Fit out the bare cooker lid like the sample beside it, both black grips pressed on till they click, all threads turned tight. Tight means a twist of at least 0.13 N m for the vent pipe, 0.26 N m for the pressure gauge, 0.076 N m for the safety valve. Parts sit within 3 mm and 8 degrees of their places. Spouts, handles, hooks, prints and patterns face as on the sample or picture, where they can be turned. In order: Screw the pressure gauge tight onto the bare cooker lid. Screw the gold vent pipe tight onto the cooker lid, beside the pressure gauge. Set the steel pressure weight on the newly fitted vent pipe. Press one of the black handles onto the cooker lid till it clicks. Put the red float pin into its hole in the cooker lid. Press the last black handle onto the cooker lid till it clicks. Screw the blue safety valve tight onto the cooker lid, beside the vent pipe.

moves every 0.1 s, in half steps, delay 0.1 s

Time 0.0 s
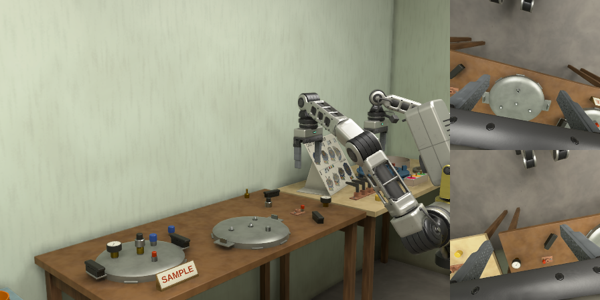C510 R647593726500600500432500427110e712564705 L571592664500600500432500426110e603567607

hold
R500496500 L500496500
R500486500e500486500 L500486500e500486500
R500470500e500468500 L500472500e500468500
R500458500e500458500 L500458500e500458500
R500448500e497456498 L500448500e500460507
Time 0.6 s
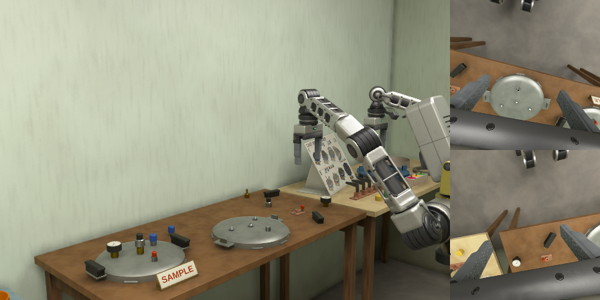C510 R647587726500600500432500427110e712559705 L571586664500600500432500426110e603561607

R500450500e497458498 L500448500e500460507
R500456500e498458499 L500454500e501458503
R500460500e502458501 L500460500e500458500
R500458500e500458500 L500458500e500458500
R500458500e500458500 L500458500e500458500
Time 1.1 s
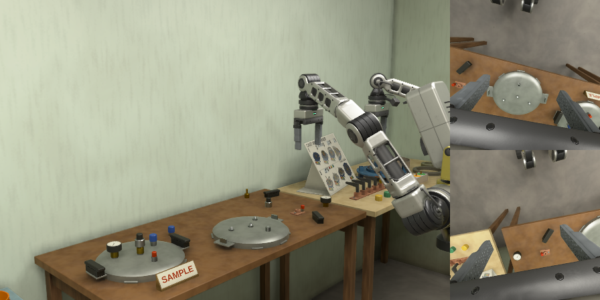C510 R647575726500600500432500427110e711547705 L571573664500600500432500426110e604550608

R500458500e500458500 L500458500e500458500
R500458500e500458500 L500460500e500458500
R500460500e500458500 L500460500e500458500
R500462500e502460501 L500460500e499458497
R500468500e505460503 L500468500e498456492
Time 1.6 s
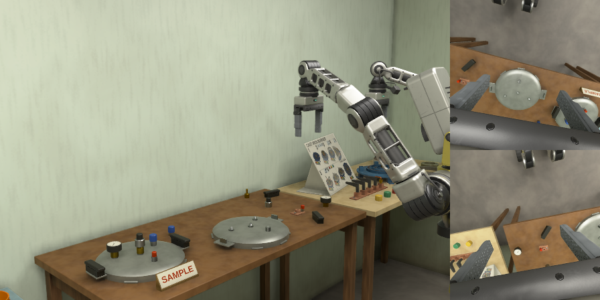C510 R648564726500600500432500427110e711536705 L571562664500600500432500426110e604539608

R500480500e505470503 L500480500e499464490
hold
hold
hold
hold
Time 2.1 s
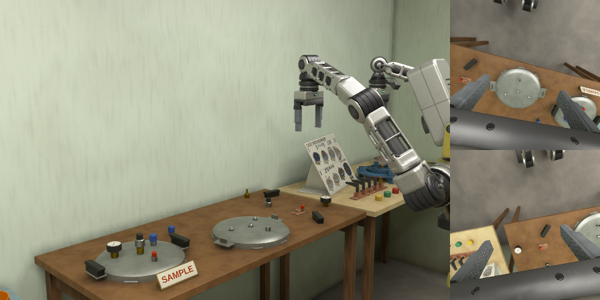C510 R647562726500600500432500427110e712532705 L571560664500600500432500426110e603535607

L500500500
B505500499
B515500497
B527500494
B538500492
B547499490
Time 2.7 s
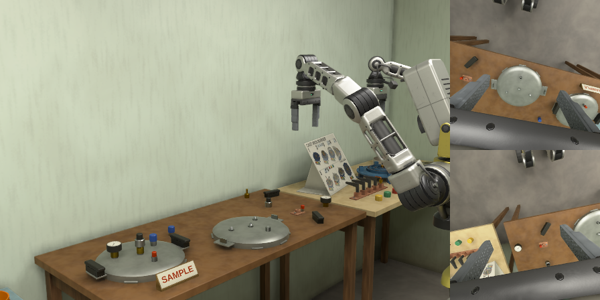C510 R643561731500600500431500428110e706532712 L566560671500600500431500427110e596535615

B555499488
B561499486
B566499485
B568499485
B567499485
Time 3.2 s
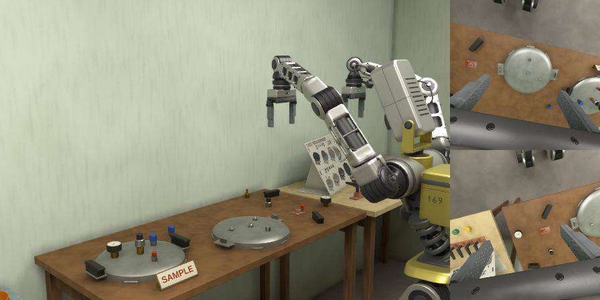C510 R626562755500600500428500431110e687532734 L547560699500600500428500431110e573535643

B565500486
B561500487
B555499488
B547499489
B537500491
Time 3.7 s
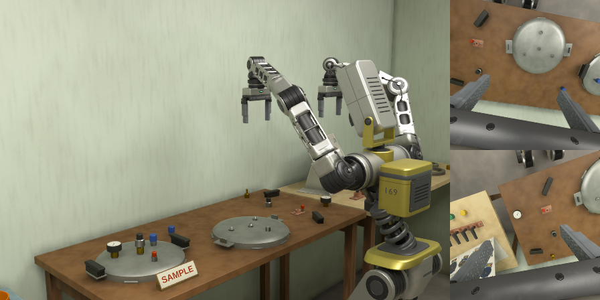C510 R610562781500600500424500435110e671532755 L527560728500600500425500434110e552535670

B527500494
B515500497
hold
hold
hold
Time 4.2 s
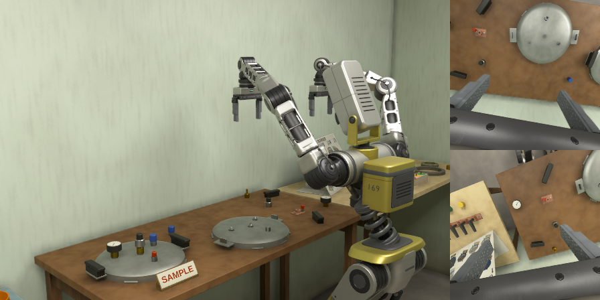C510 R605562789500600500423500436110e667532760 L522560738500600500424500435110e547535676

hold
hold
hold
hold
R503518502500500500462e511508513
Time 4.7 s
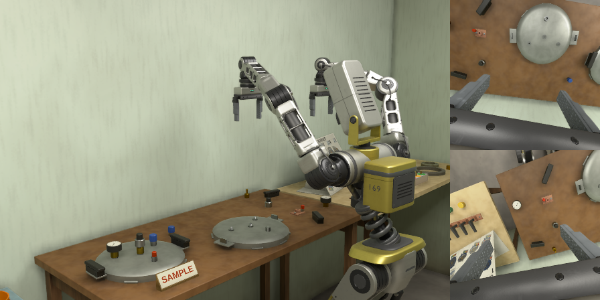C510 R605562788500600500423500436110e667532760 L522560737500600500424500435110e547535676

R506540506e523520527
R512566512500498500500e536536546
R514582515e540552558
R516594516500498500500e543562562
R516600516500498500500
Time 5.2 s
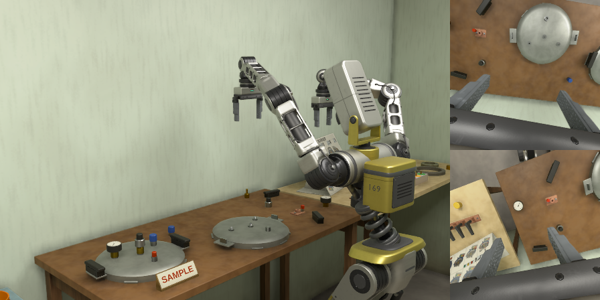C510 R608579791500600500424500435072e675543772 L522560737500600500424500435110e547535676

R517602515
R519602516500498500500
R519600516e529556533
R517600515500496500500
R514602513e521560531
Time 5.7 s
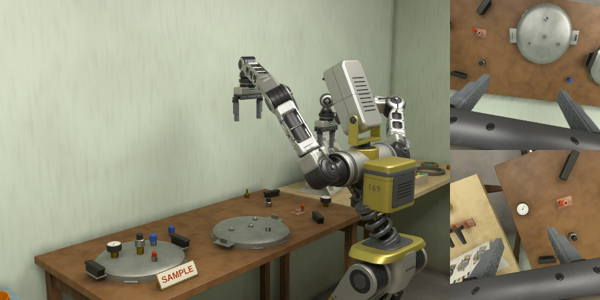C510 R613607796500600500426500433072e684557781 L522560737500600500424500435110e547535676

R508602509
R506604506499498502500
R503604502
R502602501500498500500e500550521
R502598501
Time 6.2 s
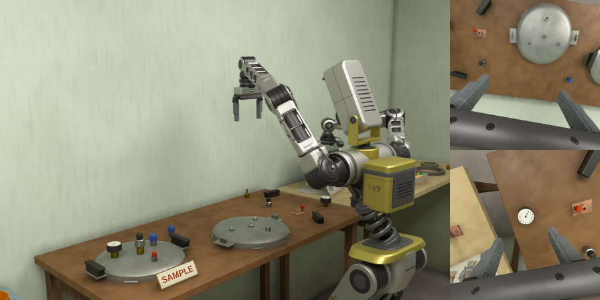C510 R614637797500600500427500432072e685570788 L522560737500600500424500435110e547535676

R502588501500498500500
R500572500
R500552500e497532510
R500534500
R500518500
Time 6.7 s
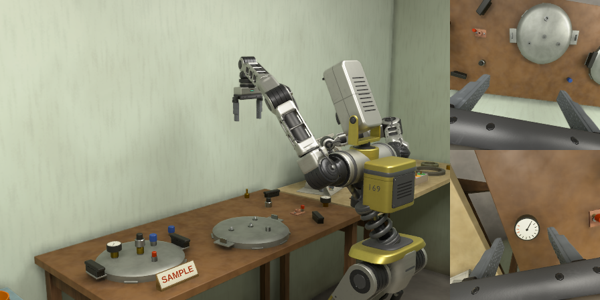C510 R615652797500600500427500431072e684579790 L522560737500600500424500435110e547535676

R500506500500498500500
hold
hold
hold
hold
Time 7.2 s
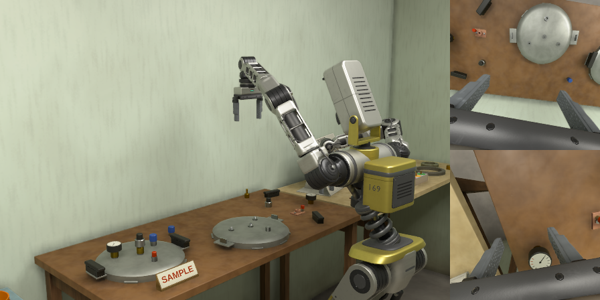C510 R615652797500600500428500430072e684579791 L522560737500600500424500435110e547535676

hold
hold
hold
R488494509500498500500
R474488517500494500500
R455490529500490500500
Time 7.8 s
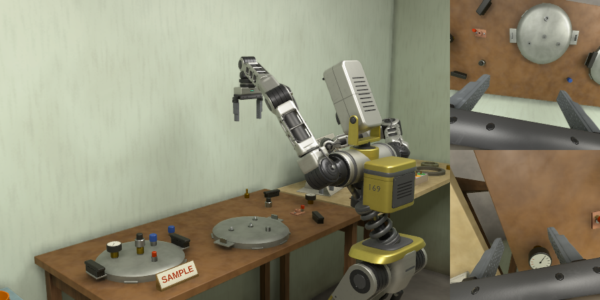C510 R613651798500600500429500430072e682578791 L522560737500600500424500435110e547535676

R445496540500488500500
R444502541500488500500
R449504535500488500500
R463506525502492501500
R477510516502494501500
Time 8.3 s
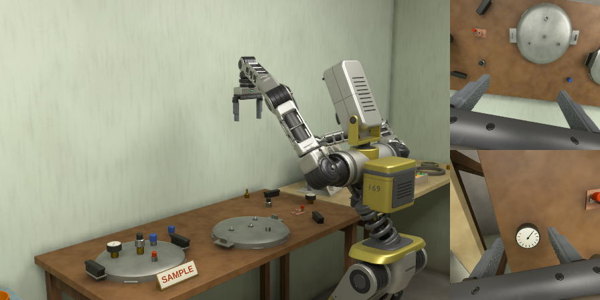C510 R600651807500600499437500423072e667579793 L522560737500600500424500435110e547535676

hold
R496502502
hold
R500500500
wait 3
R502500501
hold
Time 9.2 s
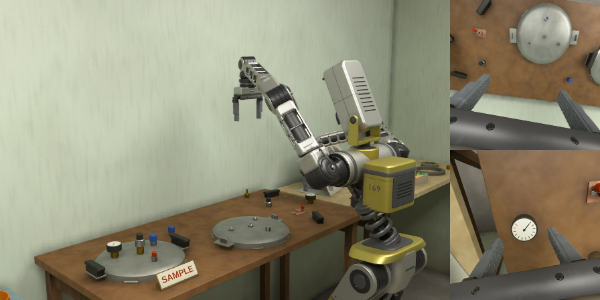C510 R598652809500600500438500422072e666580793 L522560737500600500424500435110e547535676

hold
hold
R501516498
R502532497
R504544498
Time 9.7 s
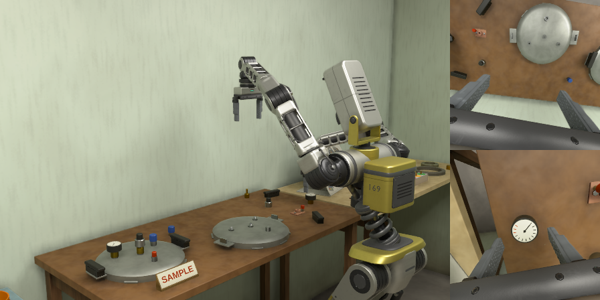C510 R598656809500600500438500422072e666581794 L522560737500600500424500435110e547535676

R504544498e496514502
R501538498e495510501
R500526500e495508501
R500514500e497504501
hold
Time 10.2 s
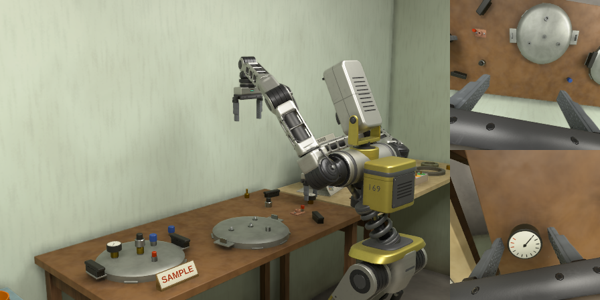C510 R598664808500600500438500422072e665584794 L522560737500600500424500435110e547535676

hold
R500498500500500500469
hold
hold
hold
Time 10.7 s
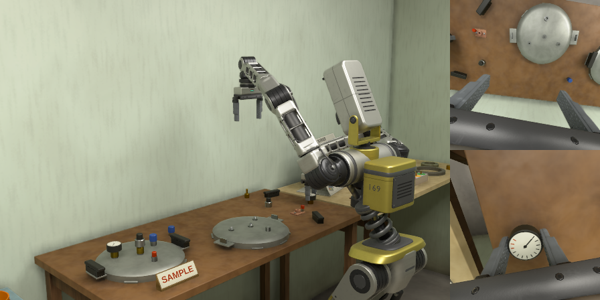C510 R598664808500600500438500422049e665584794 L522560737500600500424500435110e547535676

R499500502
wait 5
R498500499
hold
hold
hold
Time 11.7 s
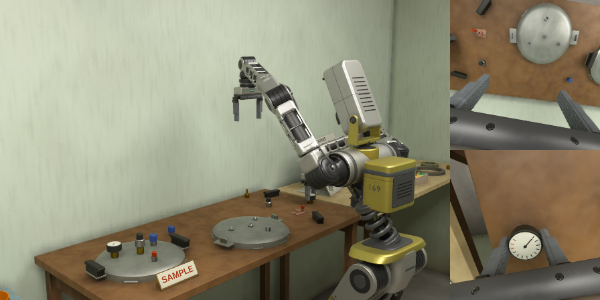C510 R598664808500600500438500422049e664584794 L522560737500600500424500435110e547535676

R500478500
R500456500500502500500
R500438500500514500500
R498430499500530500500
R494416494500550500500
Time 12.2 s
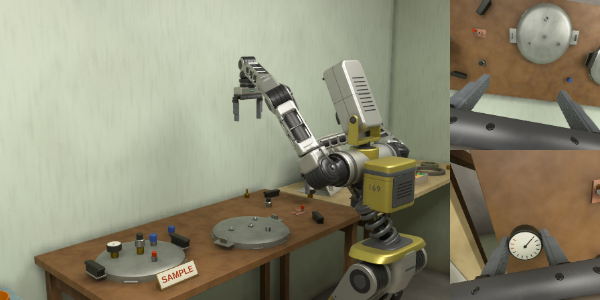C510 R598652808500600500430500429049e666579793 L522560737500600500424500435110e547535676

R486408487500564500500e495454488
R473416475500570500500e480452486
R460436465500570500500e469460486
R452466458500564500500e459470488
R452490458500554500500
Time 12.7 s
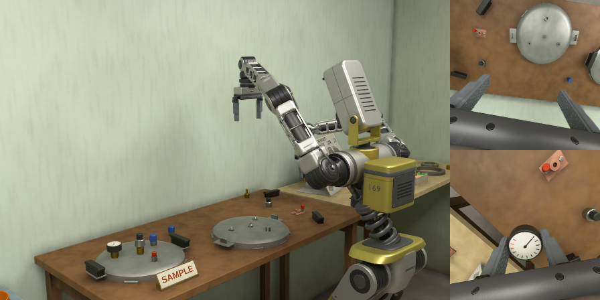C510 R589634800500600500401500486049e661569790 L522560737500600500424500435110e547535676

R464506467500538500500
R477510480499524502500
R490506490499512502500
R498502496
hold
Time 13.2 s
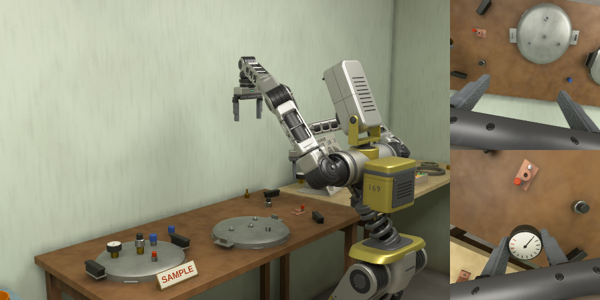C510 R585635796500600500400500501049e656568789 L522560737500600500424500435110e547535676

R500500500500500500500
hold
B500500505
B500500514
B500500525
B500500535
L499500497 B500500544
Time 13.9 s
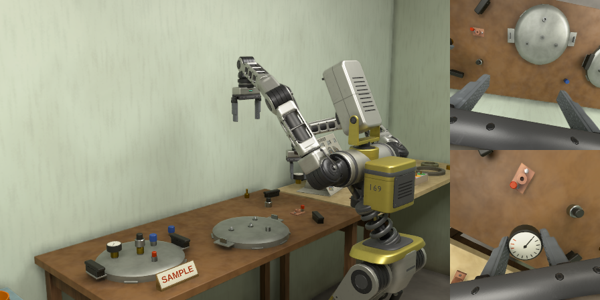C510 R579635794500600500400500497049e648568790 L519560732500600500427500432110e547535671

R498498499 B499500553
B499500560
L499500497 B500500567
R498500499 B500500572
B500500577
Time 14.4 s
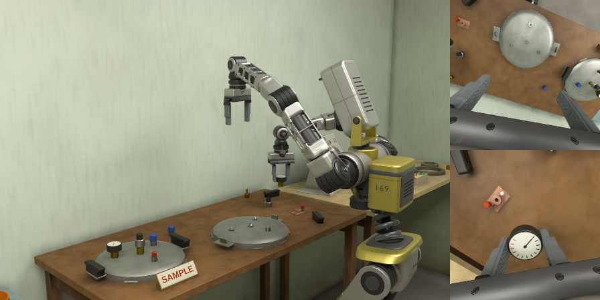C510 R554635779500600500403500475049e621568791 L510560706500600500443500418110e550535651

B500500580
B500500582
B500500582
B500500581
B500500579
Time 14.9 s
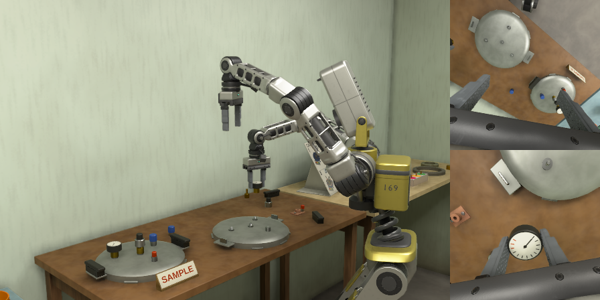C510 R524635749500600500416500445049e587568782 L506560665500600500473500404110e561535628

B500500576
B500500571
B500500565
B500500557
B500500549
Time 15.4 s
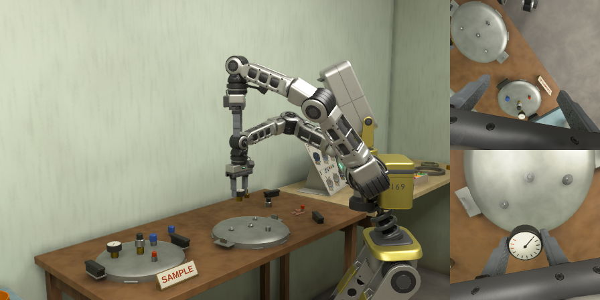C510 R510635722500600500432500427049e561568768 L512560636500600500496500400110e575535612

L499500502 B500500541
R501500503 B500500531
B500500521
R501498503 L501500503 B500500511
R501498503
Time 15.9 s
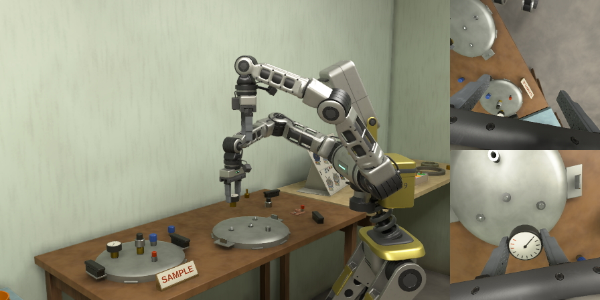C510 R505636707500600500441500419049e552568760 L517560622500600500508500400110e582535606

hold
L499498502
hold
hold
R501498498
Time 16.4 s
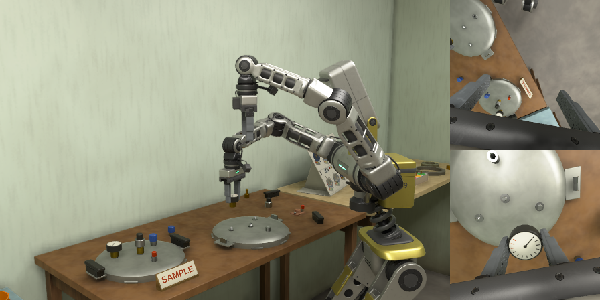C510 R505635707500600500441500419049e552568761 L517560622500600500509500400110e581535607

R501496487500498500500
R500494472
R501496459500496500500
R501500454500494500500
R502504462
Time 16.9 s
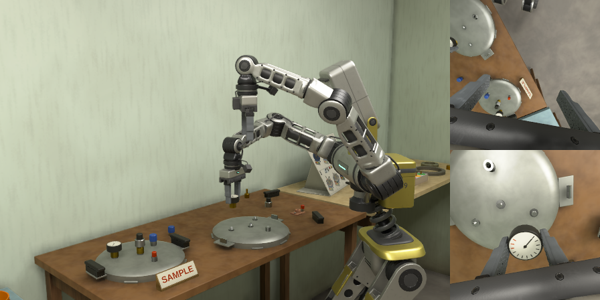C510 R506635699500600500444500417049e550568755 L517560622500600500509500400110e581535607

R501504475
R500502488
R500500496
hold
hold
R497520498500498500500
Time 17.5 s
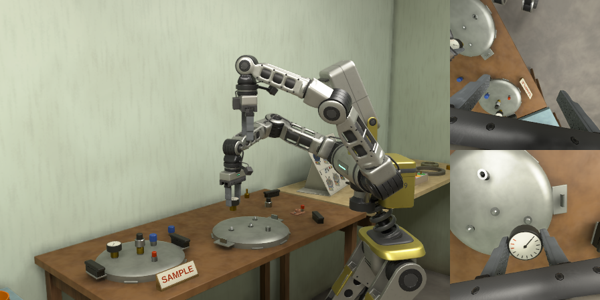C510 R506635696500600500444500417049e549568753 L517560622500600500509500400110e581535607

R495540497
R493554496
R491556495
R493548496
R498534499e495508493
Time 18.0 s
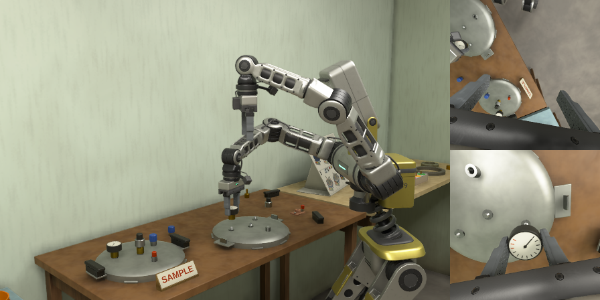C510 R504647695500600500445500417049e546574751 L517560622500600500509500400110e581535607

R500516500
hold
hold
hold
R501502503
R501506503
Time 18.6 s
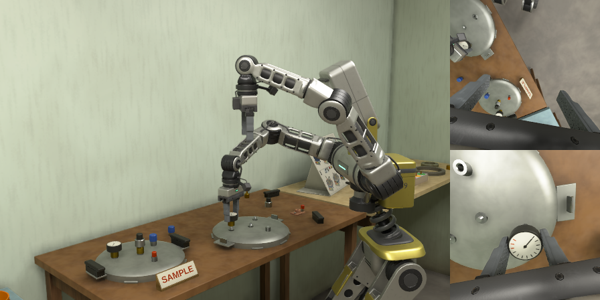C510 R504650695500600500445500417049e546574750 L517560622500600500509500400110e581535607

R499510502
R500510500
R500510500
R500510500
R500508500
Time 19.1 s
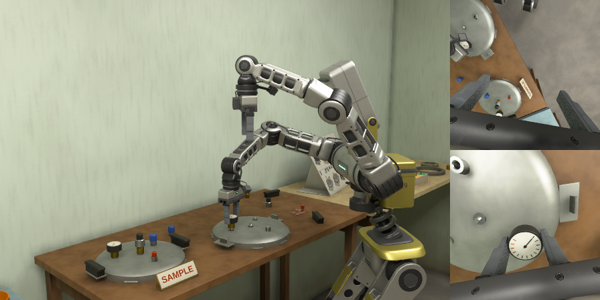C510 R504653695500600500445500417049e545576750 L517560622500600500509500400110e581535607

hold
hold
R500504500500548500500
R498504499500598500500
R498504499500620500500
R498504499500620500500e503480488
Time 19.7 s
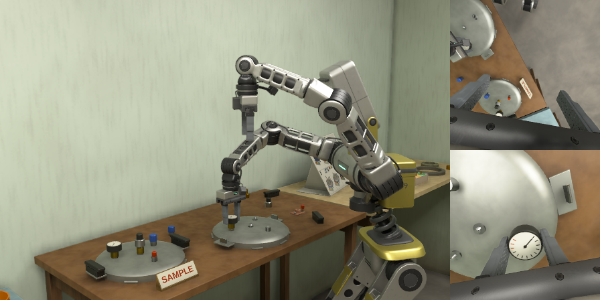C510 R504653695500600500414500449049e545574749 L518560622500600500509500400110e581535607

R498504499500620500500
R500502500500620500500e501490491
R500502500500620500500e499500497
R500502500500620500500
R500502500500620500500e498502499
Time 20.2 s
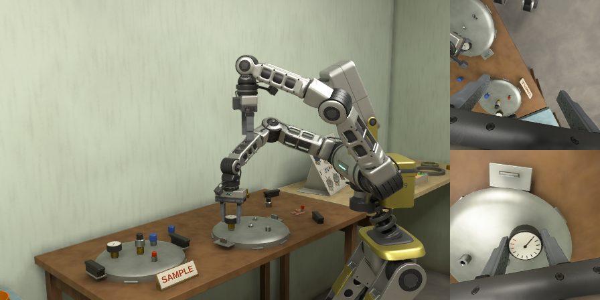C510 R504653695500600500415500552049e546571747 L517560622500600500509500400110e581535607

R500502500500620500500
R500500500500620500500e499504502
R500500500500620500500
R500500500500620500500e501498498
R500500500500620500500e499504502
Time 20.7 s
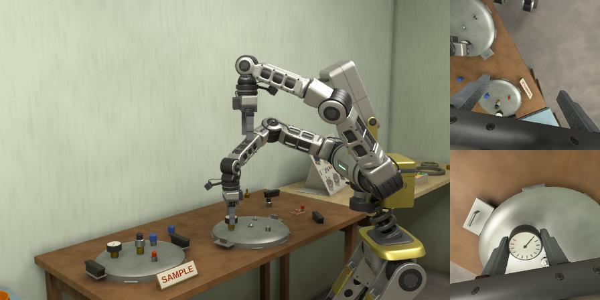C510 R503653695500600500507500600049e546571747 L517560622500600500509500400110e581535607

R502500501500620500500
R502500501500620500500e497504501
R502500501501620498500
R502500501500620500500
R501500498500620500500
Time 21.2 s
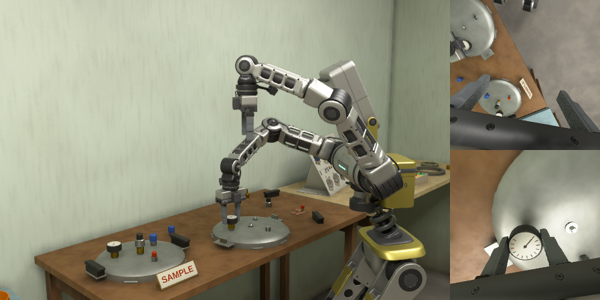C510 R504653695500600500592500540049e546571747 L517560622500600500509500400110e581535607

R501500498500612500500
R501500498500570500500
R500500500500526500500
hold
hold
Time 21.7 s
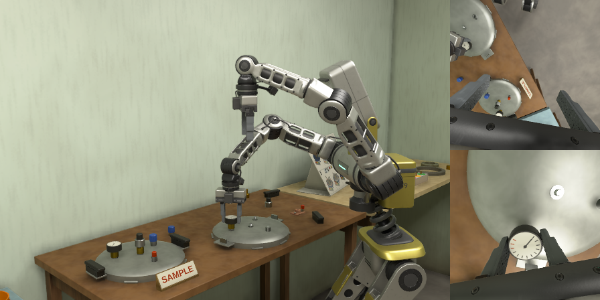C510 R504653695500600500597500477049e547568746 L517560622500600500509500400110e581535607

R500500500500500500512
hold
hold
hold
R500500500500492500500
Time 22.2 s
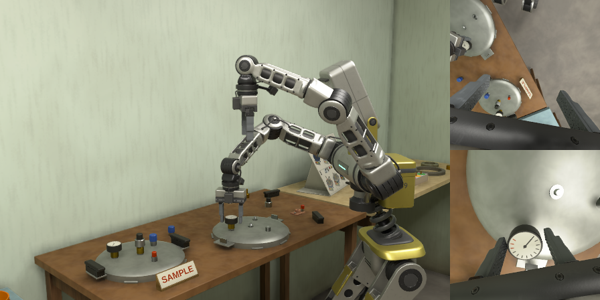C510 R504653695500600500597500477061e547568746 L517560622500600500509500400110e581535607

R499500497500452500500
R499500497500406500500
R500500500500384500500
R500500500500380500500
R500500500500380500500
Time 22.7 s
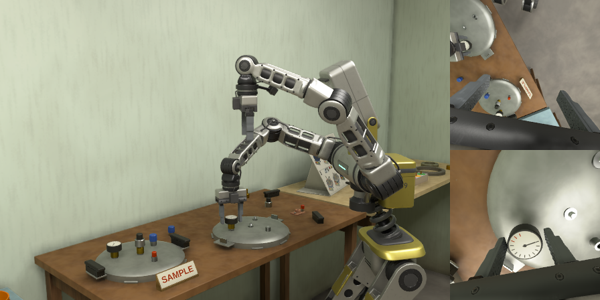C510 R504653695500600500585500552061e546573748 L517560622500600500509500400110e581535607

R500500500500378500500
R500500500500378500500
R500500500500378500500e498510503
R499500502500380500500
R500500500500380500500
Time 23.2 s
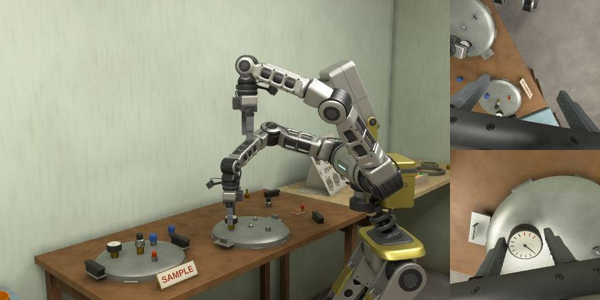C510 R504653695500600500491500600061e545577750 L517560622500600500509500400110e581535607

R500502500500380500500
R500500500500378500500
R500500500500378500500
R500500500500378500500e500508504
R500500500500380500500
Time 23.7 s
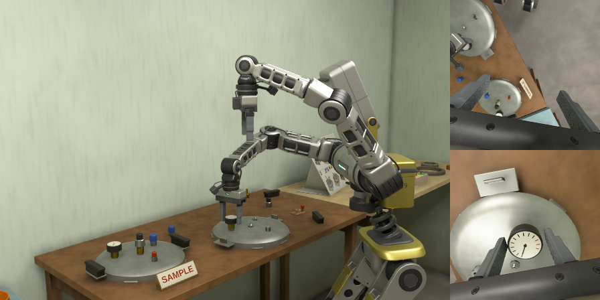C510 R504653695500600500407500537061e545581752 L517560622500600500509500400110e581535607

R500500500500380500500
R500500500500378500500
R500500500500378500500
R500500500500380500500e499506502
R500500500500380500500
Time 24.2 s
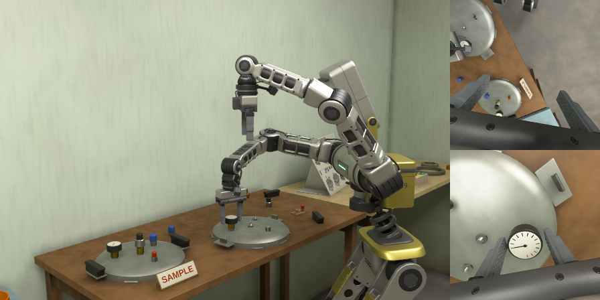C510 R504653695499600500425500434061e545583753 L517560622500600500509500400110e581535607

R500500500500378500500
R500502500500386500500
R500500500500422500500
R500500500500460500480
hold
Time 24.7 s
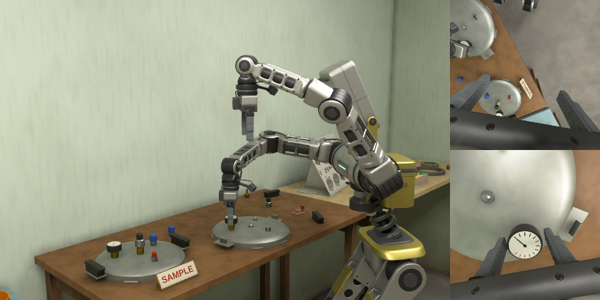C510 R504653695499600499497499400049e544586754 L517560622500600500509500400110e581535607

hold
R500500500500500500500
R500500500500508500500
R500500500500546500500e501492498
R500500500500586500504
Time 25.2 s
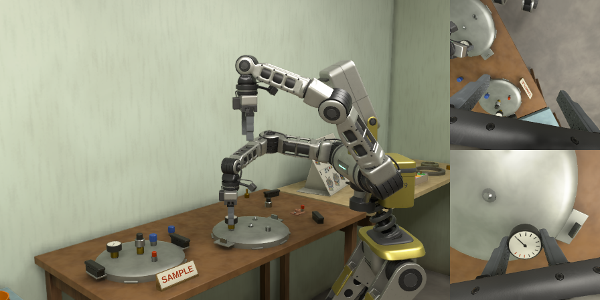C510 R504653695499600500485499401048e544585754 L517560622500600500509500400110e581535607

R500500500500608500500
R500500500500612500500
R500500500500612500500e498490492
R500500500500612500500
R500500500500612500500
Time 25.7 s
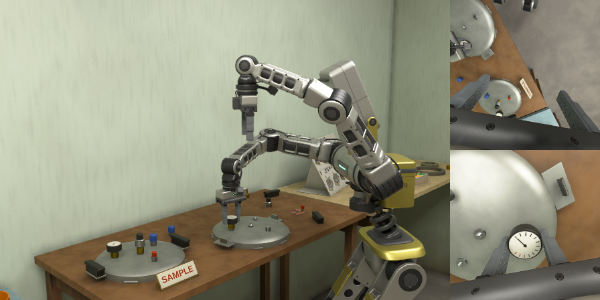C510 R504653695499600500409499460048e545583753 L517560622500600500509500400110e581535607

R500500500500614500500e501484494
R500500500500614500500
R500500500500612500500
R500500500500612500500
R500500500500612500500
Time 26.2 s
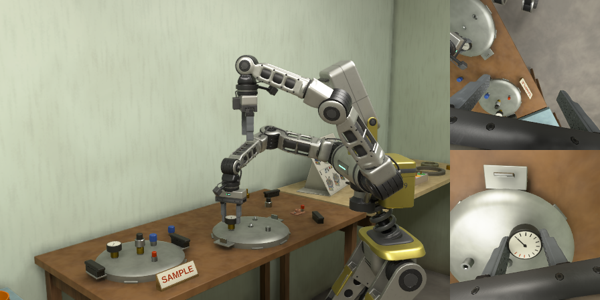C510 R504653695500600501418500557048e545580751 L517560622500600500509500400110e581535607

R500500500500612500500
R500500500500614500500e501486494
R500500500500614500500
R500500500500612500500
R500500500500612500500
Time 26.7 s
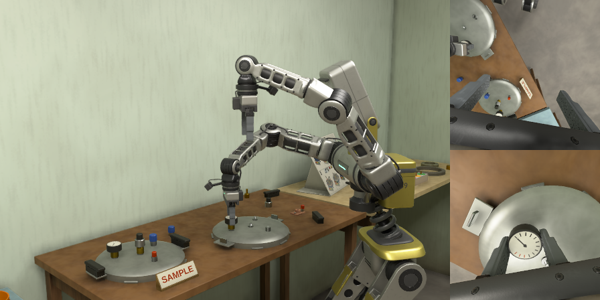C510 R504653695500600500507500600048e545577750 L517560622500600500509500400110e581535607

R500500500500612500500e502482489
R500500500500612500500
R500500500500612500500
R500500500500614500500
R500500500500614500500
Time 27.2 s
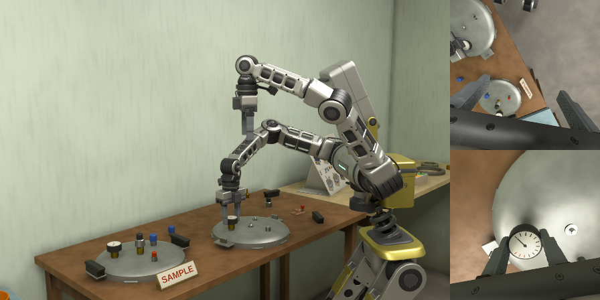C510 R504654695501600500589500546048e546573748 L517560622500600500509500400110e581535607

R500500500500612500500
R500500500500604500500
R500500500500568500500
hold
hold
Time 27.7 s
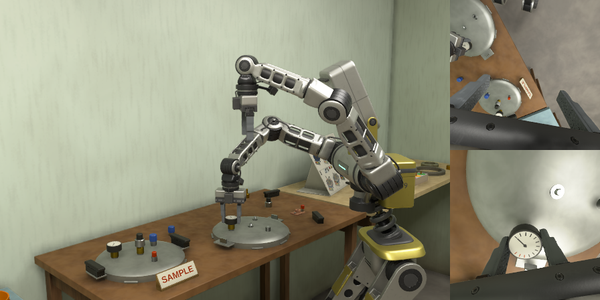C510 R504654695500600499597500477048e546570746 L517560622500600500509500400110e581535607

hold
R500500500500500500513
hold
hold
hold
R500500500500474500500
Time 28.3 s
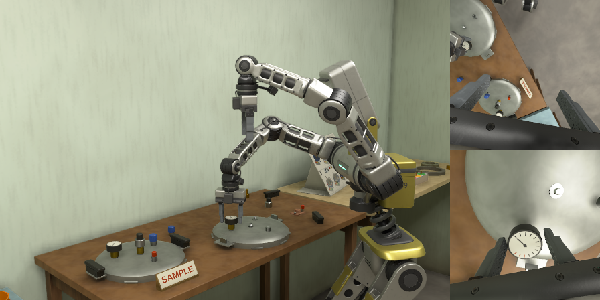C510 R504654695500600499597500477061e546570746 L517560622500600500509500400110e581535607

R500500500500426500500e499504502
R500500500500392500500
R500500500500380500500
R500500500500380500500
R500502500500380500500
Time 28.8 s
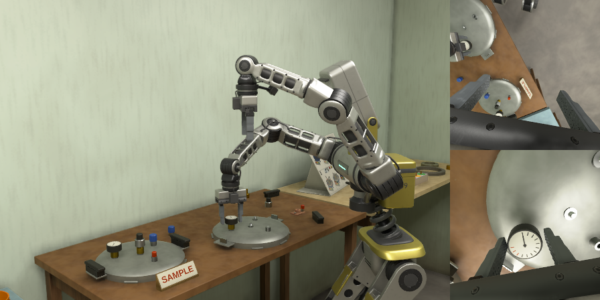C510 R504654695501600500585499552061e545573748 L517560622500600500509500400110e581535607

R500500500500378500500
R500500500500378500500
R500500500499378502500
R500500500500380500500e499512506
R500500500500380500500
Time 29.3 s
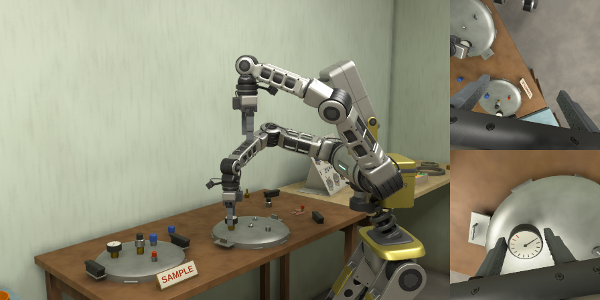C510 R504654695500600500491500600061e545578751 L517560622500600500509500400110e581535607

R500500500500378500500
R500500500500378500500
R500500500500380500500e500508504
R500502500500380500500
R500500500500378500500
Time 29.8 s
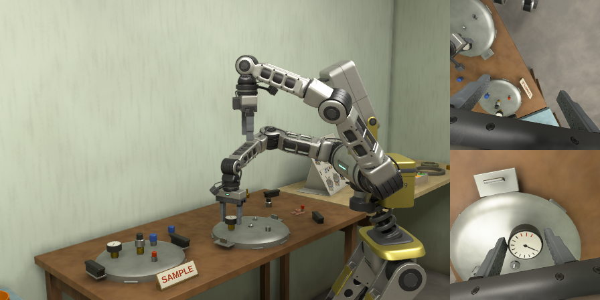C510 R504654695500600501407499537061e545581752 L517560622500600500509500400110e581535607

R500500500500378500500
R500500500500380500500e499508502
R500500500500380500500
R500500500500378500500
R500500500500378500500
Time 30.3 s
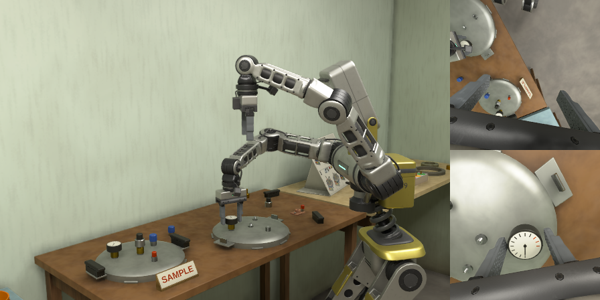C510 R504654695499600500425499434061e545584753 L517560622500600500509500400110e581535607

R500500500501378498500e501506503
R500500500501402498500
R498500499500442500500
R500500500500476500481
hold
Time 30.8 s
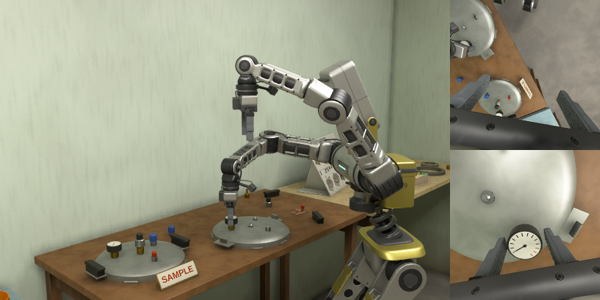C510 R504654695500600500497500400061e544585754 L517560622500600500509500400110e581535607

R500500500
R500500500500500500500
R500500500500524500500
R500500500500568500492
R500500500500600500500
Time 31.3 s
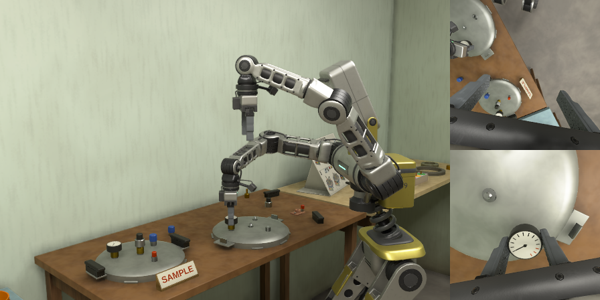C510 R504654695500600500485500401049e544585754 L517560622500600500509500400110e581535607

R500500500500612500500e500488496
R500500500500614500500
R500500500500612500500
R500500500500612500500
R500500500500612500500e500488496
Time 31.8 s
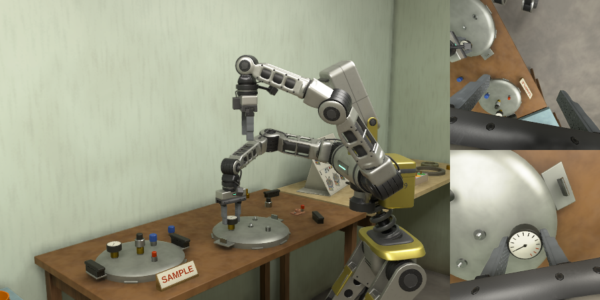C510 R504654695500600500409500460049e544583753 L517560622500600500509500400110e581535607

R500500500500612500500
R500500500500614500500
R500500500500614500500
R500500500500612500500e501486494
R500500500500612500500
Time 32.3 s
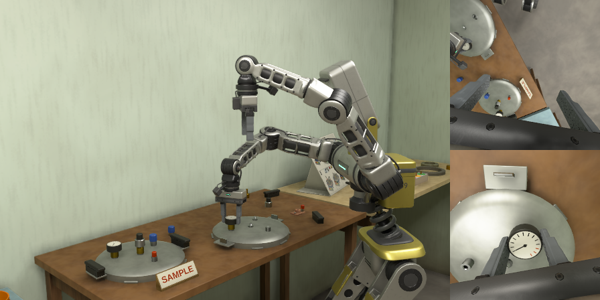C510 R504654695500600500418500558049e545580752 L517560622500600500509500400110e581535607

R500500500500612500500
R500500500500612500500
R500500500500612500500
R500500500500614500500e500482488
R500500500500614500500
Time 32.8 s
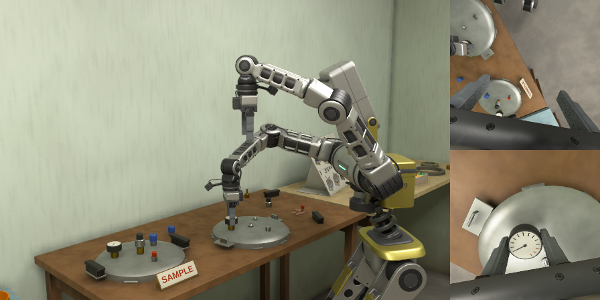C510 R504654695500600500517500599049e545577750 L517560622500600500509500400110e581535607

R500500500500612500500
R500500500500612500500
R500500500500612500500
R500500500500612500500
R500500500500612500500
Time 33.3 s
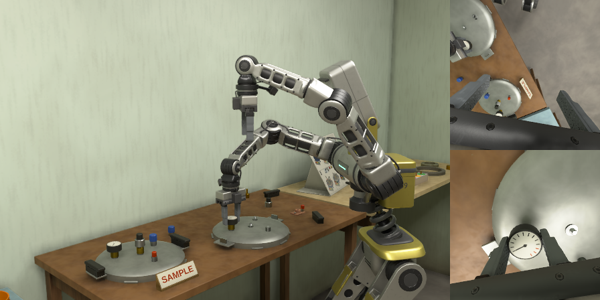C510 R504654695500600500589500546049e546573748 L517560622500600500509500400110e581535607

R500500500500614500500e504478486
R500500500500590500500
R500500500500544500500
R500500500500512500500
hold
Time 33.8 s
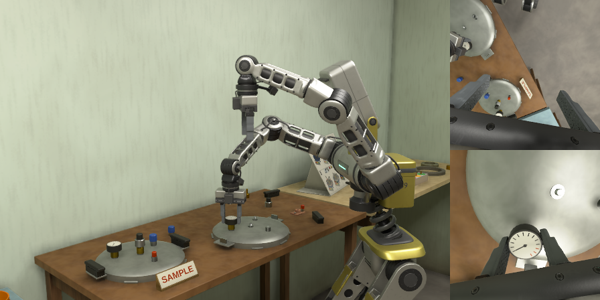C510 R504654695500600500597500477049e546570746 L517560622500600500509500400110e581535607

hold
R500500500500500500512
hold
hold
hold
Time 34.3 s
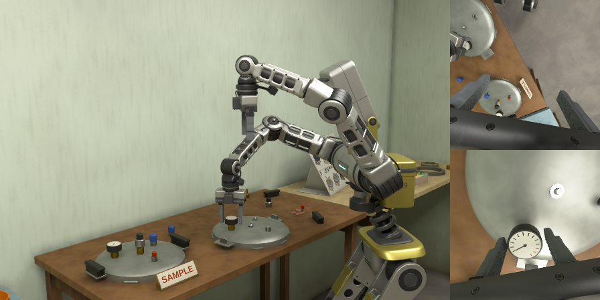C510 R504654695500600500597500477061e546570746 L517560622500600500509500400110e581535607

R500500500500474500500
R500500500500428500500
R500500500500396500500
R500500500500386500500
R500500500500384500500
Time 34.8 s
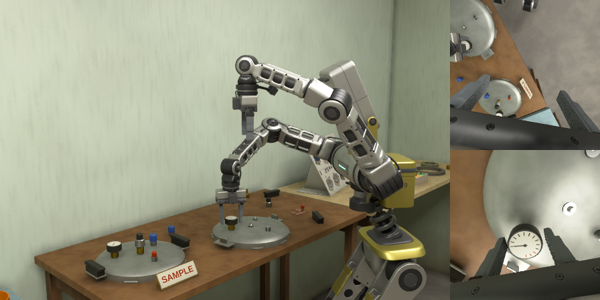C510 R504654695500600500592500540061e545573748 L517560622500600500509500400110e581535607

R500500500500382500500
R500500500500382500500
R500500500500382500500e498510503
R500500500500384500500
R500500500500384500500
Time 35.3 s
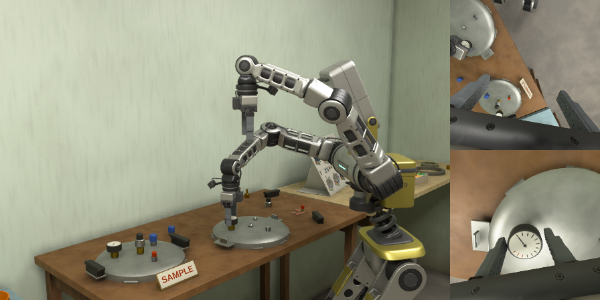C510 R504654695500600500508500600061e545577750 L517560622500600500509500400110e581535607

R500500500500384500500
R500500500500382500500
R500500500500382500500
R500502500500384500500e500510504
R500500500500384500500
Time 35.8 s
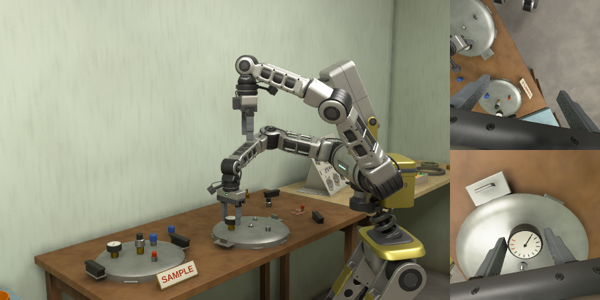C510 R504654695500600500417500555061e545581752 L517560622500600500509500400110e581535607

R500500500500382500500
R500500500500382500500
R500500500500384500500e499506502
R500500500500384500500
R500500500500382500500
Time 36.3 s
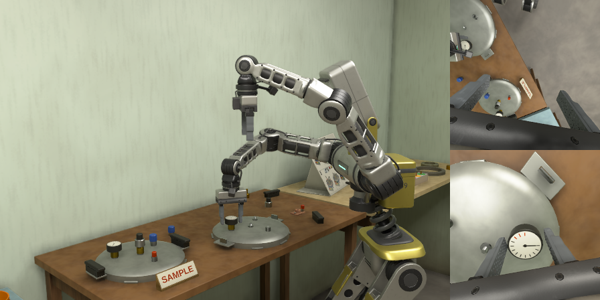C510 R504654695499600500417499445061e544583753 L517560622500600500509500400110e581535607

R500500500500382500500
R500500500500384500500
R500500500500406500500
R500500500500444500500e499496497
R500500500501476498479
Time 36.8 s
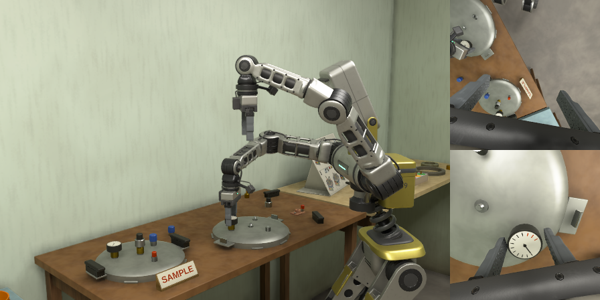C510 R504654695499600500478499402061e544585754 L517560622500600500509500400110e581535607

hold
hold
hold
R500500500500524500500
R500500500500566500500
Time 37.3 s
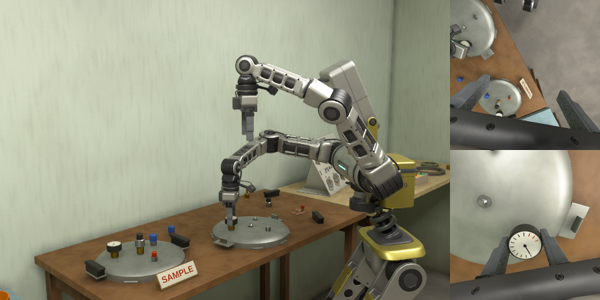C510 R504654695500600500476500403049e544585753 L517560622500600500509500400110e581535607

R500500500500598500500
R500500500500610500500
R500500500500610500500
R500500500500610500500
R500500500500610500500e500486493
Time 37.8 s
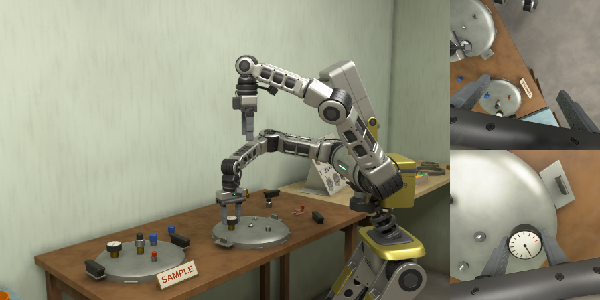C510 R504654695500600500407500464049e544584753 L517560622500600500509500400110e581535607

R500500500500610500500
R500500500500610500500
R500500500500610500500
R500500500500612500500
R500500500500612500500
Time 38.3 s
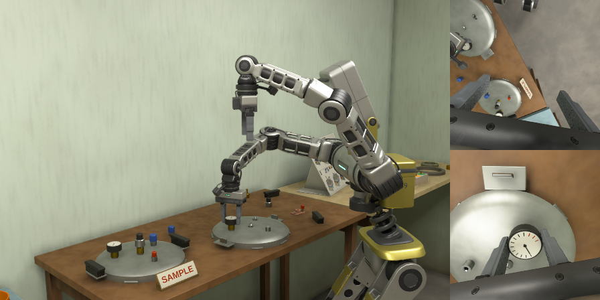C510 R504654695500600500419500559049e545581752 L517560622500600500509500400110e581535607

R500500500500610500500e501484491
R500500500500610500500
R500500500500610500500
R500500500500610500500
R500500500500610500500
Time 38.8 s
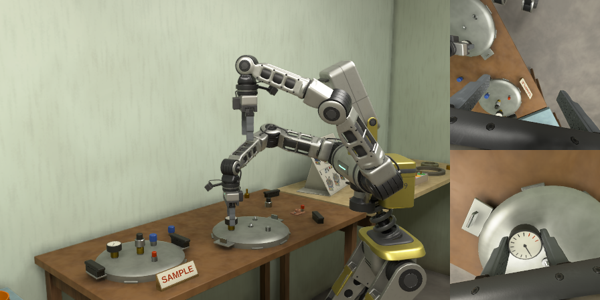C510 R504654695500600500507500600049e545578750 L517560622500600500509500400110e581535607

R500500500500610500500
R500500500500610500500e502482489
R500502500500610500500
R500504500500604500500
R500506500500594500500
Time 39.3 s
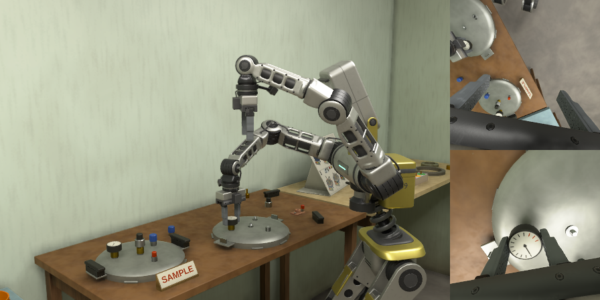C510 R504654695500600500587500549049e545574748 L517560622500600500509500400110e581535607

R500506500500580500500
R500508500500566500500
R500508500500554500500
R500508500500546500500
R500508500500540500500
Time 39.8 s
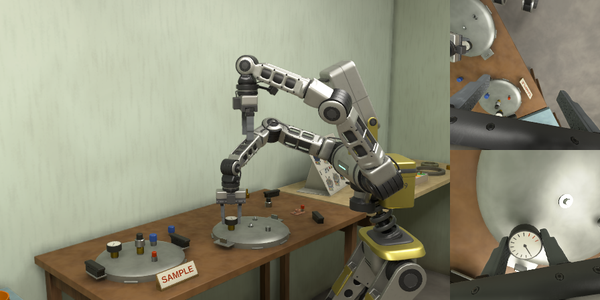C510 R504654695500600500600500494049e546572747 L518560622500600500509500400110e581535607

R500508500500534500500
R500508500500524500500
R500508500
hold
R500508500501508498500
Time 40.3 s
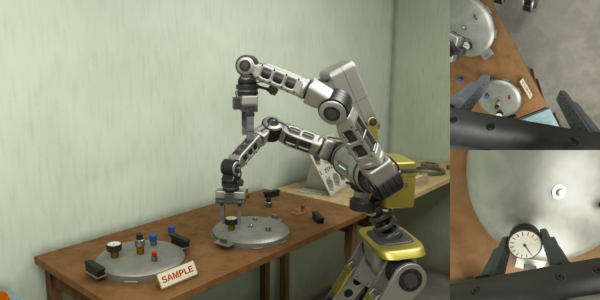C510 R504654695500600500598500480049e546571746 L518560622500600500509500400110e581535607

hold
hold
R500500500500500500500
hold
hold
hold
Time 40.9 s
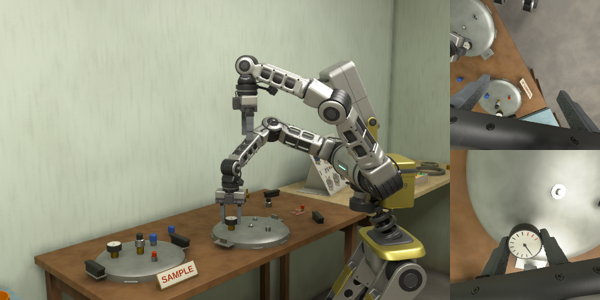C510 R504654695500600500598500479049e546571746 L517560622500600500509500400110e581535607

R500500500500500500512 L507512488
L518526473e523496449
R500490500498504499500 L530538457e533502420
R500480500498506499500 L535546448e536512406
R499470502 L538552446e536522403
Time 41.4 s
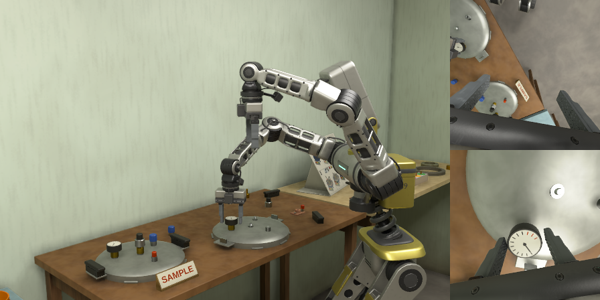C510 R504652695500600499597500477061e546570747 L523567614500600500509500400110e588536592

R502464504500498500500 L539554444e532534405
R503460518500482500500 L540554443e527544409
R506460541500460500500 L539554444e527552414
R512470574500436500500 L539554444e528554424
R515480601500418500486 L539554444
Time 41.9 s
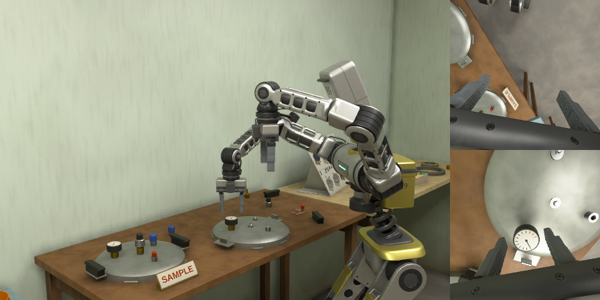C510 R505643704500600500600500504061e551567756 L533582599499600500509500400110e596547569

R519490618500410500500 L539552444
R520494625500408500500 L539552444e534558441
R520498625501408498500 L539554444
R520500625503406499500e560540584 L539554442
R519500627502406501500 L538554443
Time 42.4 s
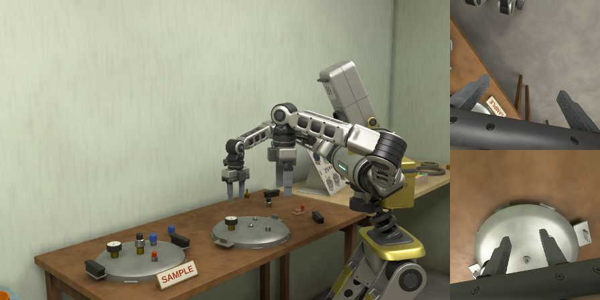C510 R510641736500600500564500577047e565573781 L544596584500600500509500400110e606562554

R521502628500408500500 L539554444e539572460
R519500627500408500500 L539554444
R520500625503406499500 L539554442
R519500627502406501500 L539552444
R519500627500406500500 L539552444
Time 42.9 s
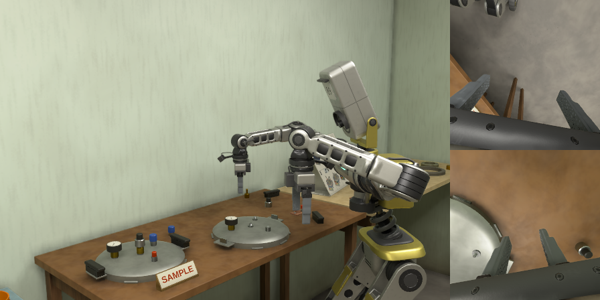C510 R515641770500600500485500599047e583583796 L554610569500600500509500400110e618581545

R517500626500408500500 L540554443
R518500624503408499500 L538554443
R520502625503406499500 L536550447
R520502625500406500500 L532544454
R518502624500408500500e511502504 L525534466e530532501
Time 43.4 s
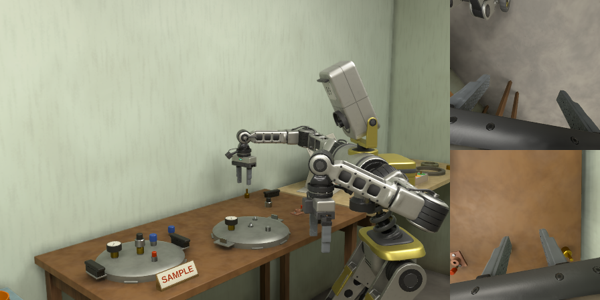C510 R520641803500600500417500555047e592589800 L564624555500600500509500400110e629599544

R517502621502410501500e500494500 L516522477
R515508613502410501500e490498497 L510512487
R515520606502410501500e478504494
R511532588502418501500
R507538567502426501500
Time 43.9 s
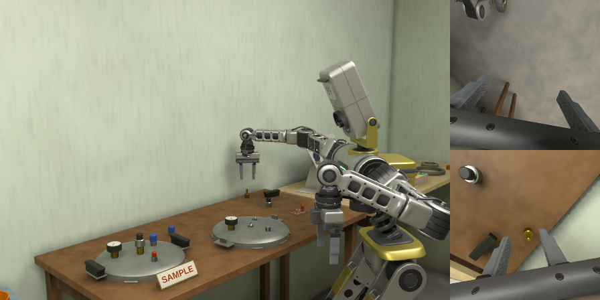C510 R525645832500600499402499480047e589590799 L567627551500600500509500400110e632602545

R503538539502444501500
R499534518503462499500
R499522506501480498500
hold
hold
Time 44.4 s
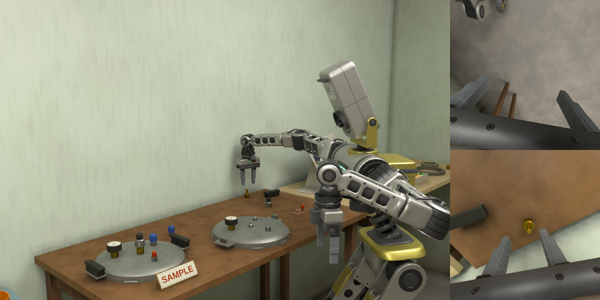C510 R525652838500600500413500451047e585591798 L567627551500600500509500400110e632602545

hold
R495520497
R489542496
R490558497
R494562499
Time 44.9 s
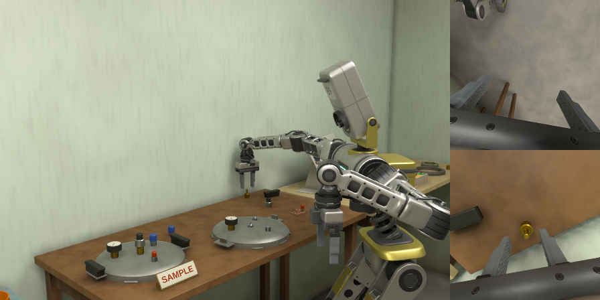C510 R524660837500600500413500451047e582594796 L567627551500600500509500400110e632602545

R498552499
R500536500
R500518500
hold
R500500500
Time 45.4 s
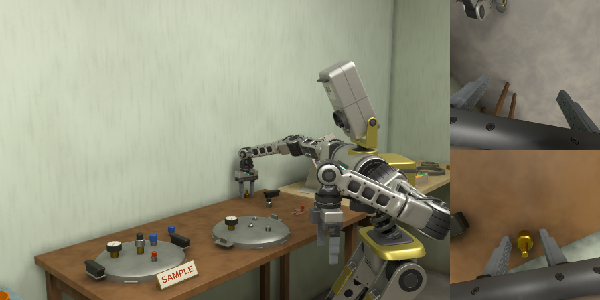C510 R524668837500600500413500451047e580597795 L567627551500600500509500400110e632602545

R502500501500500500470
hold
R500500500
hold
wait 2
R500478500500500500504
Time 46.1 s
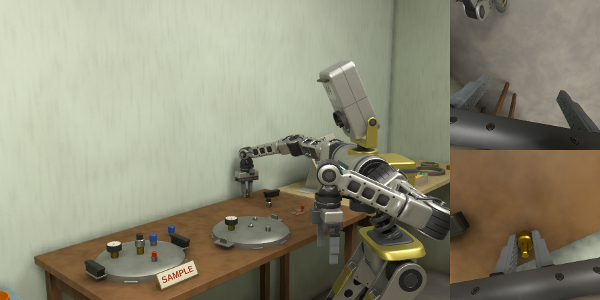C510 R524668837500600500413500451024e580597796 L567627551500600500509500400110e632602545

R500456500500498500500
R500434496499490502500
R499422486500480500500
R501410463500470500500
R499406434500460500500
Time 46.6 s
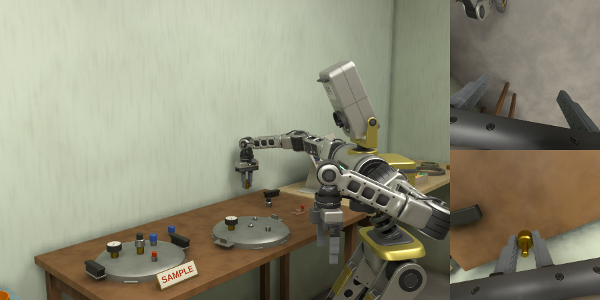C510 R524651834500600500420500440024e587591798 L567627551500600500509500400110e632602545

R500424405500456500500
R499450382500456500500
R499476370498456499500
R500492366498456499500
R499500363498456499500e499492497
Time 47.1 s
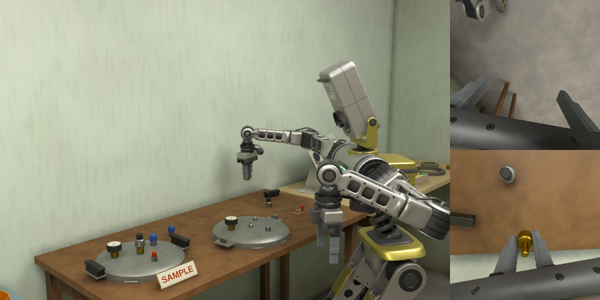C510 R523638804499600501451500413024e596591801 L567627551500600500509500400110e632602545

R499502363498456499500
R499502363498454499500
R499504363497454498500
R499504363497454498500
R499502363498456499500e445468475
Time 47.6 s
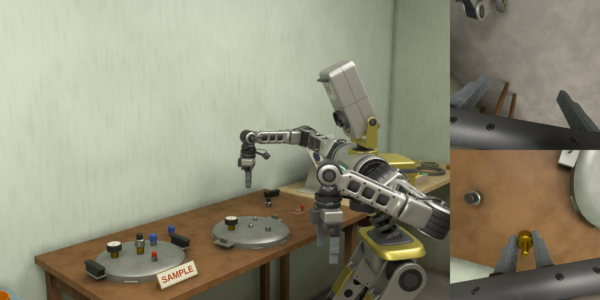C510 R523638768499600500490500401024e589587799 L567627551500600500509500400110e632602545

R499502363498456499500
R499502363498456499500
R499502363498456499500
R500502366498456499500e423470441
R500504368498454499500e424470432
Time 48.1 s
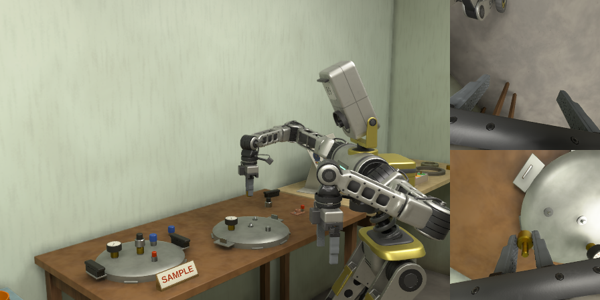C510 R523639733500600500530500405024e570579787 L567627551500600500509500400110e632602545

R498506376498456499500e428476428
R500508393498460499500
R499510414498466499500 L500500500
R499514442498476499500
R500516465500486500500
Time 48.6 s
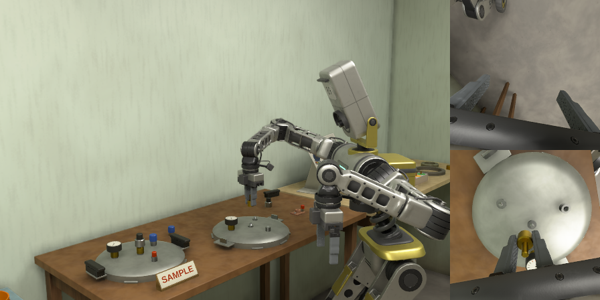C510 R523641707501600500560500420024e555576771 L567627551500600500509500400110e632602545

R500510484499492502500
hold
hold
hold
R500516500
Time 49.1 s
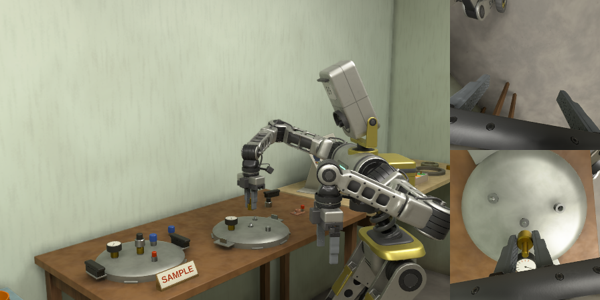C510 R523642705500600499563500422024e554576769 L567627551500600500509500400110e632602545

R500534500
R500546500
R499546502
R502540501e494510494
R500528500
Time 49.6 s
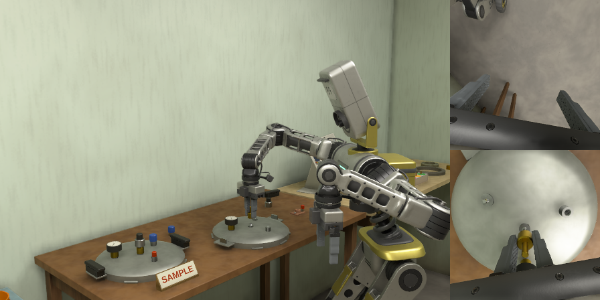C510 R523654705500600500563500422024e553580769 L567627551500600500509500400110e632602545

hold
R500504500
hold
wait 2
R500504500
R499508502
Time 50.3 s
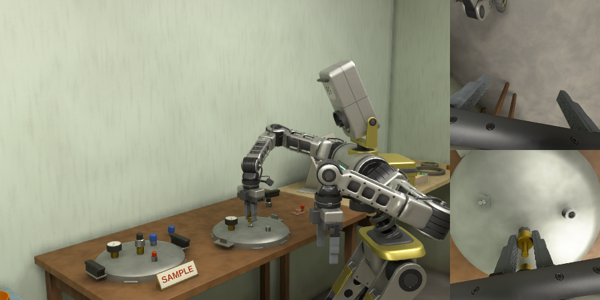C510 R523655705500600499563500422024e552581768 L567627551500600500509500400110e632602545

R499512502
R500510500
R500510500
R500510500
hold
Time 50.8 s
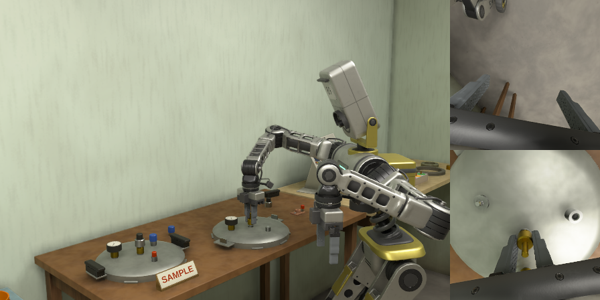C510 R523658705500600500562500422024e552582768 L567627551500600500509500400110e632602545

hold
R500504500500546500500
R500504500500592500500
R500504500500614500500e499494497
R500504500500616500500
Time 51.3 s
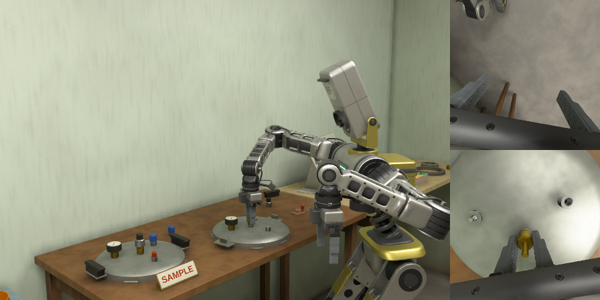C510 R523658705499600500504500400024e552582768 L567627551500600500509500400110e632602545

R500504500500616500500
R500502500500614500500e501492498
R500502500500614500500
R500502500500616500500
R500502500500616500500e499492495
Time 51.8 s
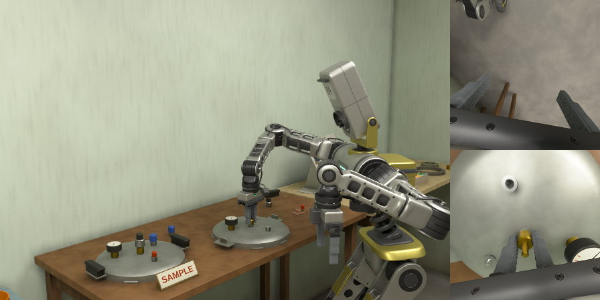C510 R523658705500600500422500437024e552580767 L567627551500600500509500400110e632602545

R500502500500614500500
R500502500500614500500e500488496
R500500500500614500500
R500500500500614500500
R500500500500614500500e500490496
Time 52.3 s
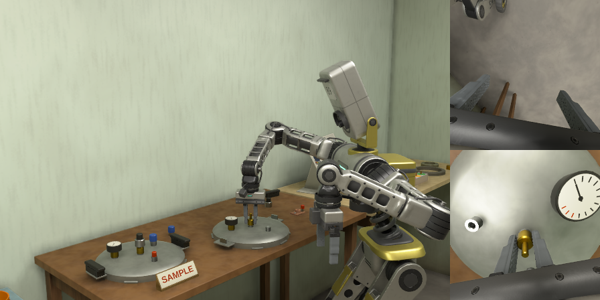C510 R523658705500600500407500536024e552578766 L567627551500600500509500400110e632602545

R502500501500614500500
R502500501500614500500
R502500501500614500500e501486494
R502500501500614500500
R502500501500614500500
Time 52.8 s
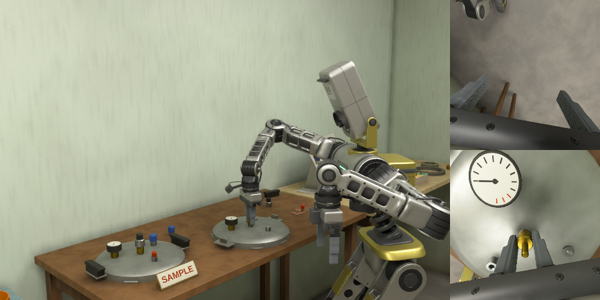C510 R523658705500600500484500599024e552574765 L567627551500600500509500400110e632602545

R502500501500614500500
R502500501500614500500e501486491
R502500501500614500500e500492496
R502500501500614500500e499506502
R502500501500614500500
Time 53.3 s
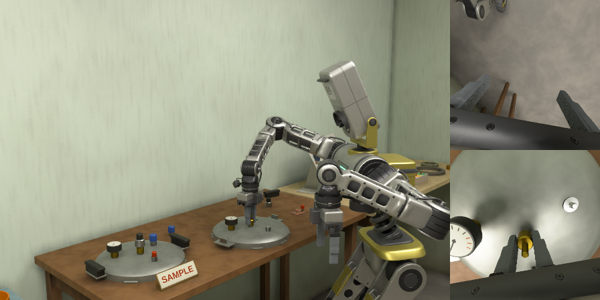C510 R523658705500600500577500564024e552573764 L566627551500600500509500400110e632602545

R503500499500614500500
R503500499500606500500
R501500498500568500500 L500500500
hold
hold
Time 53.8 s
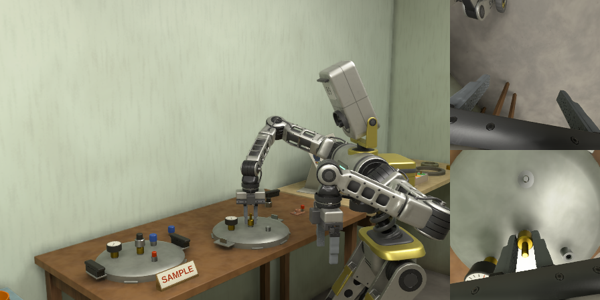C510 R523658705500600500600500497024e552572763 L566627551500600500509500400110e632602545

hold
R500500500500500500512
hold
R500500500
hold
R500500500500474500500
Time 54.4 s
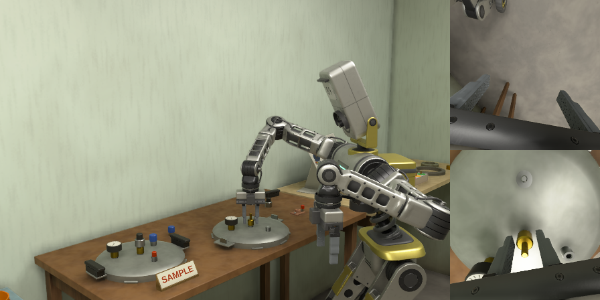C510 R523658705500600500600500497036e552572763 L566627551500600500509500400110e632602545

R500500500500432500500
R500500500500400500500
R500500500500388500500e499506502
R500500500500388500500
R500500500500388500500
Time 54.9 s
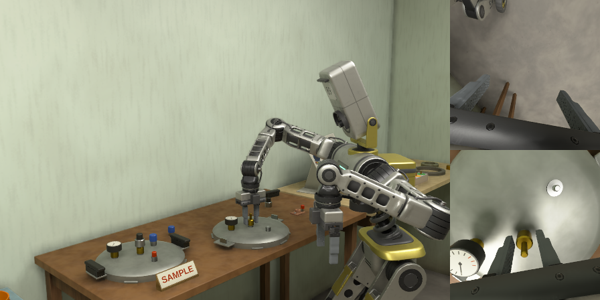C510 R523658705500600500576500565036e552574765 L566627551500600500509500400110e632602545

R500500500500388500500
R500500500500388500500
R500500500500388500500
R500500500500388500500e499506502
R500500500500388500500
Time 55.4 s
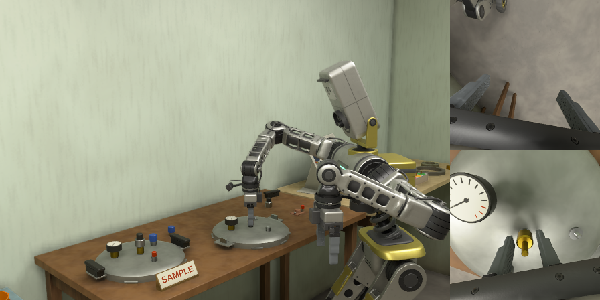C510 R523658705500600500484500599036e552578766 L566627551500600500509500400110e632602545

R498500499500386500500
R500500500500386500500
R500500500500388500500e501504503
R500500500500388500500
R500500500500388500500
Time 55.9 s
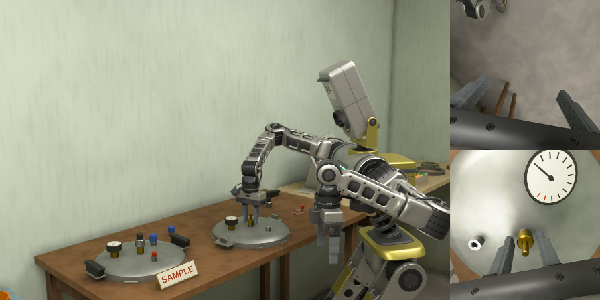C510 R523658705500600501407499537036e552579767 L566627551500600500509500400110e632602545

R500500500500388500500
R500500500500388500500e501504503
R500500500500388500500
R500500500500388500500
R500502500501388498500
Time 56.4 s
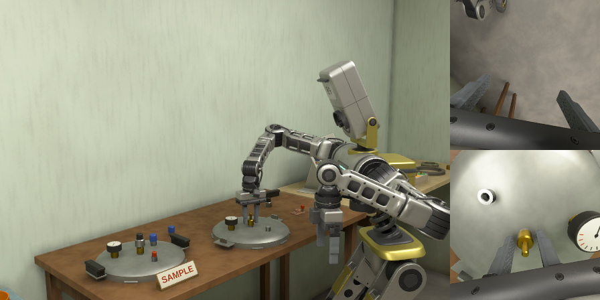C510 R523658705499600500420499440036e552582768 L566627551500600500509500400110e632602545

R500500500500386500500e500502500
R500500500500408500500
R500500500500446500500
R500500500500476500481
hold
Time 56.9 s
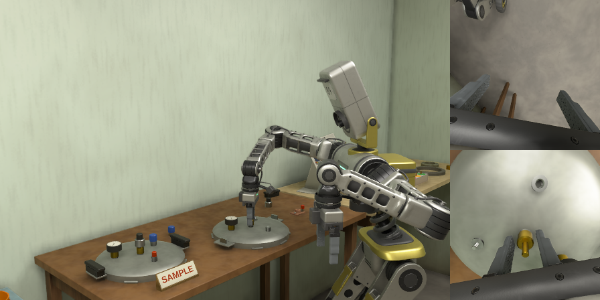C510 R523658705499600500484500401024e552582768 L566627551500600500509500400110e632602545

hold
hold
R500500500500526500500
R500500500500570500500
R500500500500602500500
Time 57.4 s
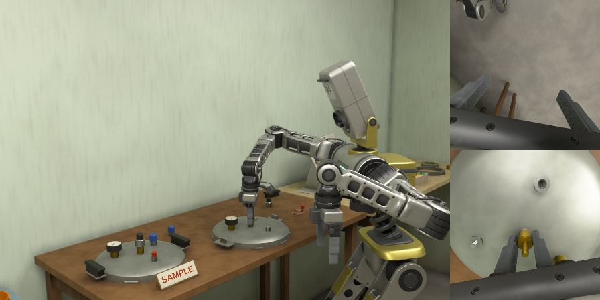C510 R523658705499600500471500404024e552582768 L566627551500600500509500400110e632602545

R500500500500612500500e499492495
R500500500500614500500
R500500500500614500500
R500500500500614500500e499492495
R500500500500614500500
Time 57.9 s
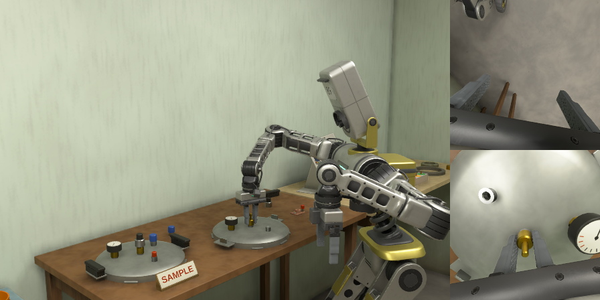C510 R523658705500600500403500474024e552581767 L566627551500600500509500400110e632602545

R502500501500614500500
R502500501500614500500e500490496
R502500501500614500500
R502500501500614500500
R502500501500614500500e500490496
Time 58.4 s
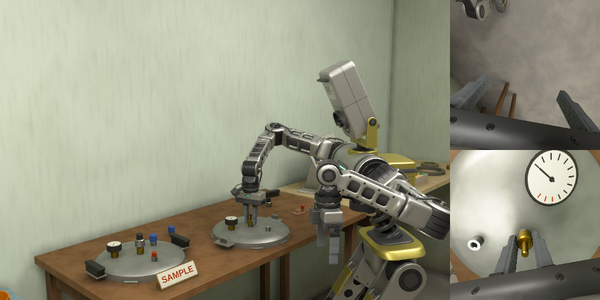C510 R523658705500600500429500570024e552579766 L566627551500600500509500400110e632602545

R502500501500614500500
R502500501500614500500
R502500501500614500500e500490496
R502500501500614500500
R502500501500614500500
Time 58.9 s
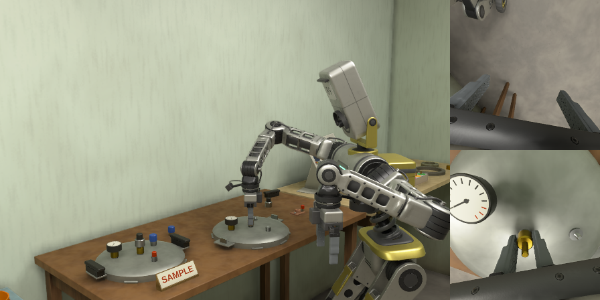C510 R523658705500600500525500597024e552576765 L566627551500600500509500400110e632602545

R502500501500614500500e501486494
R502500501500614500500
R502500501500614500500
R500500500500614500500
R500500500500588500500
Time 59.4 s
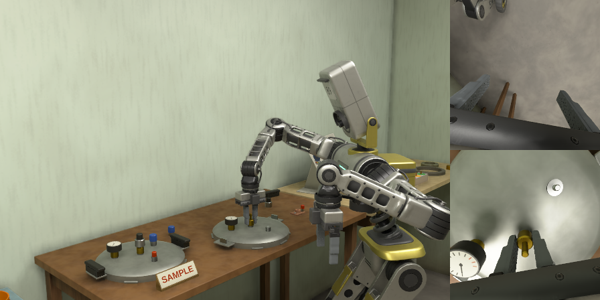C510 R523658705500600500596500528024e552573764 L566627551500600500509500400110e632602545

R500500500500544500500
hold
R500500500500502500500
hold
hold
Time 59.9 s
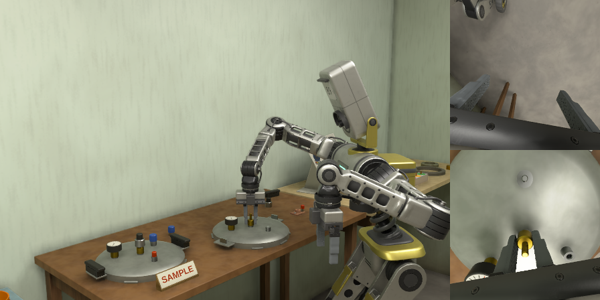C510 R523658705500600500600500498024e552573764 L566627551500600500509500400110e632602545

R500500500500500500511
hold
hold
hold
R500500500500474500500
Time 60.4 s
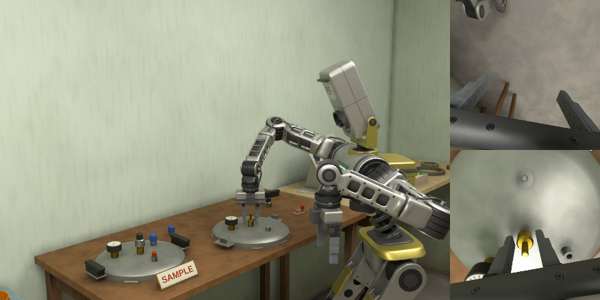C510 R523658705500600500600500499035e552573764 L566627551500600500509500400110e632602545

R500500500500432500500e500502500
R500500500500400500500
R500500500500390500500
R500500500500388500500
R500500500500388500500
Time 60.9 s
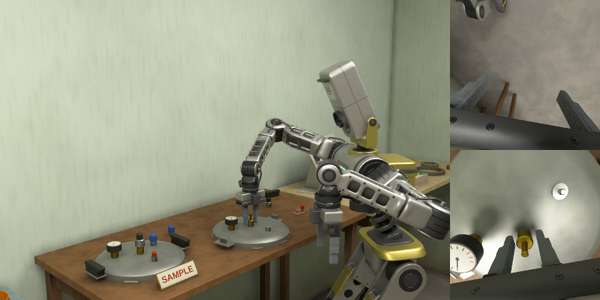C510 R523658705501600500569500572035e552575765 L566627551500600500509500400110e632602545

R500500500500386500500e499506502
R500500500500386500500
R500500500500388500500
R500500500500388500500
R500500500500388500500e500508504
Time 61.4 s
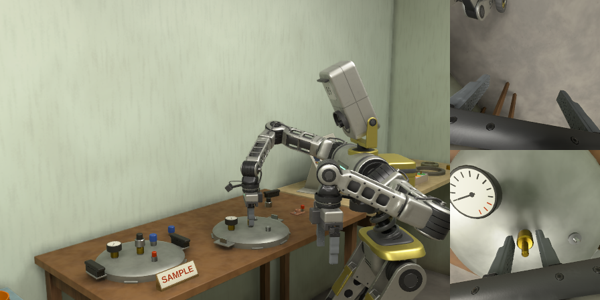C510 R523658705500600501474499596035e552578766 L566627551500600500509500400110e632602545

R500500500500388500500
R502500501500388500500
R500502500498388499500e501506503
R498500499498388499500
R500500500500388500500
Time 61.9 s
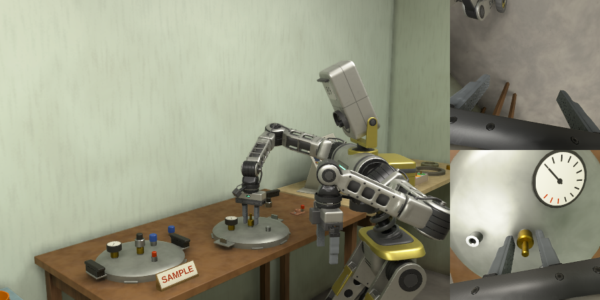C510 R523658705500600500404500528035e552580767 L567627551500600500509500400110e632602545

R500500500500388500500
R500500500500386500500e501504503
R500500500500386500500
R500500500500388500500
R500500500500388500500
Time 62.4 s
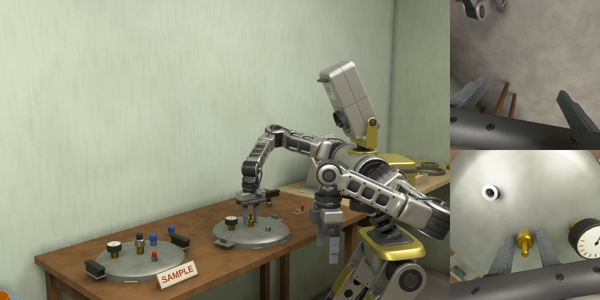C510 R523658705500600500427500432035e552582768 L566627551500600500509500400110e632602545

R500500500500388500500e501502503
R500500500500408500500
R500500500500446500500
R500500500500478500482
hold
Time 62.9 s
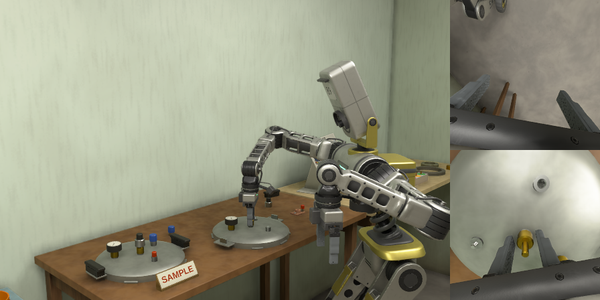C510 R523658705500600500484500401033e552583768 L566627551500600500509500400110e632602545

R500500500500498500500
hold
R500500500500526500500
R500500500500570500500
R500500500500602500500e499492495
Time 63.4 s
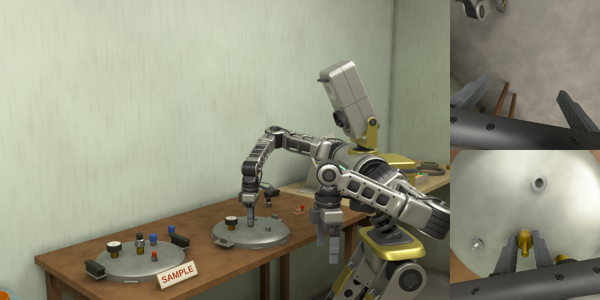C510 R523658705500600500463500407024e552583768 L566627551500600500509500400110e632602545

R500500500500612500500
R500500500500614500500
R500500500500614500500e501490498
R500500500500614500500
R500500500500614500500
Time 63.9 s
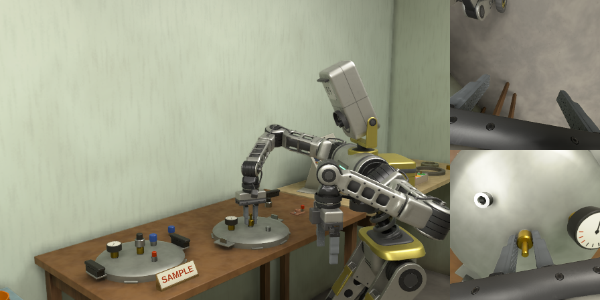C510 R523658705500600500401500485024e552581767 L567627551500600500509500400110e632602545

R500500500500614500500
R502500501500614500500e500490496
R502500501500614500500
R502500501500614500500
R502500501500614500500
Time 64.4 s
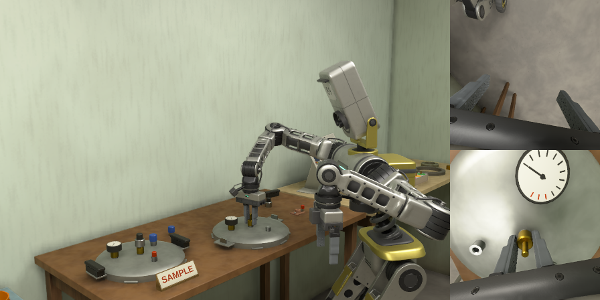C510 R523658705500600500437500577024e552579766 L566627551500600500509500400110e632602545

R502500501500614500500e500488496
R502500501500614500500
R502500501500614500500
R502500501500614500500e500488493
R502500501500614500500
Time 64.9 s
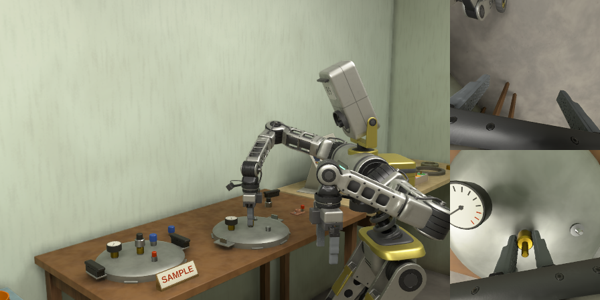C510 R523658705500600500544500590024e552576765 L566627551500600500509500400110e632602545

R502500501500614500500
R503500499500614500500
R503500499500614500500e501486494
R501500498500614500500
R501500498500588500500
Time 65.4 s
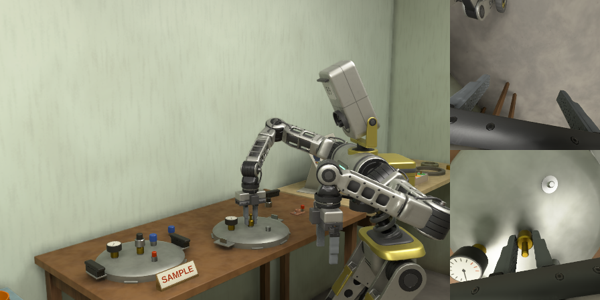C510 R523658705500600500598500517024e552573764 L566627551500600500509500400110e632602545

R500500500500544500500
hold
hold
R500500500500500500511
hold
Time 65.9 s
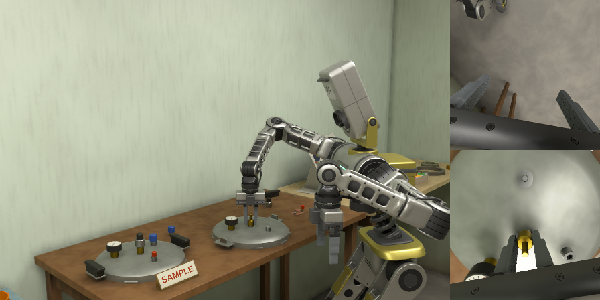C510 R523658705500600500600500498024e552573764 L566627551500600500509500400110e632602545

hold
hold
R500500500500492500500
R500500500500454500500
R500500500500414500500
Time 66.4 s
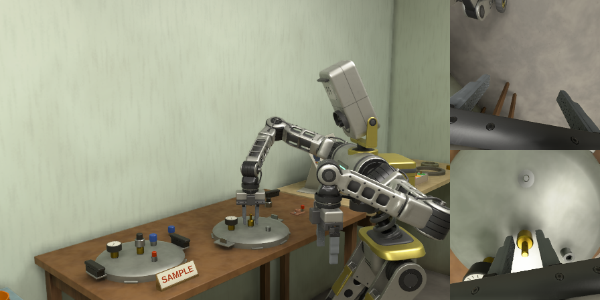C510 R523658705500600500599500511035e552573764 L566627551500600500509500400110e632602545

R500500500500392500500e500508504
R500500500500388500500
R500500500500388500500
R500500500500388500500
R500500500500388500500e499508502
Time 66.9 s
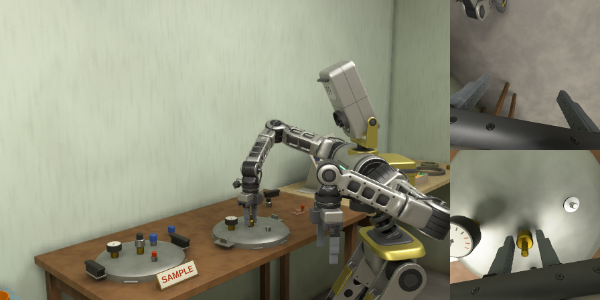C510 R523658705500600500544500590035e552577765 L566627551500600500509500400110e632602545

R500500500500388500500
R500500500500388500500
R500500500500386500500
R500500500500386500500e501502503
R502500501500388500500
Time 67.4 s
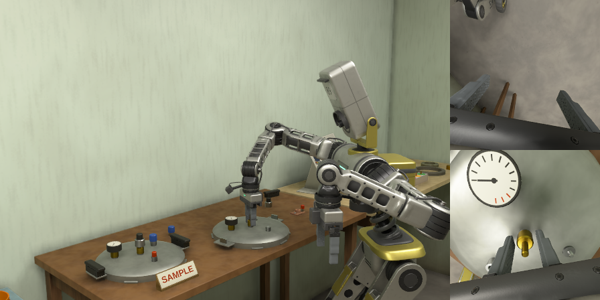C510 R523658705500600500446500584035e552579766 L566627551500600500509500400110e632602545

R500500500500388500500
R500502500500388500500
R500500500500388500500
R500500500500388500500e501504503
R500500500500388500500
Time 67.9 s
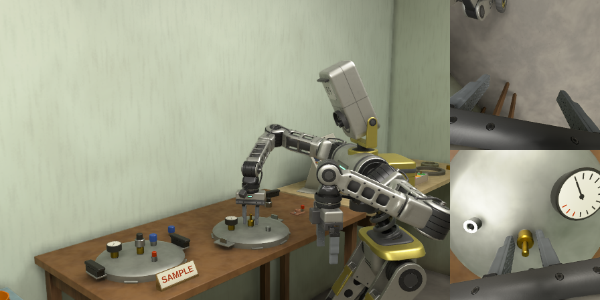C510 R523658705499600500400499497035e552581767 L566627551500600500509500400110e632602545

R500500500500388500500
R500500500500388500500
R500500500500386500500e500502500
R500500500500386500500
R500500500500394500500
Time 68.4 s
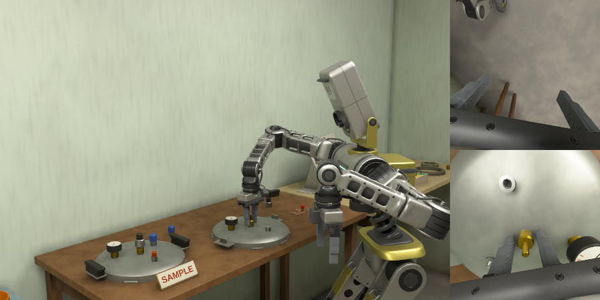C510 R523658705499600499460499408035e552582768 L567627551500600500509500400110e632602545

R500500500500428500500
R500500500500464500480
R500500500500486500500
hold
R500500500
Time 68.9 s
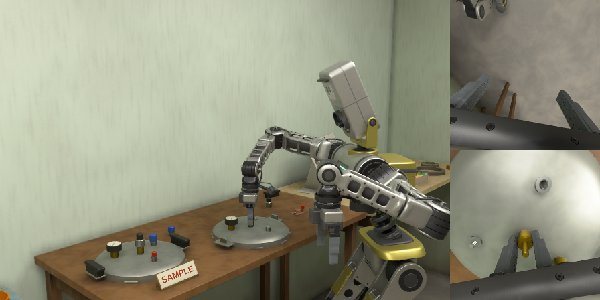C510 R523658705500600499485499401024e552583769 L566627551500600500509500400110e632602545

R500500500500508500500
R500500500500548500500
R500500500500590500500e499490495
R500500500500612500500
R500500500500616500500
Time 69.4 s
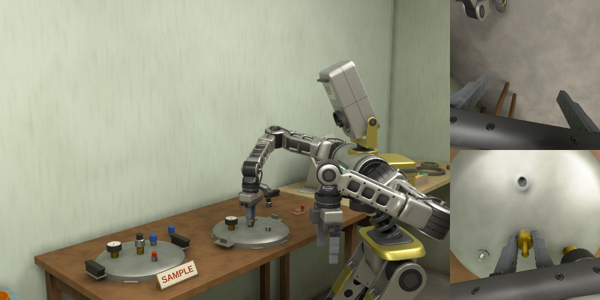C510 R523658705499600500436499423024e552582768 L566627551500600500509500400110e632602545

R500500500500618500500e499492495
R500500500500618500500
R500500500500616500500
R500500500500616500500e499494495
R502500501500618500500
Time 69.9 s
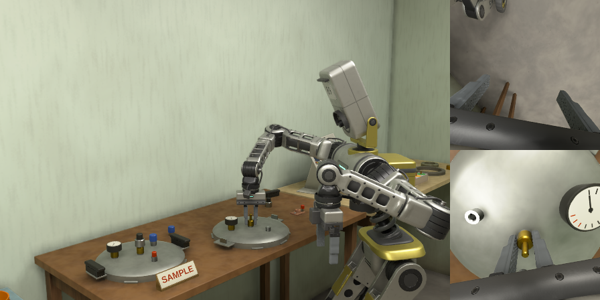C510 R523659705499600500402499519024e552580767 L566627551500600500509500400110e632602545

R502500501500618500500
R502500501500616500500e500488496
R502500501500616500500
R502500501500616500500
R502500501500618500500e500490496
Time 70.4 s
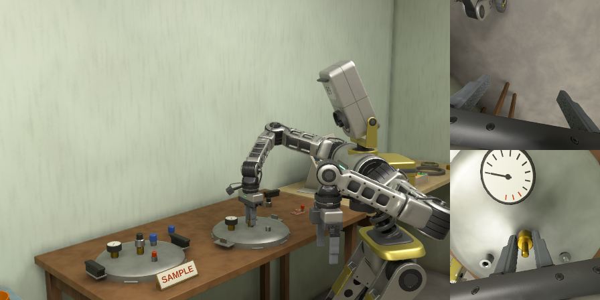C510 R523659705500600500469500595024e552578766 L566627551500600500509500400110e632602545

R502500501500618500500
R503500499500616500500
R503500499500616500500e502486497
R503502499500614500500
R503504499500604500500
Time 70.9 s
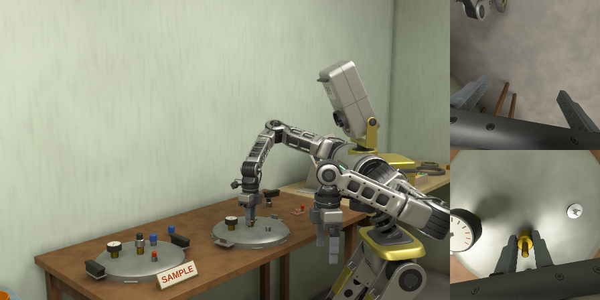C510 R523659705500600500568500573024e552575765 L566627551500600500509500400110e632602545

R503504499500588500500
R503506499500572500500
R501506498498560499500
R501506498498550499500
R501506498500542500500e500490493
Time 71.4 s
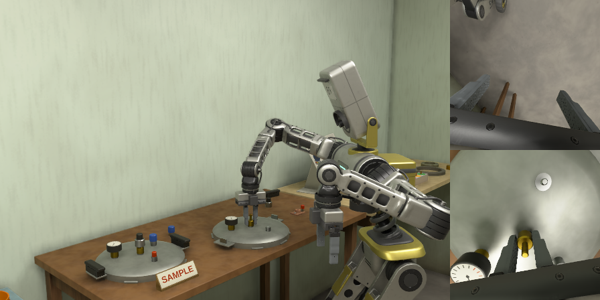C510 R523659705500600500598500519024e552574764 L567627551500600500509500400110e632602545

R500506500500536500500
R502506501501530498500
R502506501499520497500
hold
R502506501500504500500
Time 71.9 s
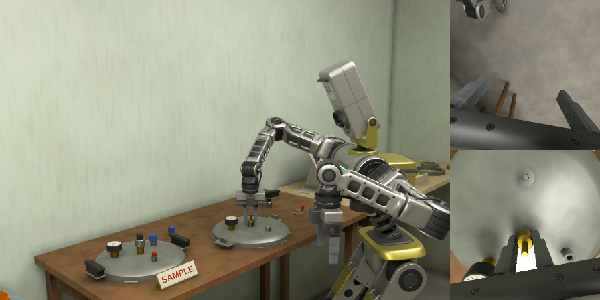C510 R523659705500600500600500499024e552573763 L567627551500600500509500400110e632602545

hold
hold
R500500500500500500500
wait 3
R500500500500500500512
hold
hold
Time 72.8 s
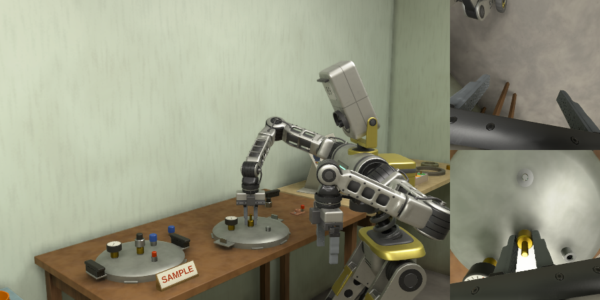C510 R523659705500600500600500498036e552573763 L566627551500600500509500400110e632602545

hold
hold
R500488500
R502470501
R502452501500502500500
R501440503
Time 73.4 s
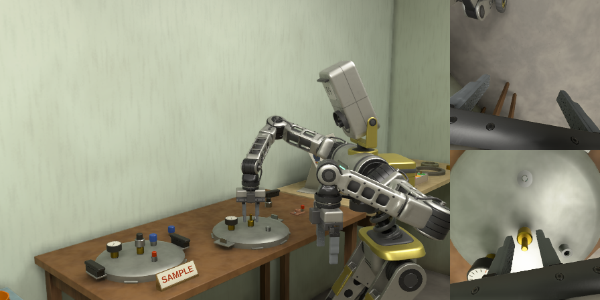C510 R523653705500600500600500498036e554570765 L566627551500600500509500400110e632602545

R507438525501498498500
R516446556501494498500
R525464589500490500500
R530480612500486500520
R534492624500484500500e588550600
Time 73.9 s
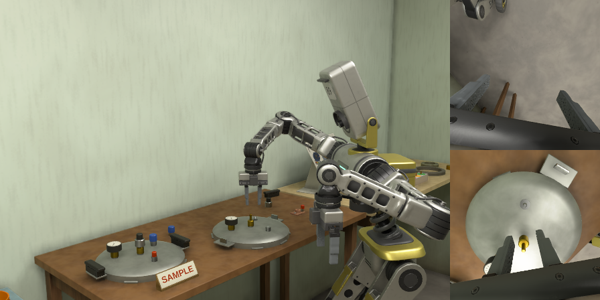C510 R527641722500600500600500504054e567569781 L566627551500600500509500400110e632602545

R535498627500484500500e597568596
R536500630501486498500
R534500629503486499500
R534502629503484499500
R534502629502484501500
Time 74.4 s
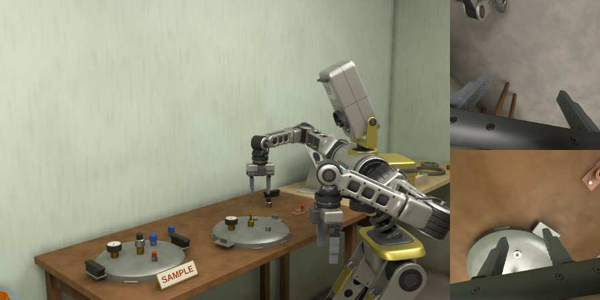C510 R537641756500600499598500518056e594588800 L566627551500600500509500400110e632602545

R534502629500484500500
R534502629501484498500
R533510626503486499500
R533520619503486499500
R526532598503486499500
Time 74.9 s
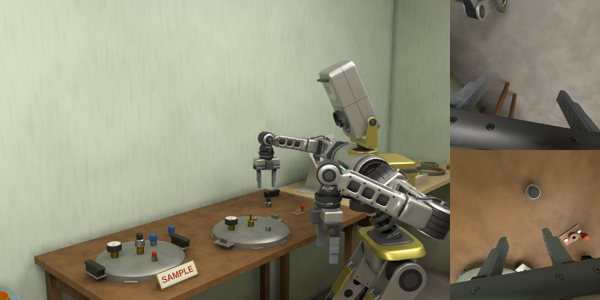C510 R546643788500600499595500532056e615604803 L567627551500600500509500400110e632602545

R518542573503488499500
R509542544503492499500
R506536522502494501500e511512497
R502522508e504512498
hold
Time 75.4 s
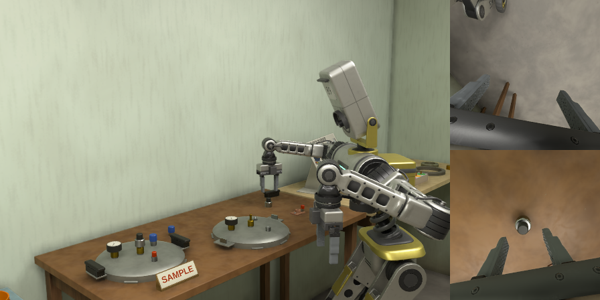C510 R549652799500600500592500539056e620608802 L566627551500600500509500400110e632602545

R500502500
hold
hold
R497516498
R495536497
R496552500
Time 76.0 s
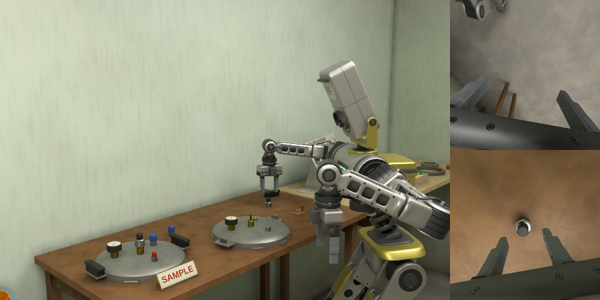C510 R548655799500600500592500539056e620607803 L566627551500600500509500400110e632602545

R497560501
R500552500e496484502
R500538500500500500500
R500520500
hold
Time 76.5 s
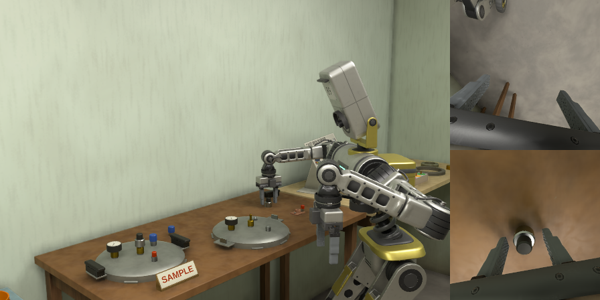C510 R548667799500600500592500539056e619605803 L566627551500600500509500400110e632602545

hold
R501500498500500500470
hold
R500500500
hold
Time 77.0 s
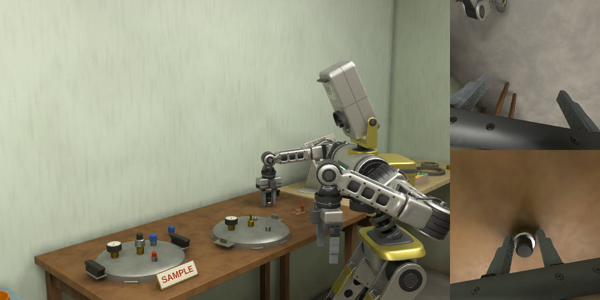C510 R548668799500600500592500539033e619605803 L566627551500600500509500400110e632602545

hold
hold
R500480500
R500456500
R499432497500498500500
R497416494500496500500
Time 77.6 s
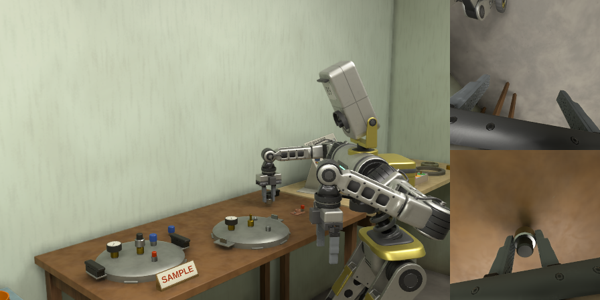C510 R548660799500600500592500539033e620605803 L566627551500600500509500400110e632602545

R494396483500494500500
R491384467500492500500
R485388443501490498500
R478402418501490498500
R471432395500490500500
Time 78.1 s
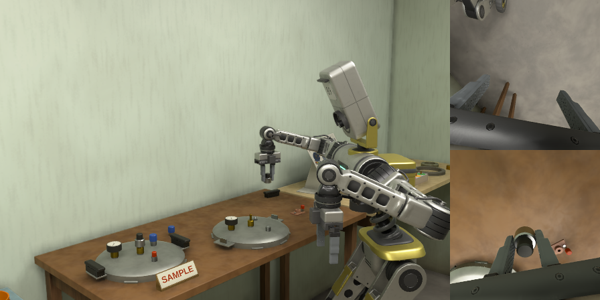C510 R545632787500600501589499546033e611599804 L566627551500600500509500400110e632602545

R466462379498490499500
R464486370498490499500
R465496369498492499500e418444478
R466500367497492501500
R465498369499492502500
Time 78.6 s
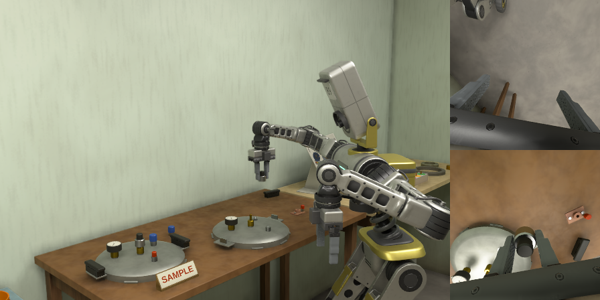C510 R536626753501600501585499553033e590585799 L566627551500600500509500400110e632602545

R464502368500490500500
R464502368498490499500
R464502370497490501500e408456423
R465504378497492501500e418460418
R469508394499492502500
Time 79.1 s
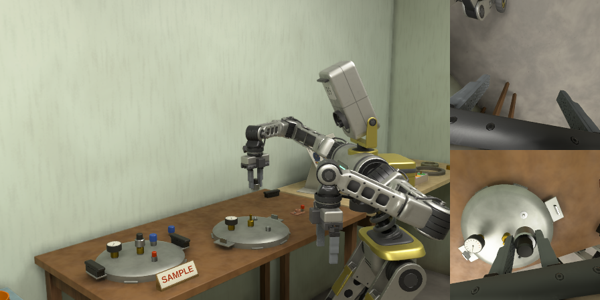C510 R527627719501600501580499561033e565573780 L566627551500600500509500400110e632602545

R476512414499494502500
R482514443497496501500
R488516465497498501500
R493510484499498502500
hold
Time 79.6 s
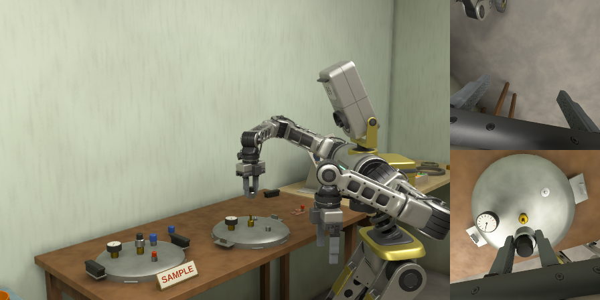C510 R523630705501600500577499564033e556572769 L566627551500600500509500400110e632602545

hold
hold
hold
R500518500
R500540500
R500556500
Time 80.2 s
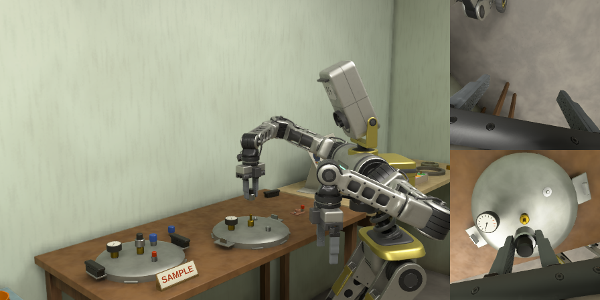C510 R523634705500600500577500564033e555573769 L566627551500600500509500400110e632602545

R499558502
R500548500
R500534500
R500516500
hold
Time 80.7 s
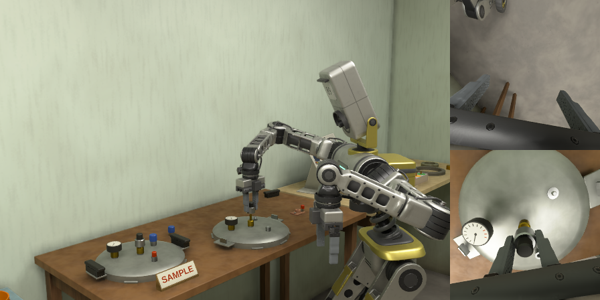C510 R523645705500600500577500564033e554578769 L566627551500600500509500400110e632602545

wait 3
R500502500
R498506499
R498510499
R500510500
R502510501
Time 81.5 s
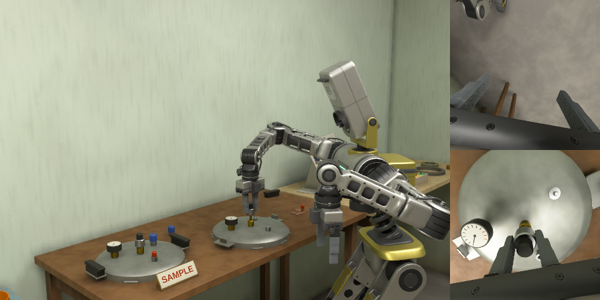C510 R523647705500600500577500564033e553579769 L566627551500600500509500400110e632602545

R500510500
R500510500
R500508500
R500508500
R500510500
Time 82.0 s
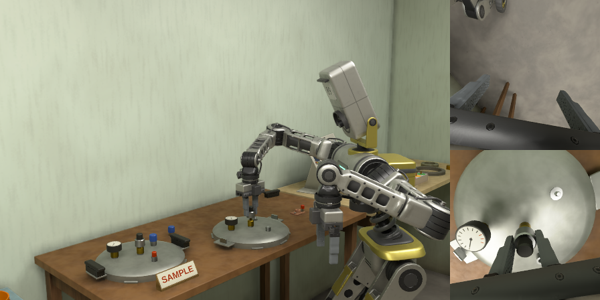C510 R523650705500600500577500564033e553580769 L566627551500600500509500400110e632602545

R500510500
R500510500
R500508500
hold
hold
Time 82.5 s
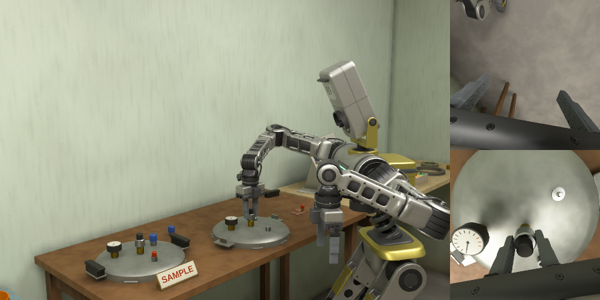C510 R523652705500600500577500564033e553581769 L567627551500600500509500400110e632602545

R500500500
hold
hold
hold
R500500500500500500512
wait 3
R500496500
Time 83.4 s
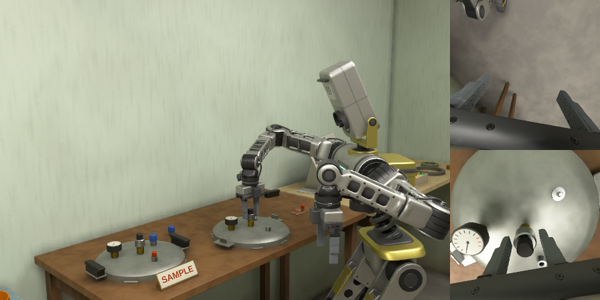C510 R523652705500600500577500564045e553581769 L566627551500600500509500400110e632602545

R500482500
R500466500
R500452500
R503446511500498500500
R509448536500490500500
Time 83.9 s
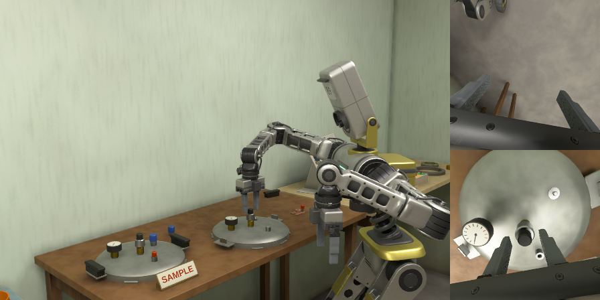C510 R523642706500600500577500564045e554578770 L566627551500600500509500400110e632602545

R516458567500480500500
R524472602500470500500
R528484623501464498503
R530494631501462498500
R532498632500462500500
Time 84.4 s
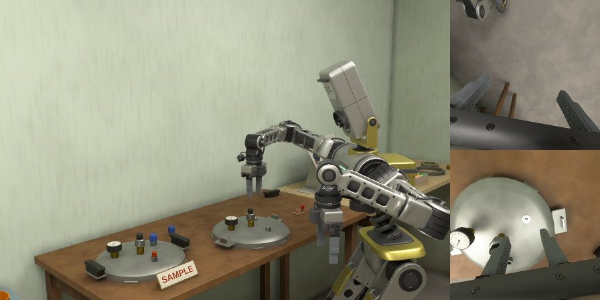C510 R529635732500600500557500582048e573581789 L566627551500600500509500400110e632602545

R531500634500460500500
R531500634501460498500
R529502633503462499500
R529502633502462501500
R531500634502460501500
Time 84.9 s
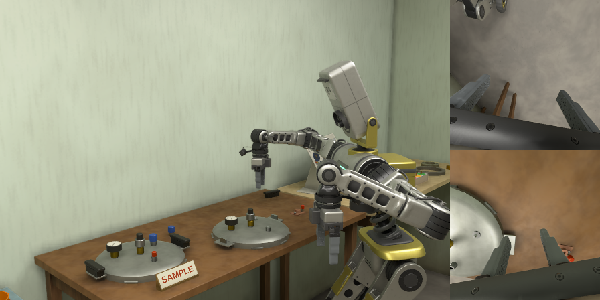C510 R537635767500600500525500597048e599593802 L566627551500600500509500400110e632602545

R531500634501460498500
R529500633501462498500e558532504
R529500633503462499500e547532499
R529500633502460501500
R529502633500460500500
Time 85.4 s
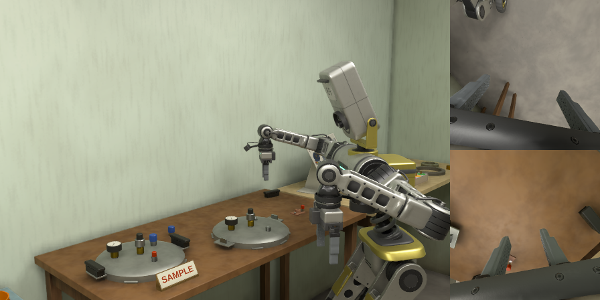C510 R545635802500600500489500599048e614601803 L566627551500600500509500400110e632602545

R530506635503462499500
R528512632503462499500
R526528622502460501500
R522546605502462501500
R516560576503466499500e494502499
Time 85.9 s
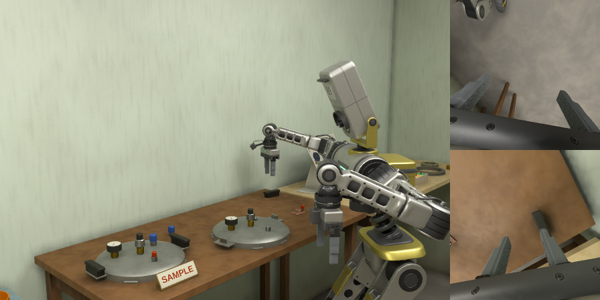C510 R553641835500600499456501590048e616601803 L566627551500600500509500400110e632602545

R506560545503472499500e494506499
R500550521502482501500
R499534509502490501500
hold
hold
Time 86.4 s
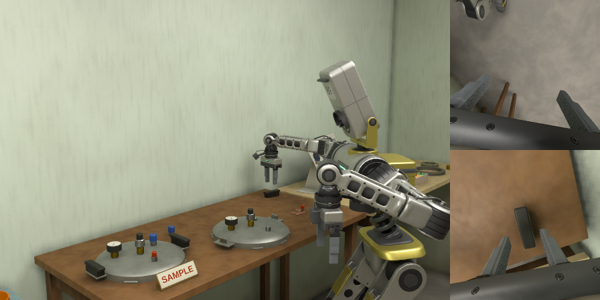C510 R554652841500600500443500582048e616602803 L566627551500600500509500400110e632602545

R498500499
hold
R500506500
R503522502
R505538503
R505550503
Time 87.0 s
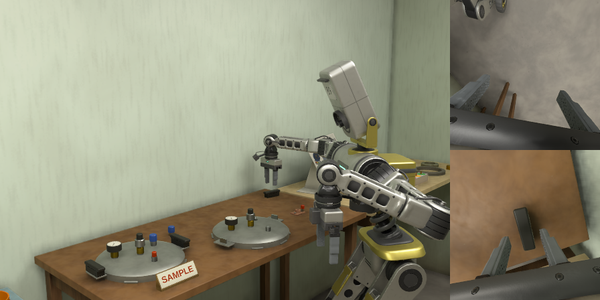C510 R554656841500600500443500582048e616602803 L566627551500600500509500400110e632602545

R503550502
R503540502
R500526500
R500512500
hold
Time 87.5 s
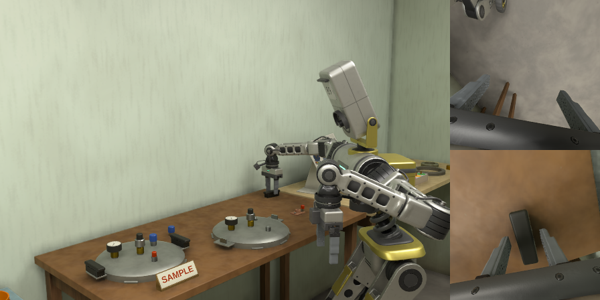C510 R555666842500600500443500582048e616602803 L566627551500600500509500400110e632602545

hold
R500500500500500500460
R500500500500500500460
R500500500500500500460
R500498500500500500490
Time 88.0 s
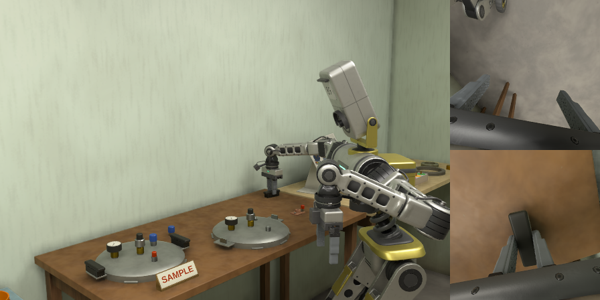C510 R555666842500600500443500582025e616602803 L566627551500600500509500400110e632602545

R500498500500500500490
R500500500500500500490
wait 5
R498478499
R498454499500502500500
R499436495500508500500
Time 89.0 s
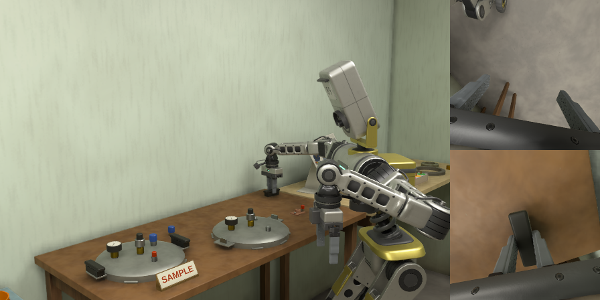C510 R555661842500600500443500582025e616601803 L566627551500600500509500400110e632602545

R500426484500518500500e507508500
R497418457500528500500
R497418426500536500500
R495438398501540498500
R493462380498542499500
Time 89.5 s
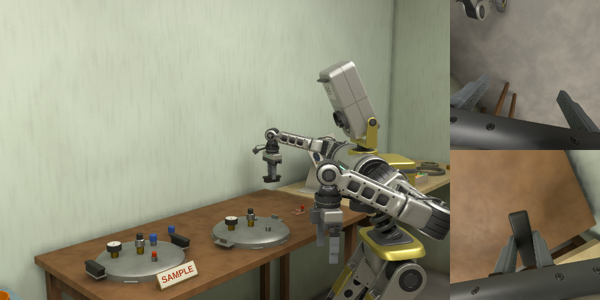C510 R554642827500600501466499594025e621603803 L567627551500600500509500400110e632602545

R492484370498542499500
R493496369498540499500
R492500366498540499500
R492502366497542501500
R491502365497542501500
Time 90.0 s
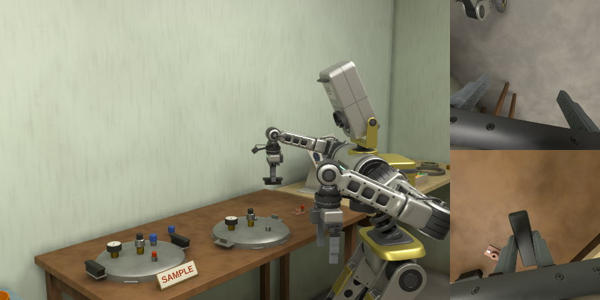C510 R552639793500600502504498600025e621603803 L566627551500600500509500400110e632602545

R491502365496540500500
R493502364497540498500
R492504366498542499500
R492504370498542499500
R493506378497540501500
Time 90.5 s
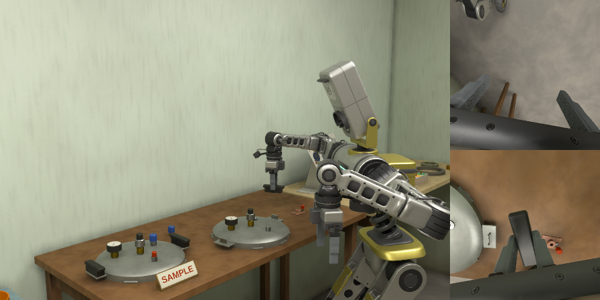C510 R550639759500600502540498592025e605596803 L566627551500600500509500400110e632602545

R495510393496536500500e417464484 Le501500498
R496512415497530498500
R497514441498522499500
R499518462498514499500
R499512481498508499500
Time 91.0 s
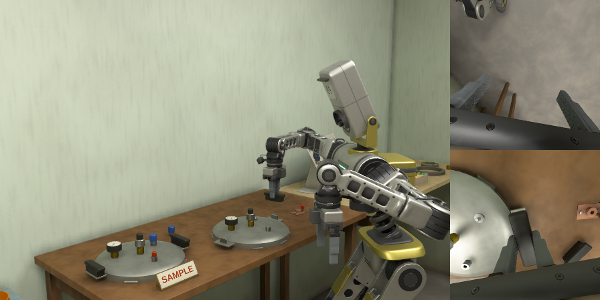C510 R549642739500600500561499579025e589589799 L566627551500600500509500400110e632602545

hold
hold
hold
R500516500
R500534500
R499546502
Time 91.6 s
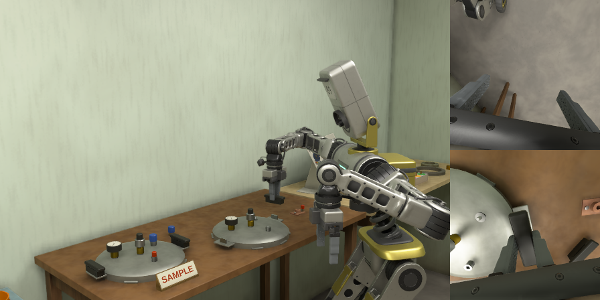C510 R549646738501600500562499579025e588590799 L566627551500600500509500400110e632602545

R499548502
R502540501
R500528500
R500514500
hold
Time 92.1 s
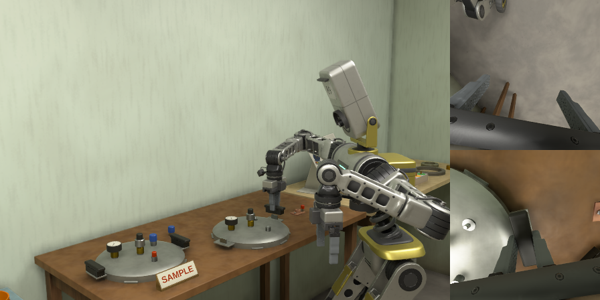C510 R549655739501600500562499579025e588592799 L566627551500600500509500400110e632602545

hold
hold
R500502500
R498506499
R498510499
R498510499
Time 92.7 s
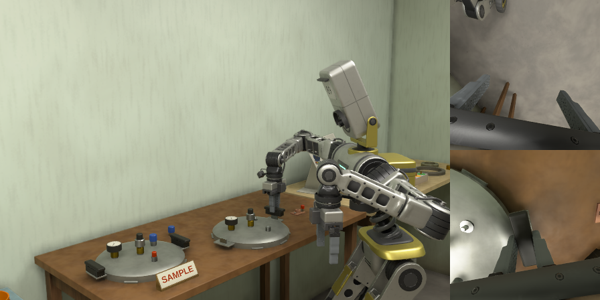C510 R549657738501600500562499579025e587592799 L566627551500600500509500400110e632602545

R500510500
R500510500
R500510500
R500510500
R500510500
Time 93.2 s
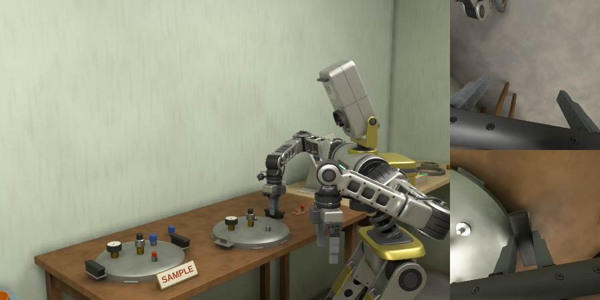C510 R549659738501600500562499579025e587593799 L566627551500600500509500400110e632602545

R500510500
R500508500
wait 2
R500508500
R500512500
R499518502
R499522502
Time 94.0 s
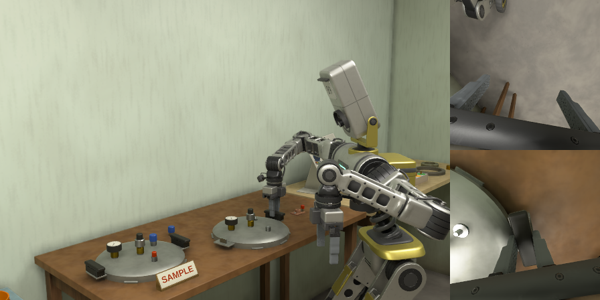C510 R549661738500600500562499579025e587593798 L567627551500600500509500400110e632602545

R499526502
R499528502500500500500
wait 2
R499520502
R499510502
R499502502
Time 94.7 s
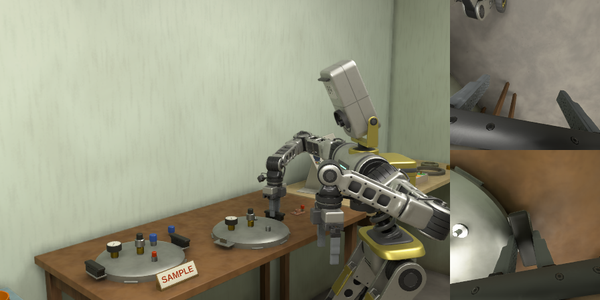C510 R549661738500600500562500579025e587594799 L567627551500600500509500400110e632602545

R499496502
hold
hold
hold
R500498500500500500512
R500496500
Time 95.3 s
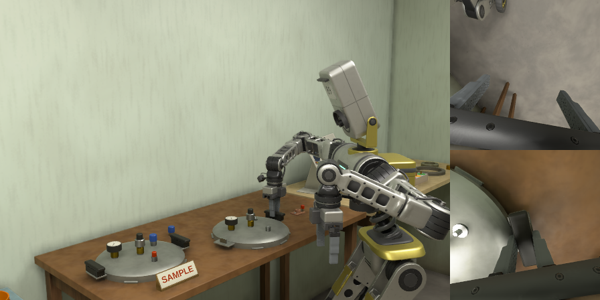C510 R549661738500600500562500579026e587594799 L566627551500600500509500400110e632602545

R500482500
R499466502e504486500 Le498500499
R490456513
R479454527
R464466551500504500500
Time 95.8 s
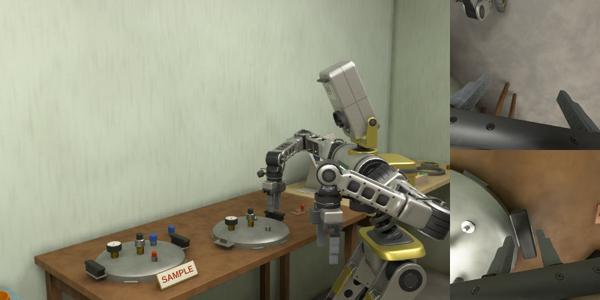C510 R548653740500600500562500579037e589591799 L567627551500600500509500400110e632602545

R448482569500506500500
R443494578500506500500
R444500576500504500500
R452506567502504501500
R459510555502504501500
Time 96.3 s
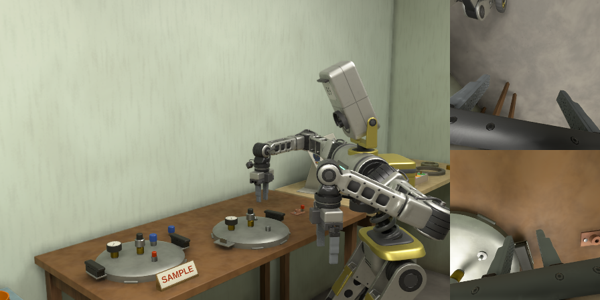C510 R534649758500600499565500576037e593593801 L566627551500600500509500400110e632602545

R472514537
R484514523
R494510510
hold
hold
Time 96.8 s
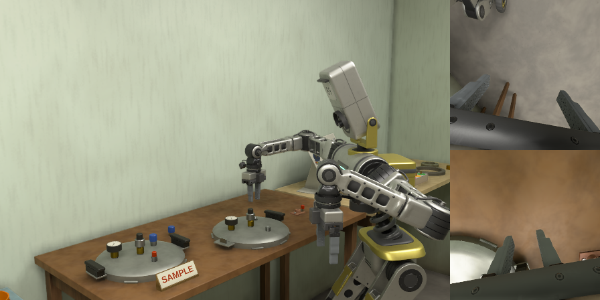C510 R529652766500600500566500575037e592593800 L566627551500600500509500400110e632602545

hold
B496500499
B486500498
B472500495
B458500493
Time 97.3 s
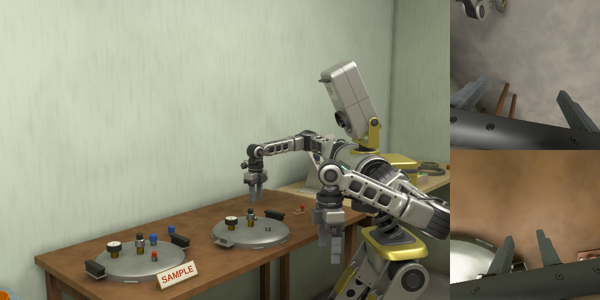C510 R535653767500600500567500575037e599593801 L571627552500600500508500400110e636602545

B447500491
B440501490
B439501489
B442501490
B450500491
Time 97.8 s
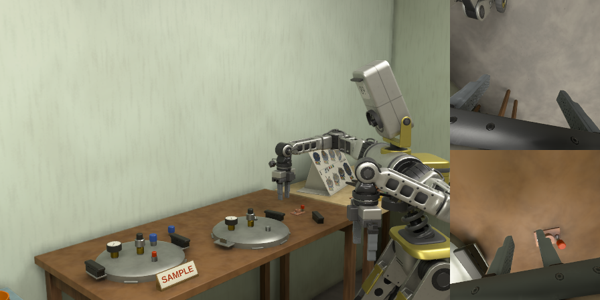C510 R569652772500600500569500572037e633593804 L597627557500600500504500400110e662602547

B461500493
B475500496
hold
hold
hold
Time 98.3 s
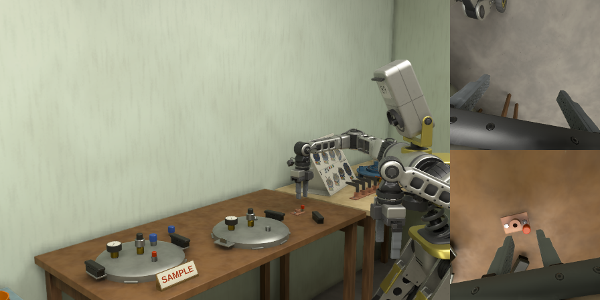C510 R582652774500600500570500571037e647593805 L607627558500600500503500400110e672602547

hold
hold
hold
hold
R504514500
R509530501
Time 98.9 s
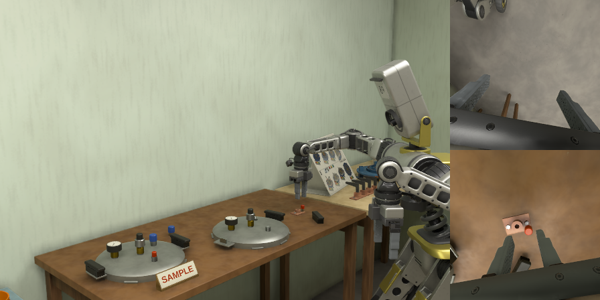C510 R581653774500600500570500571037e647593805 L607627558500600500503500400110e672602547

R512542500
R511544502
R506536501
R502526501
R500514500
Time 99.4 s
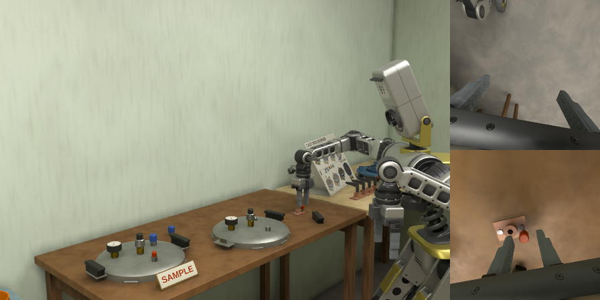C510 R584662774500600500570500571037e648595805 L607627558500600500503500400110e672602547

hold
hold
R500498500500500500472
hold
hold
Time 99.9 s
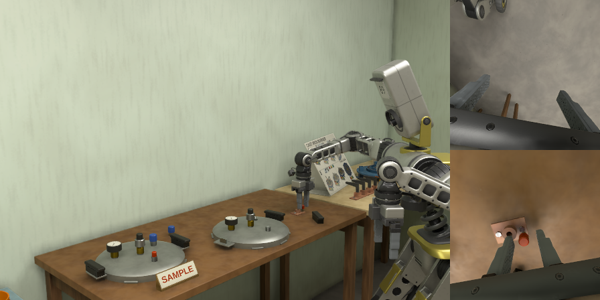C510 R584664774500600500570500571017e648595805 L607627558500600500503500400110e672602547

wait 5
R498500499
hold
hold
hold
R499480502
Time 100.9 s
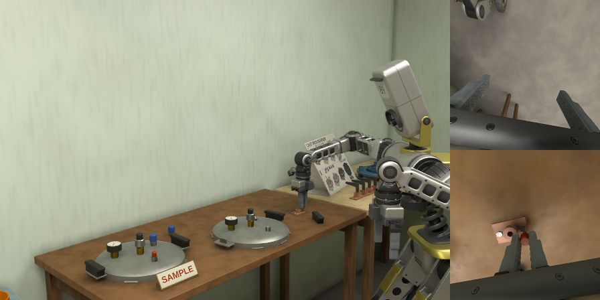C510 R584664774500600500570500571014e647595805 L607627558500600500503500400110e672602547

R498456499
R497436494
R491426483
R475420455
R459424427
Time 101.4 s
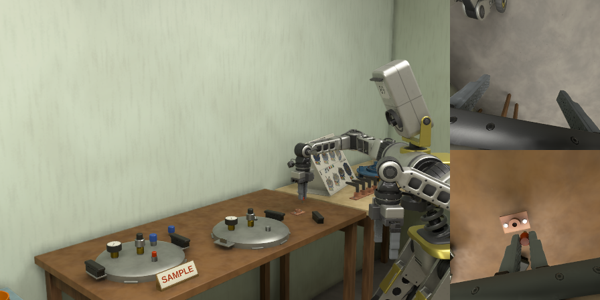C510 R582649772500600500570500571014e644592804 L607627558500600500503500400110e672602547

R445446403e408458463
R439470390e399460451
R436488387e399466439
R436498384
R434500383
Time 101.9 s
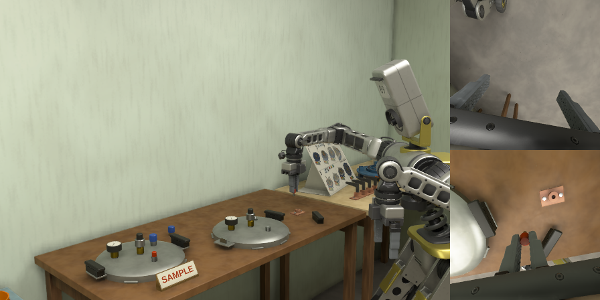C510 R567639745500600501570499571014e618583790 L607627558500600500503500400110e672602547

R435500381
R436500384
R436500384
R438502388
R441504394
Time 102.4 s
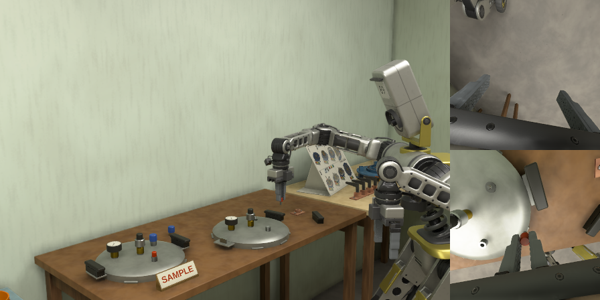C510 R550639713501600500570499571014e598582763 L607627558500600500503500400110e672602547

R448508410
R458510429
R470514452
R482516471
R491510488
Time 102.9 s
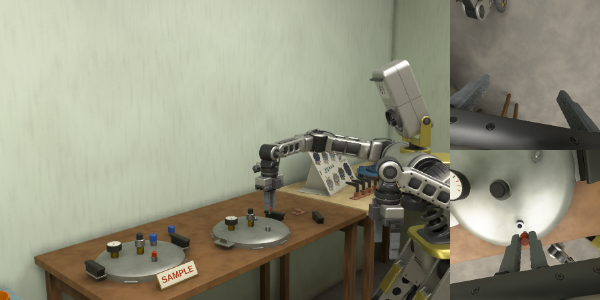C510 R539642694500600500570500571014e591585743 L607627558500600500503500400110e672602547

R497504498
hold
hold
R500512500
R500524500
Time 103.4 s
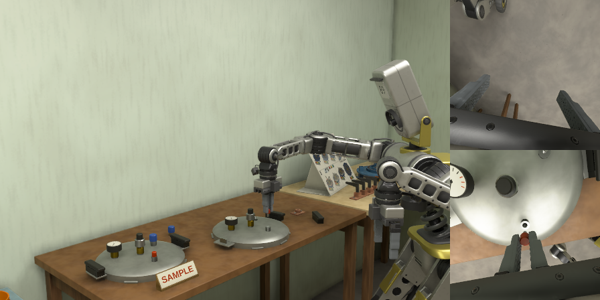C510 R539643693500600500570500571014e591586742 L607627558500600500503500400110e672602547

R500532500
R500532500
R502528501
R500520500
R500510500
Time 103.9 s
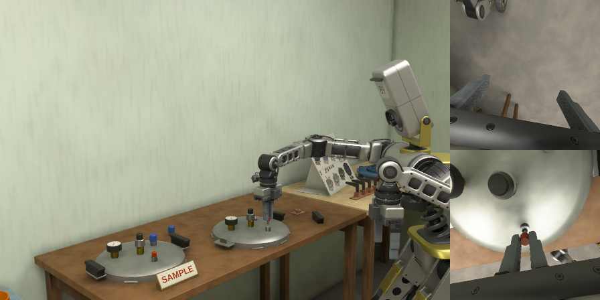C510 R539651693500600500570500571014e591589742 L607627558500600500503500400110e672602547

R500504500
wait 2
R500502500
R500506500
R500510500
R500512500
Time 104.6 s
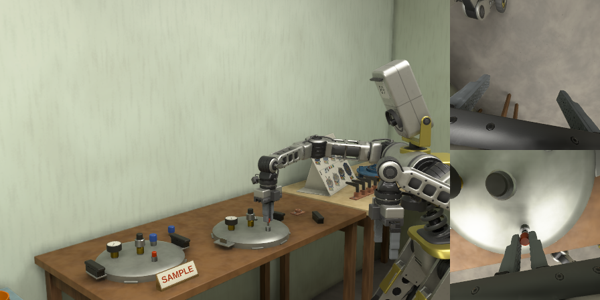C510 R539652693500600500570500571014e591590742 L607627558500600500503500400110e672602547

R500510500
R500512500
R500512500
R500510500
R500510500
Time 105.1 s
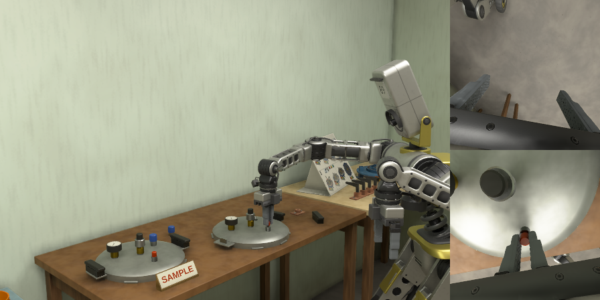C510 R539655693500600500570500571014e591592742 L607627558500600500503500400110e672602547

R500510500
R500508500
hold
hold
R500500500
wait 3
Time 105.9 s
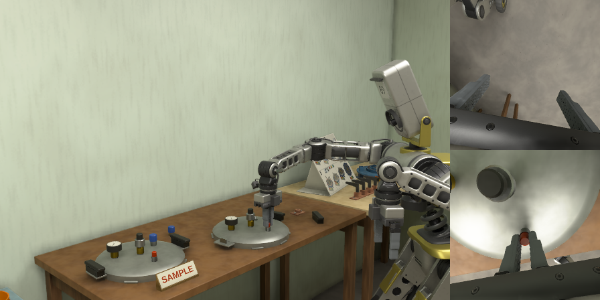C510 R539656693500600500570500571014e591592742 L607627558500600500503500400110e672602547

R500500500500500500513
hold
hold
hold
R500494500
R500478500
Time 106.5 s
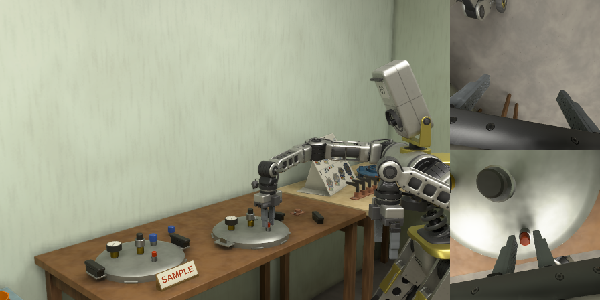C510 R539656693500600500570500571027e591592742 L607627558500600500503500400110e672602547

R504464505500502500500
R518458517500506500500
R534462534500512500500
R553472552500518500500
R569482564500522500521
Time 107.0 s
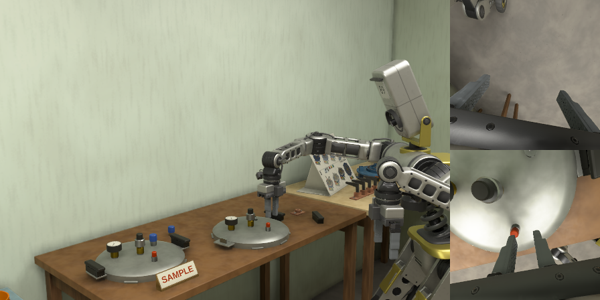C510 R546647699500600500576500565027e593586753 L607627558500600500503500400110e672602547

R575490569500522500500
R576496572501522498500
R576500572501524498500
R577500570501524498500
R577500570501524498500
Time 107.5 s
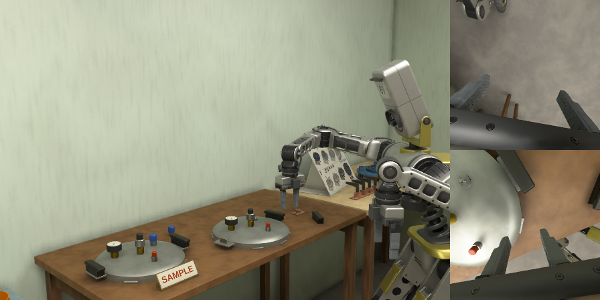C510 R566645718499600500588501548048e606584777 L607627558500600500503500400110e672602547

R576502572499522497500
R576502572499522497500
R577504570501524498500
R574510568500524500500
R568514563500522500500
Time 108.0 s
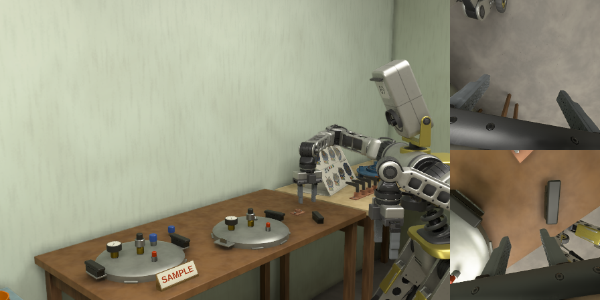C510 R587646738499600500597501526048e626587796 L607627558500600500503500400110e672602547

R557520554501518498500
R544526540501516498500
R526528522501512498500
R512522512
R502512504500502500500
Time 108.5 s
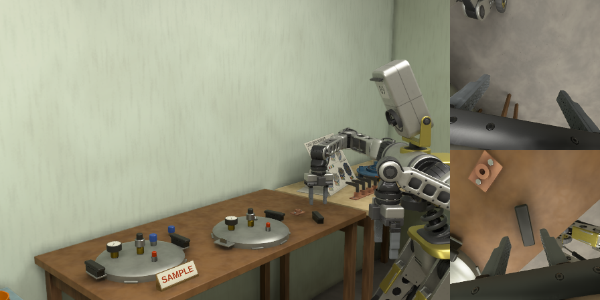C510 R596652745500600500599500516048e639592803 L607627558500600500503500400110e672602547

hold
R500500500
hold
R500506500
R499522497e493494496
R498540496500502500500e489500496
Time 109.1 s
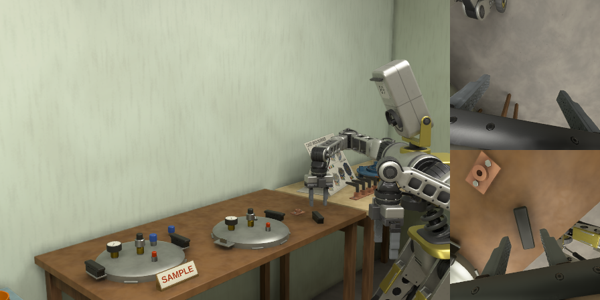C510 R596655745500600500599500516048e639591803 L607627558500600500503500400110e672602547

R498548496
R501550498500502500500
R501540498
R500526500
R500512500
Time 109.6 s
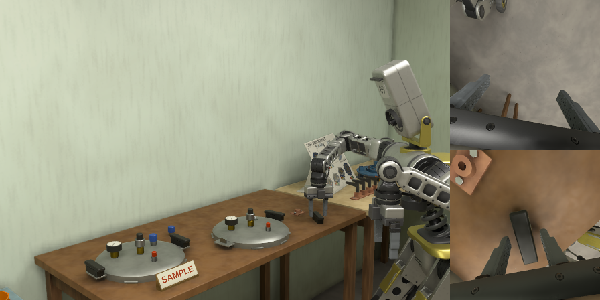C510 R596665745500600500599500514048e636594802 L607627558500600500503500400110e672602547

hold
hold
R500498500500500500460
R500500500500500500460
R500500500500500500460
R500500500500500500490
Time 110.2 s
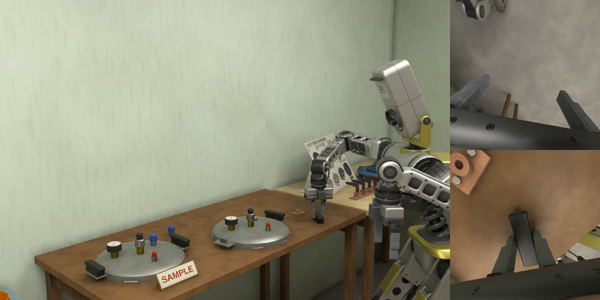C510 R595666745500600500599500514025e636594802 L607627558500600500503500400110e672602547

R500500500500500500490
R500500500500500500490
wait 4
R500478500
R500456500
R498436499500494500500
R497422498500488500500
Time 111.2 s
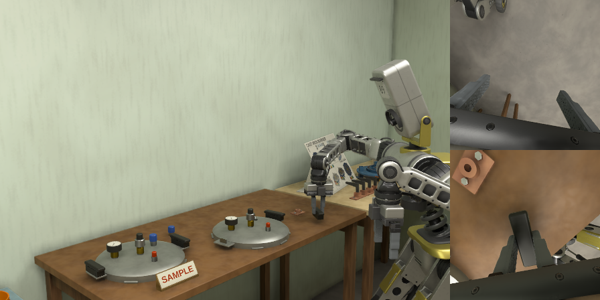C510 R595658745499600500599500516025e638592802 L607627558500600500503500400110e672602547

R489408496501480498500
R477400491501476498500e483466493
R453412485500472500500e463462481
R432436477500472500500e443462467
R424468472500476500500
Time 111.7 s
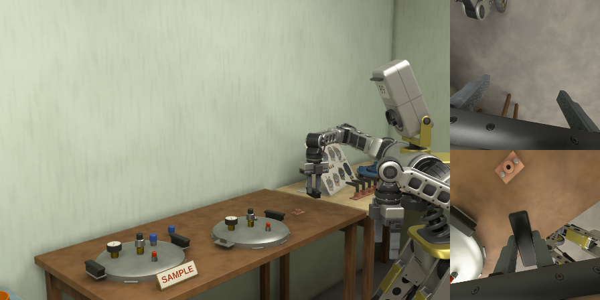C510 R586635742500600500593500537025e631584798 L607627558500600500503500400110e672602547

R427494474500480500500
R446508482500484500500
R465512489499490502500
R482508494
hold
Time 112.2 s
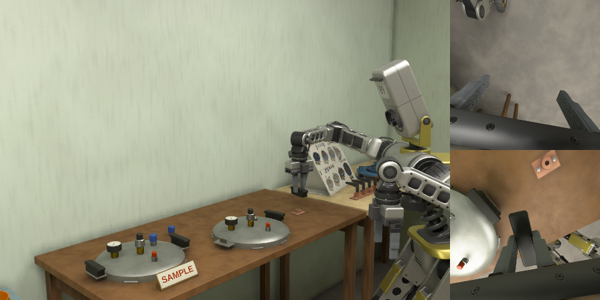C510 R574636737500600500588500548025e621582792 L607627558500600500503500400110e672602547

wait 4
R503500499
hold
hold
hold
B503500503
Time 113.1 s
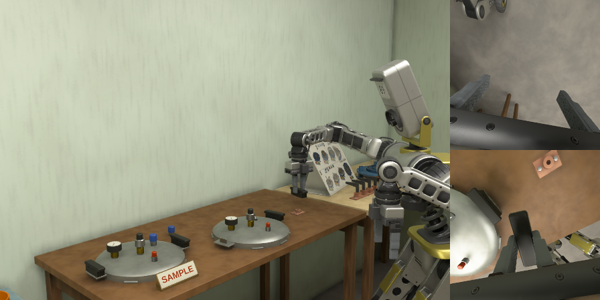C510 R574636737500600500588500548025e621582792 L607627558500600500503500400110e672602547

B513500513
B526501528
R495502497501498498500 L497502498 B540502542
L499502497 B551502553
B559503560
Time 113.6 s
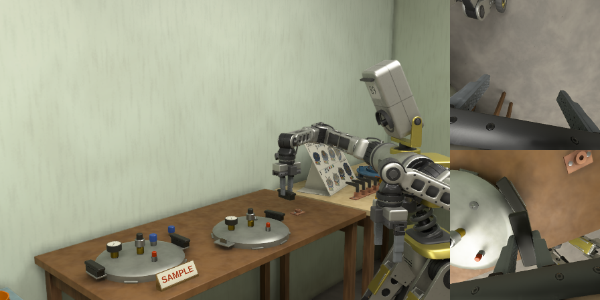C510 R548636720500600500580500560025e593582783 L606627547500600500517500401110e671602546

B563503565
B563504566
B560504564
B554503557
B545502548
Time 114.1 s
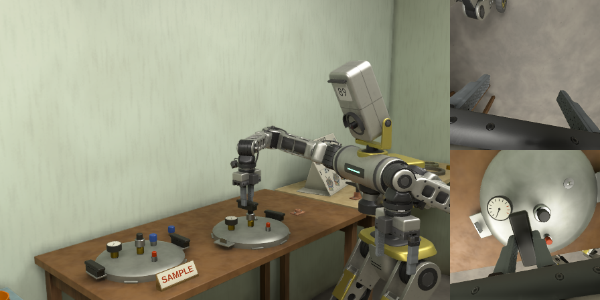C510 R513636688500600500566499576025e538582755 L605627531500600500537500407110e670602544

B534501536
B520501522
hold
R502498504 L501498503
hold
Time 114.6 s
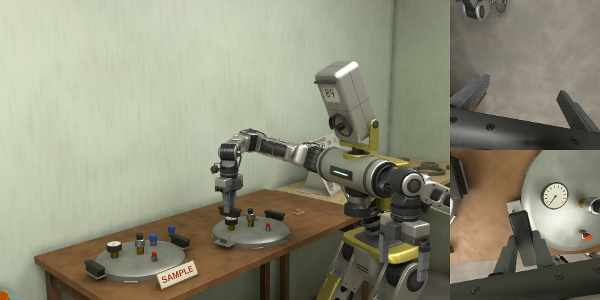C510 R503636675500600500560500580025e524582744 L607627526500600500544500410110e670602542

hold
hold
hold
R495516497
R486534492500502500500
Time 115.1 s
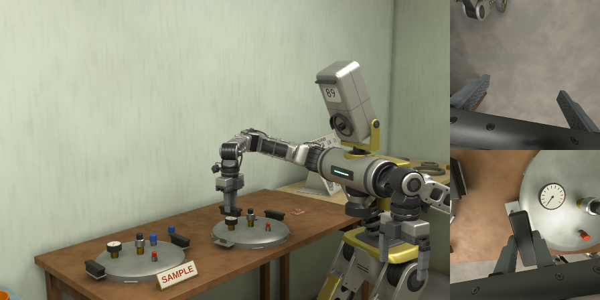C510 R503637675500600500560500580025e524583744 L607627526500600500544500410110e670602543

R478552490
R473562487500502500500
R475562488500502500500
R481554489
R490540494499502502500
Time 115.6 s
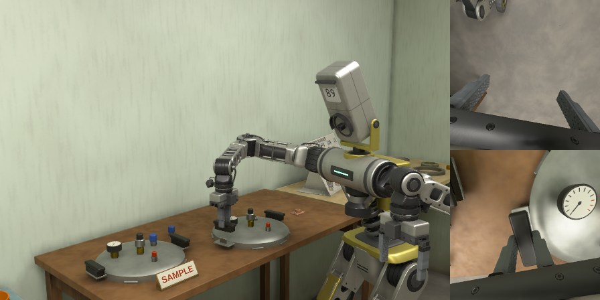C510 R497653672500600500561500579025e520588740 L607627526500600500544500410110e670602543

R497528498
R499514502
hold
R500500500
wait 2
R501504498
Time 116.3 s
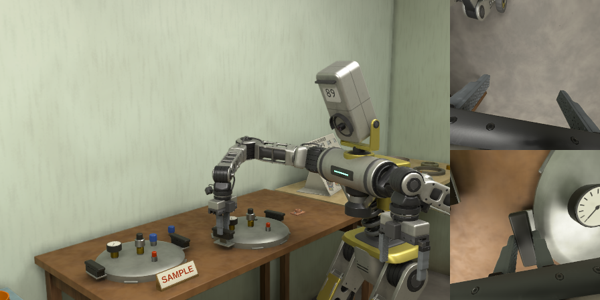C510 R496656672500600500562500579025e520589739 L607627526500600500544500410110e670602543

R501508498
R501510498
R500510500
R500510500
R500510500
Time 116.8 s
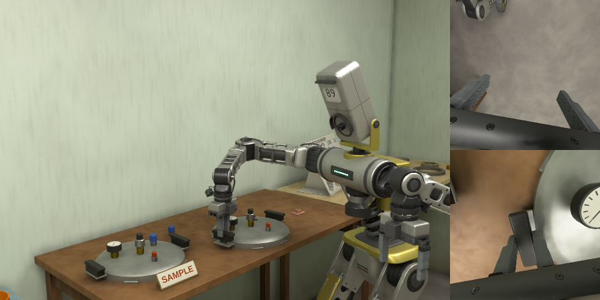C510 R497658672500600500562500579025e520590739 L607627526500600500544500410110e670602543

R500510500
R500510500
R500510500
R500510500
hold
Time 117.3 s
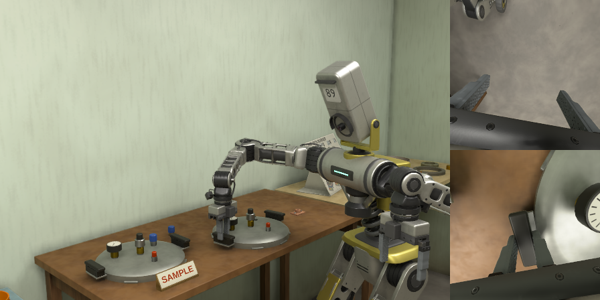C510 R496660672500600500562500579025e520591739 L607627526500600500544500410110e670602543

hold
R500508500
R500512500
R500516500
R502522501
R502524501
R500528500
hold
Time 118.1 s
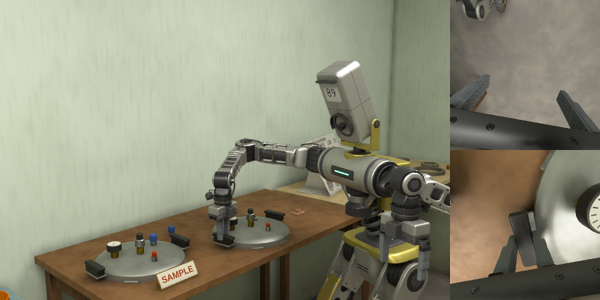C510 R496661672500600500562500579025e519592739 L607627526500600500544500410110e670602543

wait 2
R502518501
R502510501
R500502500e499494497
R500496500
hold
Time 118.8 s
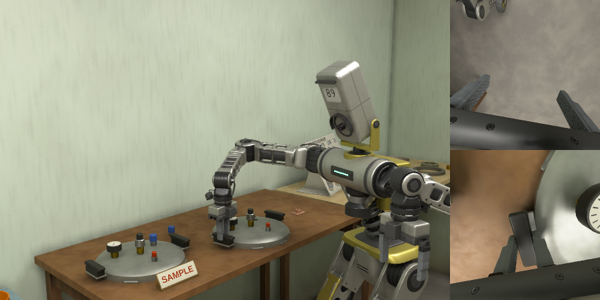C510 R496661672500600500562500579025e520591739 L607627526500600500544500410110e670602543

hold
hold
R500498500500500500512
R500496500
R502482501
R499466502501496498500
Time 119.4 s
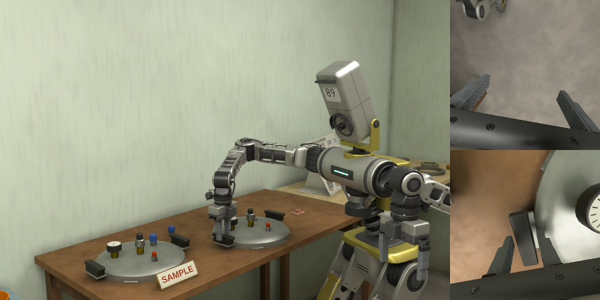C510 R496660672500600500562500579037e520590739 L607627526500600500544500410110e670602543

R484456512501482498500
R464458526500462500500
R441468542500438500500
R422478554500420500511
R414488561500412500500
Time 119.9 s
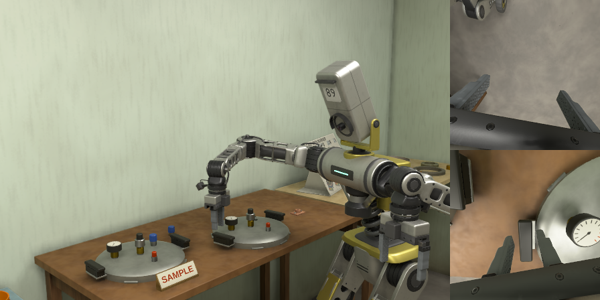C510 R487650678500600500532500595038e521588742 L607627526500600500544500410110e670602543

R413496563500410500500
R412500564500408500500e496498491
R413500563499408502500e491498483
R411502562501408503500
R415506559501410503500
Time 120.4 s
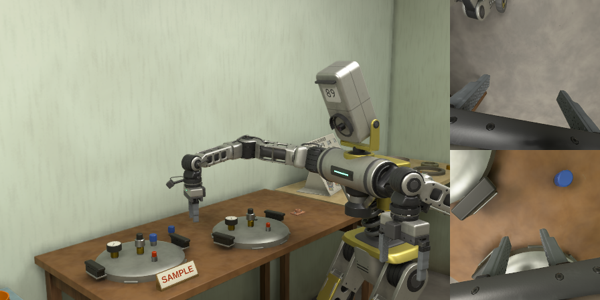C510 R464649695500600499453501588048e520589739 L607627526500600500544500410110e670602543

R425508553502418501500
R437510544502430501500
R457514530500450500500
R474516517499468502500
R487512506501484503500
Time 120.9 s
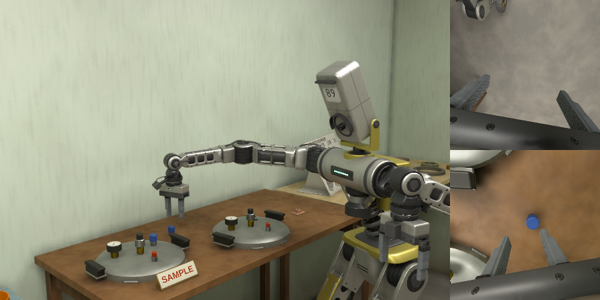C510 R447652707501600499410501544048e516593729 L606627526500600500544500410110e670602543

hold
hold
R500500500500500500500
hold
hold
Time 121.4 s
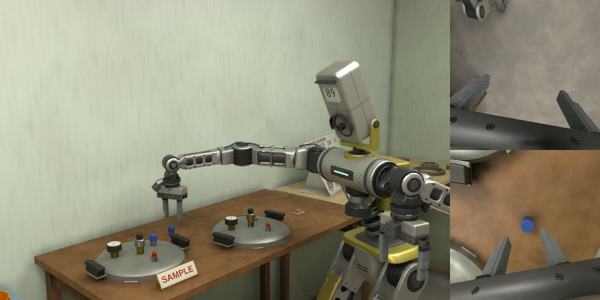C510 R447652707500600500409500541048e516593728 L607627526500600500544500410110e670602543

R494518499
R489536498
R489550496
R492552498
R496544500
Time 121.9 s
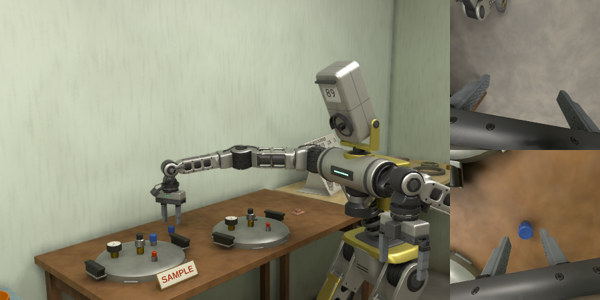C510 R445660707500600500409500541048e514598723 L607627526500600500544500410110e670602543

R497532501
R500516500
hold
R500500500
R500500500500500500470
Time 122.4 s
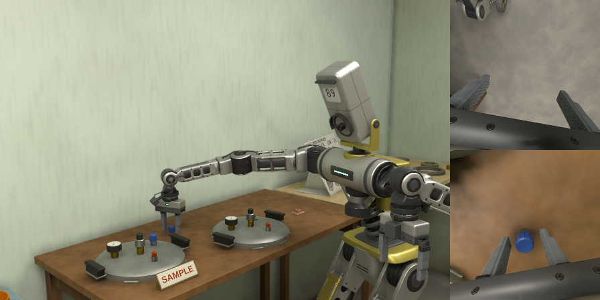C510 R444666707500600500409500541048e514601722 L607627526500600500544500410110e670602543

hold
hold
hold
hold
R500500500500500500493
R500500500500500500504
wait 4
R500478500
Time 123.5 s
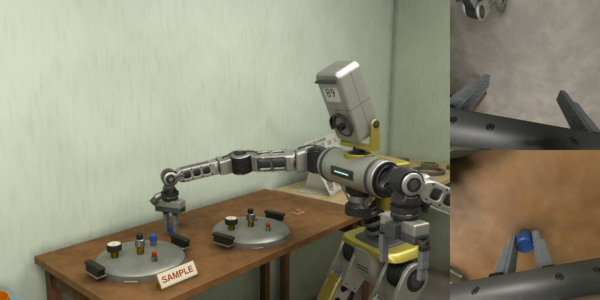C510 R444666707500600500409500541024e514601722 L607627526500600500544500410110e670602543

R500456500500496500500
R504436500500482500500
R512426503500464500500
R530416508500444500500
R550414513500430500500
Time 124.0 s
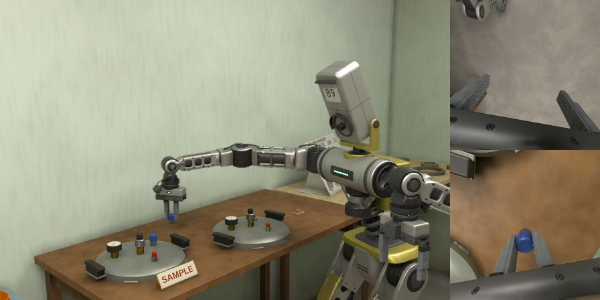C510 R447649707499600500402499518024e516592730 L606627526500600500544500410110e670602543

R572428516498426499500
R588450519499426497500
R603470523501424498500
R615484525501420498500
R625494529499416497500
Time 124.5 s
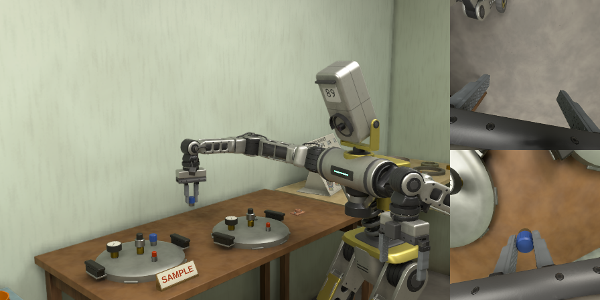C510 R471637713499600500413499450024e530589755 L607627526500600500544500410110e670602543

R626500530499412497500
R627502528499412497500
R629502529499412497500
R627502528501412498500
R620502528501412498500
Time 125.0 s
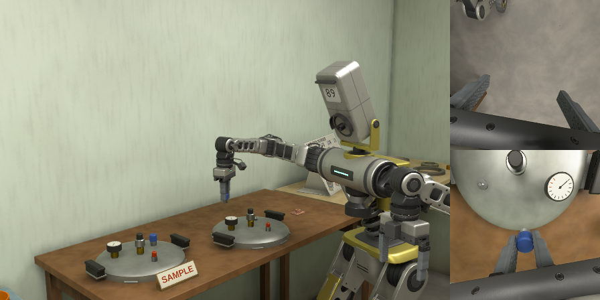C510 R505637721499600500476500403024e552595774 L607627526500600500544500410110e670602543

R609506524501416498500e584532535
R592510521499424497500e574534527
R572512516499438497500e558528515
R550514510501456498500e540518507
R528514504501474498500
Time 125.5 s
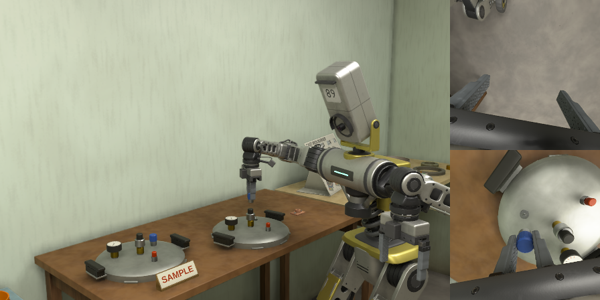C510 R527639726499600500537500407024e570602781 L607627526500600500544500410110e670602543

R511508502501488498500
R503504502
hold
hold
R500514500
R500532500
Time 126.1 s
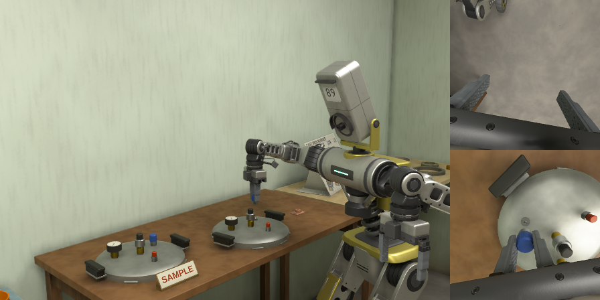C510 R528641726500600500542500409024e572603781 L607627526500600500544500410110e670602543

R501544498
R501546498
R500538500
R500528500
R500514500
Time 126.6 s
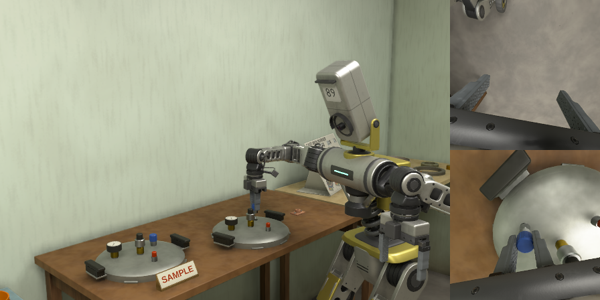C510 R528651726500600500542500409024e573602782 L607627526500600500544500410110e670602543

hold
hold
R500500500
R498504499
R498508499
R500510500
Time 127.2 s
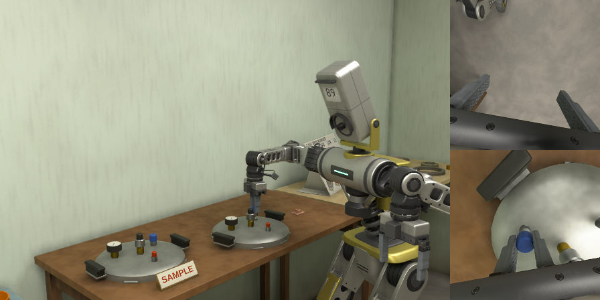C510 R528653726500600500542500409024e573602782 L607627526500600500544500410110e670602543

R500510500
R500512500
R500510500
R500506500
hold
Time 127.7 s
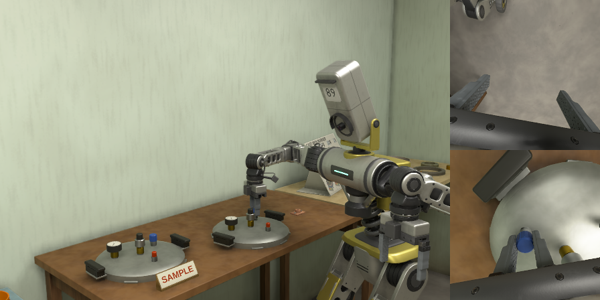C510 R528655726500600500542500409024e574602782 L607627526500600500544500410110e670602543

hold
R500504500498546499500e501508498
R500504500498592499500
R500504500500614500500
R500504500500616500500e502502501
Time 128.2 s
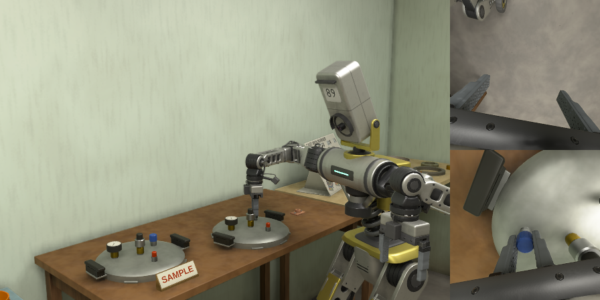C510 R528655726500600500490500400024e574602782 L607627526500600500544500410110e670602543

R500502500500616500500
R500502500500614500500e503506502
R500502500500614500500
R500502500500614500500e499508497
R500502500500616500500
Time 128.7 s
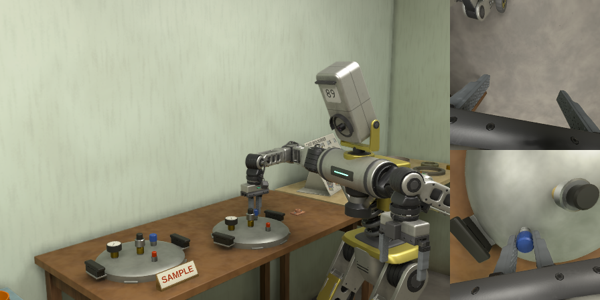C510 R528655726500600500409500458024e574603782 L607627526500600500544500410110e670602542

R500500500500614500500
R500500500500614500500e502502501
R500500500500614500500
R500500500500614500500
R500500500500614500500e502502501
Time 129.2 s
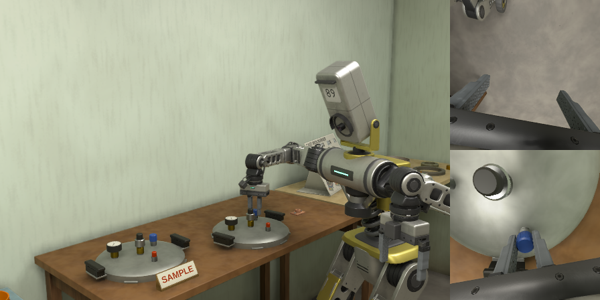C510 R528656726500600500418500557024e574603782 L607627526500600500544500410110e670602543

R500500500500614500500
R502500501500614500500e501508498
R502500501500614500500
R500500500500614500500
R500500500500614500500e498502499
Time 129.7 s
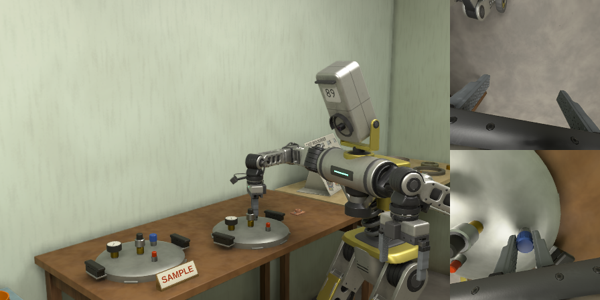C510 R528656726500600500508500600024e574604781 L606627526500600500544500410110e670602543

R500500500500614500500
R501500498500614500500e500506500
R501500498500614500500
R501500498500614500500
R501500498500614500500e500504500
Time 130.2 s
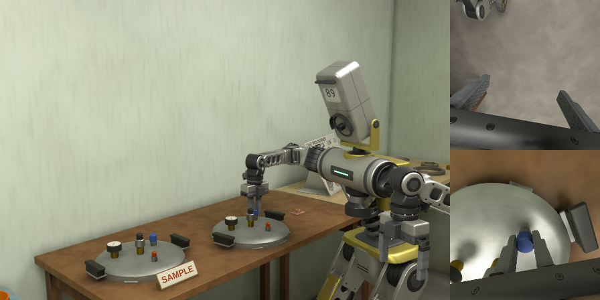C510 R528656726500600500590500543024e574604781 L606627526500600500544500410110e670602543

R501500498500614500500
R501500498500606500500
R501500498500568500500
R500500500500526500500
hold
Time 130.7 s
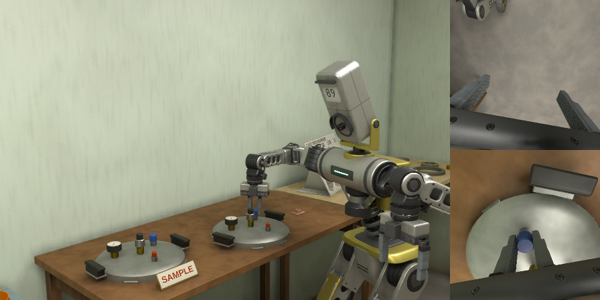C510 R528656726500600500596500473024e574605781 L607627526500600500544500410110e670602543

hold
R498500499500500500512
hold
hold
hold
R500500500500476500500e499510497
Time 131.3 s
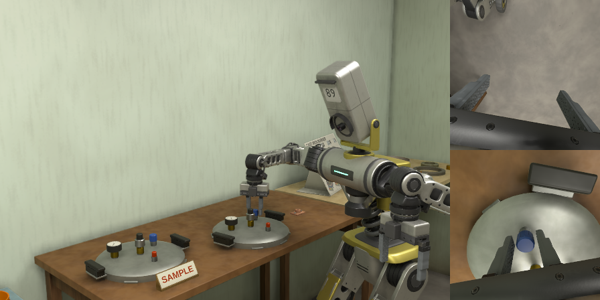C510 R528656726500600500596500473036e574605781 L607627526500600500544500410110e670602543

R501500498500432500500
R501500498500400500500
R502500501500388500500e502494501
R500500500500388500500
R500500500500388500500e502500501
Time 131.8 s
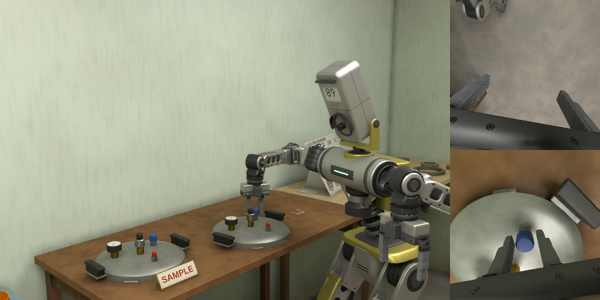C510 R528656726500600500590500544036e574604781 L607627526500600500544500410110e670602543

R500500500500388500500
R500500500500388500500e502500501
R500500500500388500500
R500500500500386500500e502500501
R500500500500386500500
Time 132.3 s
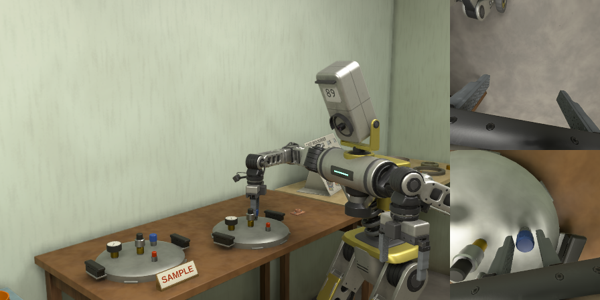C510 R528656726500600500509500600036e574604782 L607627526500600500544500410110e670602543

R500500500500388500500e502502501
R500500500500388500500
R500500500500388500500
R500500500500388500500e500500500
R500500500500388500500
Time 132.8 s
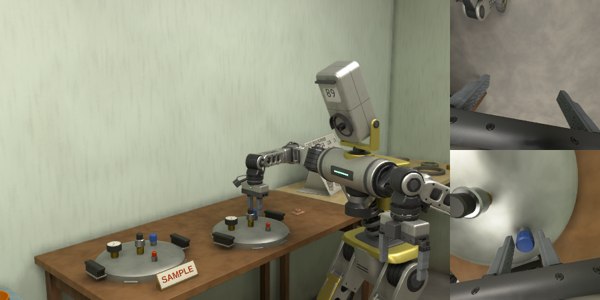C510 R528656726500600500420500559036e574603782 L607627526500600500544500410110e670602543

R500500500500388500500
R500500500500388500500e502500501
R500500500500388500500
R500500500500388500500
R500500500500388500500e500498500
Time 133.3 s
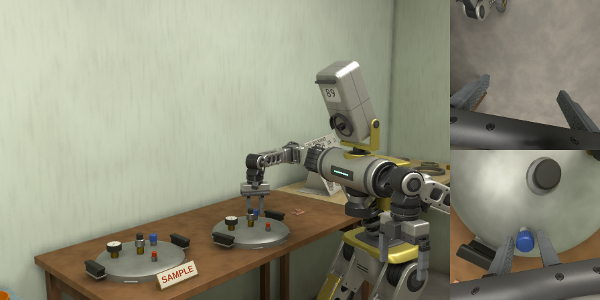C510 R528656726500600500407500462036e574603782 L607627526500600500544500410110e670602543

R500500500500388500500
R500500500500408500500e500502500
R500500500500444500500
R500500500500476500481
R500500500
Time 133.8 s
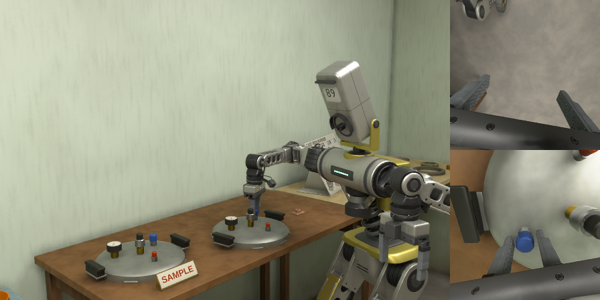C510 R528656726500600500459500409036e574603782 L607627526500600500544500410110e670602543

hold
hold
hold
hold
hold
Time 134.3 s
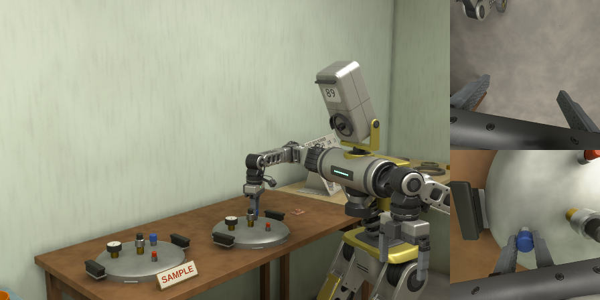C510 R528656726500600500460500408025e574603782 L607627526500600500544500410110e670602543

hold
R500500500500524500500
R500500500500568500500
R500500500500602500500e502502501
R500500500500612500500
R500500500500614500500e502506501
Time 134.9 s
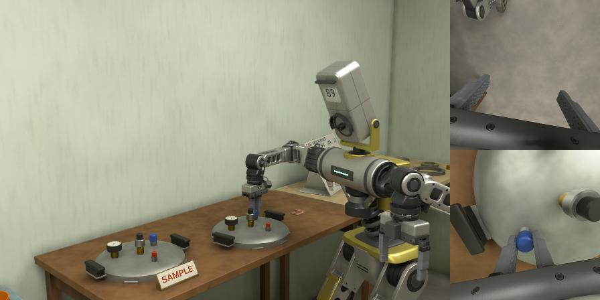C510 R528656726500600500419500441025e574603782 L607627526500600500544500410110e670602543

R500500500500614500500
R500500500500614500500e502504501
R500500500500614500500
R500500500500614500500e502506501
R500500500500614500500
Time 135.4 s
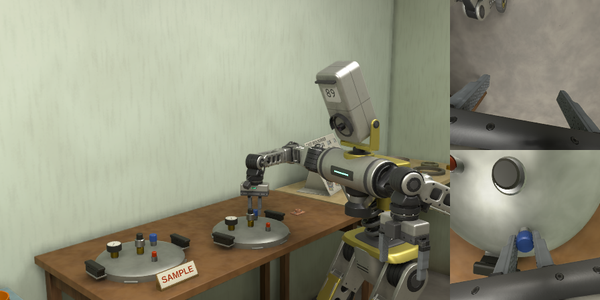C510 R528656726500600500408500540025e574604782 L607627526500600500544500410110e670602543

R500500500500614500500
R500500500500614500500e500504500
R500500500500614500500
R500500500500614500500
R500500500500614500500e502504501
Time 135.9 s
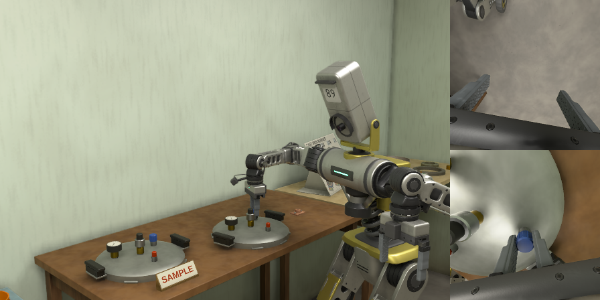C510 R528656726500600500488500599025e574604782 L607627526500600500544500410110e670602543

R500500500500614500500
R500500500500614500500
R500500500500614500500e502502501
R500500500500614500500
R500500500500614500500e502506501
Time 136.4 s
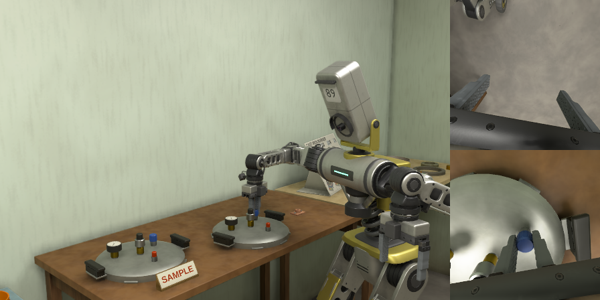C510 R528656726500600500580500561025e574604781 L607627526500600500544500410110e670602543

R500500500500614500500
R500500500500614500500e502504501
R500500500500588500500
R500500500500544500500
hold
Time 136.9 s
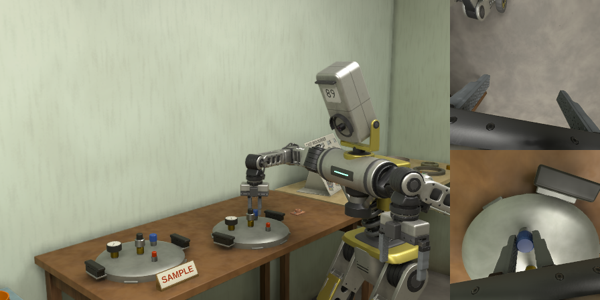C510 R528656726500600500596500474025e574605781 L607627526500600500544500410110e670602542

R500500500500502500500
hold
hold
R500500500500500500512
hold
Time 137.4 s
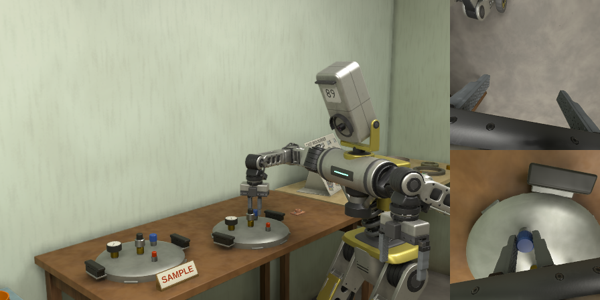C510 R528656726500600500596500473025e574605781 L607627526500600500544500410110e670602542

hold
hold
R500500500500474500500
R500500500500432500500e502502501
R500500500500400500500
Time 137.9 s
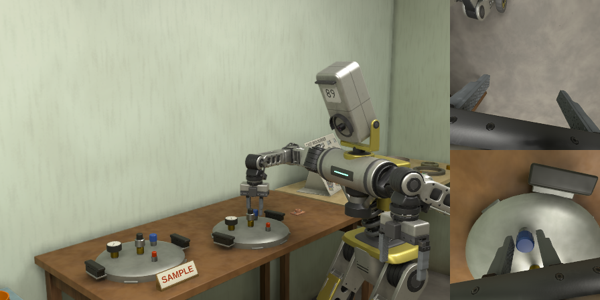C510 R528656726500600500599500486037e574605781 L607627526500600500544500410110e670602542

R500500500500390500500e502502501
R500500500500388500500
R500500500500388500500
R500500500500386500500e500500500
R500500500500386500500
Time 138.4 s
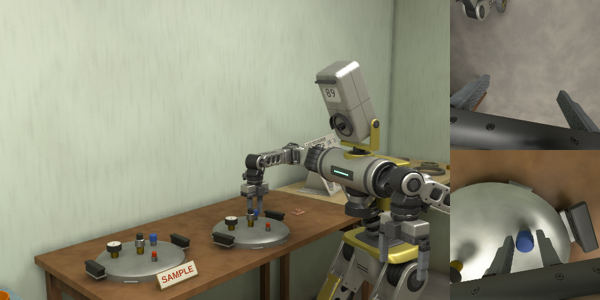C510 R528656726500600500565500576037e574604781 L607627526500600500544500410110e670602543

R500500500500388500500
R501500498500388500500e500500500
R501500498500388500500
R500500500500388500500
R499500502500388500500e502500501
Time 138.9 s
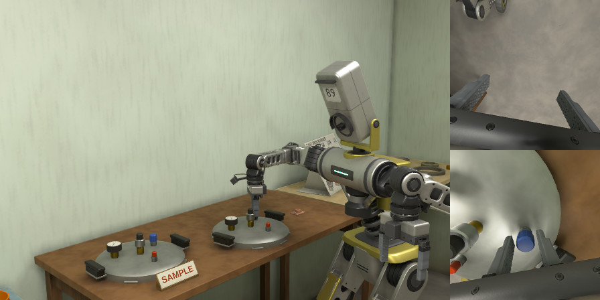C510 R528656726500600500469500595037e574603781 L607627526500600500544500410110e670602543

R500500500500388500500
R500500500500388500500
R500500500498388499500e503498502
R500500500498388499500
R500500500500388500500e502502501
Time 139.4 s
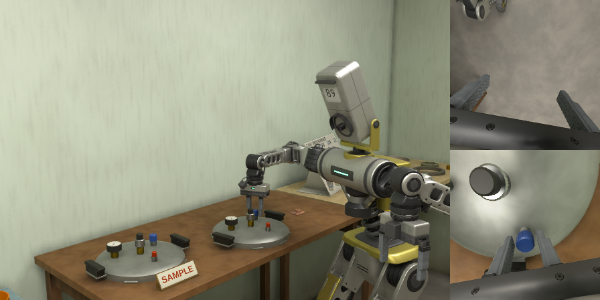C510 R528656726500600500403500523037e574603782 L607627526500600500544500410110e670602543

R500500500500386500500
R500500500500386500500
R500500500500388500500e498500499
R500500500500388500500
R500500500500408500500
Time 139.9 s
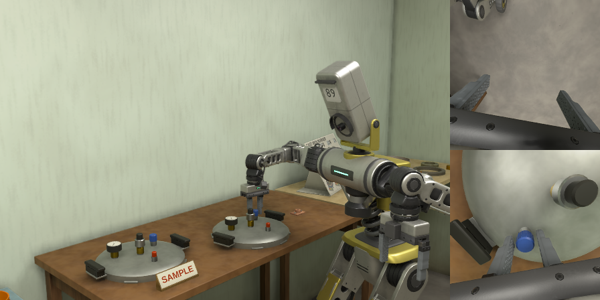C510 R528656726500600500430500428037e574603782 L607627526500600500544500410110e670602543

R500500500500446500500
R500500500500478500481
R500500500500494500500
hold
hold
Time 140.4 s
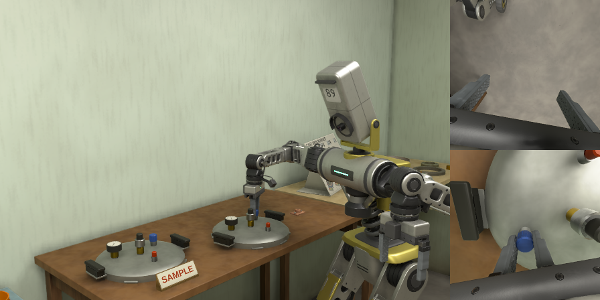C510 R528656726500600500460500408024e574602782 L607627526500600500544500410110e670602543

R500500500500524500500e502506501
R500500500500568500504
R500500500500602500500e502504501
R500500500500612500500
R500500500500614500500e499506497
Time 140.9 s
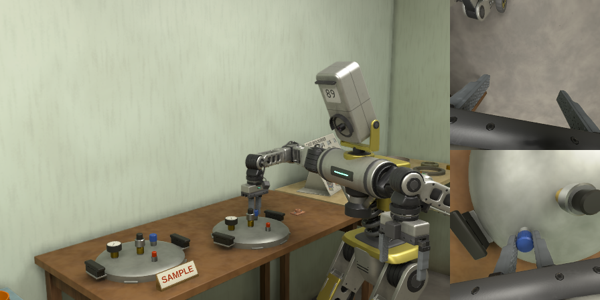C510 R528656726500600500413500450024e574603782 L607627526500600500544500410110e670602542

R500500500500614500500
R500500500500614500500
R500500500500614500500e500504500
R500500500500614500500
R500500500500614500500
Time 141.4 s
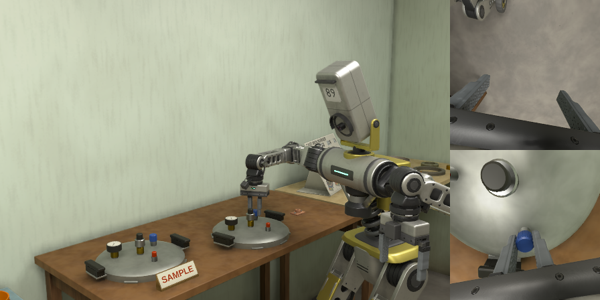C510 R528656726500600500413500549024e574604782 L607627526500600500544500410110e670602543

R500500500500614500500e502504501
R500500500500614500500
R500500500500614500500
R500500500500614500500e502504501
R500500500500614500500
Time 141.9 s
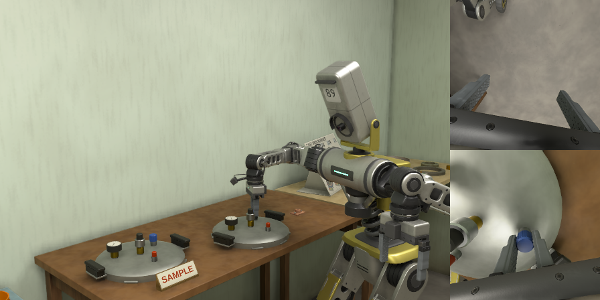C510 R528656726500600500499500600024e574604781 L607627526500600500544500410110e670602543

R500500500500614500500
R500500500500614500500e502504501
R500500500500614500500
R500500500500614500500e502504501
R500500500500614500500
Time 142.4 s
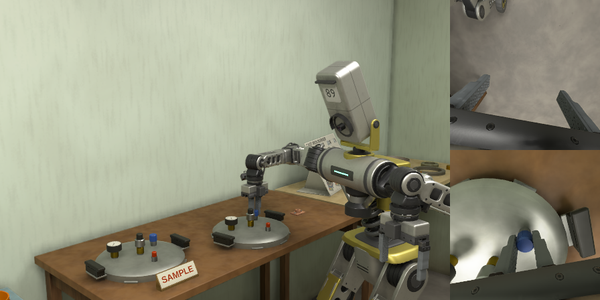C510 R528656726500600500585500552024e574605781 L607627526500600500544500410110e670602543

R500500500500614500500e502504501
R500500500500614500500
R500500500500588500500e502504501
R500500500500544500500
hold
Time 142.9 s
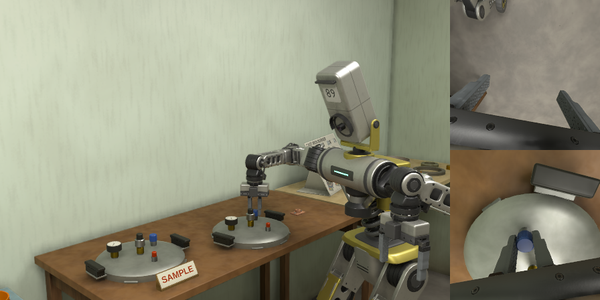C510 R528656726500600500596500473024e574605781 L607627526500600500544500410110e670602543

R500500500500502500500
hold
hold
R500500500500500500512
hold
hold
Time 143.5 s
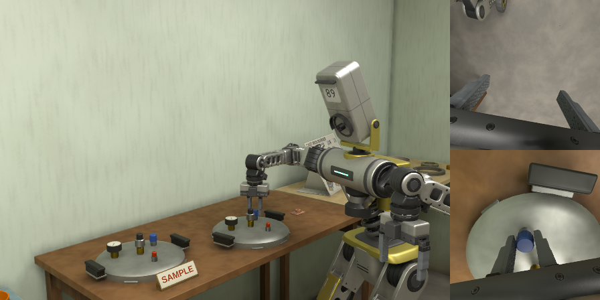C510 R528656726500600500596500472036e574605781 L607627526500600500544500410110e670602542

hold
R500500500500474500500
R500500500500432500500e502502501
R500500500500400500500
R500500500500390500500
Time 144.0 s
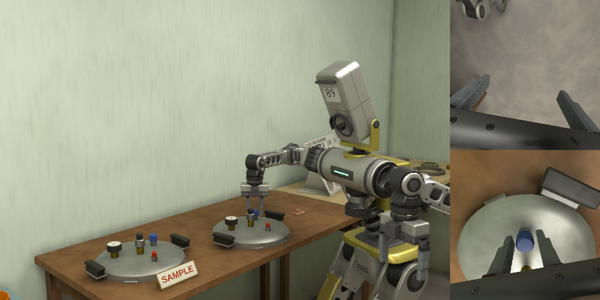C510 R528656726500600500599500514036e574605781 L607627526500600500544500410110e670602543

R500500500500388500500e500500500
R500500500500388500500
R500500500500388500500
R500500500500386500500e500498500
R500500500500386500500
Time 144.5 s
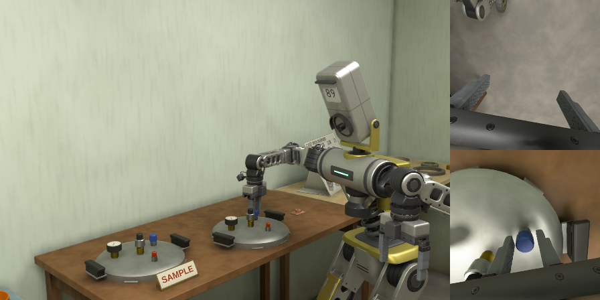C510 R528656726500600500539500592036e574604781 L607627526500600500544500410110e670602543

R500500500500388500500e502502501
R500500500500388500500
R500500500500388500500
R500500500500388500500e502500501
R500500500500388500500
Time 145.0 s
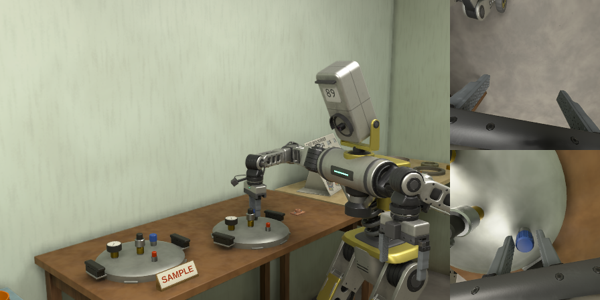C510 R528656726500600500442500581036e574604781 L607627526500600500544500410110e670602543

R500500500500388500500
R501500498500388500500e500500500
R498500499498388499500
R500500500498388499500
R500500500500388500500e502500501
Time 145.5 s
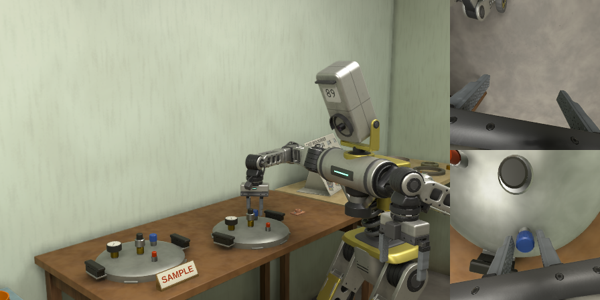C510 R528656726500600500400500492036e574603782 L607627526500600500544500410110e670602543

R502500501500386500500
R500500500500386500500
R500500500500388500500e498500499
R500500500500410500500
R500500500500446500500
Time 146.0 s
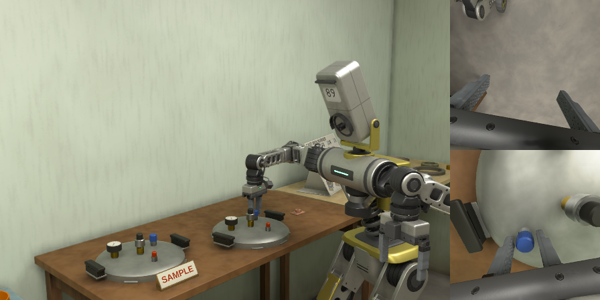C510 R528656726500600500450500413036e574603782 L607627526500600500544500410110e670602543

R500500500500476500482
hold
hold
hold
R500500500500526500500
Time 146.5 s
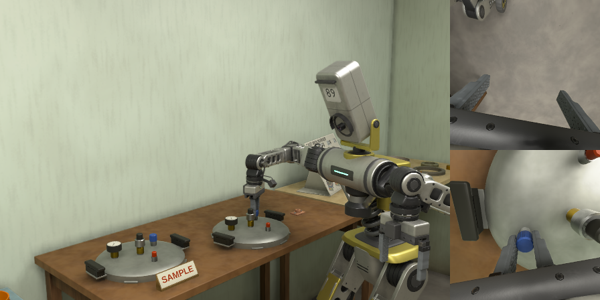C510 R528656726500600500460500408024e574603782 L607627526500600500544500410110e670602543

R500500500500570500500
R500500500500604500500e502504501
R500500500500616500500
R500500500500616500500e502504501
R500500500500616500500
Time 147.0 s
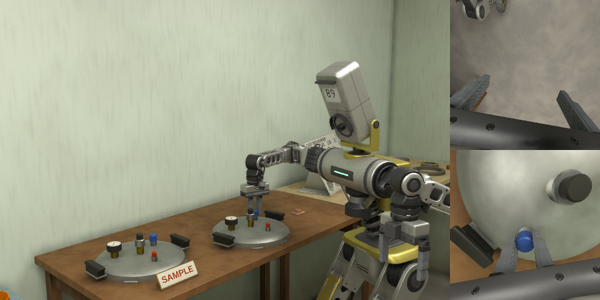C510 R528656726500600500402500481024e574603782 L607627526500600500544500410110e670602542

R500500500500618500500e502504501
R500500500500618500500
R500500500500616500500e502506501
R500500500500616500500
R500500500500616500500e502506501
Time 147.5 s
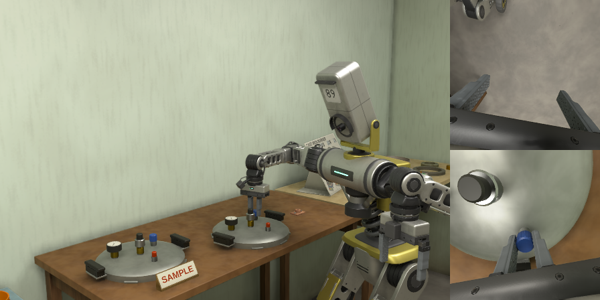C510 R528656726500600500428500570024e574604782 L607627526500600500544500410110e670602542

R500500500500616500500
R500500500500618500500
R500500500500618500500e502502501
R500500500500616500500
R500500500500616500500e502504501
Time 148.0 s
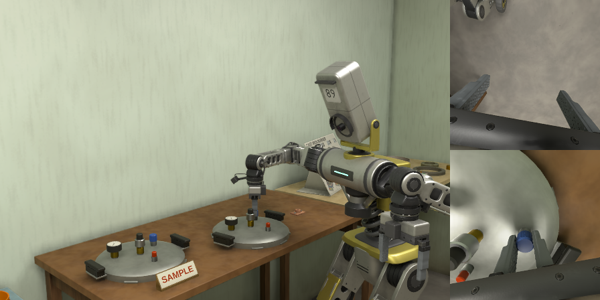C510 R528656726500600500536500593024e574604781 L607627526500600500544500410110e670602542

R500502500500616500500
R500502500500616500500e502506501
R500502500500610500500
R500504500500596500500
R500504500500580500500e502502501
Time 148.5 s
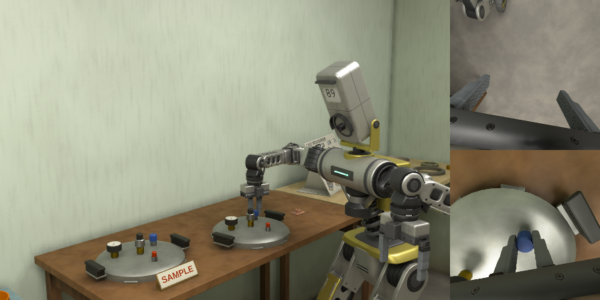C510 R528656726500600500595500530024e574604781 L607627526500600500544500410110e670602543

R500506500500566500500
R500506500500554500500
R500506500500546500500e499506497
R500506500500540500500
R500506500500536500500
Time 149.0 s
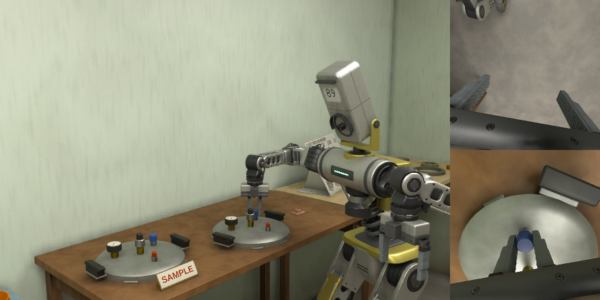C510 R528656726500600500599500484025e574606781 L607627526500600500544500410110e670602543

R500504500500526500500
hold
hold
hold
R500500500500500500500
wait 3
R500500500500500500512
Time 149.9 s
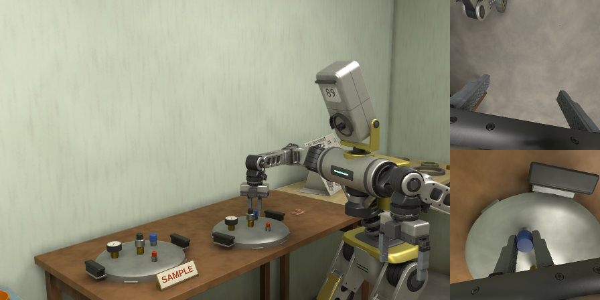C510 R528656726500600500596500474025e574605781 L607627526500600500544500410110e670602543

hold
hold
hold
R500496500
R502488501500502500500
R502478501
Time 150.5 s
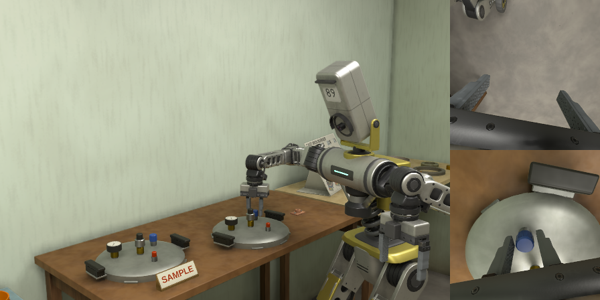C510 R528656726500600501596500473037e574605781 L607627526500600500544500410110e670602543

R502470501
R500460500
R498446499
R497430501
R497412501
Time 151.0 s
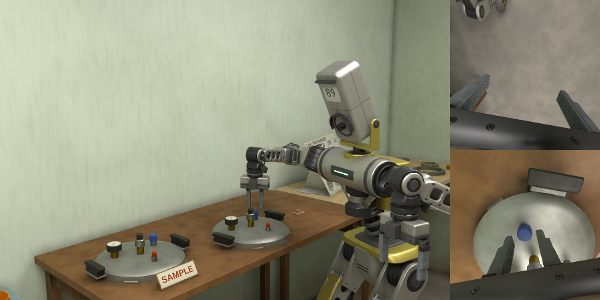C510 R528645726500600500596500473037e571605781 L607627526500600500544500410110e670602543

R496416500e475470499
R497452498e485464498
Re499470502
Re507476504
Re510478503 Le498502499
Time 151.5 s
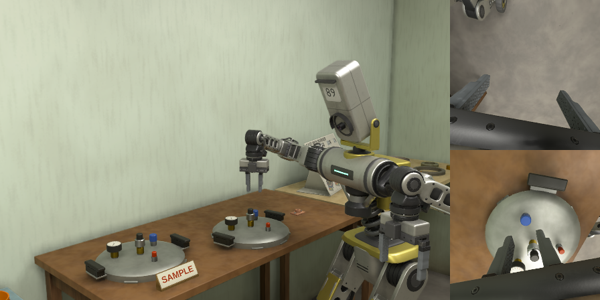C510 R527631726500600501596500473037e569597781 L607627526500600500544500410110e670602543

Re510478503 Le498502499
Re511476502
Re511474502
Re511472502
Re511472502
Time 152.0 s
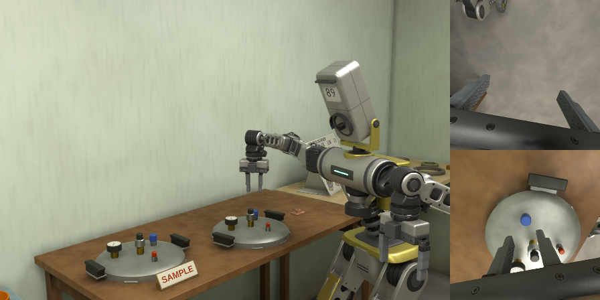C510 R527632726500600500596500473037e571591781 L607627526500600500544500410110e670602543

Re508468498
Re510468499
Re511466497
Re512460495
R502500501498500499500e515460495
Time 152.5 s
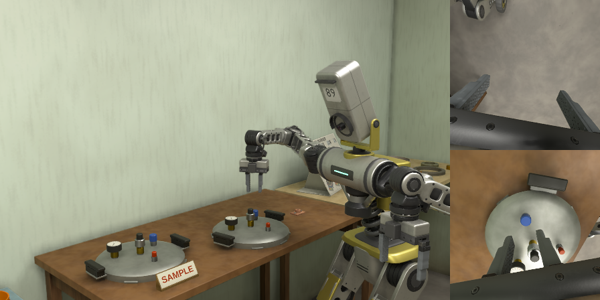C510 R527632726500600501596500473037e574582781 L607627526500600500544500410110e670602543

Re514456492
Re513452489
Re512446484
Re513444482
Re513442478
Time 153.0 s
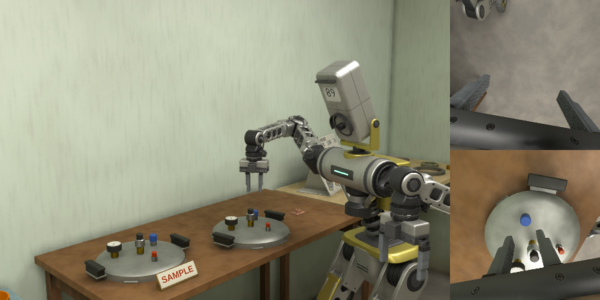C510 R528632726500600500596500473037e577569777 L607627526500600500544500410110e670602543

Re511440474
R498496499500500500540e511440469
R489466498500500500540e507454476
R475430495500500500529
R465436468
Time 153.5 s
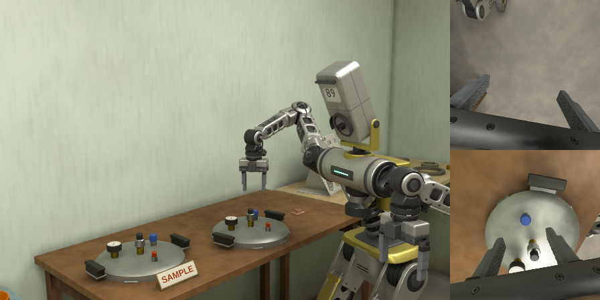C510 R526627726500600500596500473077e579556771 L607627526500600500544500410110e670602543

R462472434
R472496409
R491502400
R504504405
R509508417
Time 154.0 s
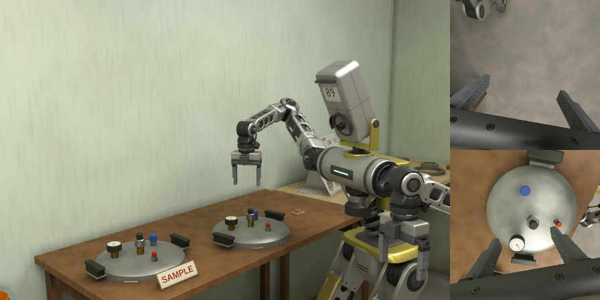C510 R520621706500600501596500473080e560550761 L607627526500600500544500410110e670602543

R505512440
R503514463
R501510482
hold
hold
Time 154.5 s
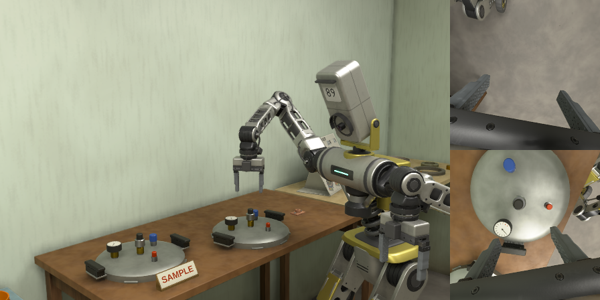C510 R521623694500600500596500473080e555545753 L607627526500600500544500410110e670602543

hold
hold
hold
hold
hold
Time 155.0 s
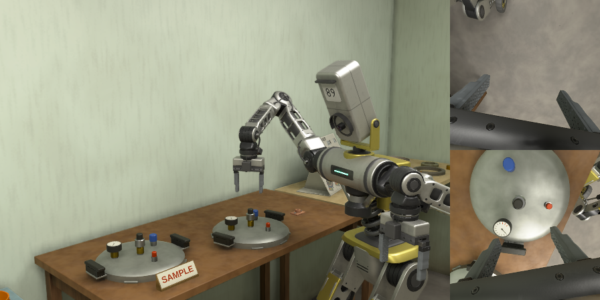C510 R521623694500600500596500473080e555546754 L607627526500600500544500410110e670602543

hold
hold
hold
hold
hold
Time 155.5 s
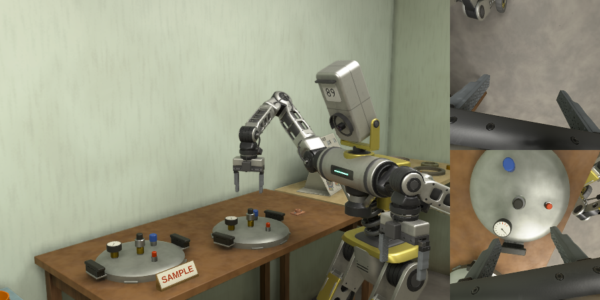C510 R521623694500600500596500473080e555546754 L607627526500600500544500410110e670602543

done
